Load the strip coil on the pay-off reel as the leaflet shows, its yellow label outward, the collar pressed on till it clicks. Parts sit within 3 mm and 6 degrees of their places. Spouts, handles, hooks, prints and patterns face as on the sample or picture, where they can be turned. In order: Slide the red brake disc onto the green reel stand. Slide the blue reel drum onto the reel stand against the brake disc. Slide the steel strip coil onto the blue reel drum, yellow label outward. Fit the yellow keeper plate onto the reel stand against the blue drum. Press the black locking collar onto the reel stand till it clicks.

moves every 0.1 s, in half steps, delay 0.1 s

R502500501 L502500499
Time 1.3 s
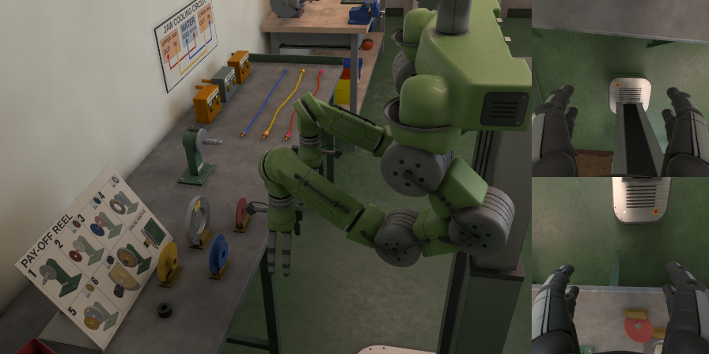C534 R514718558500600500477500403126t518426647i518574647m482574647r482426647e585682549 L492718492500600500523500597126t518574647i518426647m482426647r482574647e555681455

R502494501 L502494499
R502482499e500482500 L502482501e500482500
R502466499e500468500 L502466501e500468500
R500452500e498456499 L501452498e498460501
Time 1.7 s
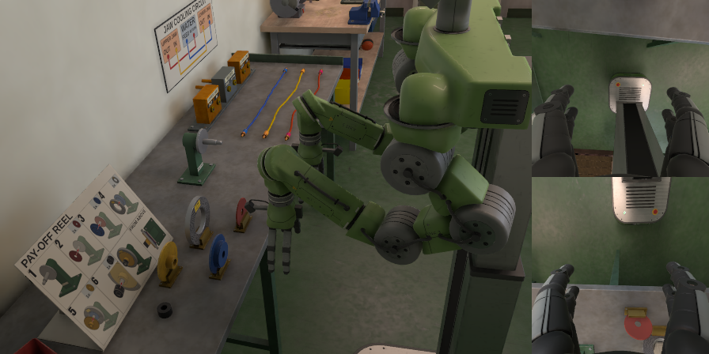C534 R514714558500600500477500403126t518426647i518574647m482574647r482426647e585678549 L492714492500600500523500597126t518574647i518426647m482426647r482574647e555677455

R502450501e500452500 L501450498e498458501
R502454499e500454500 L502454501e500456500
R502456499e500456500 L502456501e500456500
R501456498e500456500 L502456499e500456500
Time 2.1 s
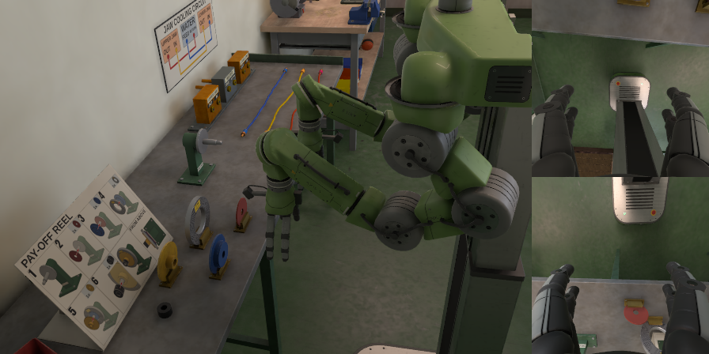C534 R514703558500600500477500403126t518426647i518574647m482574647r482426647e585668549 L492703492500600500523500597126t518574647i518426647m482426647r482574647e555668455

R501462498e500460500 L502460499e502456499
R502474501e500474500 L502474501e502468499
Re500488500
hold
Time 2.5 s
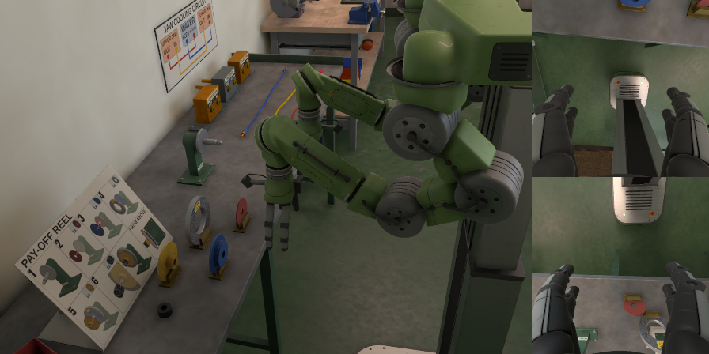C534 R514698558500600500477500403126t518426647i518574647m482574647r482426647e585662549 L492697492500600500523500597126t518574647i518426647m482426647r482574647e555661455

hold
L501498498
hold
B500499499
B502494496
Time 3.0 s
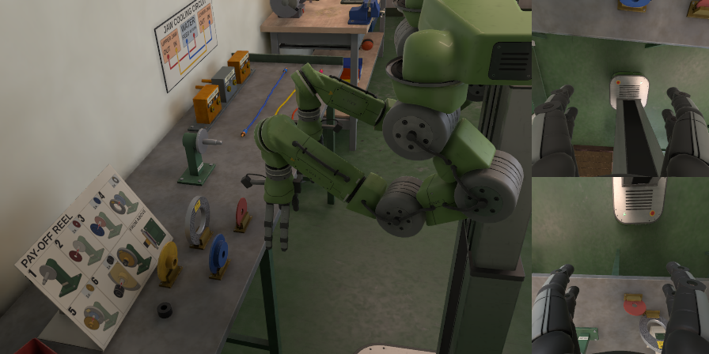C534 R514698558500600500477500403126t518426647i518574647m482574647r482426647e585662549 L492697492500600500523500597126t518574647i518426647m482426647r482574647e555661455

B504485489
B507475482
B509466476
B511459471
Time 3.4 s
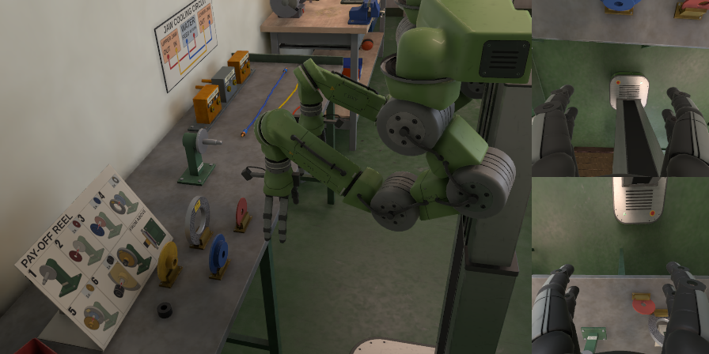C534 R517697571500600501472501404126t518426647i518574647m482574647r482426647e588662559 L492697506500600501528499596126t518574647i518426647m482426647r482574647e552661468

B513452466
B514446462
B515443460
B515441458
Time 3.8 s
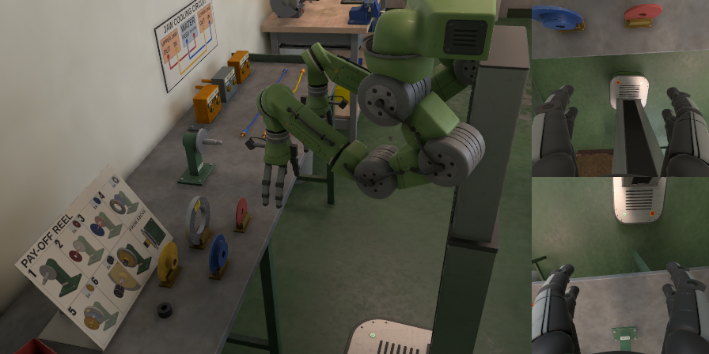C534 R526698604500600500461500408126t518426647i518574647m482574647r482426647e595662583 L493697542500600500539500592126t518574647i518426647m482426647r482574647e549661496

B515440457
B515440458
B514443460
B513447462
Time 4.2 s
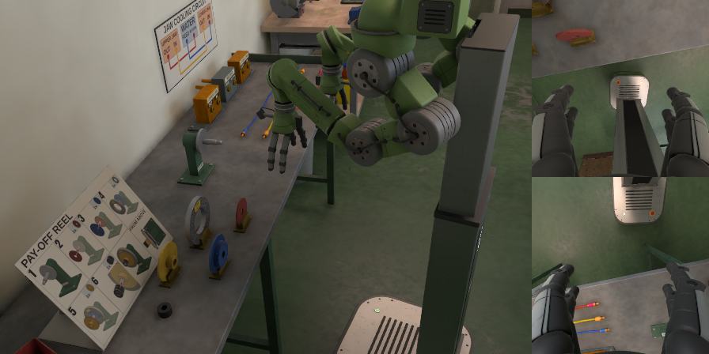C534 R541698639500600500450500414126t518426647i518574647m482574647r482426647e606662609 L500697581500600500550500586126t518574647i518426647m482426647r482574647e550661528

B512452465
B511458470
B510466476
B508474482
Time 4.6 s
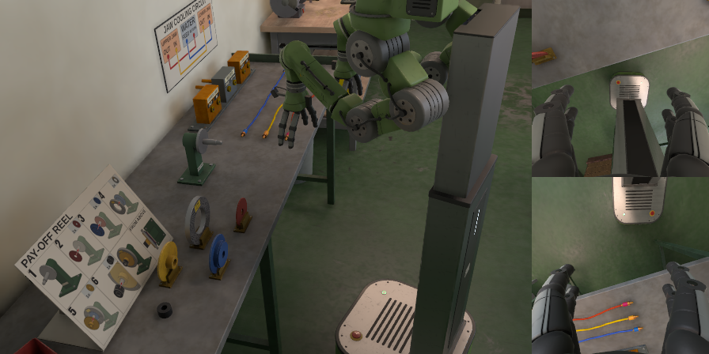C534 R555698663500600499442499419126t518426647i518574647m482574647r482426647e617662626 L509697609500600500558500581126t518574647i518426647m482426647r482574647e553661551

B505483488
B502493494
hold
hold
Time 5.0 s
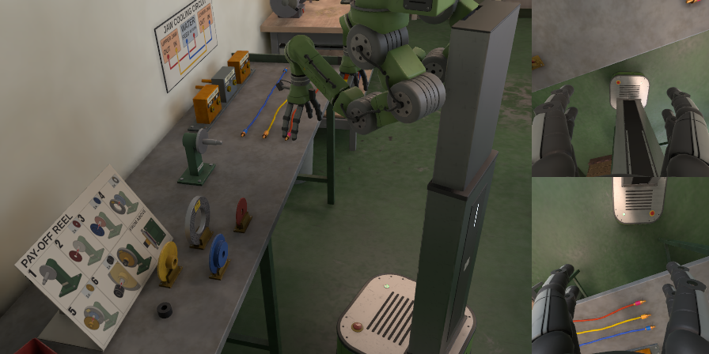C534 R558698668500600500440500420126t518426647i518574647m482574647r482426647e619662630 L511697616500600500560500580126t518574647i518426647m482426647r482574647e554661556

hold
hold
hold
L491500518500498500500t500498500i500502500m500502500r500498500
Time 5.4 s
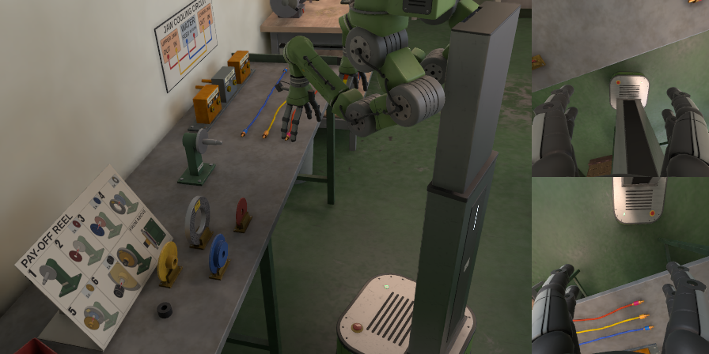C534 R557697667500600500440500420126t518426647i518574647m482574647r482426647e619662630 L511697615500600500560500580126t518574647i518426647m482426647r482574647e554661556

L475500524500494500500t500493500i500507500m500507500r500493500
L464502505500484500500t500488500i500512500m500512500r500488500
L460504481500474500500t500489500i500511500m500511500r500489500
L460506464500466500500t500491500i500511500m500511500r500489500
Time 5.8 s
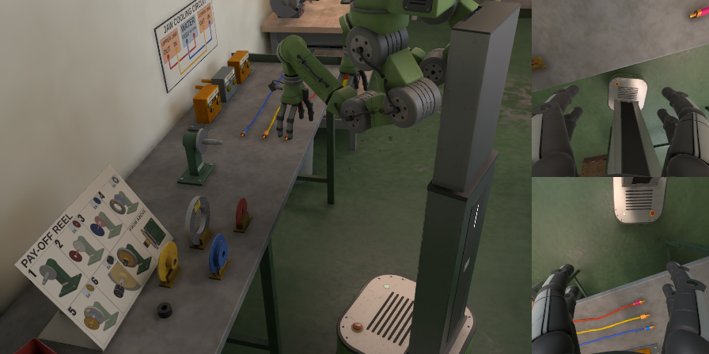C534 R558698668500600500440500420126t518426647i518574647m482574647r482426647e619662630 L504698616501600500550500586109t518563647i518437647m482437647r482563647e550661561

L461504459501464502500t500494500i500511500m500511500r500489500
L466504458499464502500t500495500i500511500m500511500r500489500
L470504459499464502500t500495500i500511500m500511500r500489500
L469506461499462502500t500493500i500511500m500511500r500489500
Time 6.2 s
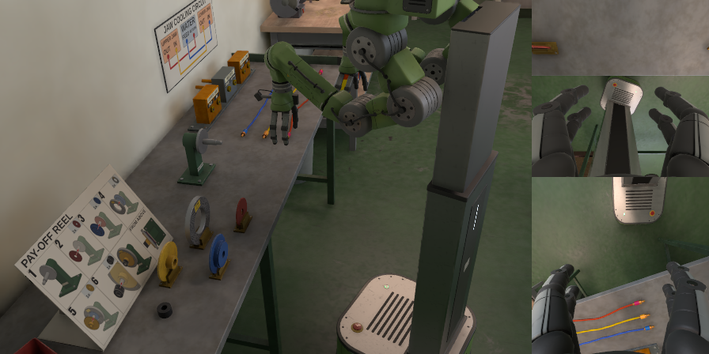C534 R558697667500600500440500420126t518426647i518574647m482574647r482426647e619662630 L495699607500600500525500597089t518555647i518450647m482450647r482550647e550663559

L467506460500462500500t500492500i500511500m500511500r500489500
L467506460500464500500t500492500i500512500m500512500r500488500
L469504461498464501500t500492500i500512500m500512500r500488500
L471504461498462501500t500491500i500512500m500512500r500488500
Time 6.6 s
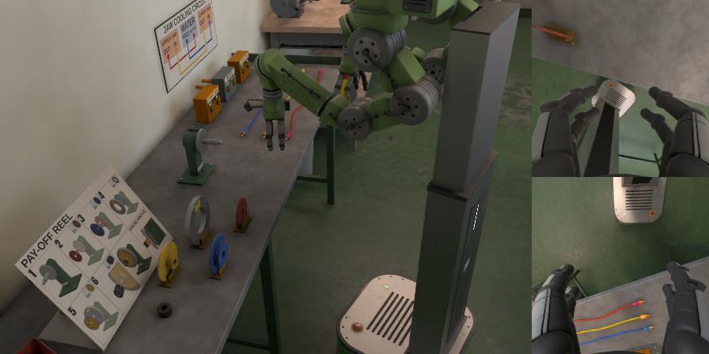C534 R557698667500600500440500420126t518426647i518574647m482574647r482426647e619662630 L488701599500600500496500600066t518545647i518464647m482464647r482536647e548665559

L470504463500464500500t500491500i500512500m500512500r500488500
L470504463500464500500t500489500i500512500m500512500r500488500
L470506463499464502500t500488500i500506500m500506500r500494500
L470504463499464502500t500488500i500505500m500505500r500495500e490500497
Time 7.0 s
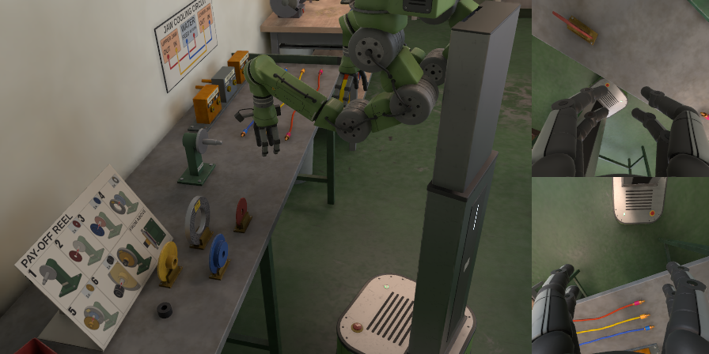C534 R558698667500600500440500420126t518426647i518574647m482574647r482426647e619662630 L481702591500600500468500595040t518532647i518477647m482477647r482523647e546667559

L470504463498464499500t500494499i500502499m500502499r500498499e488496499
L471504461498462501500t500493498i500513496m500513496r500487496e486498498
L469504461499462502500t500497500i500501500m500501500r500499500e486500498
L469504463499464502500t500496499i500504499m500504499r500496499e484496498
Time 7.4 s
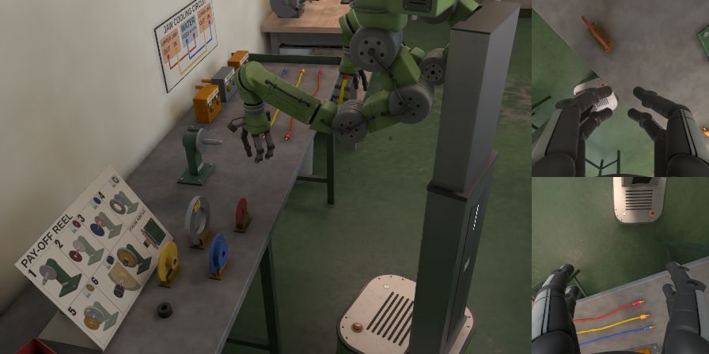C534 R557698667500600500440500420126t518426647i518574647m482574647r482426647e619662630 L474703582500600500442500582023t518523646i518484645m482484645r482516645e542666558

L469506461500464500500t500489497i500512496m500512496r500488496e482498497
L469504461500464500500t500500501i500497501m500497501r500503501e480500497
L469504461499464502500t500501502i500493502m500493502e480498497
L467504460499462502500t500504502i500490503m500490503r500510503e481496495
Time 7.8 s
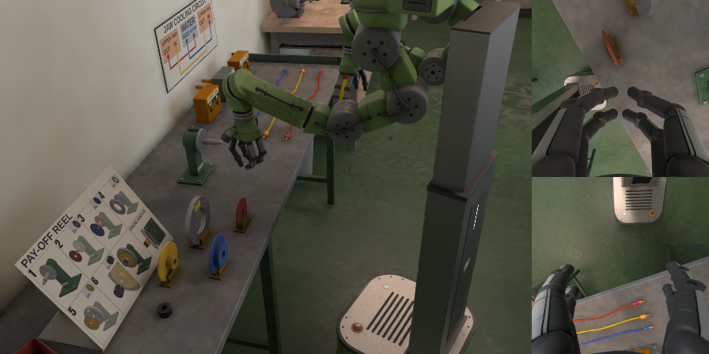C534 R557698667500600500440500420126t518426647i518574647m482574647r482426647e619662630 L466705574500600500422500562020t518520646i518484646m482484646r482516646e538665558

L468504458499464502500e477494494
L468504458498464501500e474498495
L469506461498466499500e472504495
L472504466500472500500e475504493
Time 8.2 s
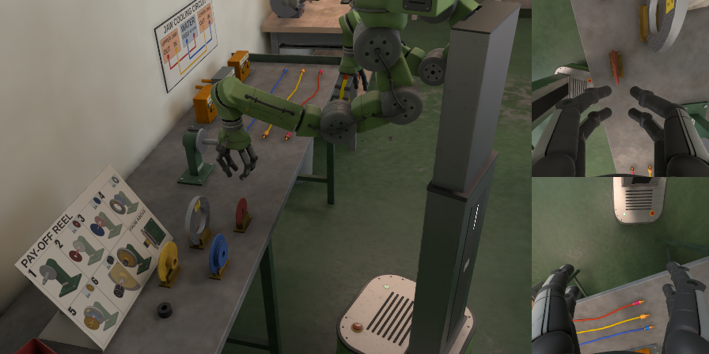C534 R557698667500600500440500420126t518426647i518574647m482574647r482426647e619662630 L459706565501600500408501539025t518521647i518479647m482479647r482521647e532665556

L479502472499478502500e481502495
L490500483499486502500
hold
hold
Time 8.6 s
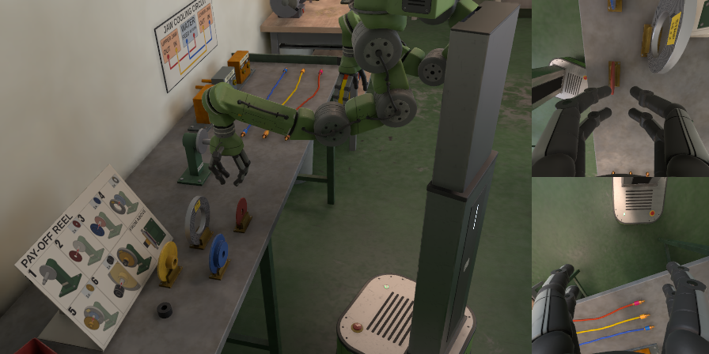C534 R557697667500600500440500420126t518426647i518574647m482574647r482426647e619662630 L455707561500600500404500528025t518521647i518479647m482479647r482521647e529665555

hold
hold
hold
hold
hold
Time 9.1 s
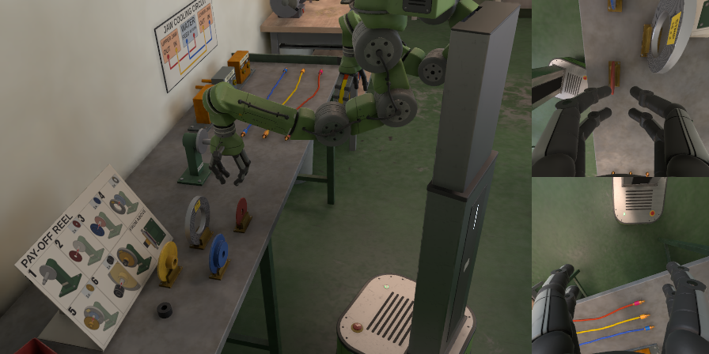C534 R557698667500600500440500420126t518426647i518574647m482574647r482426647e619662630 L455707561500600500404500528025t518521647i518479647m482479647r482521647e529665555

hold
L509514496t500495500i500505500m500505500r500495500
L515536491
L520554487500502500500t500495500i500505500m500505500r500495500
L522564487t500495500i500505500m500505500r500495500
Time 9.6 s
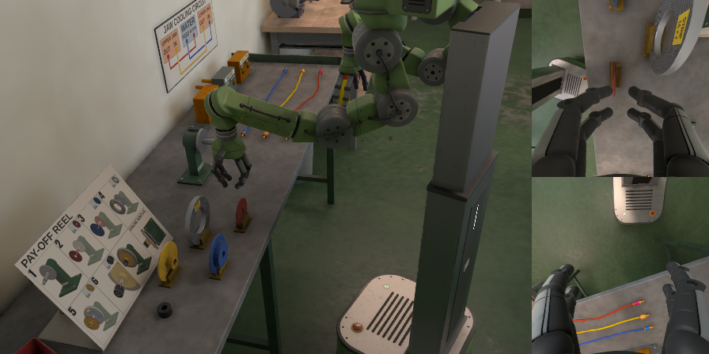C534 R557698667500600500440500420126t518426647i518574647m482574647r482426647e619662630 L457712560500600500404500528017t518516647i518483647m482483647r482517647e533670555

L515560490t500495500i500505500m500505500r500495500
L510550494t500495500i500505500m500505500r500495500
L505540497t500495500i500505500m500505500r500495500
L502530501t500495500i500505500m500505500r500495500
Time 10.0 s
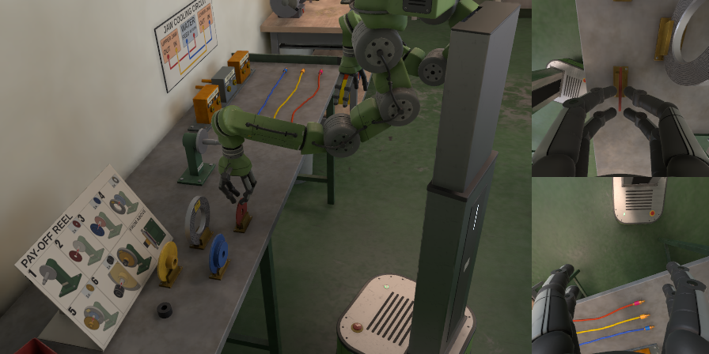C534 R557697667500600500440500420126t518426647i518574647m482574647r482426647e619662630 L460725558500600500404500529006t518511647i518489647m482489647r482512647e536676554

L502516501t500495500i500505500m500505500r500495500
Lt500499500i500501500m500501500r500499500
Lt500490495i500516493m500515493r500485493
Lt500480488i500530482m500529482r500472482
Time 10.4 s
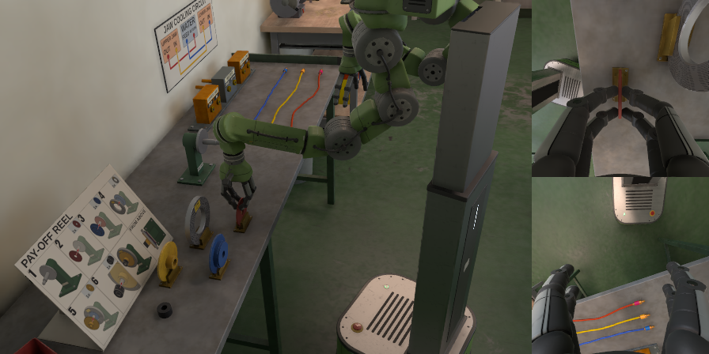C534 R558698667500600500440500420126t518426647i518574647m482574647r482426647e619662630 L460727558500600500404500529002t518508647i518490647m482491647r482509647e536676554

Lt500473483i500538473m500537474r500463474
Lt500475484
Lr500465476
hold
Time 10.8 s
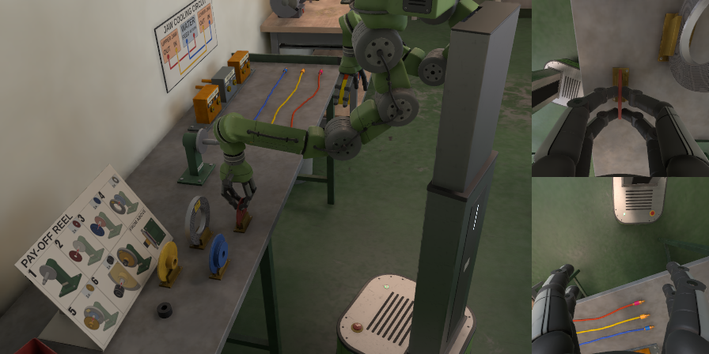C534 R557698667500600500440500420126t518426647i518574647m482574647r482426647e619662630 L460728558500600499404500529000t518506646i518492646m482493646r482507646e536676554

L502498499
L502480499
L501460502
L500440516
L497430534
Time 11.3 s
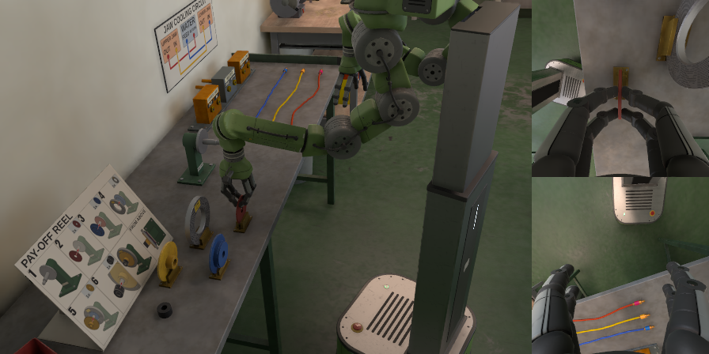C534 R557698667500600500440500420126t518426647i518574647m482574647r482426647e619662630 L460722559500600500404500529000t518506646i518492646m482493646r482507646e535673555

L491444564
L488464590
L485476602
L485482604
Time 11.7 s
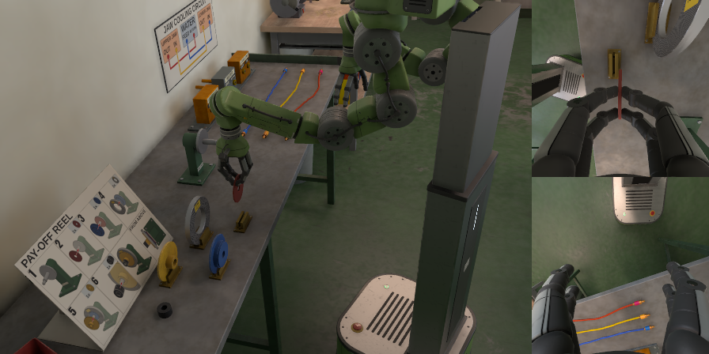C534 R558697667500600500440500420126t518426647i518574647m482574647r482426647e619662630 L457712574500600499404500529000t518506646i518492646m482493646r482507646e529669560

L485484604
L485482602
L487482602
L487484602
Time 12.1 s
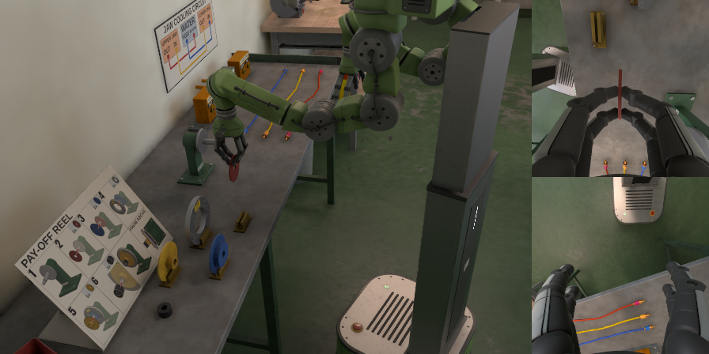C534 R557697667500600500440500420126t518426647i518574647m482574647r482426647e619662630 L453708597500600499404501529000t518506646i518492646m482493646r482507646e521666570

L486484598
L488484590
L491486572
L492490552
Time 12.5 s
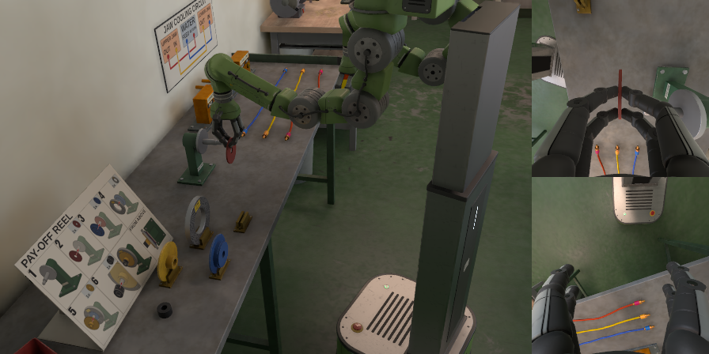C534 R557698667500600500440500420126t518426647i518574647m482574647r482426647e619662630 L450705618501600499404501529000t518506646i518492646m482493646r482507646e513661581

L498494524
L501496504
hold
hold
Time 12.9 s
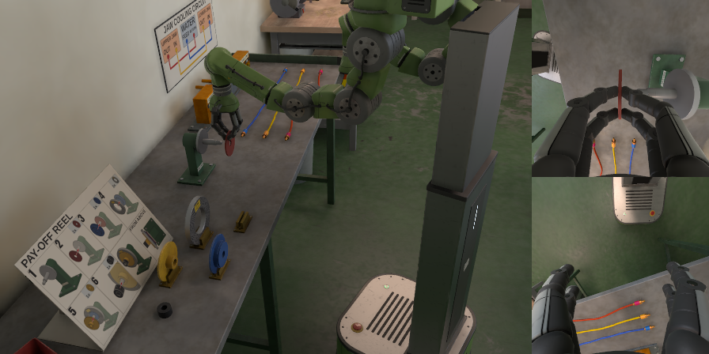C534 R557698667500600500440500420126t518426647i518574647m482574647r482426647e620662630 L450705624500600499404500529000t518506646i518492646m482493646r482507646e512661583

hold
hold
hold
L501498498
hold
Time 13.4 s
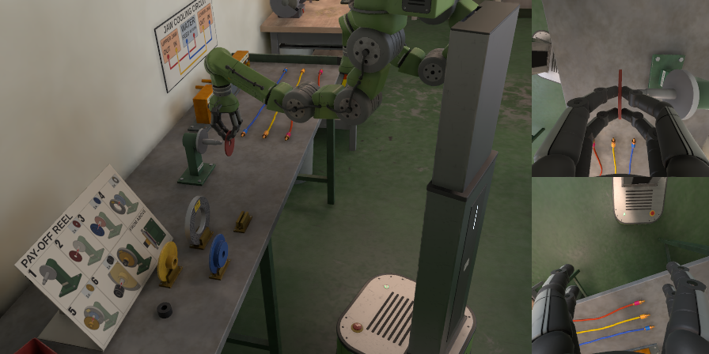C534 R557698667500600500440500420126t518426647i518574647m482574647r482426647e619662630 L449705623500600500404500529000t518506646i518492646m482493646r482507646e512661582

hold
hold
L489498503499500502500
L474498505
L471498507
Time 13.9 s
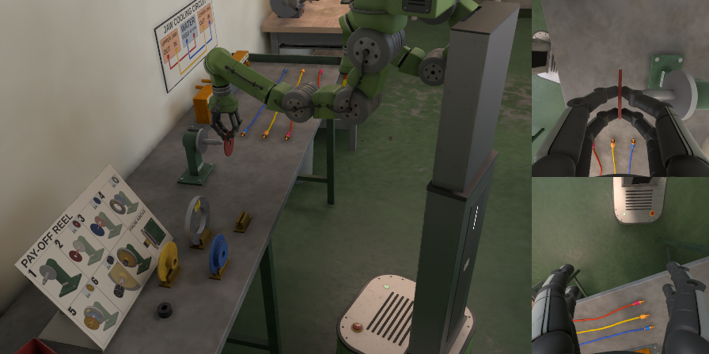C534 R558697667500600500440500420126t518426647i518574647m482574647r482426647e619662630 L447705624499600499404500529000t518506646i518492646m482493646r482507646e510660584

L474498505
L478498506
L478498505
L478498505
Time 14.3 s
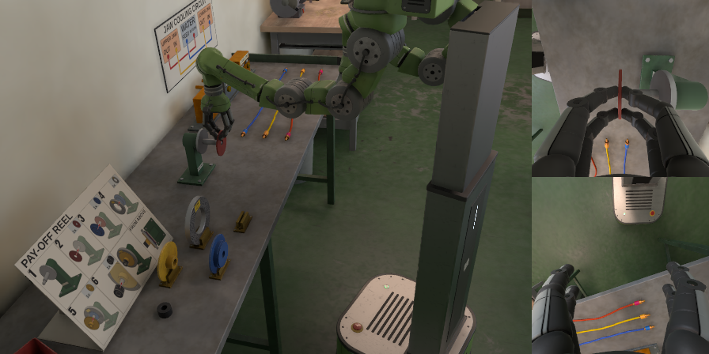C534 R557698667500600500440500420126t518426647i518574647m482574647r482426647e620662630 L441705625500600499404500529000t518506646i518492646m482493646r482507646e505657586

L480498505
L478496506
L480498505
L489500503
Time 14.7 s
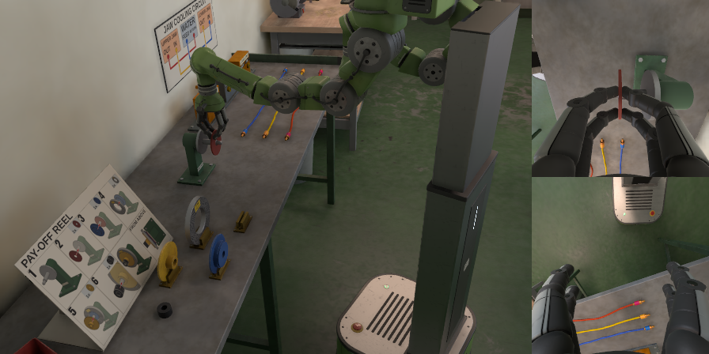C534 R558697667500600500440500420126t518426647i518574647m482574647r482426647e620662630 L436705627500600499404500529000t518506646i518492646m482493646r482507646e501654588

hold
hold
hold
Lt500487493i500521489m500520490r500481490
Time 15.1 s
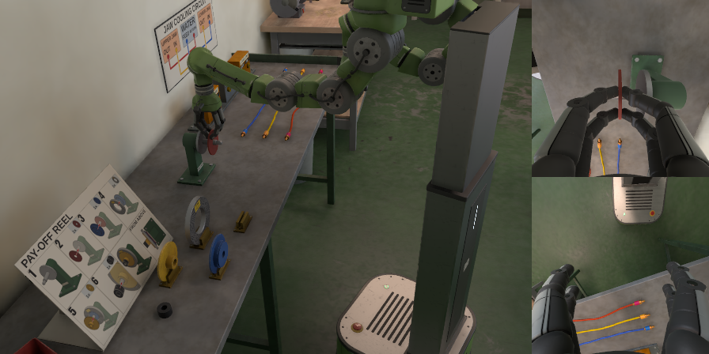C534 R557698667500600500440500420126t518426647i518574647m482574647r482426647e620662630 L435705627499600499404500529000t518506646i518492646m482493646r482507646e500654588

Lt500499500i500501500m500501500r500499500
L504498499t500501500i500499500m500499500r500501500
Lt500501500i500499500m500499500r500501500
L502496499t500502499i500499499m500499499r500501499
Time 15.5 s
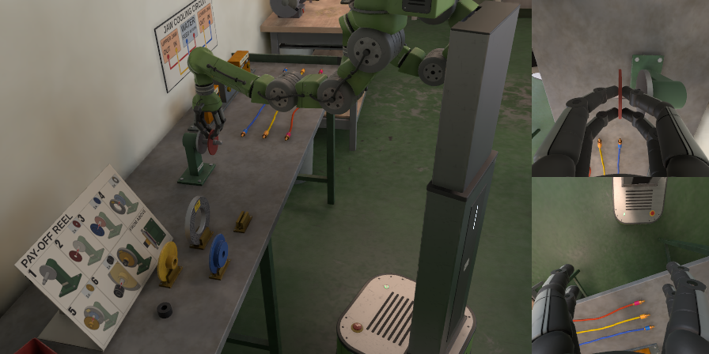C534 R557698667500600500440500420126t518426647i518574647m482574647r482426647e620662630 L435704627499600499404500529002t518508646i518490647m482491646r482509646e501654588

L503488497t500502499i500498499m500498499r500502499
L505474497t500509500i500491500m500491500r500509500
L506462491t500511500i500490500m500489500r500511500
L509462465t500509501m500491501r500509501
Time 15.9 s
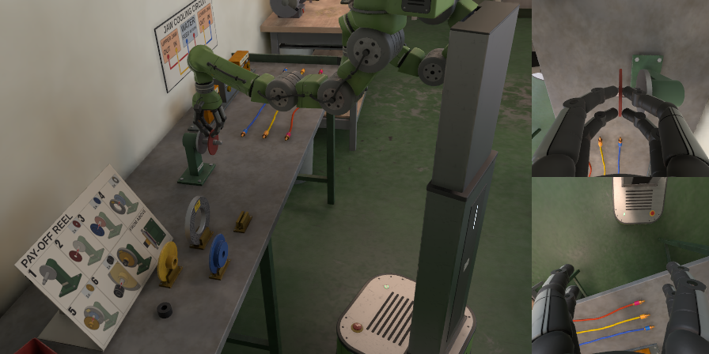C534 R557698667500600500440500420126t518426647i518574647m482574647r482426647e620662630 L435701627499600499404499529013t518514646i518485646m482486646r482514646e501652587

L512472433i500496500
L512492410
L509506397
L508512392
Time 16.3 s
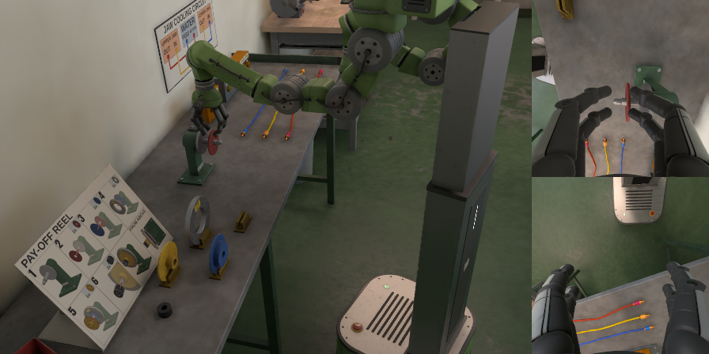C534 R558698667500600500440500420126t518426647i518574647m482574647r482426647e620662630 L437697612499600500404499529025t518521647i518480646m482479647r482520647e506655577

L509514395
L511514397
L511512397
L511512395
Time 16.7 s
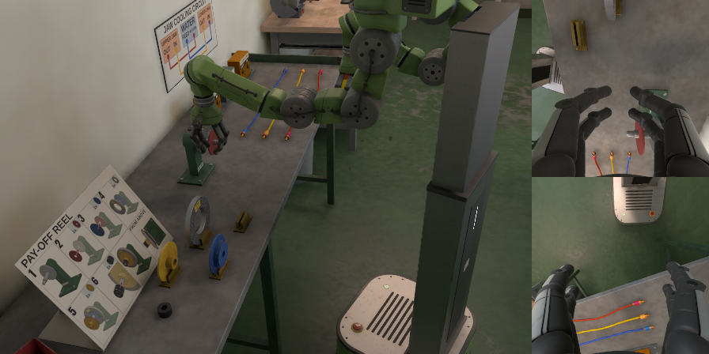C534 R557697667500600500440500420126t518426647i518574647m482574647r482426647e619662630 L439700589499600500404499529025t518521647i518480646m482479647r482520647e512659566

L509512397
L509512397
L511514395
L511514395
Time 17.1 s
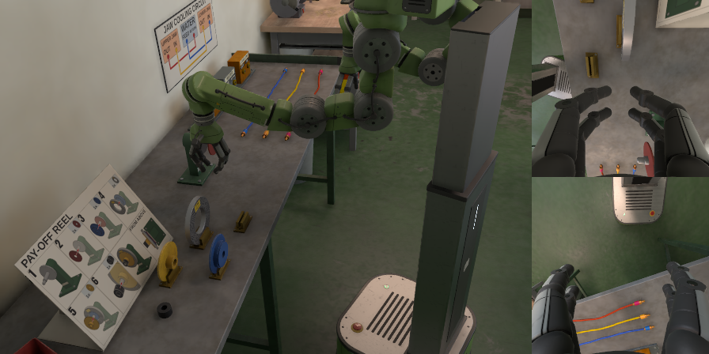C534 R557697667500600500440500420126t518426647i518574647m482574647r482426647e619662630 L441703566499600500404499529025t518521647i518480646m482479647r482521647e516661557

L511512397
L510512399
L511512397
L511512397
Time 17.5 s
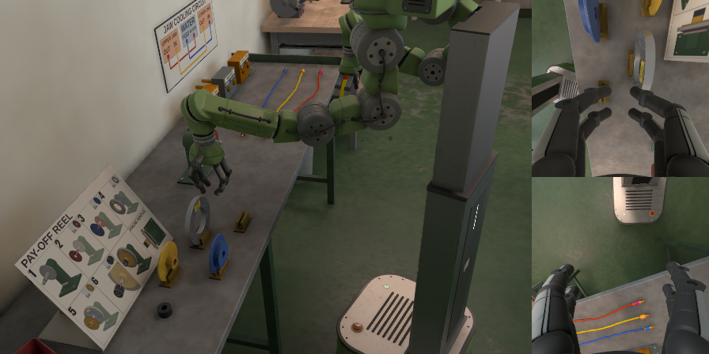C534 R557698667500600500440500420126t518426647i518574647m482574647r482426647e619662630 L443706540499600500404499529025t518521647i518480646m482479647r482521647e518663549

L510512399
L510510401500498500500
L509510405
L508508422498500499500
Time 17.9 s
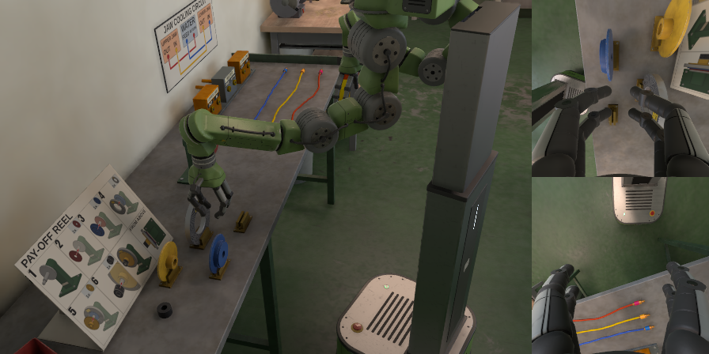C534 R557697667500600500440500420126t518426647i518574647m482574647r482426647e619662630 L445709520500600500404500528025t518521647i518480646m482479647r482521647e517662541

L508506440
L506502469
hold
L504498501
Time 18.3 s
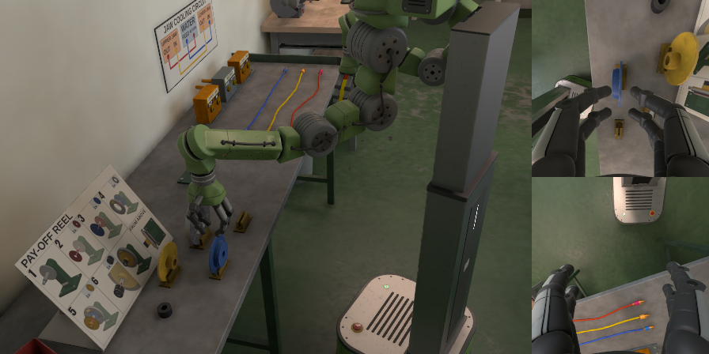C534 R557697667500600500440500420126t518426647i518574647m482574647r482426647e619662630 L445710509500600500404500528025t518521647i518480646m482479647r482521647e516662538

hold
hold
hold
L504498501
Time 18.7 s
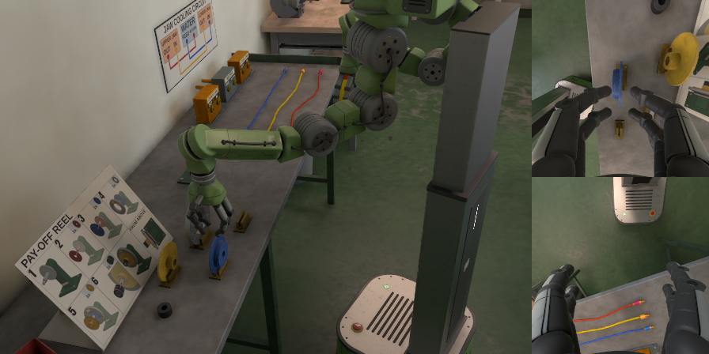C534 R557698667500600500440500420126t518426647i518574647m482574647r482426647e619662630 L445710509500600500404500528025t518521647i518480646m482479647r482521647e516662538

hold
L504496501
hold
hold
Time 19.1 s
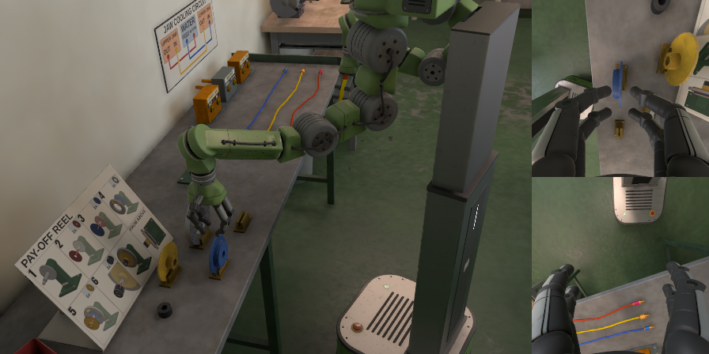C534 R557697667500600500440500420126t518426647i518574647m482574647r482426647e619662630 L446710509500600500404500528025t518521647i518480646m482479647r482521647e516662538

hold
L502512501t500495500i500504500m500505500r500495500
L502528501
L503538503t500495500m500505500r500495500
L504538501t500495500i500504500m500505500r500495500
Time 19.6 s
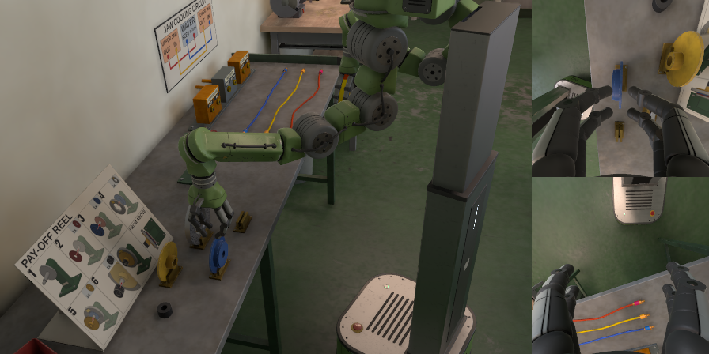C534 R557697667500600500440500420126t518426647i518574647m482574647r482426647e619662630 L445714509500600500404500528018t518516647i518483646m482483647r482517647e517665538

L504534501t500495500i500504501m500505500r500495500
L502524501t500495500m500505500r500495500
L504512501t500495500i500505500m500505500r500495500
L504502501t500495500i500506500m500505500r500495500
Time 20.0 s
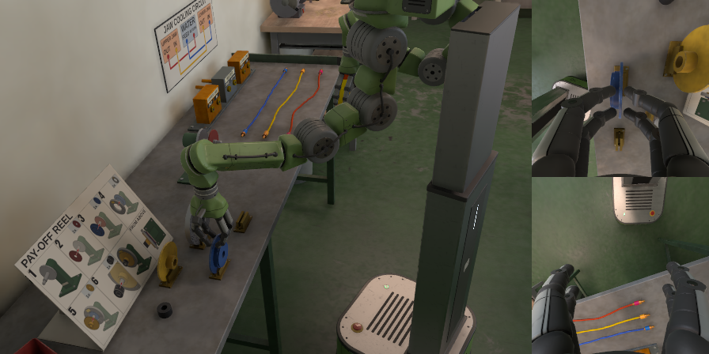C534 R557697667500600500440500420126t518426647i518574647m482574647r482426647e619662630 L445722510500600500404500528008t518511647i518486647m482488647r482511647e517667538

Lt500495500i500506500m500505500r500495500
Lt500500499i500506500m500501500r500495500
Lt500494497i500509496m500509496r500491496
Lt500483491i500523487m500524487r500477487
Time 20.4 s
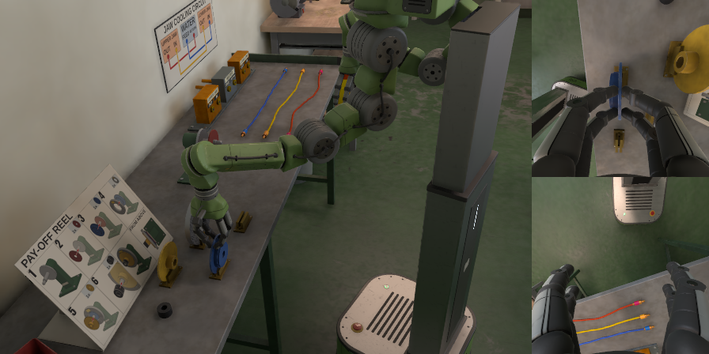C534 R557697667500600500440500420126t518426647i518574647m482574647r482426647e619662630 L446722510500600499404500528002t518509647i518491648m482490648r482508648e517667538

Lt500474485i500533477m500536476r500466476
Lt500473483i500536475m500538473r500464474
hold
Lm500537474
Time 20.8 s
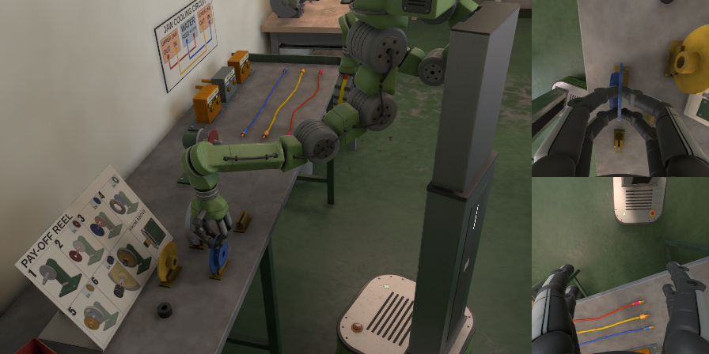C534 R557697667500600500440500420126t518426647i518574647m482574647r482426647e619662630 L446722510500600500404500528000t518506646i518492646m482492646r482506646e517667538

hold
hold
L502494501
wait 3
L504474501
L503454503
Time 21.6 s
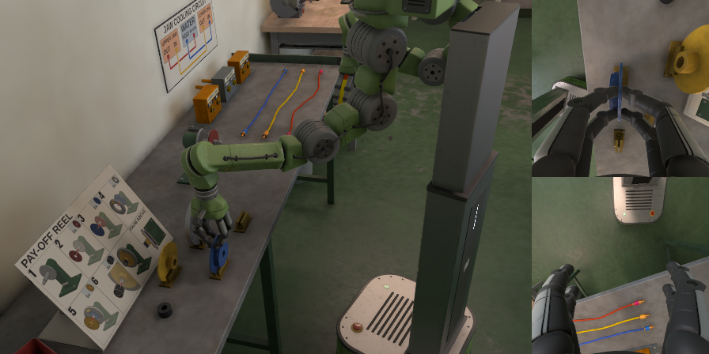C534 R557697667500600500440500420126t518426647i518574647m482574647r482426647e619662630 L446720510500600500404500528000t518506646i518492646m482492646r482506646e517667538

L504438518
L504430538
L504444569
L504470594
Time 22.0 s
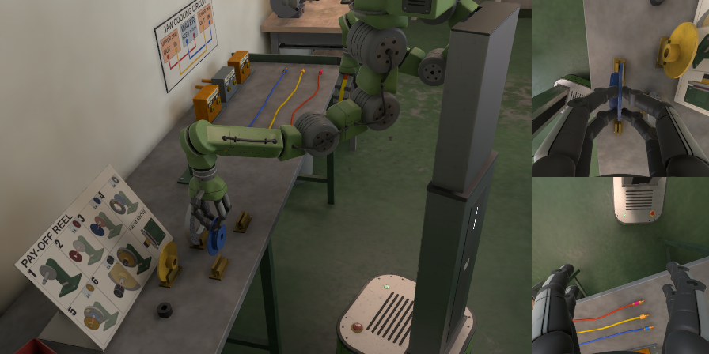C534 R557697667500600500440500420126t518426647i518574647m482574647r482426647e619662630 L446707518499600499404500528000t518506646i518492646m482492646r482506646e518662541

L505484605
L505488607
L505490607
L507492605
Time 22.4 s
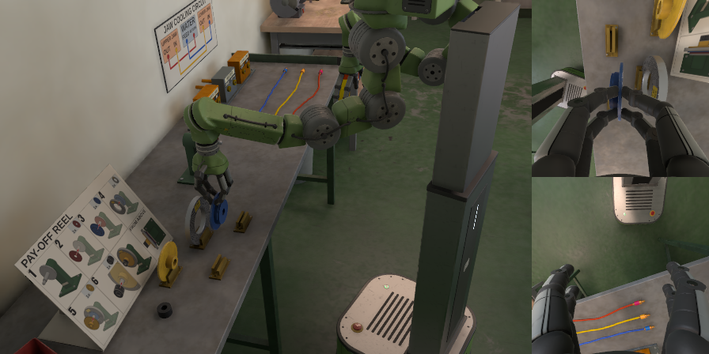C534 R557698667500600500440500420126t518426647i518574647m482574647r482426647e619662630 L446705542500600499404500528000t518506646i518492646m482492646r482506646e521663550

L505490605
L505490605
L505490607
L505490607
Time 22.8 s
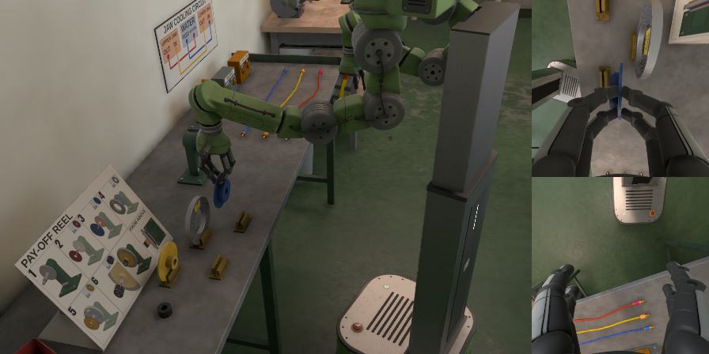C534 R557697667500600500440500420126t518426647i518574647m482574647r482426647e619662630 L447704565500600499404500528000t518506646i518492646m482492646r482506646e520663558

L505490607
L505490605
L505490605
L505490605
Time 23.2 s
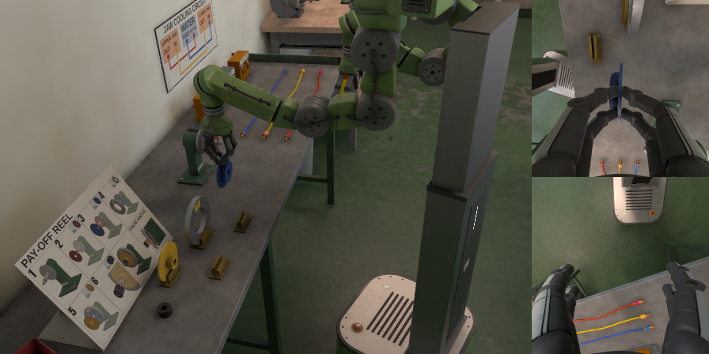C534 R557698667500600500440500420126t518426647i518574647m482574647r482426647e619662630 L447703589500600499404500528000t518506646i518492646m482492646r482506646e517662566

L505490605
L505490605e481484549
L505492599
L505492588
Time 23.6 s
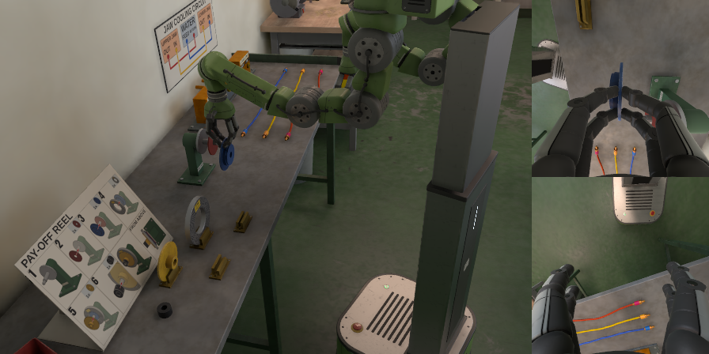C534 R557698667500600500440500420126t518426647i518574647m482574647r482426647e619662630 L448702615500600499404501528000t518506646i518492646m482492646r482506646e513659577

L505494568
L504494547
L503496521
hold
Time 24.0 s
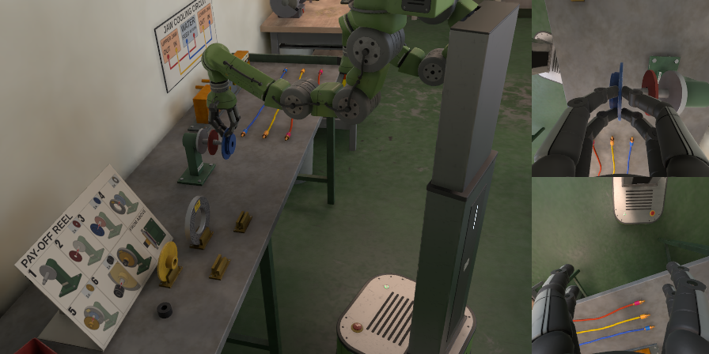C534 R557698667500600500440500420126t518426647i518574647m482574647r482426647e620662630 L448701624500600499404500528000t518506646i518492646m482492646r482506646e511658583

Lt500475484i500536474r500465475
hold
L502496499
hold
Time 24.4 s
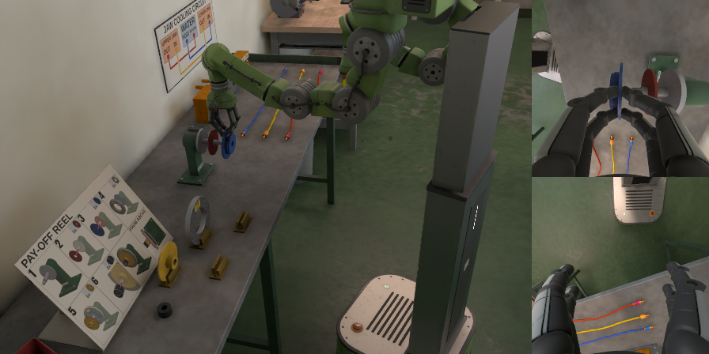C534 R557698667500600500440500420126t518426647i518574647m482574647r482426647e620662630 L448701623500600500404500528000t518506646i518492646m482492646r482506646e511658583

L502498501
hold
L502498499
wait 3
L489496501499500496500
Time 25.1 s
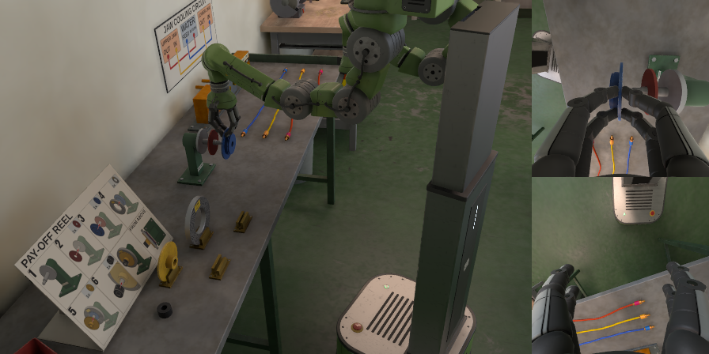C534 R557698667500600500440500420126t518426647i518574647m482574647r482426647e620662630 L448701623500600500404500528000t518506646i518492646m482492646r482506646e511658583

L478496505498502493500
L474494505
L478496506501500498500
L478496506
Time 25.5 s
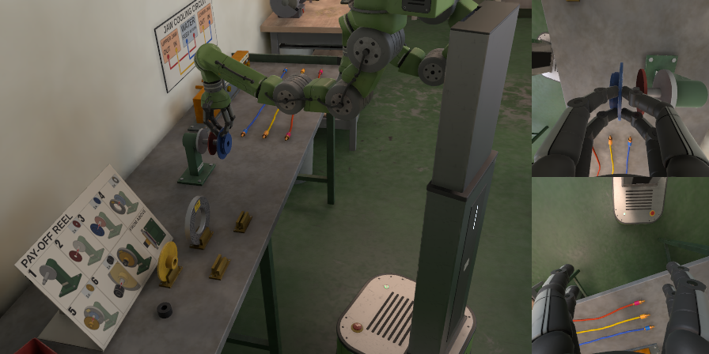C534 R557698667500600500440500420126t518426647i518574647m482574647r482426647e620662630 L442702625504600499404504529000t518506646i518492646m482492646r482506646e505654586

L480494505
L480494505
L480496505
L478496505
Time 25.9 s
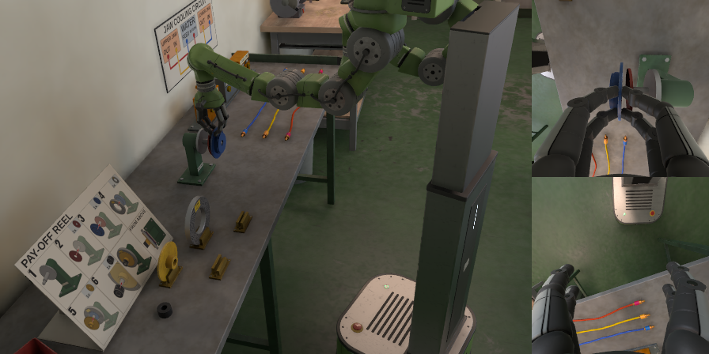C534 R557697667500600500440500420126t518426647i518574647m482574647r482426647e620662630 L437701626504600499404504529000t518506646i518492646m482492646r482506646e500651588

L478496506
L480496507
L482496506499500502500
L491496502
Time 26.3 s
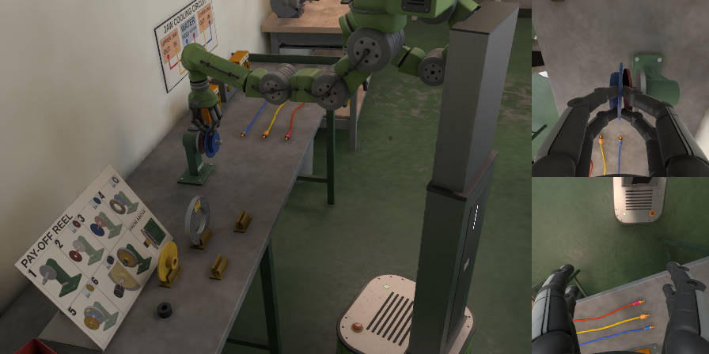C534 R557698667500600500440500420126t518426647i518574647m482574647r482426647e620662630 L432701628504600498404504529000t518506646i518492646m482492646r482506646e496648589

L500496500
hold
hold
L502498499t500487493i500520489m500521489r500481489
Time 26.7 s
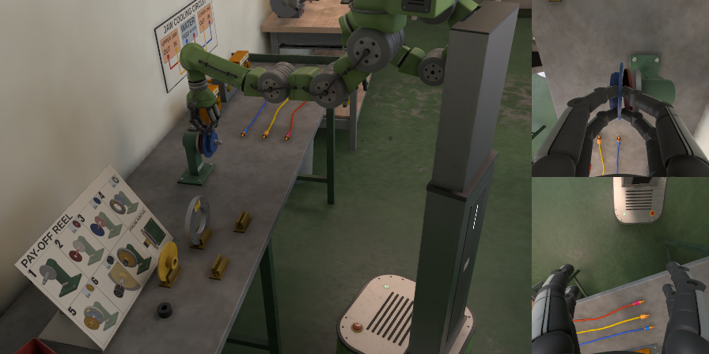C534 R557698667500600500440500420126t518426647i518574647m482574647r482426647e620662630 L432701628504600498404504529000t518506646i518492646m482492646r482506646e496648590

L504498499t500499500i500501500m500501500r500499500
Lt500501500i500499500m500499500r500501500
L504496499t500501500i500499500m500499500r500501500
L505494497t500502499i500499499m500499499r500501499
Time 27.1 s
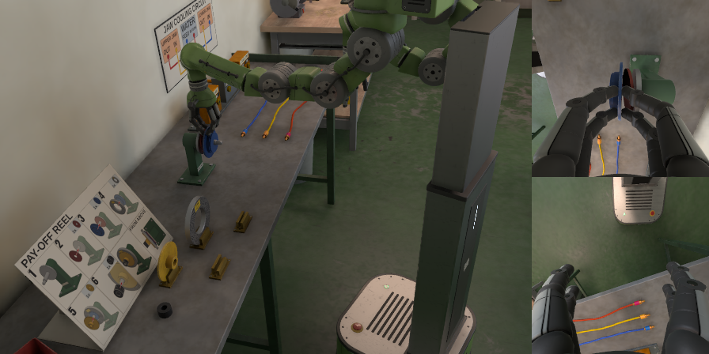C534 R557698667500600500440500420126t518426647i518574647m482574647r482426647e620662630 L432701628503600498404504529003t518509646i518490647m482490647r482509647e496648590

L505488497t500502499i500498499m500498499r500502499
L505472497t500509500i500492500m500491500r500509500
L505460491t500514500i500487500m500487500r500515500
L504464462t500514500i500487500m500487500r500515500
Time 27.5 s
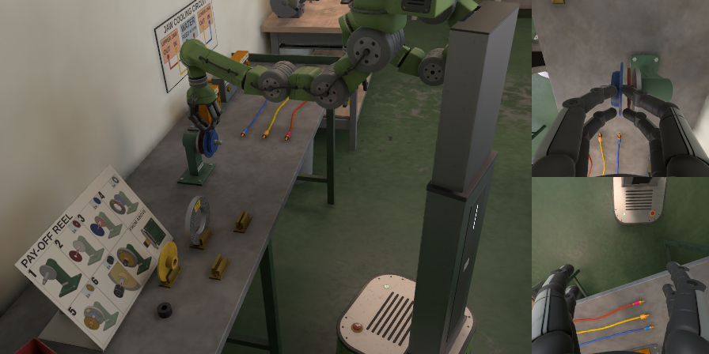C534 R557698667500600500440500420126t518426647i518574647m482574647r482426647e620662630 L432696627503600499404503529018t518517646i518483646m482483647r482516646e496646589

L503476428t500509500i500491500m500491500
L500492405
L498504392500500500500
L496512389
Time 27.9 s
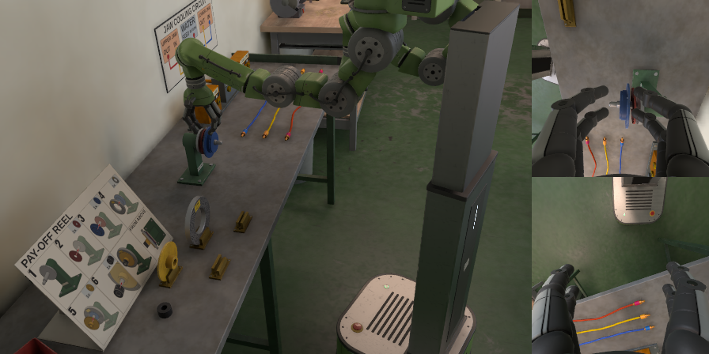C534 R558698667500600500440500420126t518426647i518574647m482574647r482426647e620662630 L432694608503600499404503529035t518526646i518475646m482474646r482526646e499649578

L496512391499500502500
L497512394
L497512394
L497512394500500500500
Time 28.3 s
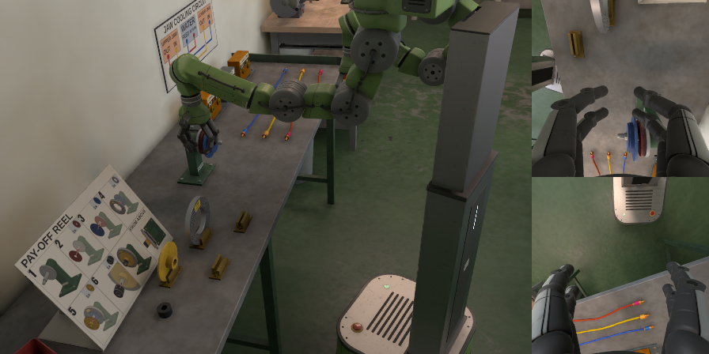C534 R557697667500600500440500420126t518426647i518574647m482574647r482426647e619662630 L431697584502600499404502529035t518526646i518475646m482474646r482526646e502653567

L497512394
L498512392499500502500
L497512394
L498512398
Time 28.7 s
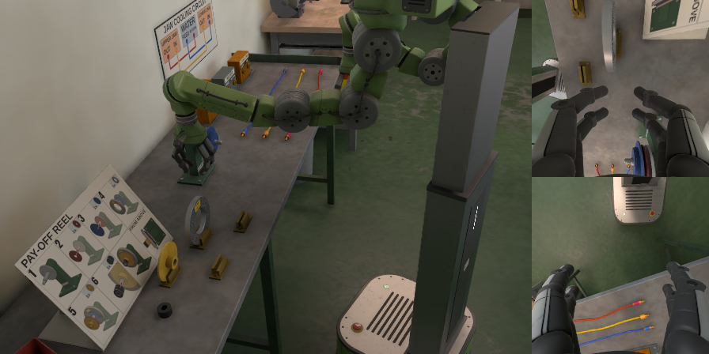C534 R557697667500600500440500420126t518426647i518574647m482574647r482426647e619662630 L430700561501600500404501529035t518526646i518475646m482474646r482526646e504655556

L500510405
L500508421499498502500
L499504442
L502500469
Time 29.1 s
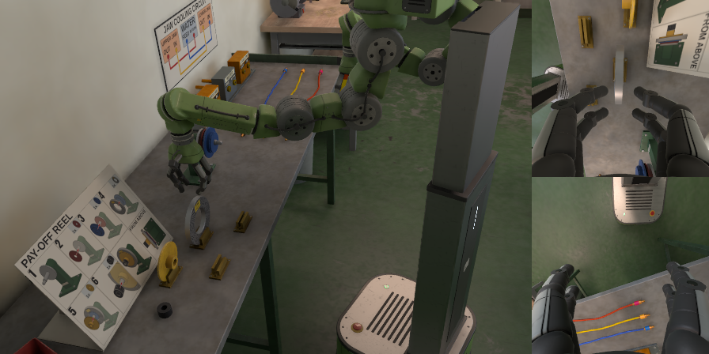C534 R557697667500600500440500420126t518426647i518574647m482574647r482426647e619662630 L429702543500600501404500528035t518526646i518475646m482474646r482526646e504656549

hold
hold
hold
L502498501
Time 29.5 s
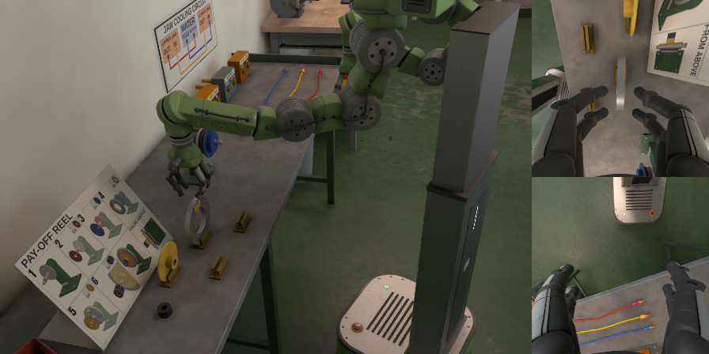C534 R557698667500600500440500420126t518426647i518574647m482574647r482426647e619662630 L429702542500600500404500528035t518526646i518475646m482474646r482526646e504656549

L502500501t500498500i500502500m500503500r500498500
L502512501t500496500i500505500m500505500r500496500
L502528501
L504536501500502500500t500496500i500505500m500505500r500496500
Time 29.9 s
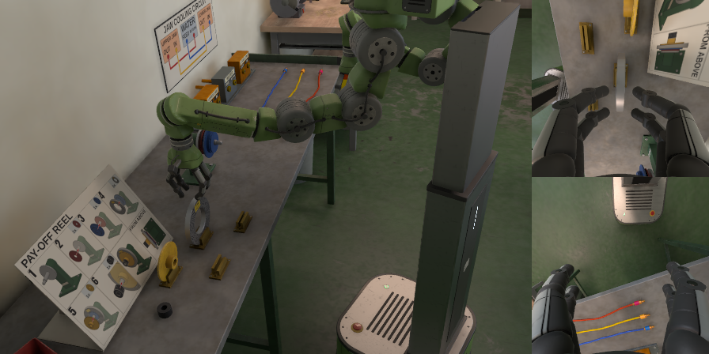C534 R557697667500600500440500420126t518426647i518574647m482574647r482426647e619662630 L429705542500600500404500528029t518523646i518478646m482478646r482523646e504658549

L504538501t500496500i500505500m500505500r500496500
L502532501i500505500m500505500
L502524501t500496500i500505500m500505500r500496500
Lt500496500i500505500m500505500r500496500
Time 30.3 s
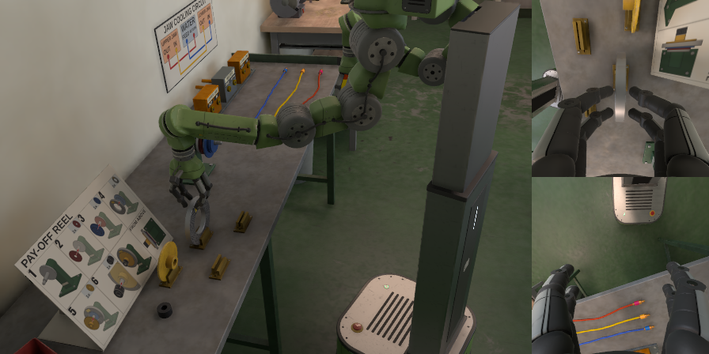C534 R557697667500600500440500420126t518426647i518574647m482574647r482426647e619662630 L429713542500600500404500529019t518519646i518484646m482483647r482519646e505661549

L504502501i500505500m500505500
Lt500496501i500500501m500501500r500496501
Lt500496501i500499500m500499500r500496501
Lt500501500r500496500
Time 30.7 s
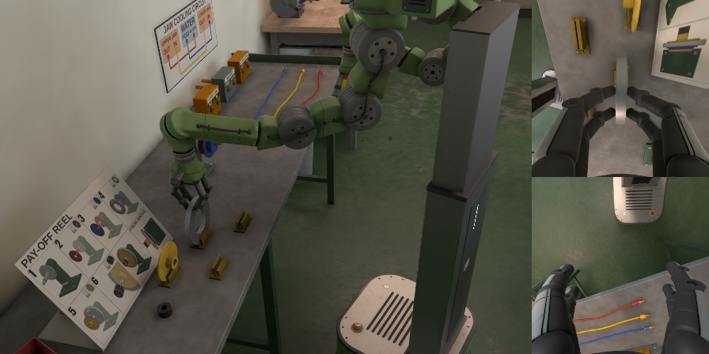C534 R557697667500600500440500420126t518426647i518574647m482574647r482426647e619662630 L429713542500600500404500529013t518514647i518485647m482485647r482515647e505661549

Lr500494500
Lt500493497i500508497m500508497r500492497
Lt500482493i500523490m500523490r500478489
Lt500473487i500535480m500535480r500466479
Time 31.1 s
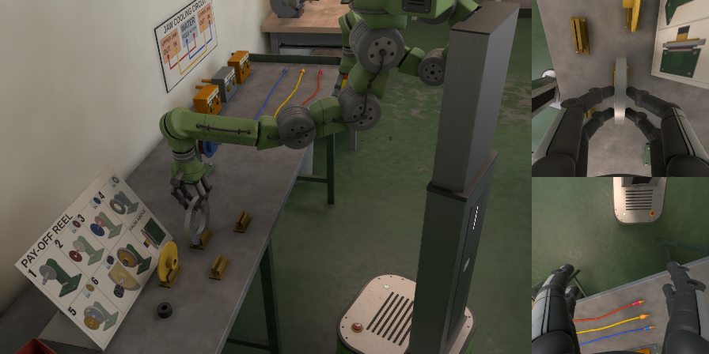C534 R557698667500600500440500420126t518426647i518574647m482574647r482426647e619662630 L429713542500600500404500529010t518512646i518486646m482486646r482512647e505662549

Lt500473485i500539476m500538476r500463475
Li500538476r500463476
hold
hold
L504494499
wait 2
L502474501
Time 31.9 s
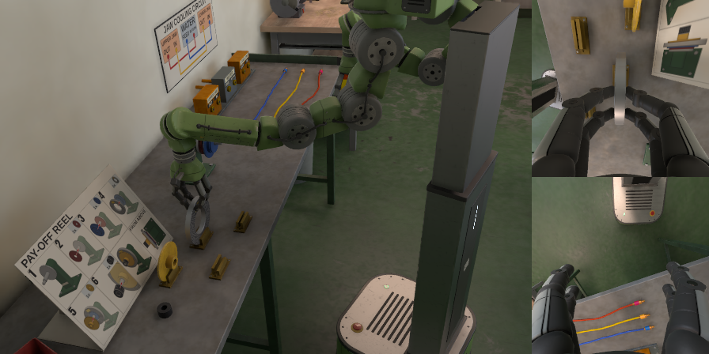C534 R557698667500600500440500420126t518426647i518574647m482574647r482426647e619662630 L429714542500600500404500529009t518511646i518487646m482487646r482512646e505662549

L503452503
L505426520
L515412543
L524430575
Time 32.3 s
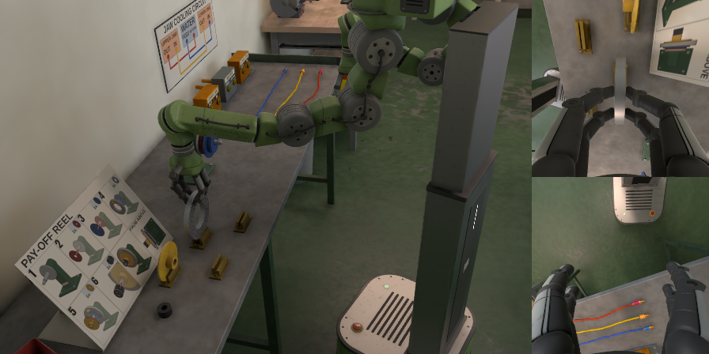C534 R557697667500600500440500420126t518426647i518574647m482574647r482426647e620662630 L429705545500600500404500529009t519511646i518487646m482487646r482512646e506657551

L528460598
L529480609
L529484607
L530488605
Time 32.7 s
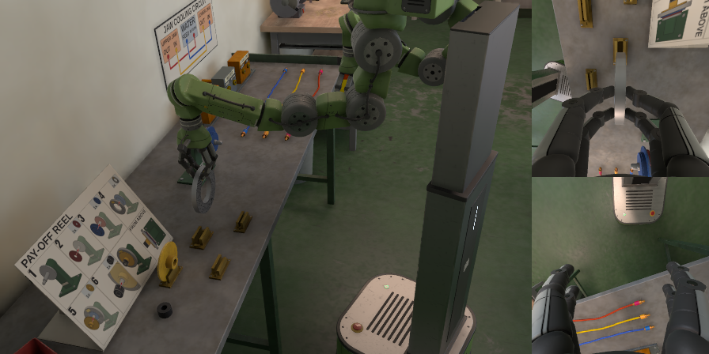C534 R557698667500600500440500420126t518426647i518574647m482574647r482426647e620662630 L435698566500600499404500529009t519511646i518487646m482487646r482512646e510657559

L530488605r500464477
L530486605
L532486606
L531486608
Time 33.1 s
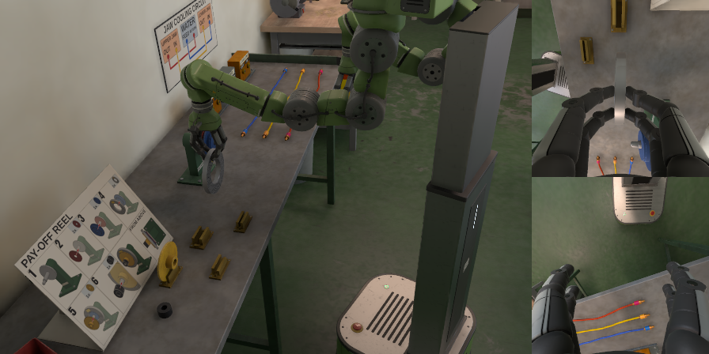C534 R557697667500600500440500420126t518426647i518574647m482574647r482426647e620662630 L440698589500600499404500529009t519512646i518487646m482487646r482512646e512658569

L529486607
L529486601
L529486595
L525488577
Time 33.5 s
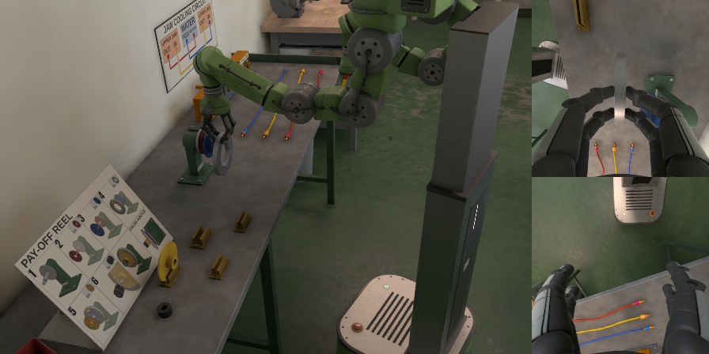C534 R557698667500600500440500420126t518426647i518574647m482574647r482426647e620662630 L446698612501600499404501529009t519512646i518487646m482487646r482512646e511657579

L518488557
L511488528
L505488505
hold
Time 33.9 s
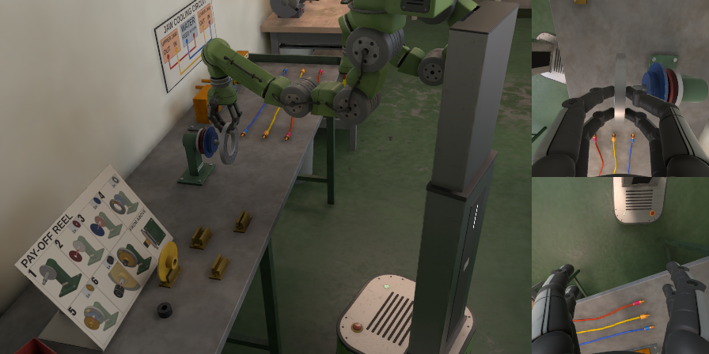C534 R557698667500600500440500420126t518426647i518574647m482574647r482426647e620662630 L449697623500600500404500529009t518511646i518487646m482487646r482512646e511657583

hold
hold
hold
L490488506
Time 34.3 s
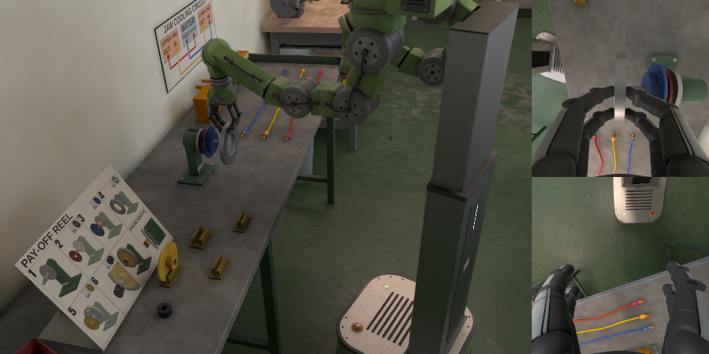C534 R557698667500600500440500420126t518426647i518574647m482574647r482426647e620662630 L449697623500600500404500529009t518512646i518487646m482487646r482512646e511657583

L475488508
L466488510
L464490509
L469488508501498502500
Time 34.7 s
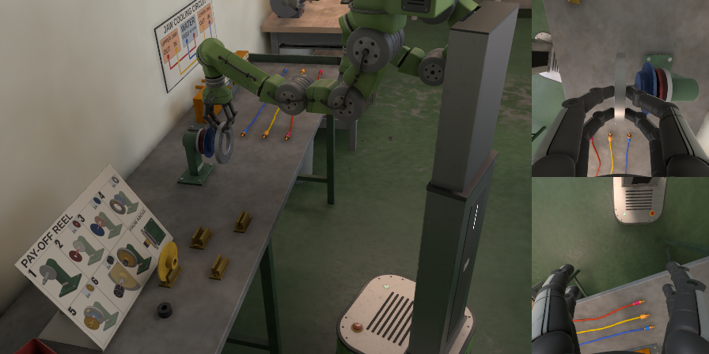C534 R557698667500600500440500420126t518426647i518574647m482574647r482426647e620662630 L443697625501600500404501529009t519512646i518487646m482487646r482512646e505654585

L474486505r500465478
L480488505
L482488506
L481488507
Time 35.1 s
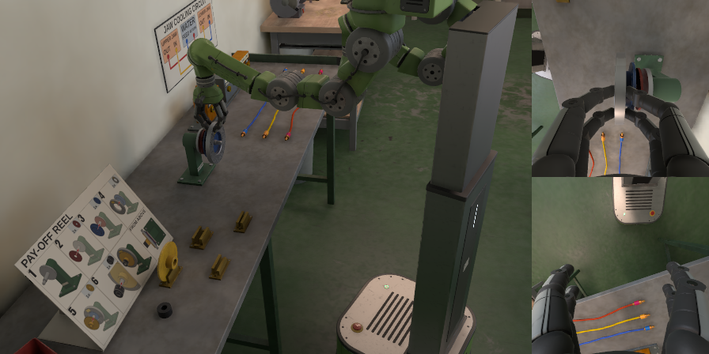C534 R557698667500600500440500420126t518426647i518574647m482574647r482426647e620662630 L435697627500600500404500528009t519511646i518487646m482487646r482512646e500651587

L480488507
L480490507
L482490506
L491490502
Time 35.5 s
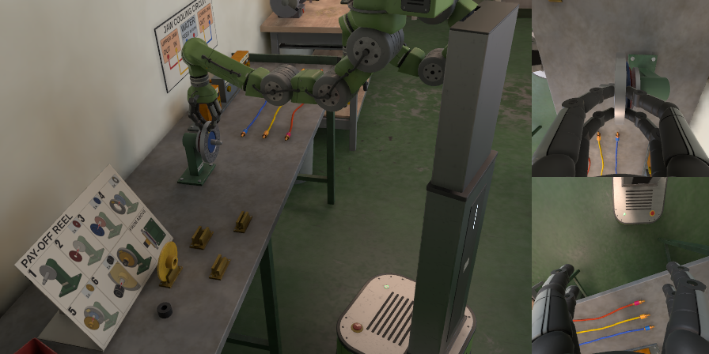C534 R557698667500600500440500420126t518426647i518574647m482574647r482426647e620662630 L431697628500600500404500528009t519511646i518487646m482487646r482511646e496648589

hold
hold
Lt500473484i500538475r500466479
L501498498t500479489i500530483m500530483r500473485
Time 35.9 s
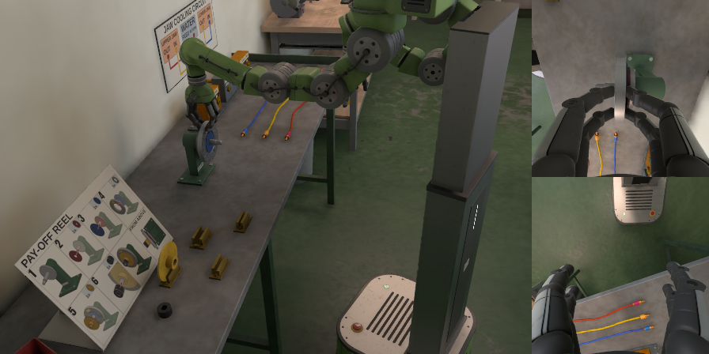C534 R557698667500600500440500420126t518426647i518574647m482574647r482426647e620662630 L430697628500600500404500528009t519511646i518487646m482487646r482511646e496648589

L501500498t500493497i500511496m500511496r500490496
L501502498t500501500i500500501m500500501r500501500
Lt500501500i500499500m500499500
L502504499498500499500t500502500i500499499m500500499r500502500
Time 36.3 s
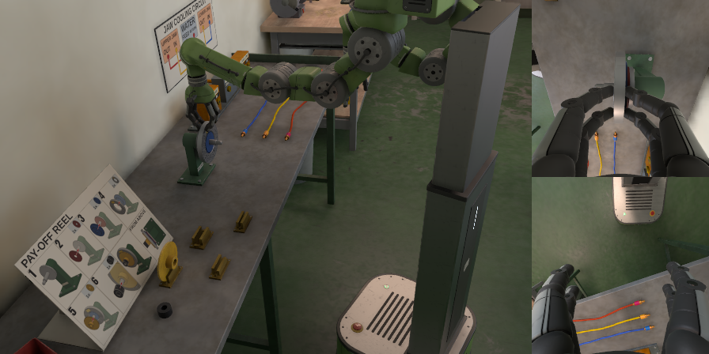C534 R558698667500600500440500420126t518426647i518574647m482574647r482426647e620662630 L430697629499600501404499528013t519513646i518484647m482483648r482512646e496648589

L503504497t500503500i500500499m500500499r500503500
L505498497t500506500i500497499m500497499r500507500
L507482496t500512500i500490499m500490498r500512500
L508464492500502500500t500516501i500483499m500483499r500516501
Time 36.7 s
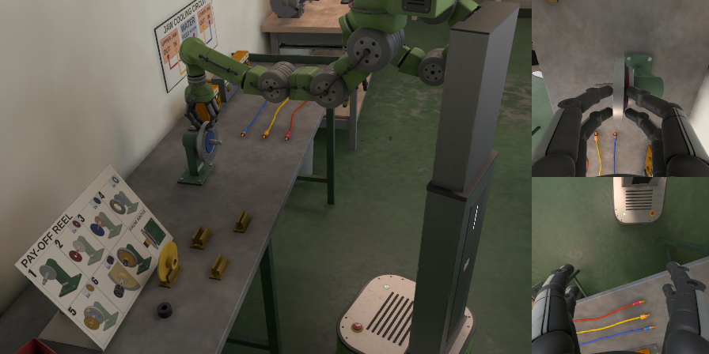C534 R557698667500600500440500420126t518426647i518574647m482574647r482426647e620662630 L430695629499600500404499528023t519519646i518480646m482480646r482519646e496647590

L507456473496510501500i500487500m500488500
L505456450489518501500i500494500r500508500
L504476429485526500500t500502500
L502496416483530502500
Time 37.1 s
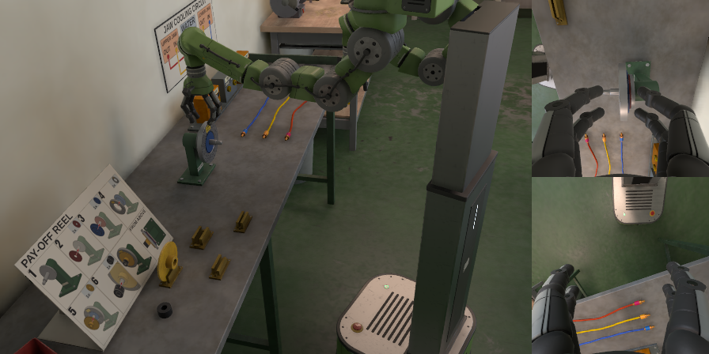C534 R558698667500600500440500420126t518426647i518574647m482574647r482426647e620662630 L430687619498600494409500540047t519531647i518468646m482468646r482531647e498643586

L500512413483532502500r500501500
Re498502501 L498520413481532501500e521508468
L500524415481532501500
L499526417482532504500
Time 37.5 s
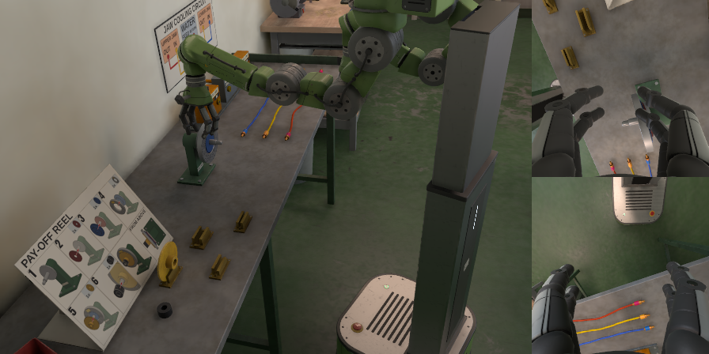C534 R557697667500600500440500420126t518426647i518574647m482574647r482426647e619662630 L430691599493598482421506561047t519531647i518468646m482468646r482531646e503646578

L501526418482532504500
L501526418482532504500
L500526421482532504500
L500526421481532503500
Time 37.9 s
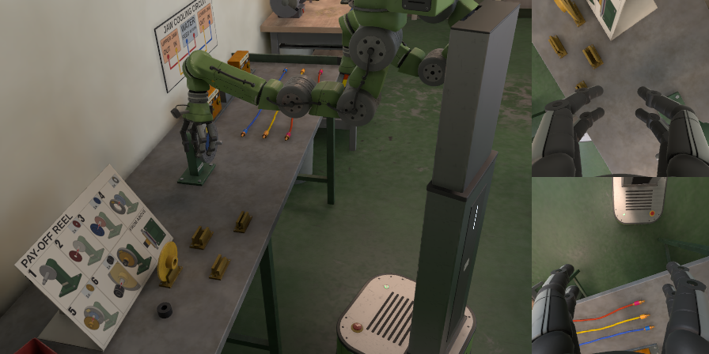C534 R557698667500600500440500420126t518426647i518574647m482574647r482426647e619662630 L429697581485595473438512578047t519531647i518468646m482468646r482531646e509653571

L500526421481532503500
L502528424483532502500
L502526424483532502500
L502526424482532504500
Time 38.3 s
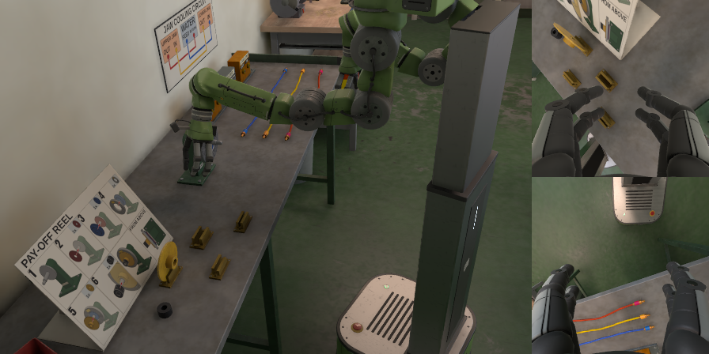C534 R557698667500600500440500420126t518426647i518574647m482574647r482426647e619662630 L429703564476591465459523588047t519531647i518468646m482468646r482531646e517660565

L502526424482532506500
L502526424482532504500
L502528424482532504500
L500528423482532504500
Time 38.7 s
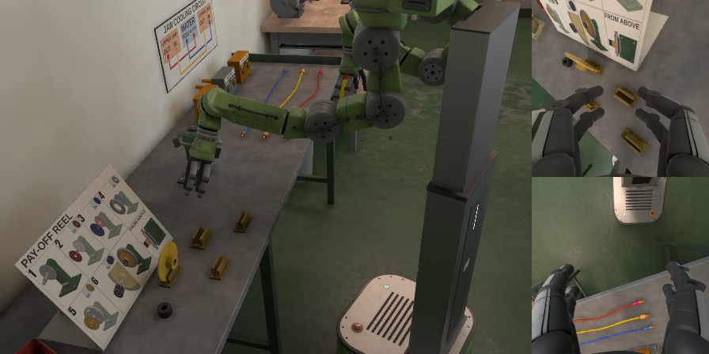C534 R557697667500600500440500420126t518426647i518574647m482574647r482426647e619662630 L428709546464585461481534592047t519531647i518468646m482468646r482531646e526667558

L500528421482532504500
L500526421482532504500
L503528420482532504500
L503528418484532504500
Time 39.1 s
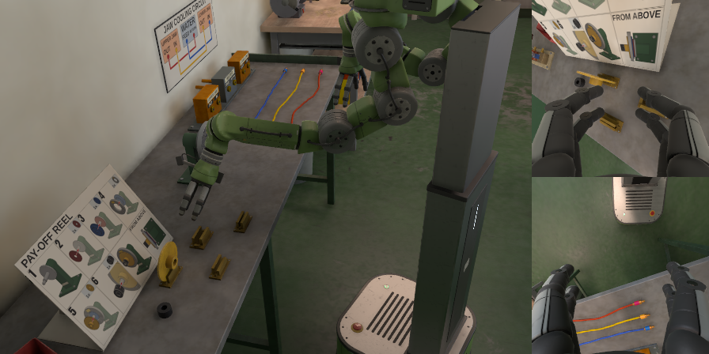C534 R557698667500600500440500420126t518426647i518574647m482574647r482426647e619662630 L427716529453579461503546589047t519531647i518468646m482468646r482531646e534672553

L501528419484532504500
L500526421484530504500
L501522434486524505500
L503516451489518503500
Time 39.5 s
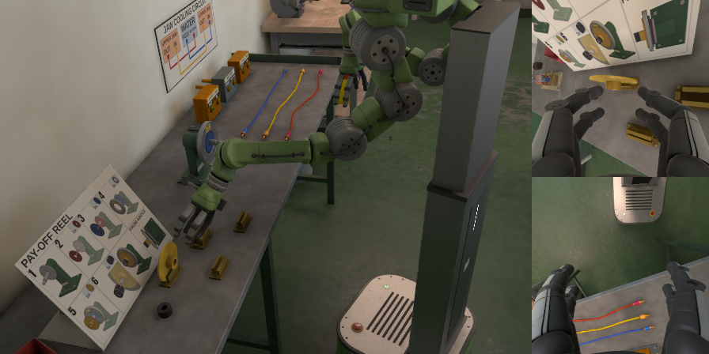C534 R557697667500600500440500420126t518426647i518574647m482574647r482426647e619662630 L427722512443574464521555581047t519531647i518468646m482468646r482531646e538675550

L503508474
L502502492
hold
hold
hold
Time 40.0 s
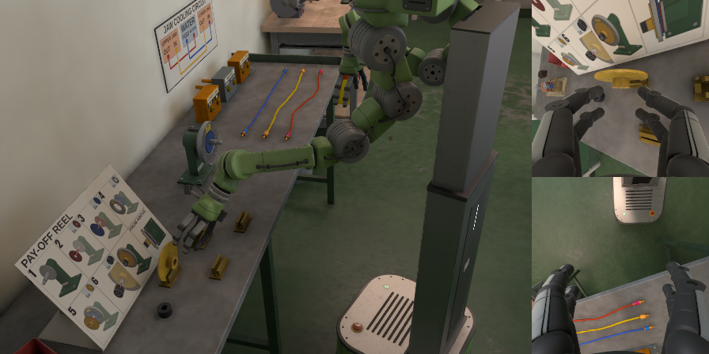C534 R557698667500600500440500420126t518426647i518574647m482574647r482426647e619662630 L427723509441572465523558578047t519531647i518468646m482468646r482531646e539676549

hold
hold
L502500501
hold
L502498501
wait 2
L494512492t500495500i500504500m500505500r500495500
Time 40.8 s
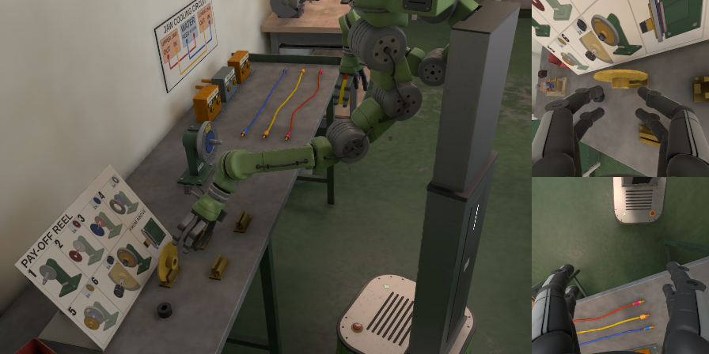C534 R557698667500600500440500420126t518426647i518574647m482574647r482426647e619662630 L426723509441572465523558578047t519531647i518468646m482468646r482531646e539676549

L484530483
L477540477500502500500t500495500i500504500r500495500
L474544474t500495500i500504500m500504500r500495500
L479538478t500495500i500504500m500504500r500495500
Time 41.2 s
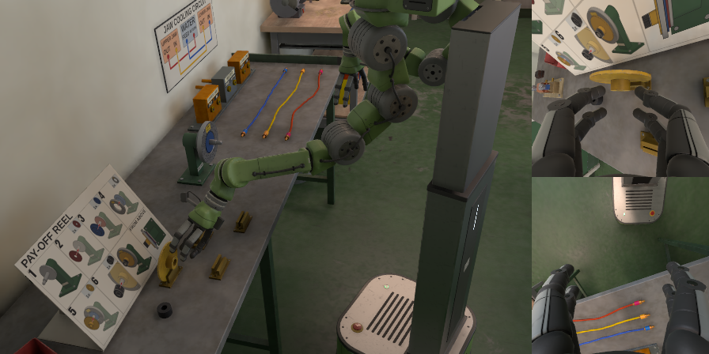C534 R557697667500600500440500420126t518426647i518574647m482574647r482426647e619662630 L422730505441572465524557578038t519526647i518472646m482472646r482527646e532677547

L488526484t500495500i500504500m500504500r500495500
L496510493t500499500i500504500m500504500r500495500
Li500499500m500504500r500495500
L502500499m500504500r500495500
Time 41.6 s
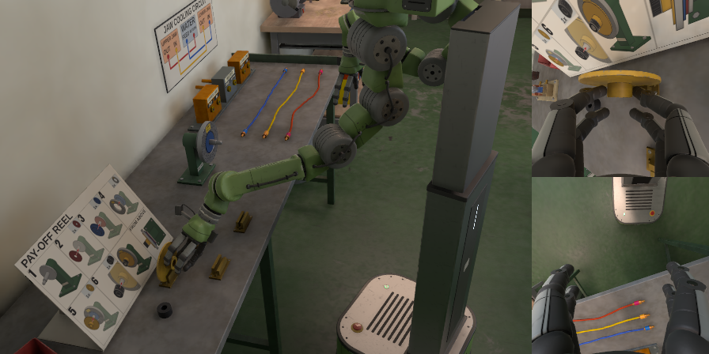C534 R557698667500600500440500420126t518426647i518574647m482574647r482426647e619662630 L419735502440572465524557578034t519523647i518474646m482477646r482521646e530677546

Lm500504500r500495500
Lm500504500r500495500
Lm500504500r500495500
Lm500504500r500495500
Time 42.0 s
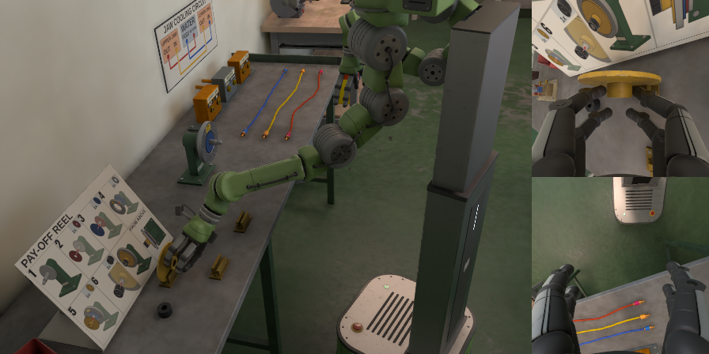C534 R557698667500600500440500420126t518426647i518574647m482574647r482426647e619662630 L419735502441572465524557578035t519523647i518472646m482482646r482515646e530677546

Lm500504500r500495500
Lm500504500r500495500
Lm500504500r500495500
Lm500504500r500495500
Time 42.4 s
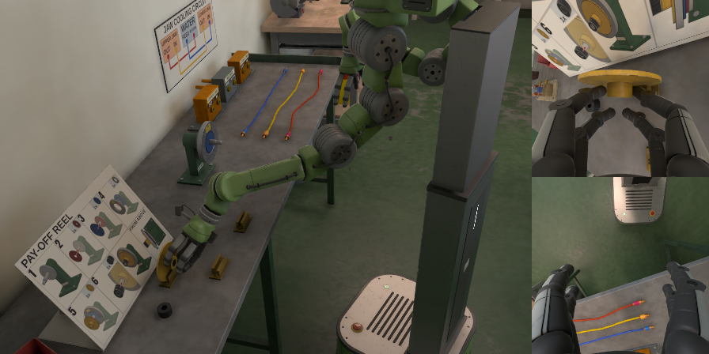C534 R557698667500600500440500420126t518426647i518574647m482574647r482426647e619662630 L419735502441572465524557578035t519524647i518472646m482486646r482509647e530677546

Lm500504500r500495500
Lm500504500
Lm500504500
Lm500505500
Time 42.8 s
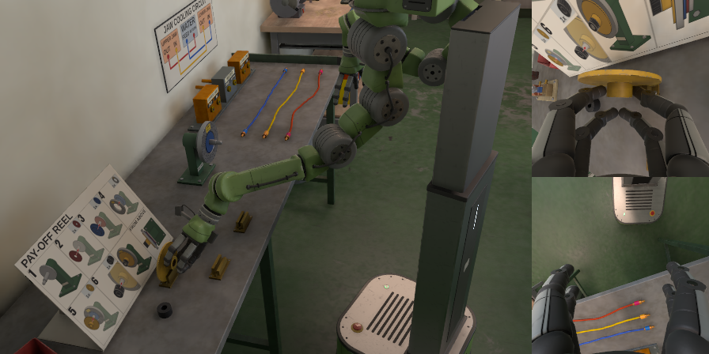C534 R557698667500600500440500420126t518426647i518574647m482574647r482426647e619662630 L419735502441572465524557578035t519524647i518472646m482491647r482505647e530677546

Lm500505500
Lt500493498i500509498m500509496r500490495
Lt500482493i500524492m500522487r500475486
Lt500472487i500537484m500534476r500464474
Lt500471486i500538482m500535474r500463472
Lm500535475
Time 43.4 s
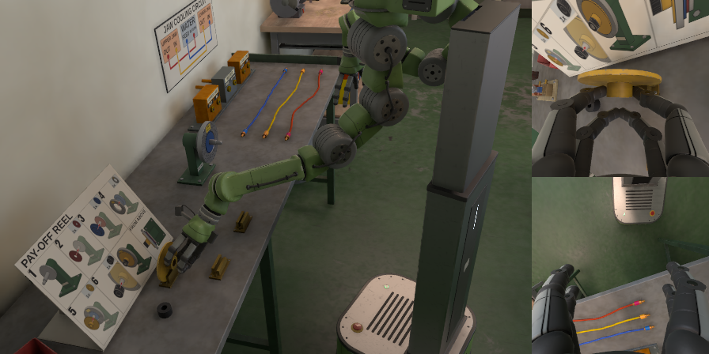C534 R557698667500600500440500420126t518426647i518574647m482574647r482426647e619662630 L419735502441572465524557578030t519521646i518475646m482494646r482503646e529677546

Lr500463473
hold
Li500538482
hold
hold
L504496499
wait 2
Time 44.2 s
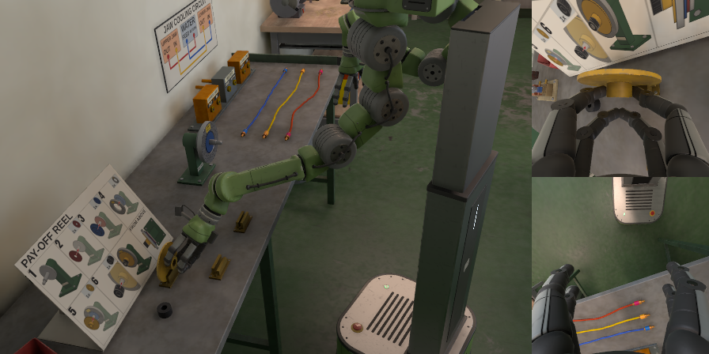C534 R557698667500600500440500420126t518426647i518574647m482574647r482426647e619662630 L419735502441573465524557578030t519521646i518475646m482494646r482503646e530677546

L504476501
L505454503
L512436518502500501500
L519432536506500500500
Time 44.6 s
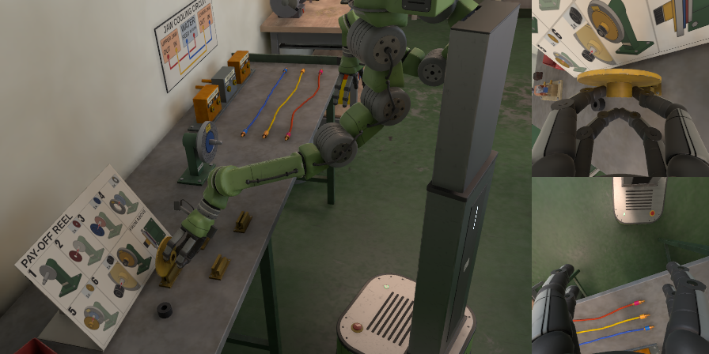C534 R557697667500600500440500420126t518426647i518574647m482574647r482426647e619662630 L420727504441573465524557579030t519521646i518475646m482494646r482503646e532675546

L529446563509500496500
L539468587512500495500
L545484597514500495500
L544488599516500496500
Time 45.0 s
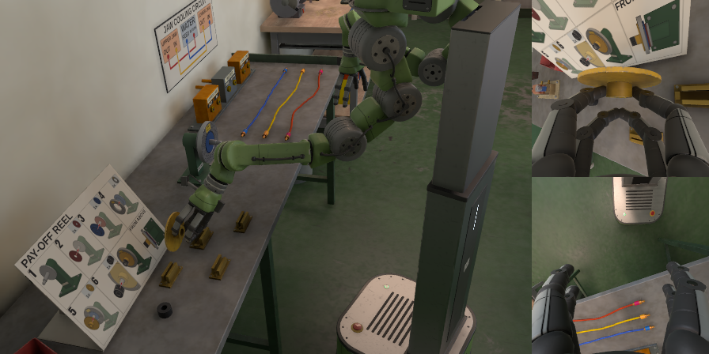C534 R557698667500600500440500420126t518426647i518574647m482574647r482426647e619662630 L428719521443577471525550583030t519521646i518475646m482494646r482503646e540674551

L544490599516500496500
L547490597516500496500
L547492597516500496500
L544490599516500496500
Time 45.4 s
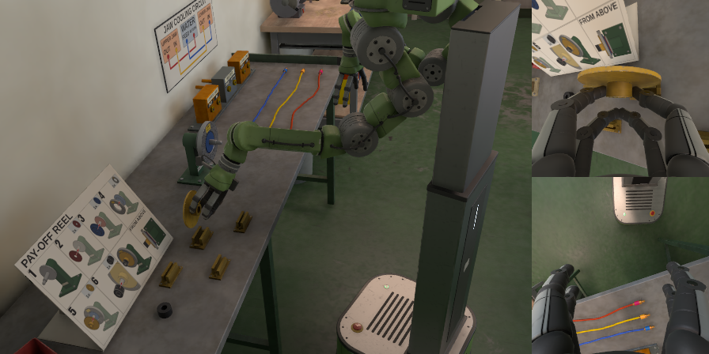C534 R557698667500600500440500420126t518426647i518574647m482574647r482426647e619662630 L437718542445581480526540588030t519521646i518475646m482494646r482503646e548673554

L544492599516500496500
L544492601516500494500
L539492601516502494500
L537492601516502496500
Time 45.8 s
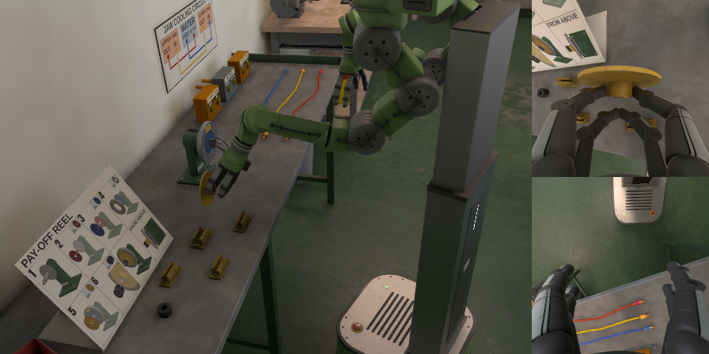C534 R557698667500600500440500420126t518426647i518574647m482574647r482426647e619662630 L446716564448585489528529592030t519521646i518475646m482494646r482503646e553673554

L533494602518500496500
L530496603518500494500e492508506
L526496604516500494500e482512512
L521496607516500496500e477508517
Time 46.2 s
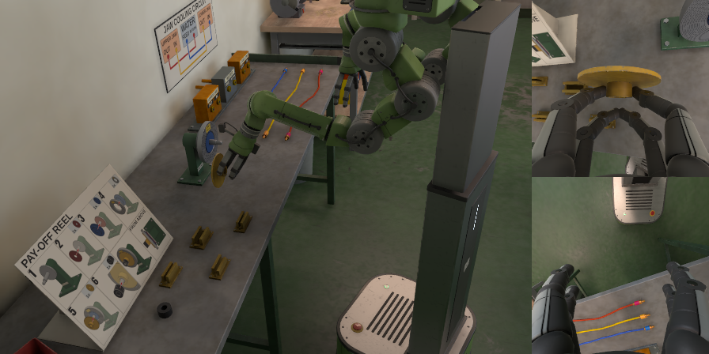C534 R558698667500600500440500420126t518426647i518574647m482574647r482426647e619662630 L452715587451587499528517594030t519521646i518475646m482494646r482503646e552674556

L517494606516502496500e474502520
L516496604516502496500
L511498598516500496500
L508498587514500495500
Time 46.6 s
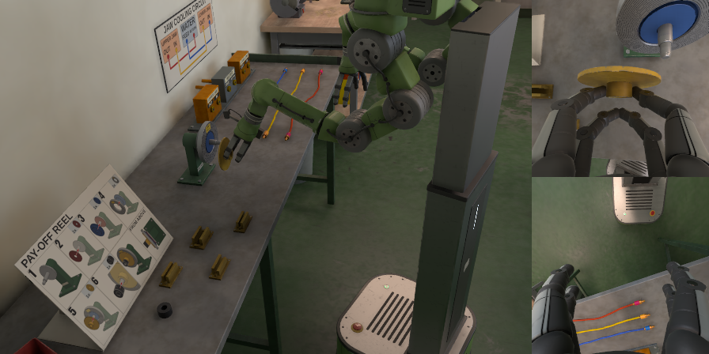C534 R557697667500600500440500420126t518426647i518574647m482574647r482426647e619662630 L455715610454588508529506596030t519521646i518475646m482494646r482503646e546674561

L505498566511502497500
L503498542
L503498519504500499500
hold
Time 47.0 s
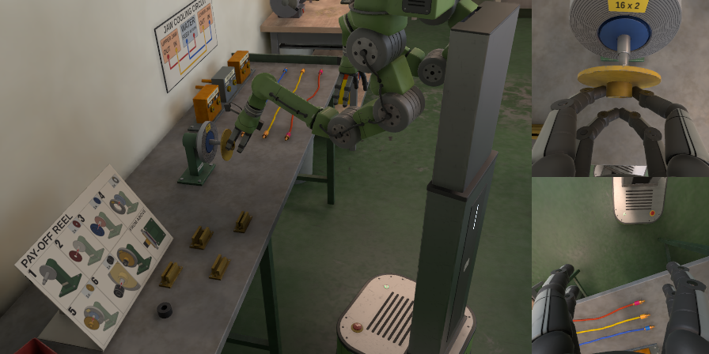C534 R557698667500600500440500420126t518426647i518574647m482574647r482426647e619662630 L455715621456589513529501596030t519521646i518475646m482494646r482503646e542674565

hold
hold
hold
hold
L501498498
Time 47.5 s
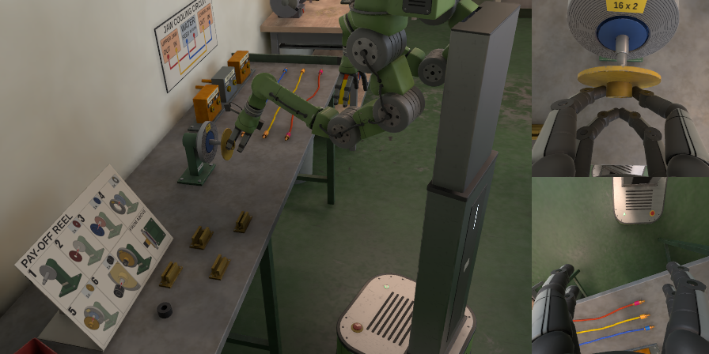C534 R557698667500600500440500420126t518426647i518574647m482574647r482426647e619662630 L455715621456589513529500596030t519521646i518475646m482494646r482503646e542674565

L501500498
hold
L501498498
hold
Lt500473488i500538481
L497496503501500504500
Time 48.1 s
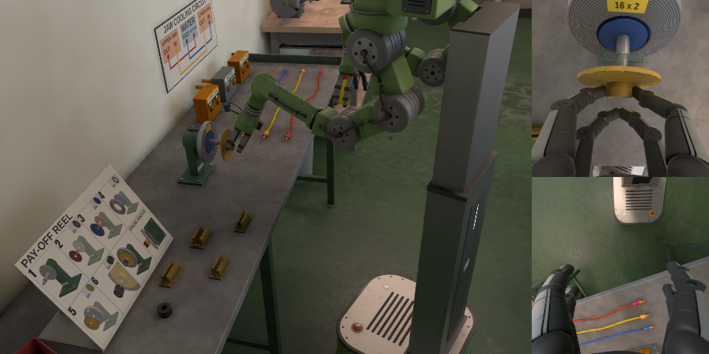C534 R557698667500600500440500420126t518426647i518574647m482574647r482426647e619662630 L455715621456589513529500596030t519521646i518475646m482494646r482503646e542674565

L485496509502500507500
L478496511502500507500
L477496508
L475498508
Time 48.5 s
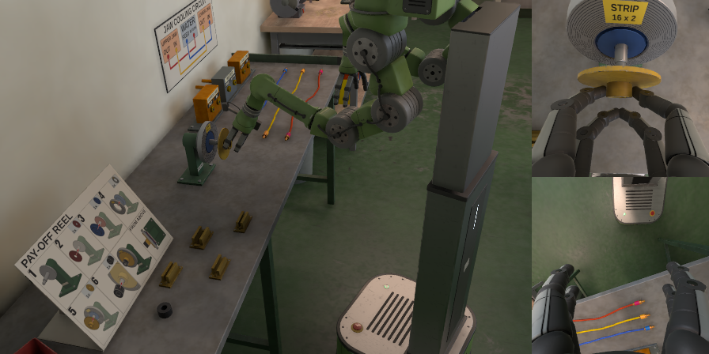C534 R557698667500600500440500420126t518426647i518574647m482574647r482426647e619662630 L451715623452587514529500596030t519521646i518475646m482494646r482503646e540674567

L476498506
L478496506
L478496506
L476498506
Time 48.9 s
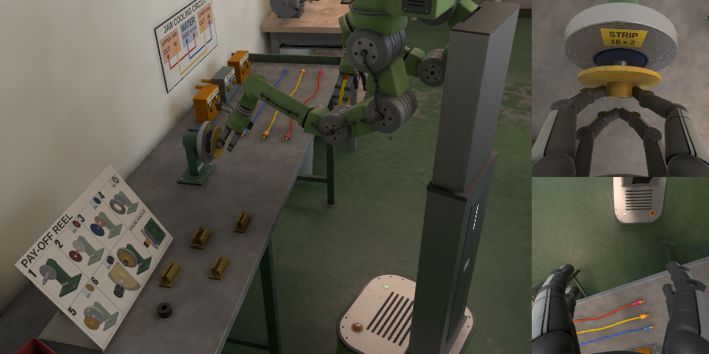C534 R557698667500600500440500420126t518426647i518574647m482574647r482426647e619662630 L445715624453587514529500596030t518521646i518475646m482494646r482503646e535673569

L476498506
L484498504
L494498500
hold
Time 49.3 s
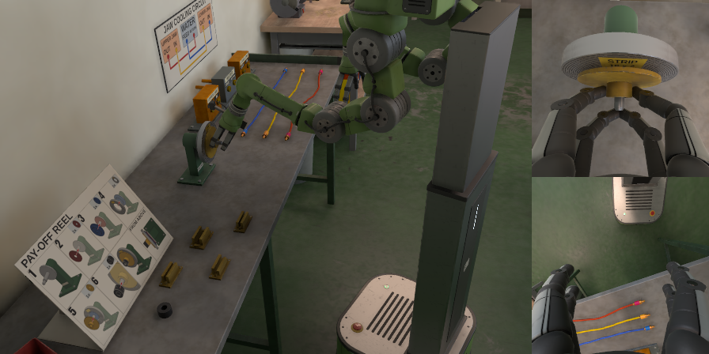C534 R557698667500600500440500420126t518426647i518574647m482574647r482426647e619662630 L441715626452587514529500596030t518521646i518475646m482494646r482503646e532672571

hold
L505498497t500479492i500530488m500528483r500471482
Lt500493498i500511497m500510495r500489495
Lt500501500i500499500m500499500r500501500
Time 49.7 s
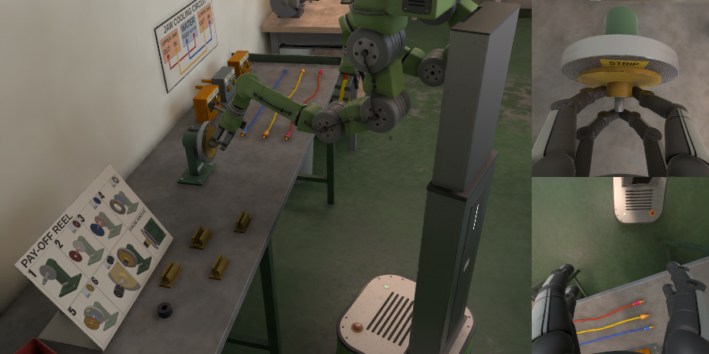C534 R558698667500600500440500420126t518426647i518574647m482574647r482426647e619662630 L441715626452587514529500596030t518521646i518475646m482494646r482503646e532673571

L502498499m500499500
Lt500501500i500498500m500499500r500502500
L507498498t500501499i500498500m500499499r500502499
L523496492t500505499i500495500m500494499r500506499
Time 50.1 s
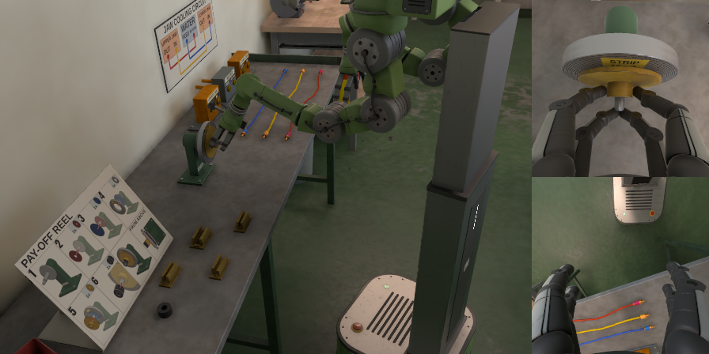C534 R557698667500600500440500420126t518426647i518574647m482574647r482426647e619662630 L441715626452587514529500596035t518524647i518473646m482491646r482506647e533673571

L540492484t500510500i500490500m500483500r500516500
L540494459503490497500t500508501i500492501m500481501r500521501
L530498434505478495500t500503501i500496501r500518501
L511504420506470491500t500498500i500501500
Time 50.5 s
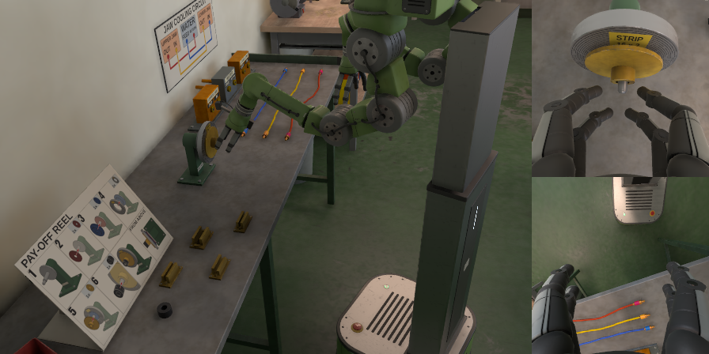C534 R558698667500600500440500420126t518426647i518574647m482574647r482426647e619662630 L448714619453587513524498597052t518533647i518464646m482476646r482522647e540674565

L492510415507464489500t500497500i500504500m500497500
L481512414507462489500i500505500
L479514416505464489500i500505500
L481512416505464489500t500499500
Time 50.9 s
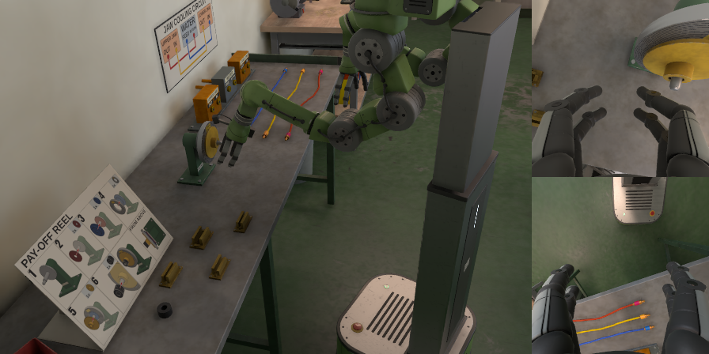C534 R557698667500600500440500420126t518426647i518574647m482574647r482426647e619662630 L447716600457590506497492600046t518530647i518468647m482471647r482529647e541675561

L483510417507464489500
L483510417506464491500
L483510417506464491500
L482512419507466489500
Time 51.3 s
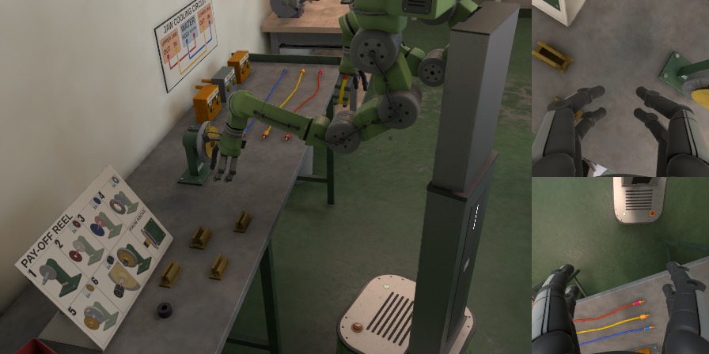C534 R557697667500600500440500420126t518426647i518574647m482574647r482426647e619662630 L442719582463593501470487594043t518529647i518470647m482471647r482529647e538675559

L483510425505468491500
L488508437504474493500
L491504454503480495500
L498502477
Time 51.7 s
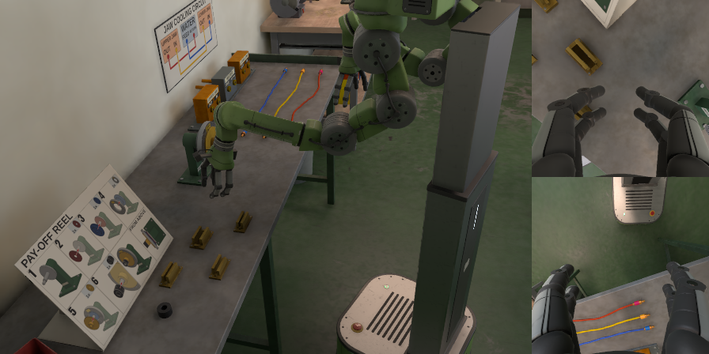C534 R557698667500600500440500420126t518426647i518574647m482574647r482426647e619662630 L439722567470595498449486585043t518529647i518470647m482471647r482529647e533674557

L500498492
hold
hold
hold
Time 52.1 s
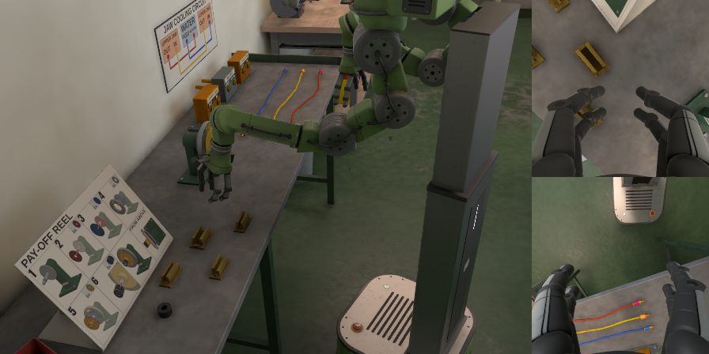C534 R557697667500600500440500420126t518426647i518574647m482574647r482426647e619662630 L438722565470595497447486583043t518529647i518470647m482471647r482529647e533674557

hold
B498503499
B493510496
B485519491
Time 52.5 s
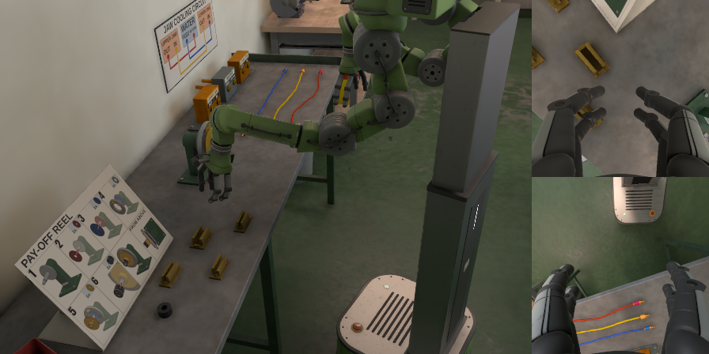C534 R558698667500600500440500420126t518426647i518574647m482574647r482426647e619662628 L438722564470595497447486584043t518529647i518470647m482471647r482529647e533674555

B477529485
B471537482
B466544479
B463548477
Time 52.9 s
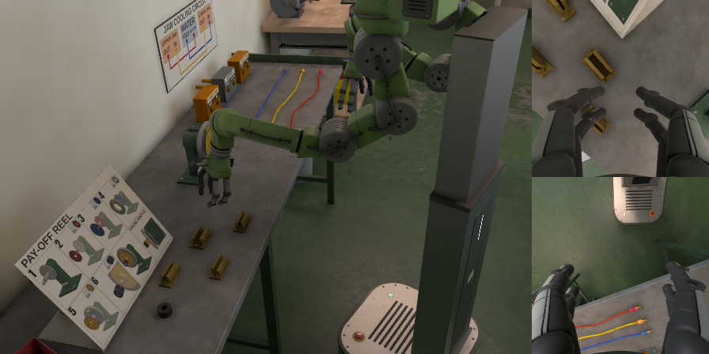C534 R562698651500600500436500423126t518426647i518574647m482574647r482426647e623662607 L438721555470595498451486586043t518529647i518470647m482471647r482529647e532674539

B462550476
B463548476
B465546477
B468541479
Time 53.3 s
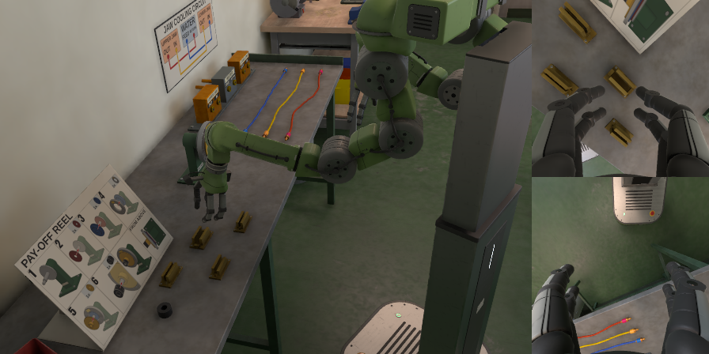C534 R567697623500600500430500429126t518426647i518574647m482574647r482426647e624662579 L436722537470595501458486590043t518529647i518470647m482471647r482529647e528674517

B473535483
B479527487
B487517492
B494507496
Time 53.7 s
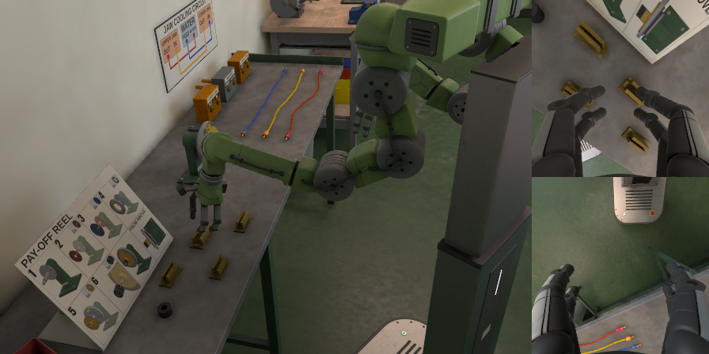C534 R569697609500600500427500432126t518426647i518574647m482574647r482426647e624662562 L435722528470595503462486591043t518529647i518470647m482471647r482529647e526674505

hold
hold
hold
hold
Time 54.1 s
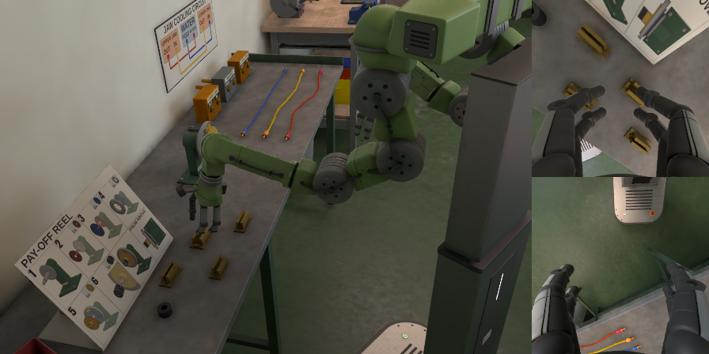C534 R570698610500600500427500432126t518426647i518574647m482574647r482426647e624662562 L435722529470595502462486592043t518529647i518470647m482471647r482529647e526674504

hold
hold
hold
hold
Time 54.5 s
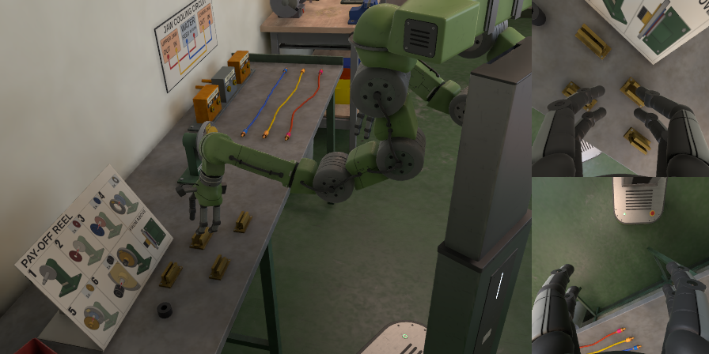C534 R570697608500600500427500432126t518426647i518574647m482574647r482426647e624662562 L435722528470595502462486591043t518529647i518470647m482471647r482529647e526674504

hold
L496498484501492498500
L489498462503484495500
L484502442504476493500
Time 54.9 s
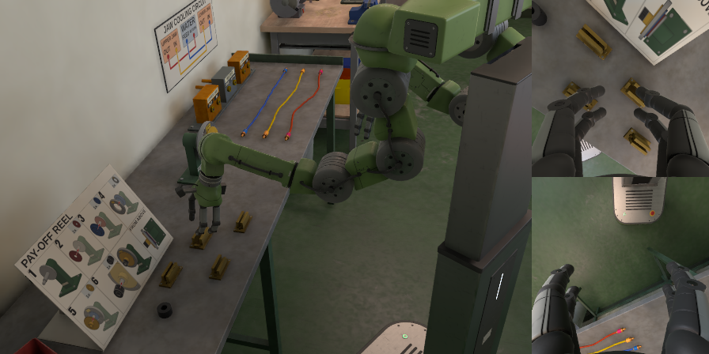C534 R570698609500600500427500432126t518426647i518574647m482574647r482426647e624662562 L434722526471596502458486590043t518529647i518470647m482471647r482529647e524674504

L479504430505470491500
L474506425505468491500
L471506424505468491500
L473510424505466491500
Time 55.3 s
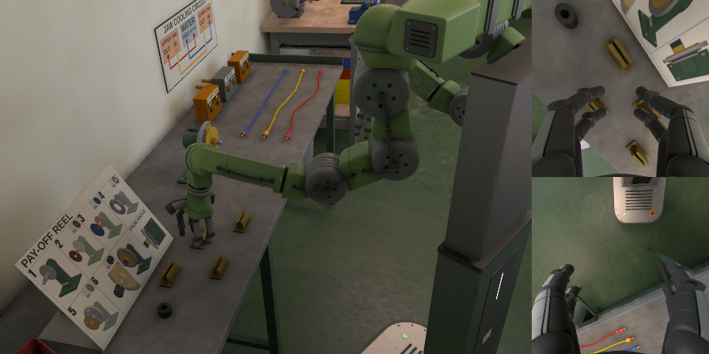C534 R570697609500600500427500432126t518426647i518574647m482574647r482426647e624662562 L429723511478598500438486578043t518529647i518470647m482471647r482529647e517672501

L473512424505466491500
L472514426503466490500
L470514426503466490500
L470516426505466491500
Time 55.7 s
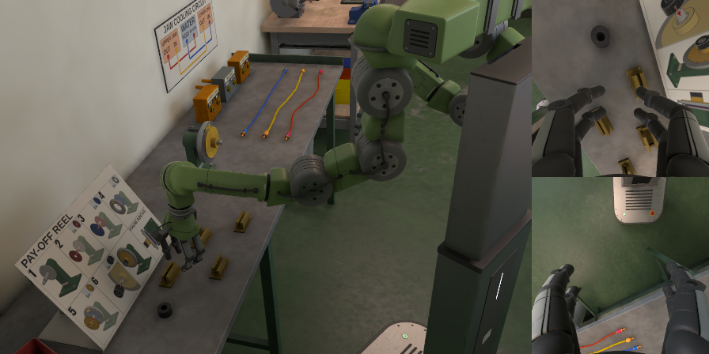C534 R569697609500600500427500432126t518426647i518574647m482574647r482426647e624662562 L422727494486599499419490558043t518529647i518470647m482471647r482529647e506669496

L470518428505468491500
L472518433505470491500
L474516441504472493500
L482512458501480496500
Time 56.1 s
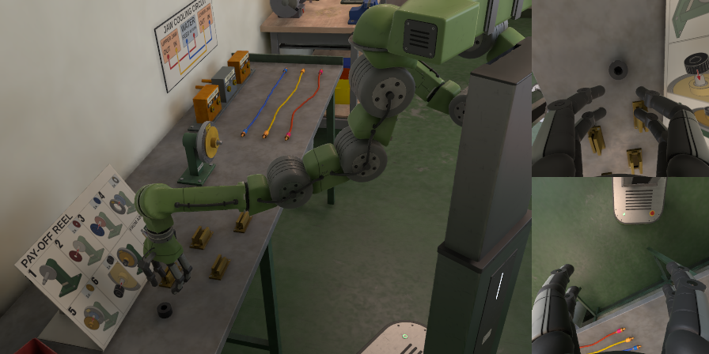C534 R569697609500600500427500432126t518426647i518574647m482574647r482426647e624662562 L415731479495600500407495537043t518529647i518470647m482471647r482529647e494664489

L489506470501488498500
L497502487500494500500
L503498497500498500500
hold
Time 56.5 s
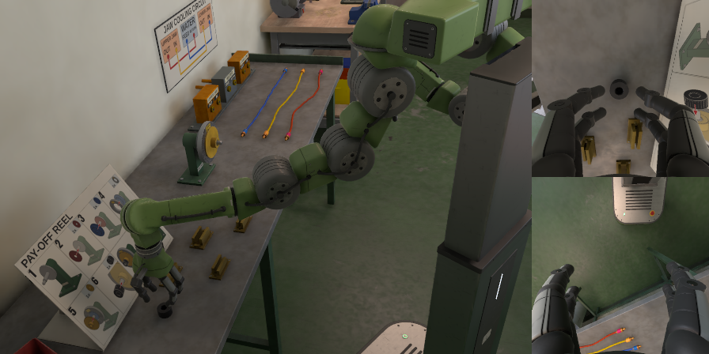C534 R569697609500600500427500432126t518426647i518574647m482574647r482426647e624662562 L413733474497600501404497529043t518529647i518470647m482471647r482529647e491662487

hold
L502498501
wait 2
L503496503
hold
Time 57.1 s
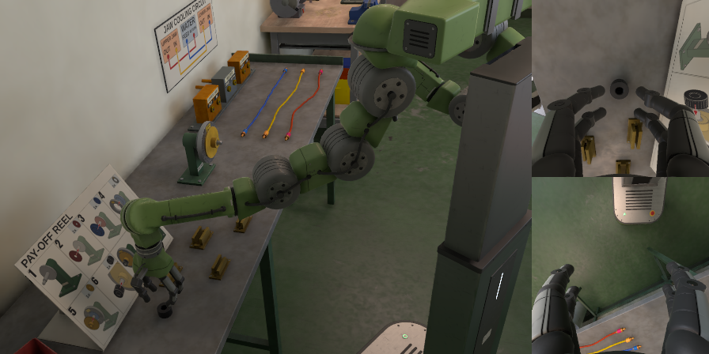C534 R569697609500600500427500432126t518426647i518574647m482574647r482426647e624662562 L413733474497600501404497529043t518529647i518470647m482471647r482529647e491662487

L504498501
hold
hold
L503512497t500495500i500505500m500505500r500494500
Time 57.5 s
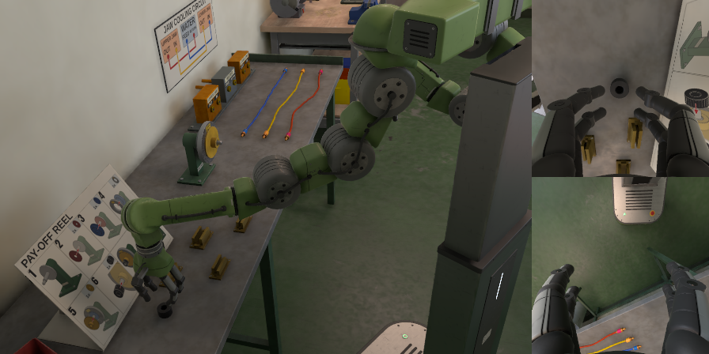C534 R569697609500600500427500432126t518426647i518574647m482574647r482426647e624662562 L413733474497600501404497529043t518529647i518470647m482471647r482529647e491662487

L502528494
L501538496t500495500i500505500m500505500r500494500
L501538496t500495500i500505500m500505500r500494500
L504534499499498502500t500495500i500505500m500505500r500494500
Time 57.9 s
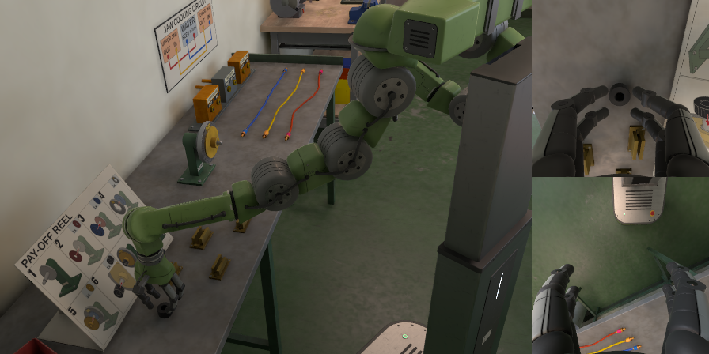C534 R569697609500600500427500432126t518426647i518574647m482574647r482426647e624662562 L413741473497600501404497529031t518523647i518476647m482477647r482523647e489663486

L504524499t500495500i500505500m500505500r500494500
L504512501t500495500i500505500m500505500r500494500
Lt500495500i500505500m500505500r500494500
Lt500495500i500505500m500505500r500494500
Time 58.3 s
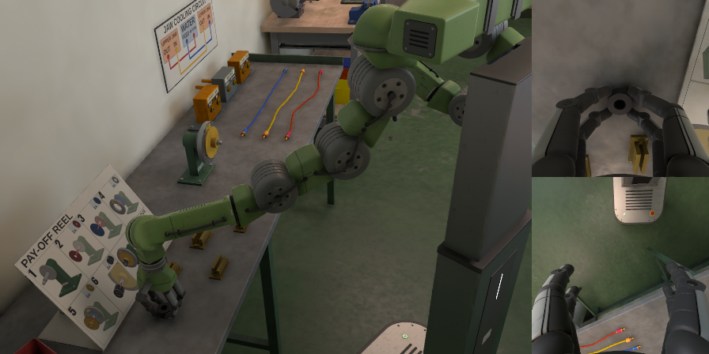C534 R569697609500600500427500432126t518426647i518574647m482574647r482426647e624662562 L413744473496600501404496528020t519517647i518481647m482481647r482517647e489664486

Lt500495498i500508497m500508497r500491496
Lt500485492i500523489m500523489r500477488
Lt500476487i500536480m500535480r500465479
Lt500475486i500537478m500537478r500463477
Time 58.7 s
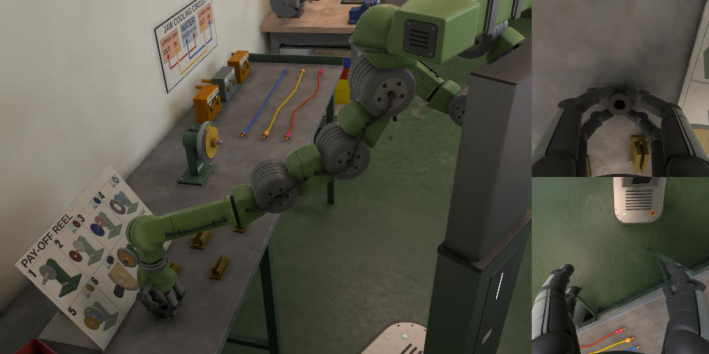C534 R569697609500600500427500432126t518426647i518574647m482574647r482426647e624662562 L413745473496600501404496528013t519513645i518484645m482485645r482513645e489665486

Li500536479m500535479
hold
hold
hold
L502478501
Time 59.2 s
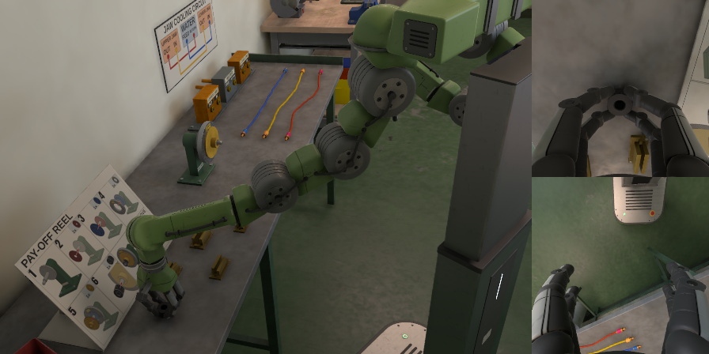C534 R569697609500600500427500432126t518426647i518574647m482574647r482426647e624662562 L413744473496600501404496528012t520512644i518484645m482486645r482513645e489665486

L503458505
L511448528502500507500
L521450555504500516500
L526462579507500520500
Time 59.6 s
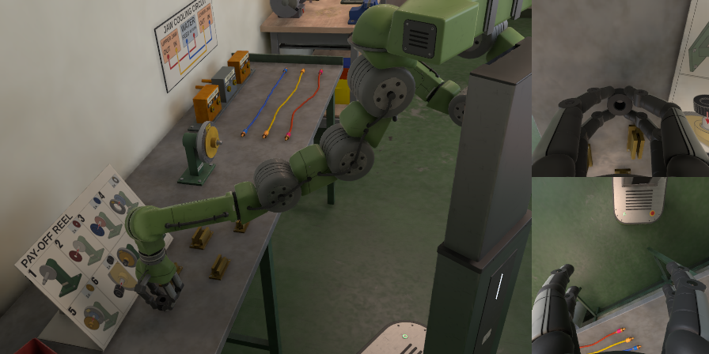C534 R569697609500600500427500432126t518426647i518574647m482574647r482426647e624662562 L414736477492600502404492528011t520512644i518484645m482486645r482513645e497668489

L531474595508502525500
L533484602509502527500
L531486601511500530500
L531486601511500530500
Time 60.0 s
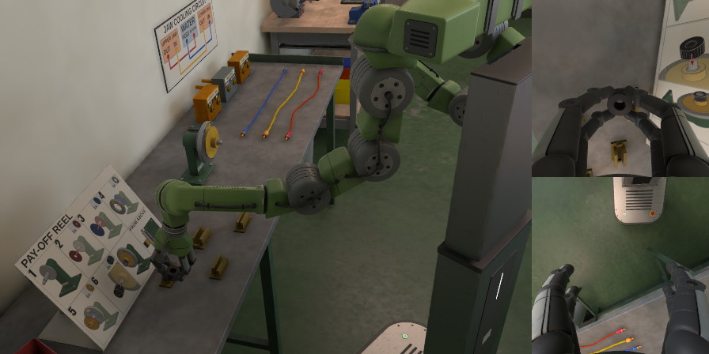C534 R570698609500600500427500432126t518426647i518574647m482574647r482426647e624662562 L419731498473596507408472528011t520512644i518484645m482486645r482513645e516677497

L531488601511500530500
L531488601511500530500
L533486602511500530500
L533486602511500530500
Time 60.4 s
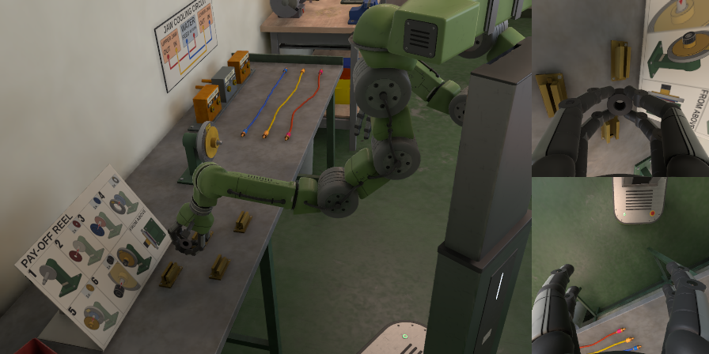C534 R569697609500600500427500432126t518426647i518574647m482574647r482426647e624662562 L425728521452587513417450525011t520512644i518484645m482486645r482512645e532684500

L531488599510502532500
L530488599510502532500
L530488599510500532500
L530488599510500532500
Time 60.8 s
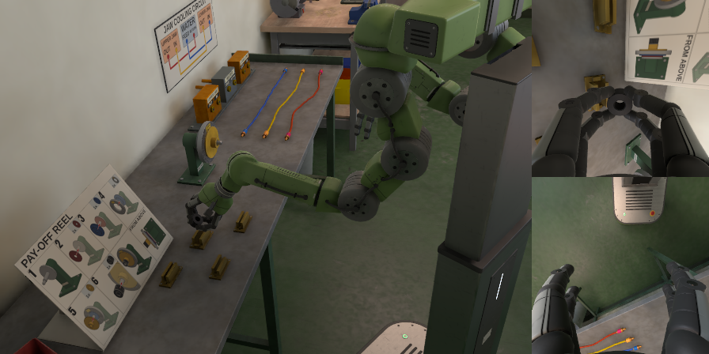C534 R570698609500600500427500432126t518426647i518574647m482574647r482426647e624662562 L431725543433572519431431521011t520512644i518484645m482486645r482512645e543687500

L530490599510502532500
L530488599511502530500
L530488599511500530500
L529488601510500532500
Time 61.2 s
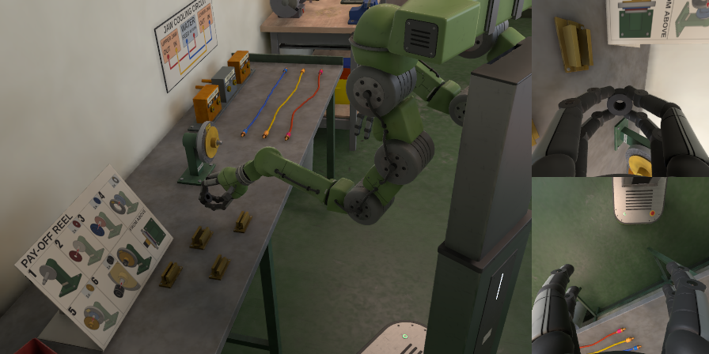C534 R570698609500600500427500432126t518426647i518574647m482574647r482426647e624662562 L437722566419553523449415516011t520512644i518484645m482486645r482512645e545690501

L529488601510502532500
L528488598511502530500
L528488598511500530500
L530486599511500530500
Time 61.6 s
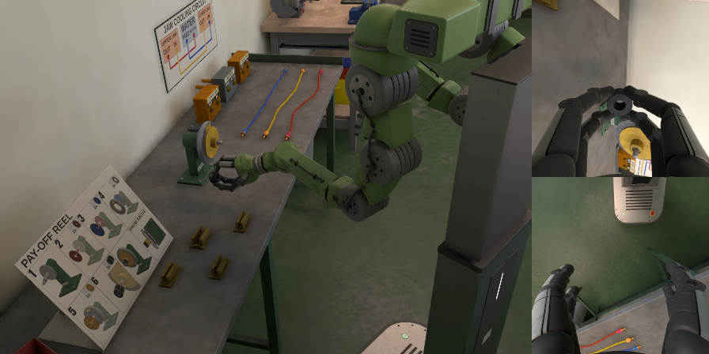C534 R570698609500600500427500432126t518426647i518574647m482574647r482426647e624662562 L442719589409531526470405510011t520512644i518484645m482486645r482512645e541692510

L530486599509502527500
L528486598509502527500
L525486594509500527500
L522488580506500522500
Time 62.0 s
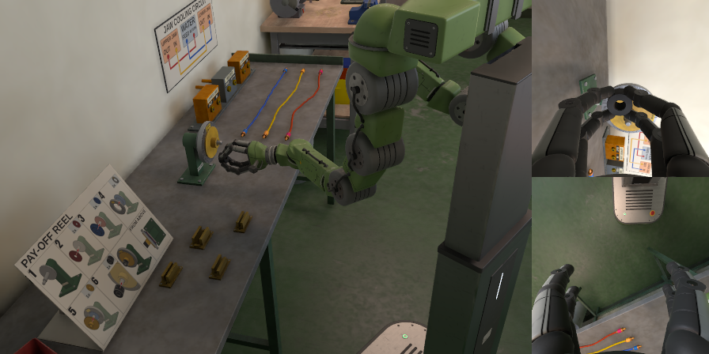C534 R570698609500600500427500432126t518426647i518574647m482574647r482426647e624662562 L448716611404509528492400503011t520511644i518484645m482486645r482512645e536688528

L518490563506502516500
L510492534504502509500
hold
hold
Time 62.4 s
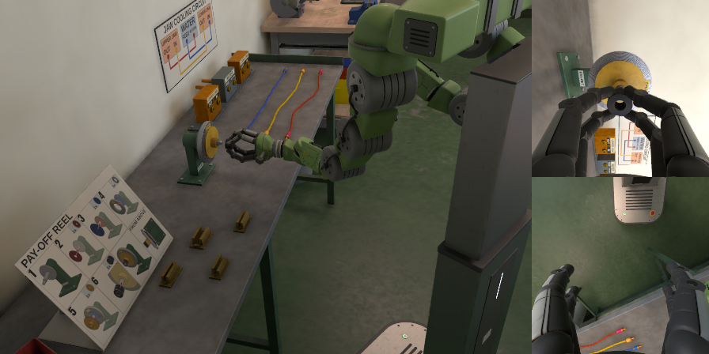C534 R570698609500600500427500432126t518426647i518574647m482574647r482426647e624662562 L451714623404498528502400500011t520511644i518484645m482486645r482512645e534684538

hold
hold
hold
hold
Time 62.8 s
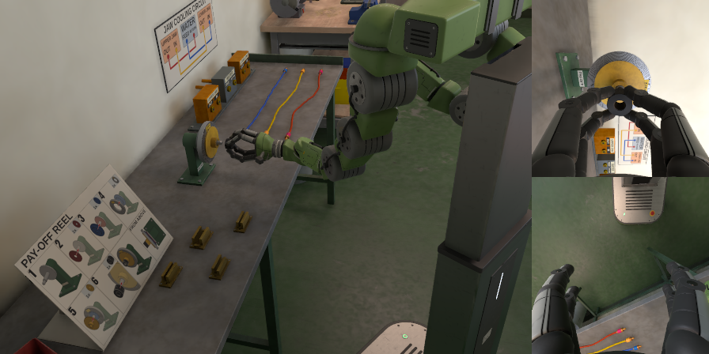C534 R570697609500600500427500432126t518426647i518574647m482574647r482426647e624662562 L451714622404498529502400500011t520511644i518484645m482486645r482512645e534684538

L499500496
hold
L501498496
hold
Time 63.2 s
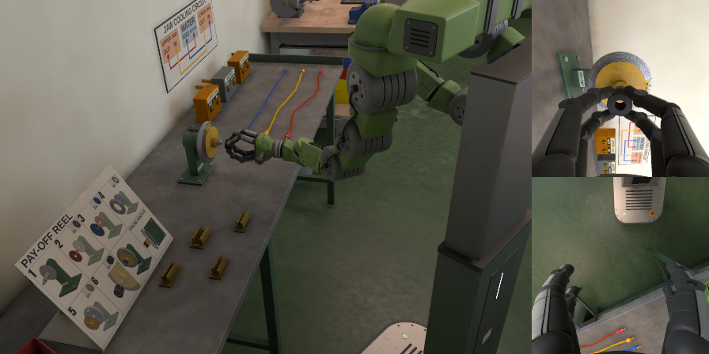C534 R570698609500600500427500432126t518426647i518574647m482574647r482426647e624662562 L451714622404498528502400500011t520511644i518484645m482486645r482512645e534684537

hold
L489496503501500498500
L478492506501502498500
L478494506
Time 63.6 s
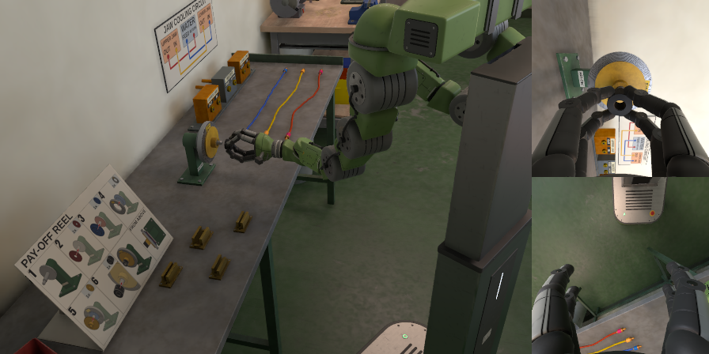C534 R570698609500600500427500432126t518426647i518574647m482574647r482426647e624662562 L449714623404499529501400500011t520511644i518484645m482486645r482512645e533683539

L481498503
L482498504
L482498504
L484498504
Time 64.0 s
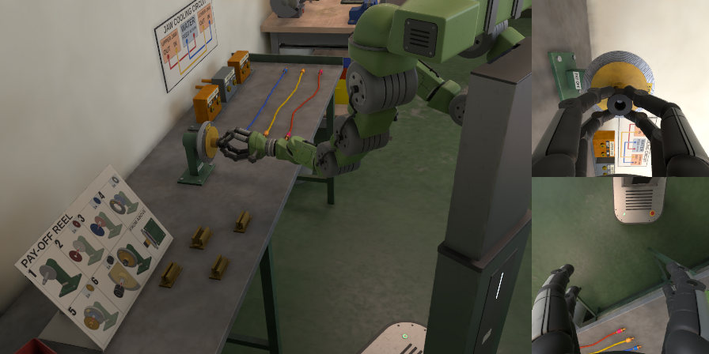C534 R570698609500600500427500432126t518426647i518574647m482574647r482426647e624662562 L445714624404499529501400500011t520511644i518484645m482486645r482512645e531681541

L487498503
L487498503
L484496504
L480496505
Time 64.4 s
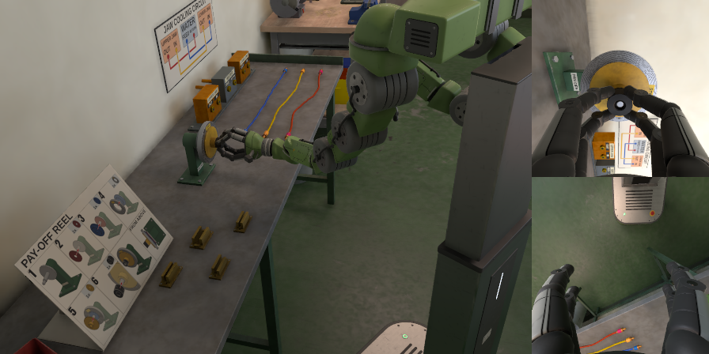C534 R570697609500600500427500432126t518426647i518574647m482574647r482426647e624662562 L443714625404499529501400500011t520511644i518484645m482486645r482513645e529680543

L476496506
L476496506
hold
hold
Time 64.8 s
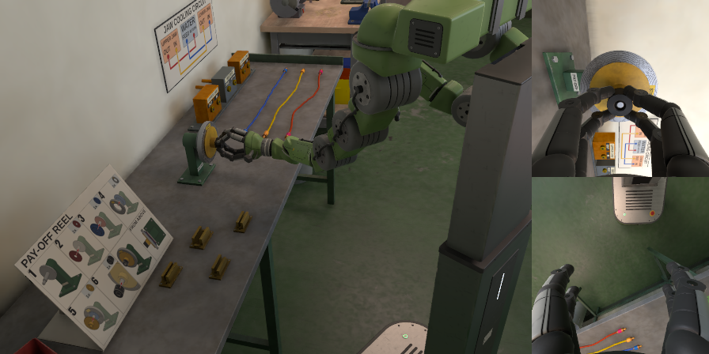C534 R571697609500600500427500432126t518426647i518574647m482574647r482426647e624662562 L442714625404499529501400500011t520511644i518484645m482486645r482513645e528679544

L484496504
L491496502
L498496499
L502496499
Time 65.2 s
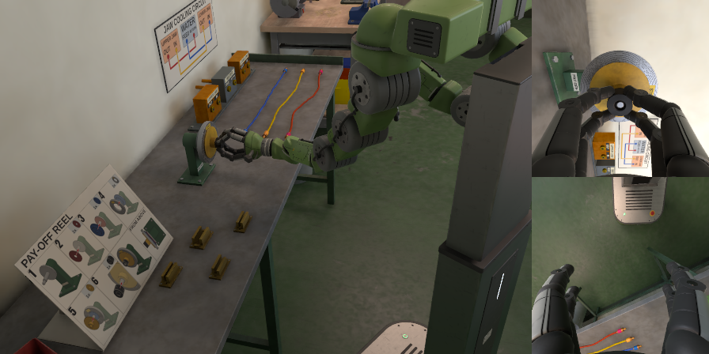C534 R570697609500600500427500432126t518426647i518574647m482574647r482426647e624662562 L442714625404499529501400500011t520511644i518484645m482486645r482512645e529680543

L503496497
hold
hold
hold
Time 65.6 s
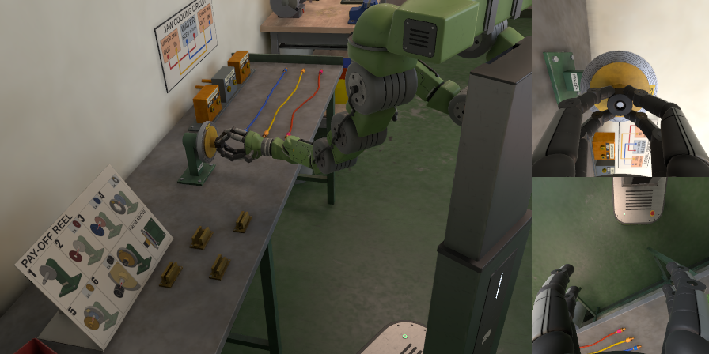C534 R569698609500600500427500432126t518426647i518574647m482574647r482426647e624662562 L443714625404499529501400500011t520511644i518484645m482486645r482512645e530681542

hold
hold
Lt499483492i500531484m500529484r500470483
L501496498t499503500i500508496m500506497r500494496
Lt499526503i500479502m500477502r500524502
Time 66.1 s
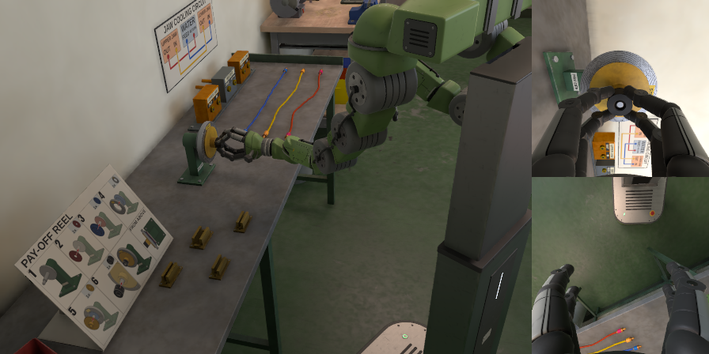C534 R570698609500600500427500432126t518426647i518574647m482574647r482426647e624662562 L443714625404499529501400500011t520511644i518484645m482486645r482512645e530681542

L500496500500500500500t499531503i500468501m500466501r500535501
Lt498535501i500465500m500463500r500538500
L505502495t499517499i500479499m500479499r500521499
L522500489i500493500m500493500r500507500
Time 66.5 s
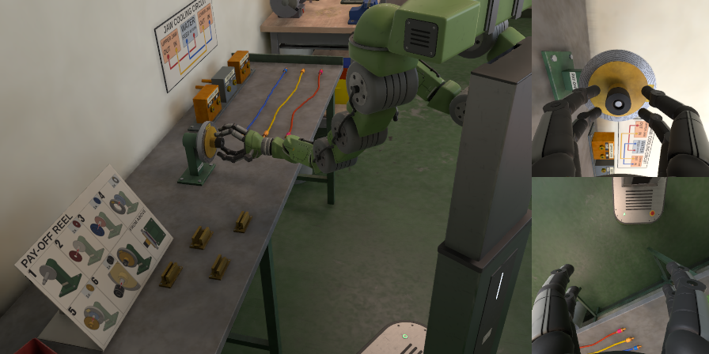C534 R570698609500600500427500432126t518426647i518574647m482574647r482426647e624662562 L443713625404499529501400500076t519546647i518454647m482454646r482546647e530681542

L541498484t500499500i500501500m500501500r500499500
L560498479
L568498477
L561498481
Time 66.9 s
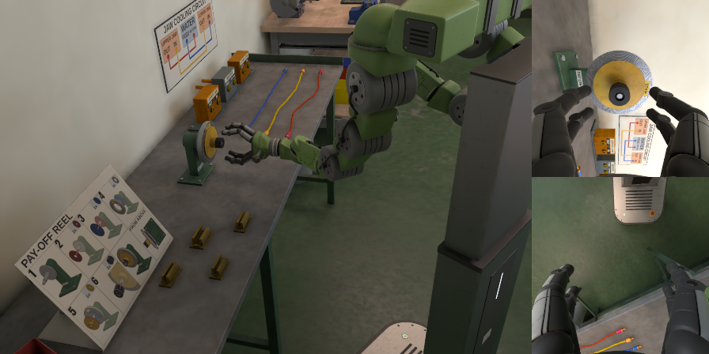C534 R570698609500600500427500432126t518426647i518574647m482574647r482426647e624662562 L453714622404500530500400500080t518548646i518452646m482452646r482548646e537686534

L545498485
L523500492
hold
hold
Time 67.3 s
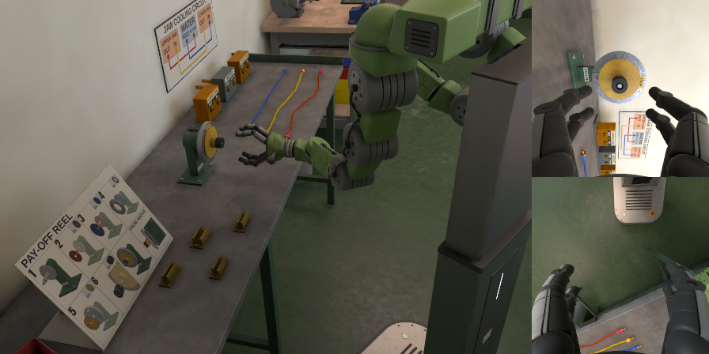C534 R570698609500600500427500432126t518426647i518574647m482574647r482426647e624662562 L461714620404499529501400500080t518548646i518452646m482452646r482548646e539688531

hold
hold
hold
hold
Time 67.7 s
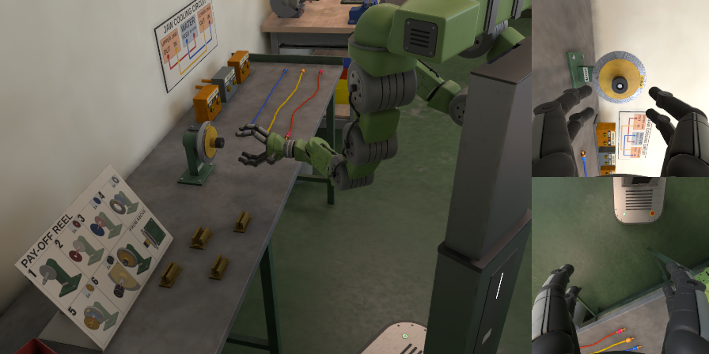C534 R570698609500600500427500432126t518426647i518574647m482574647r482426647e624662562 L461714620404499529501400500080t518548646i518452646m482452646r482548646e539688531

hold
L501498498
hold
hold
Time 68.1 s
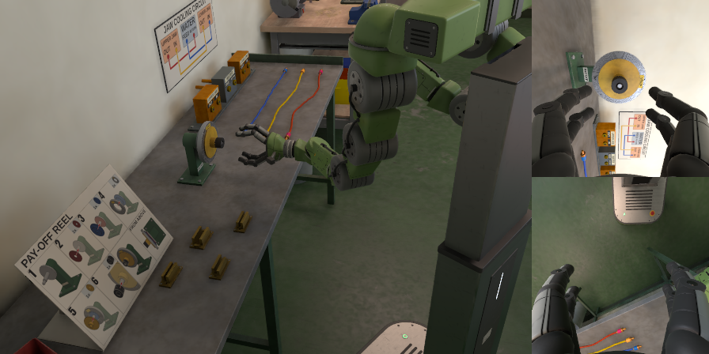C534 R570698609500600500427500432126t518426647i518574647m482574647r482426647e624662562 L461713620404499529501400500080t518548646i518452646m482452646r482548646e539688531

hold
hold
hold
hold
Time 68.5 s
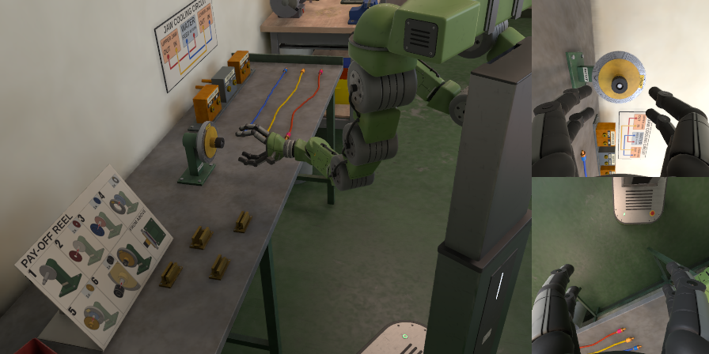C534 R570698609500600500427500432126t518426647i518574647m482574647r482426647e624662562 L461713620404499529501400500080t518548646i518452646m482452646r482548646e539688531

done
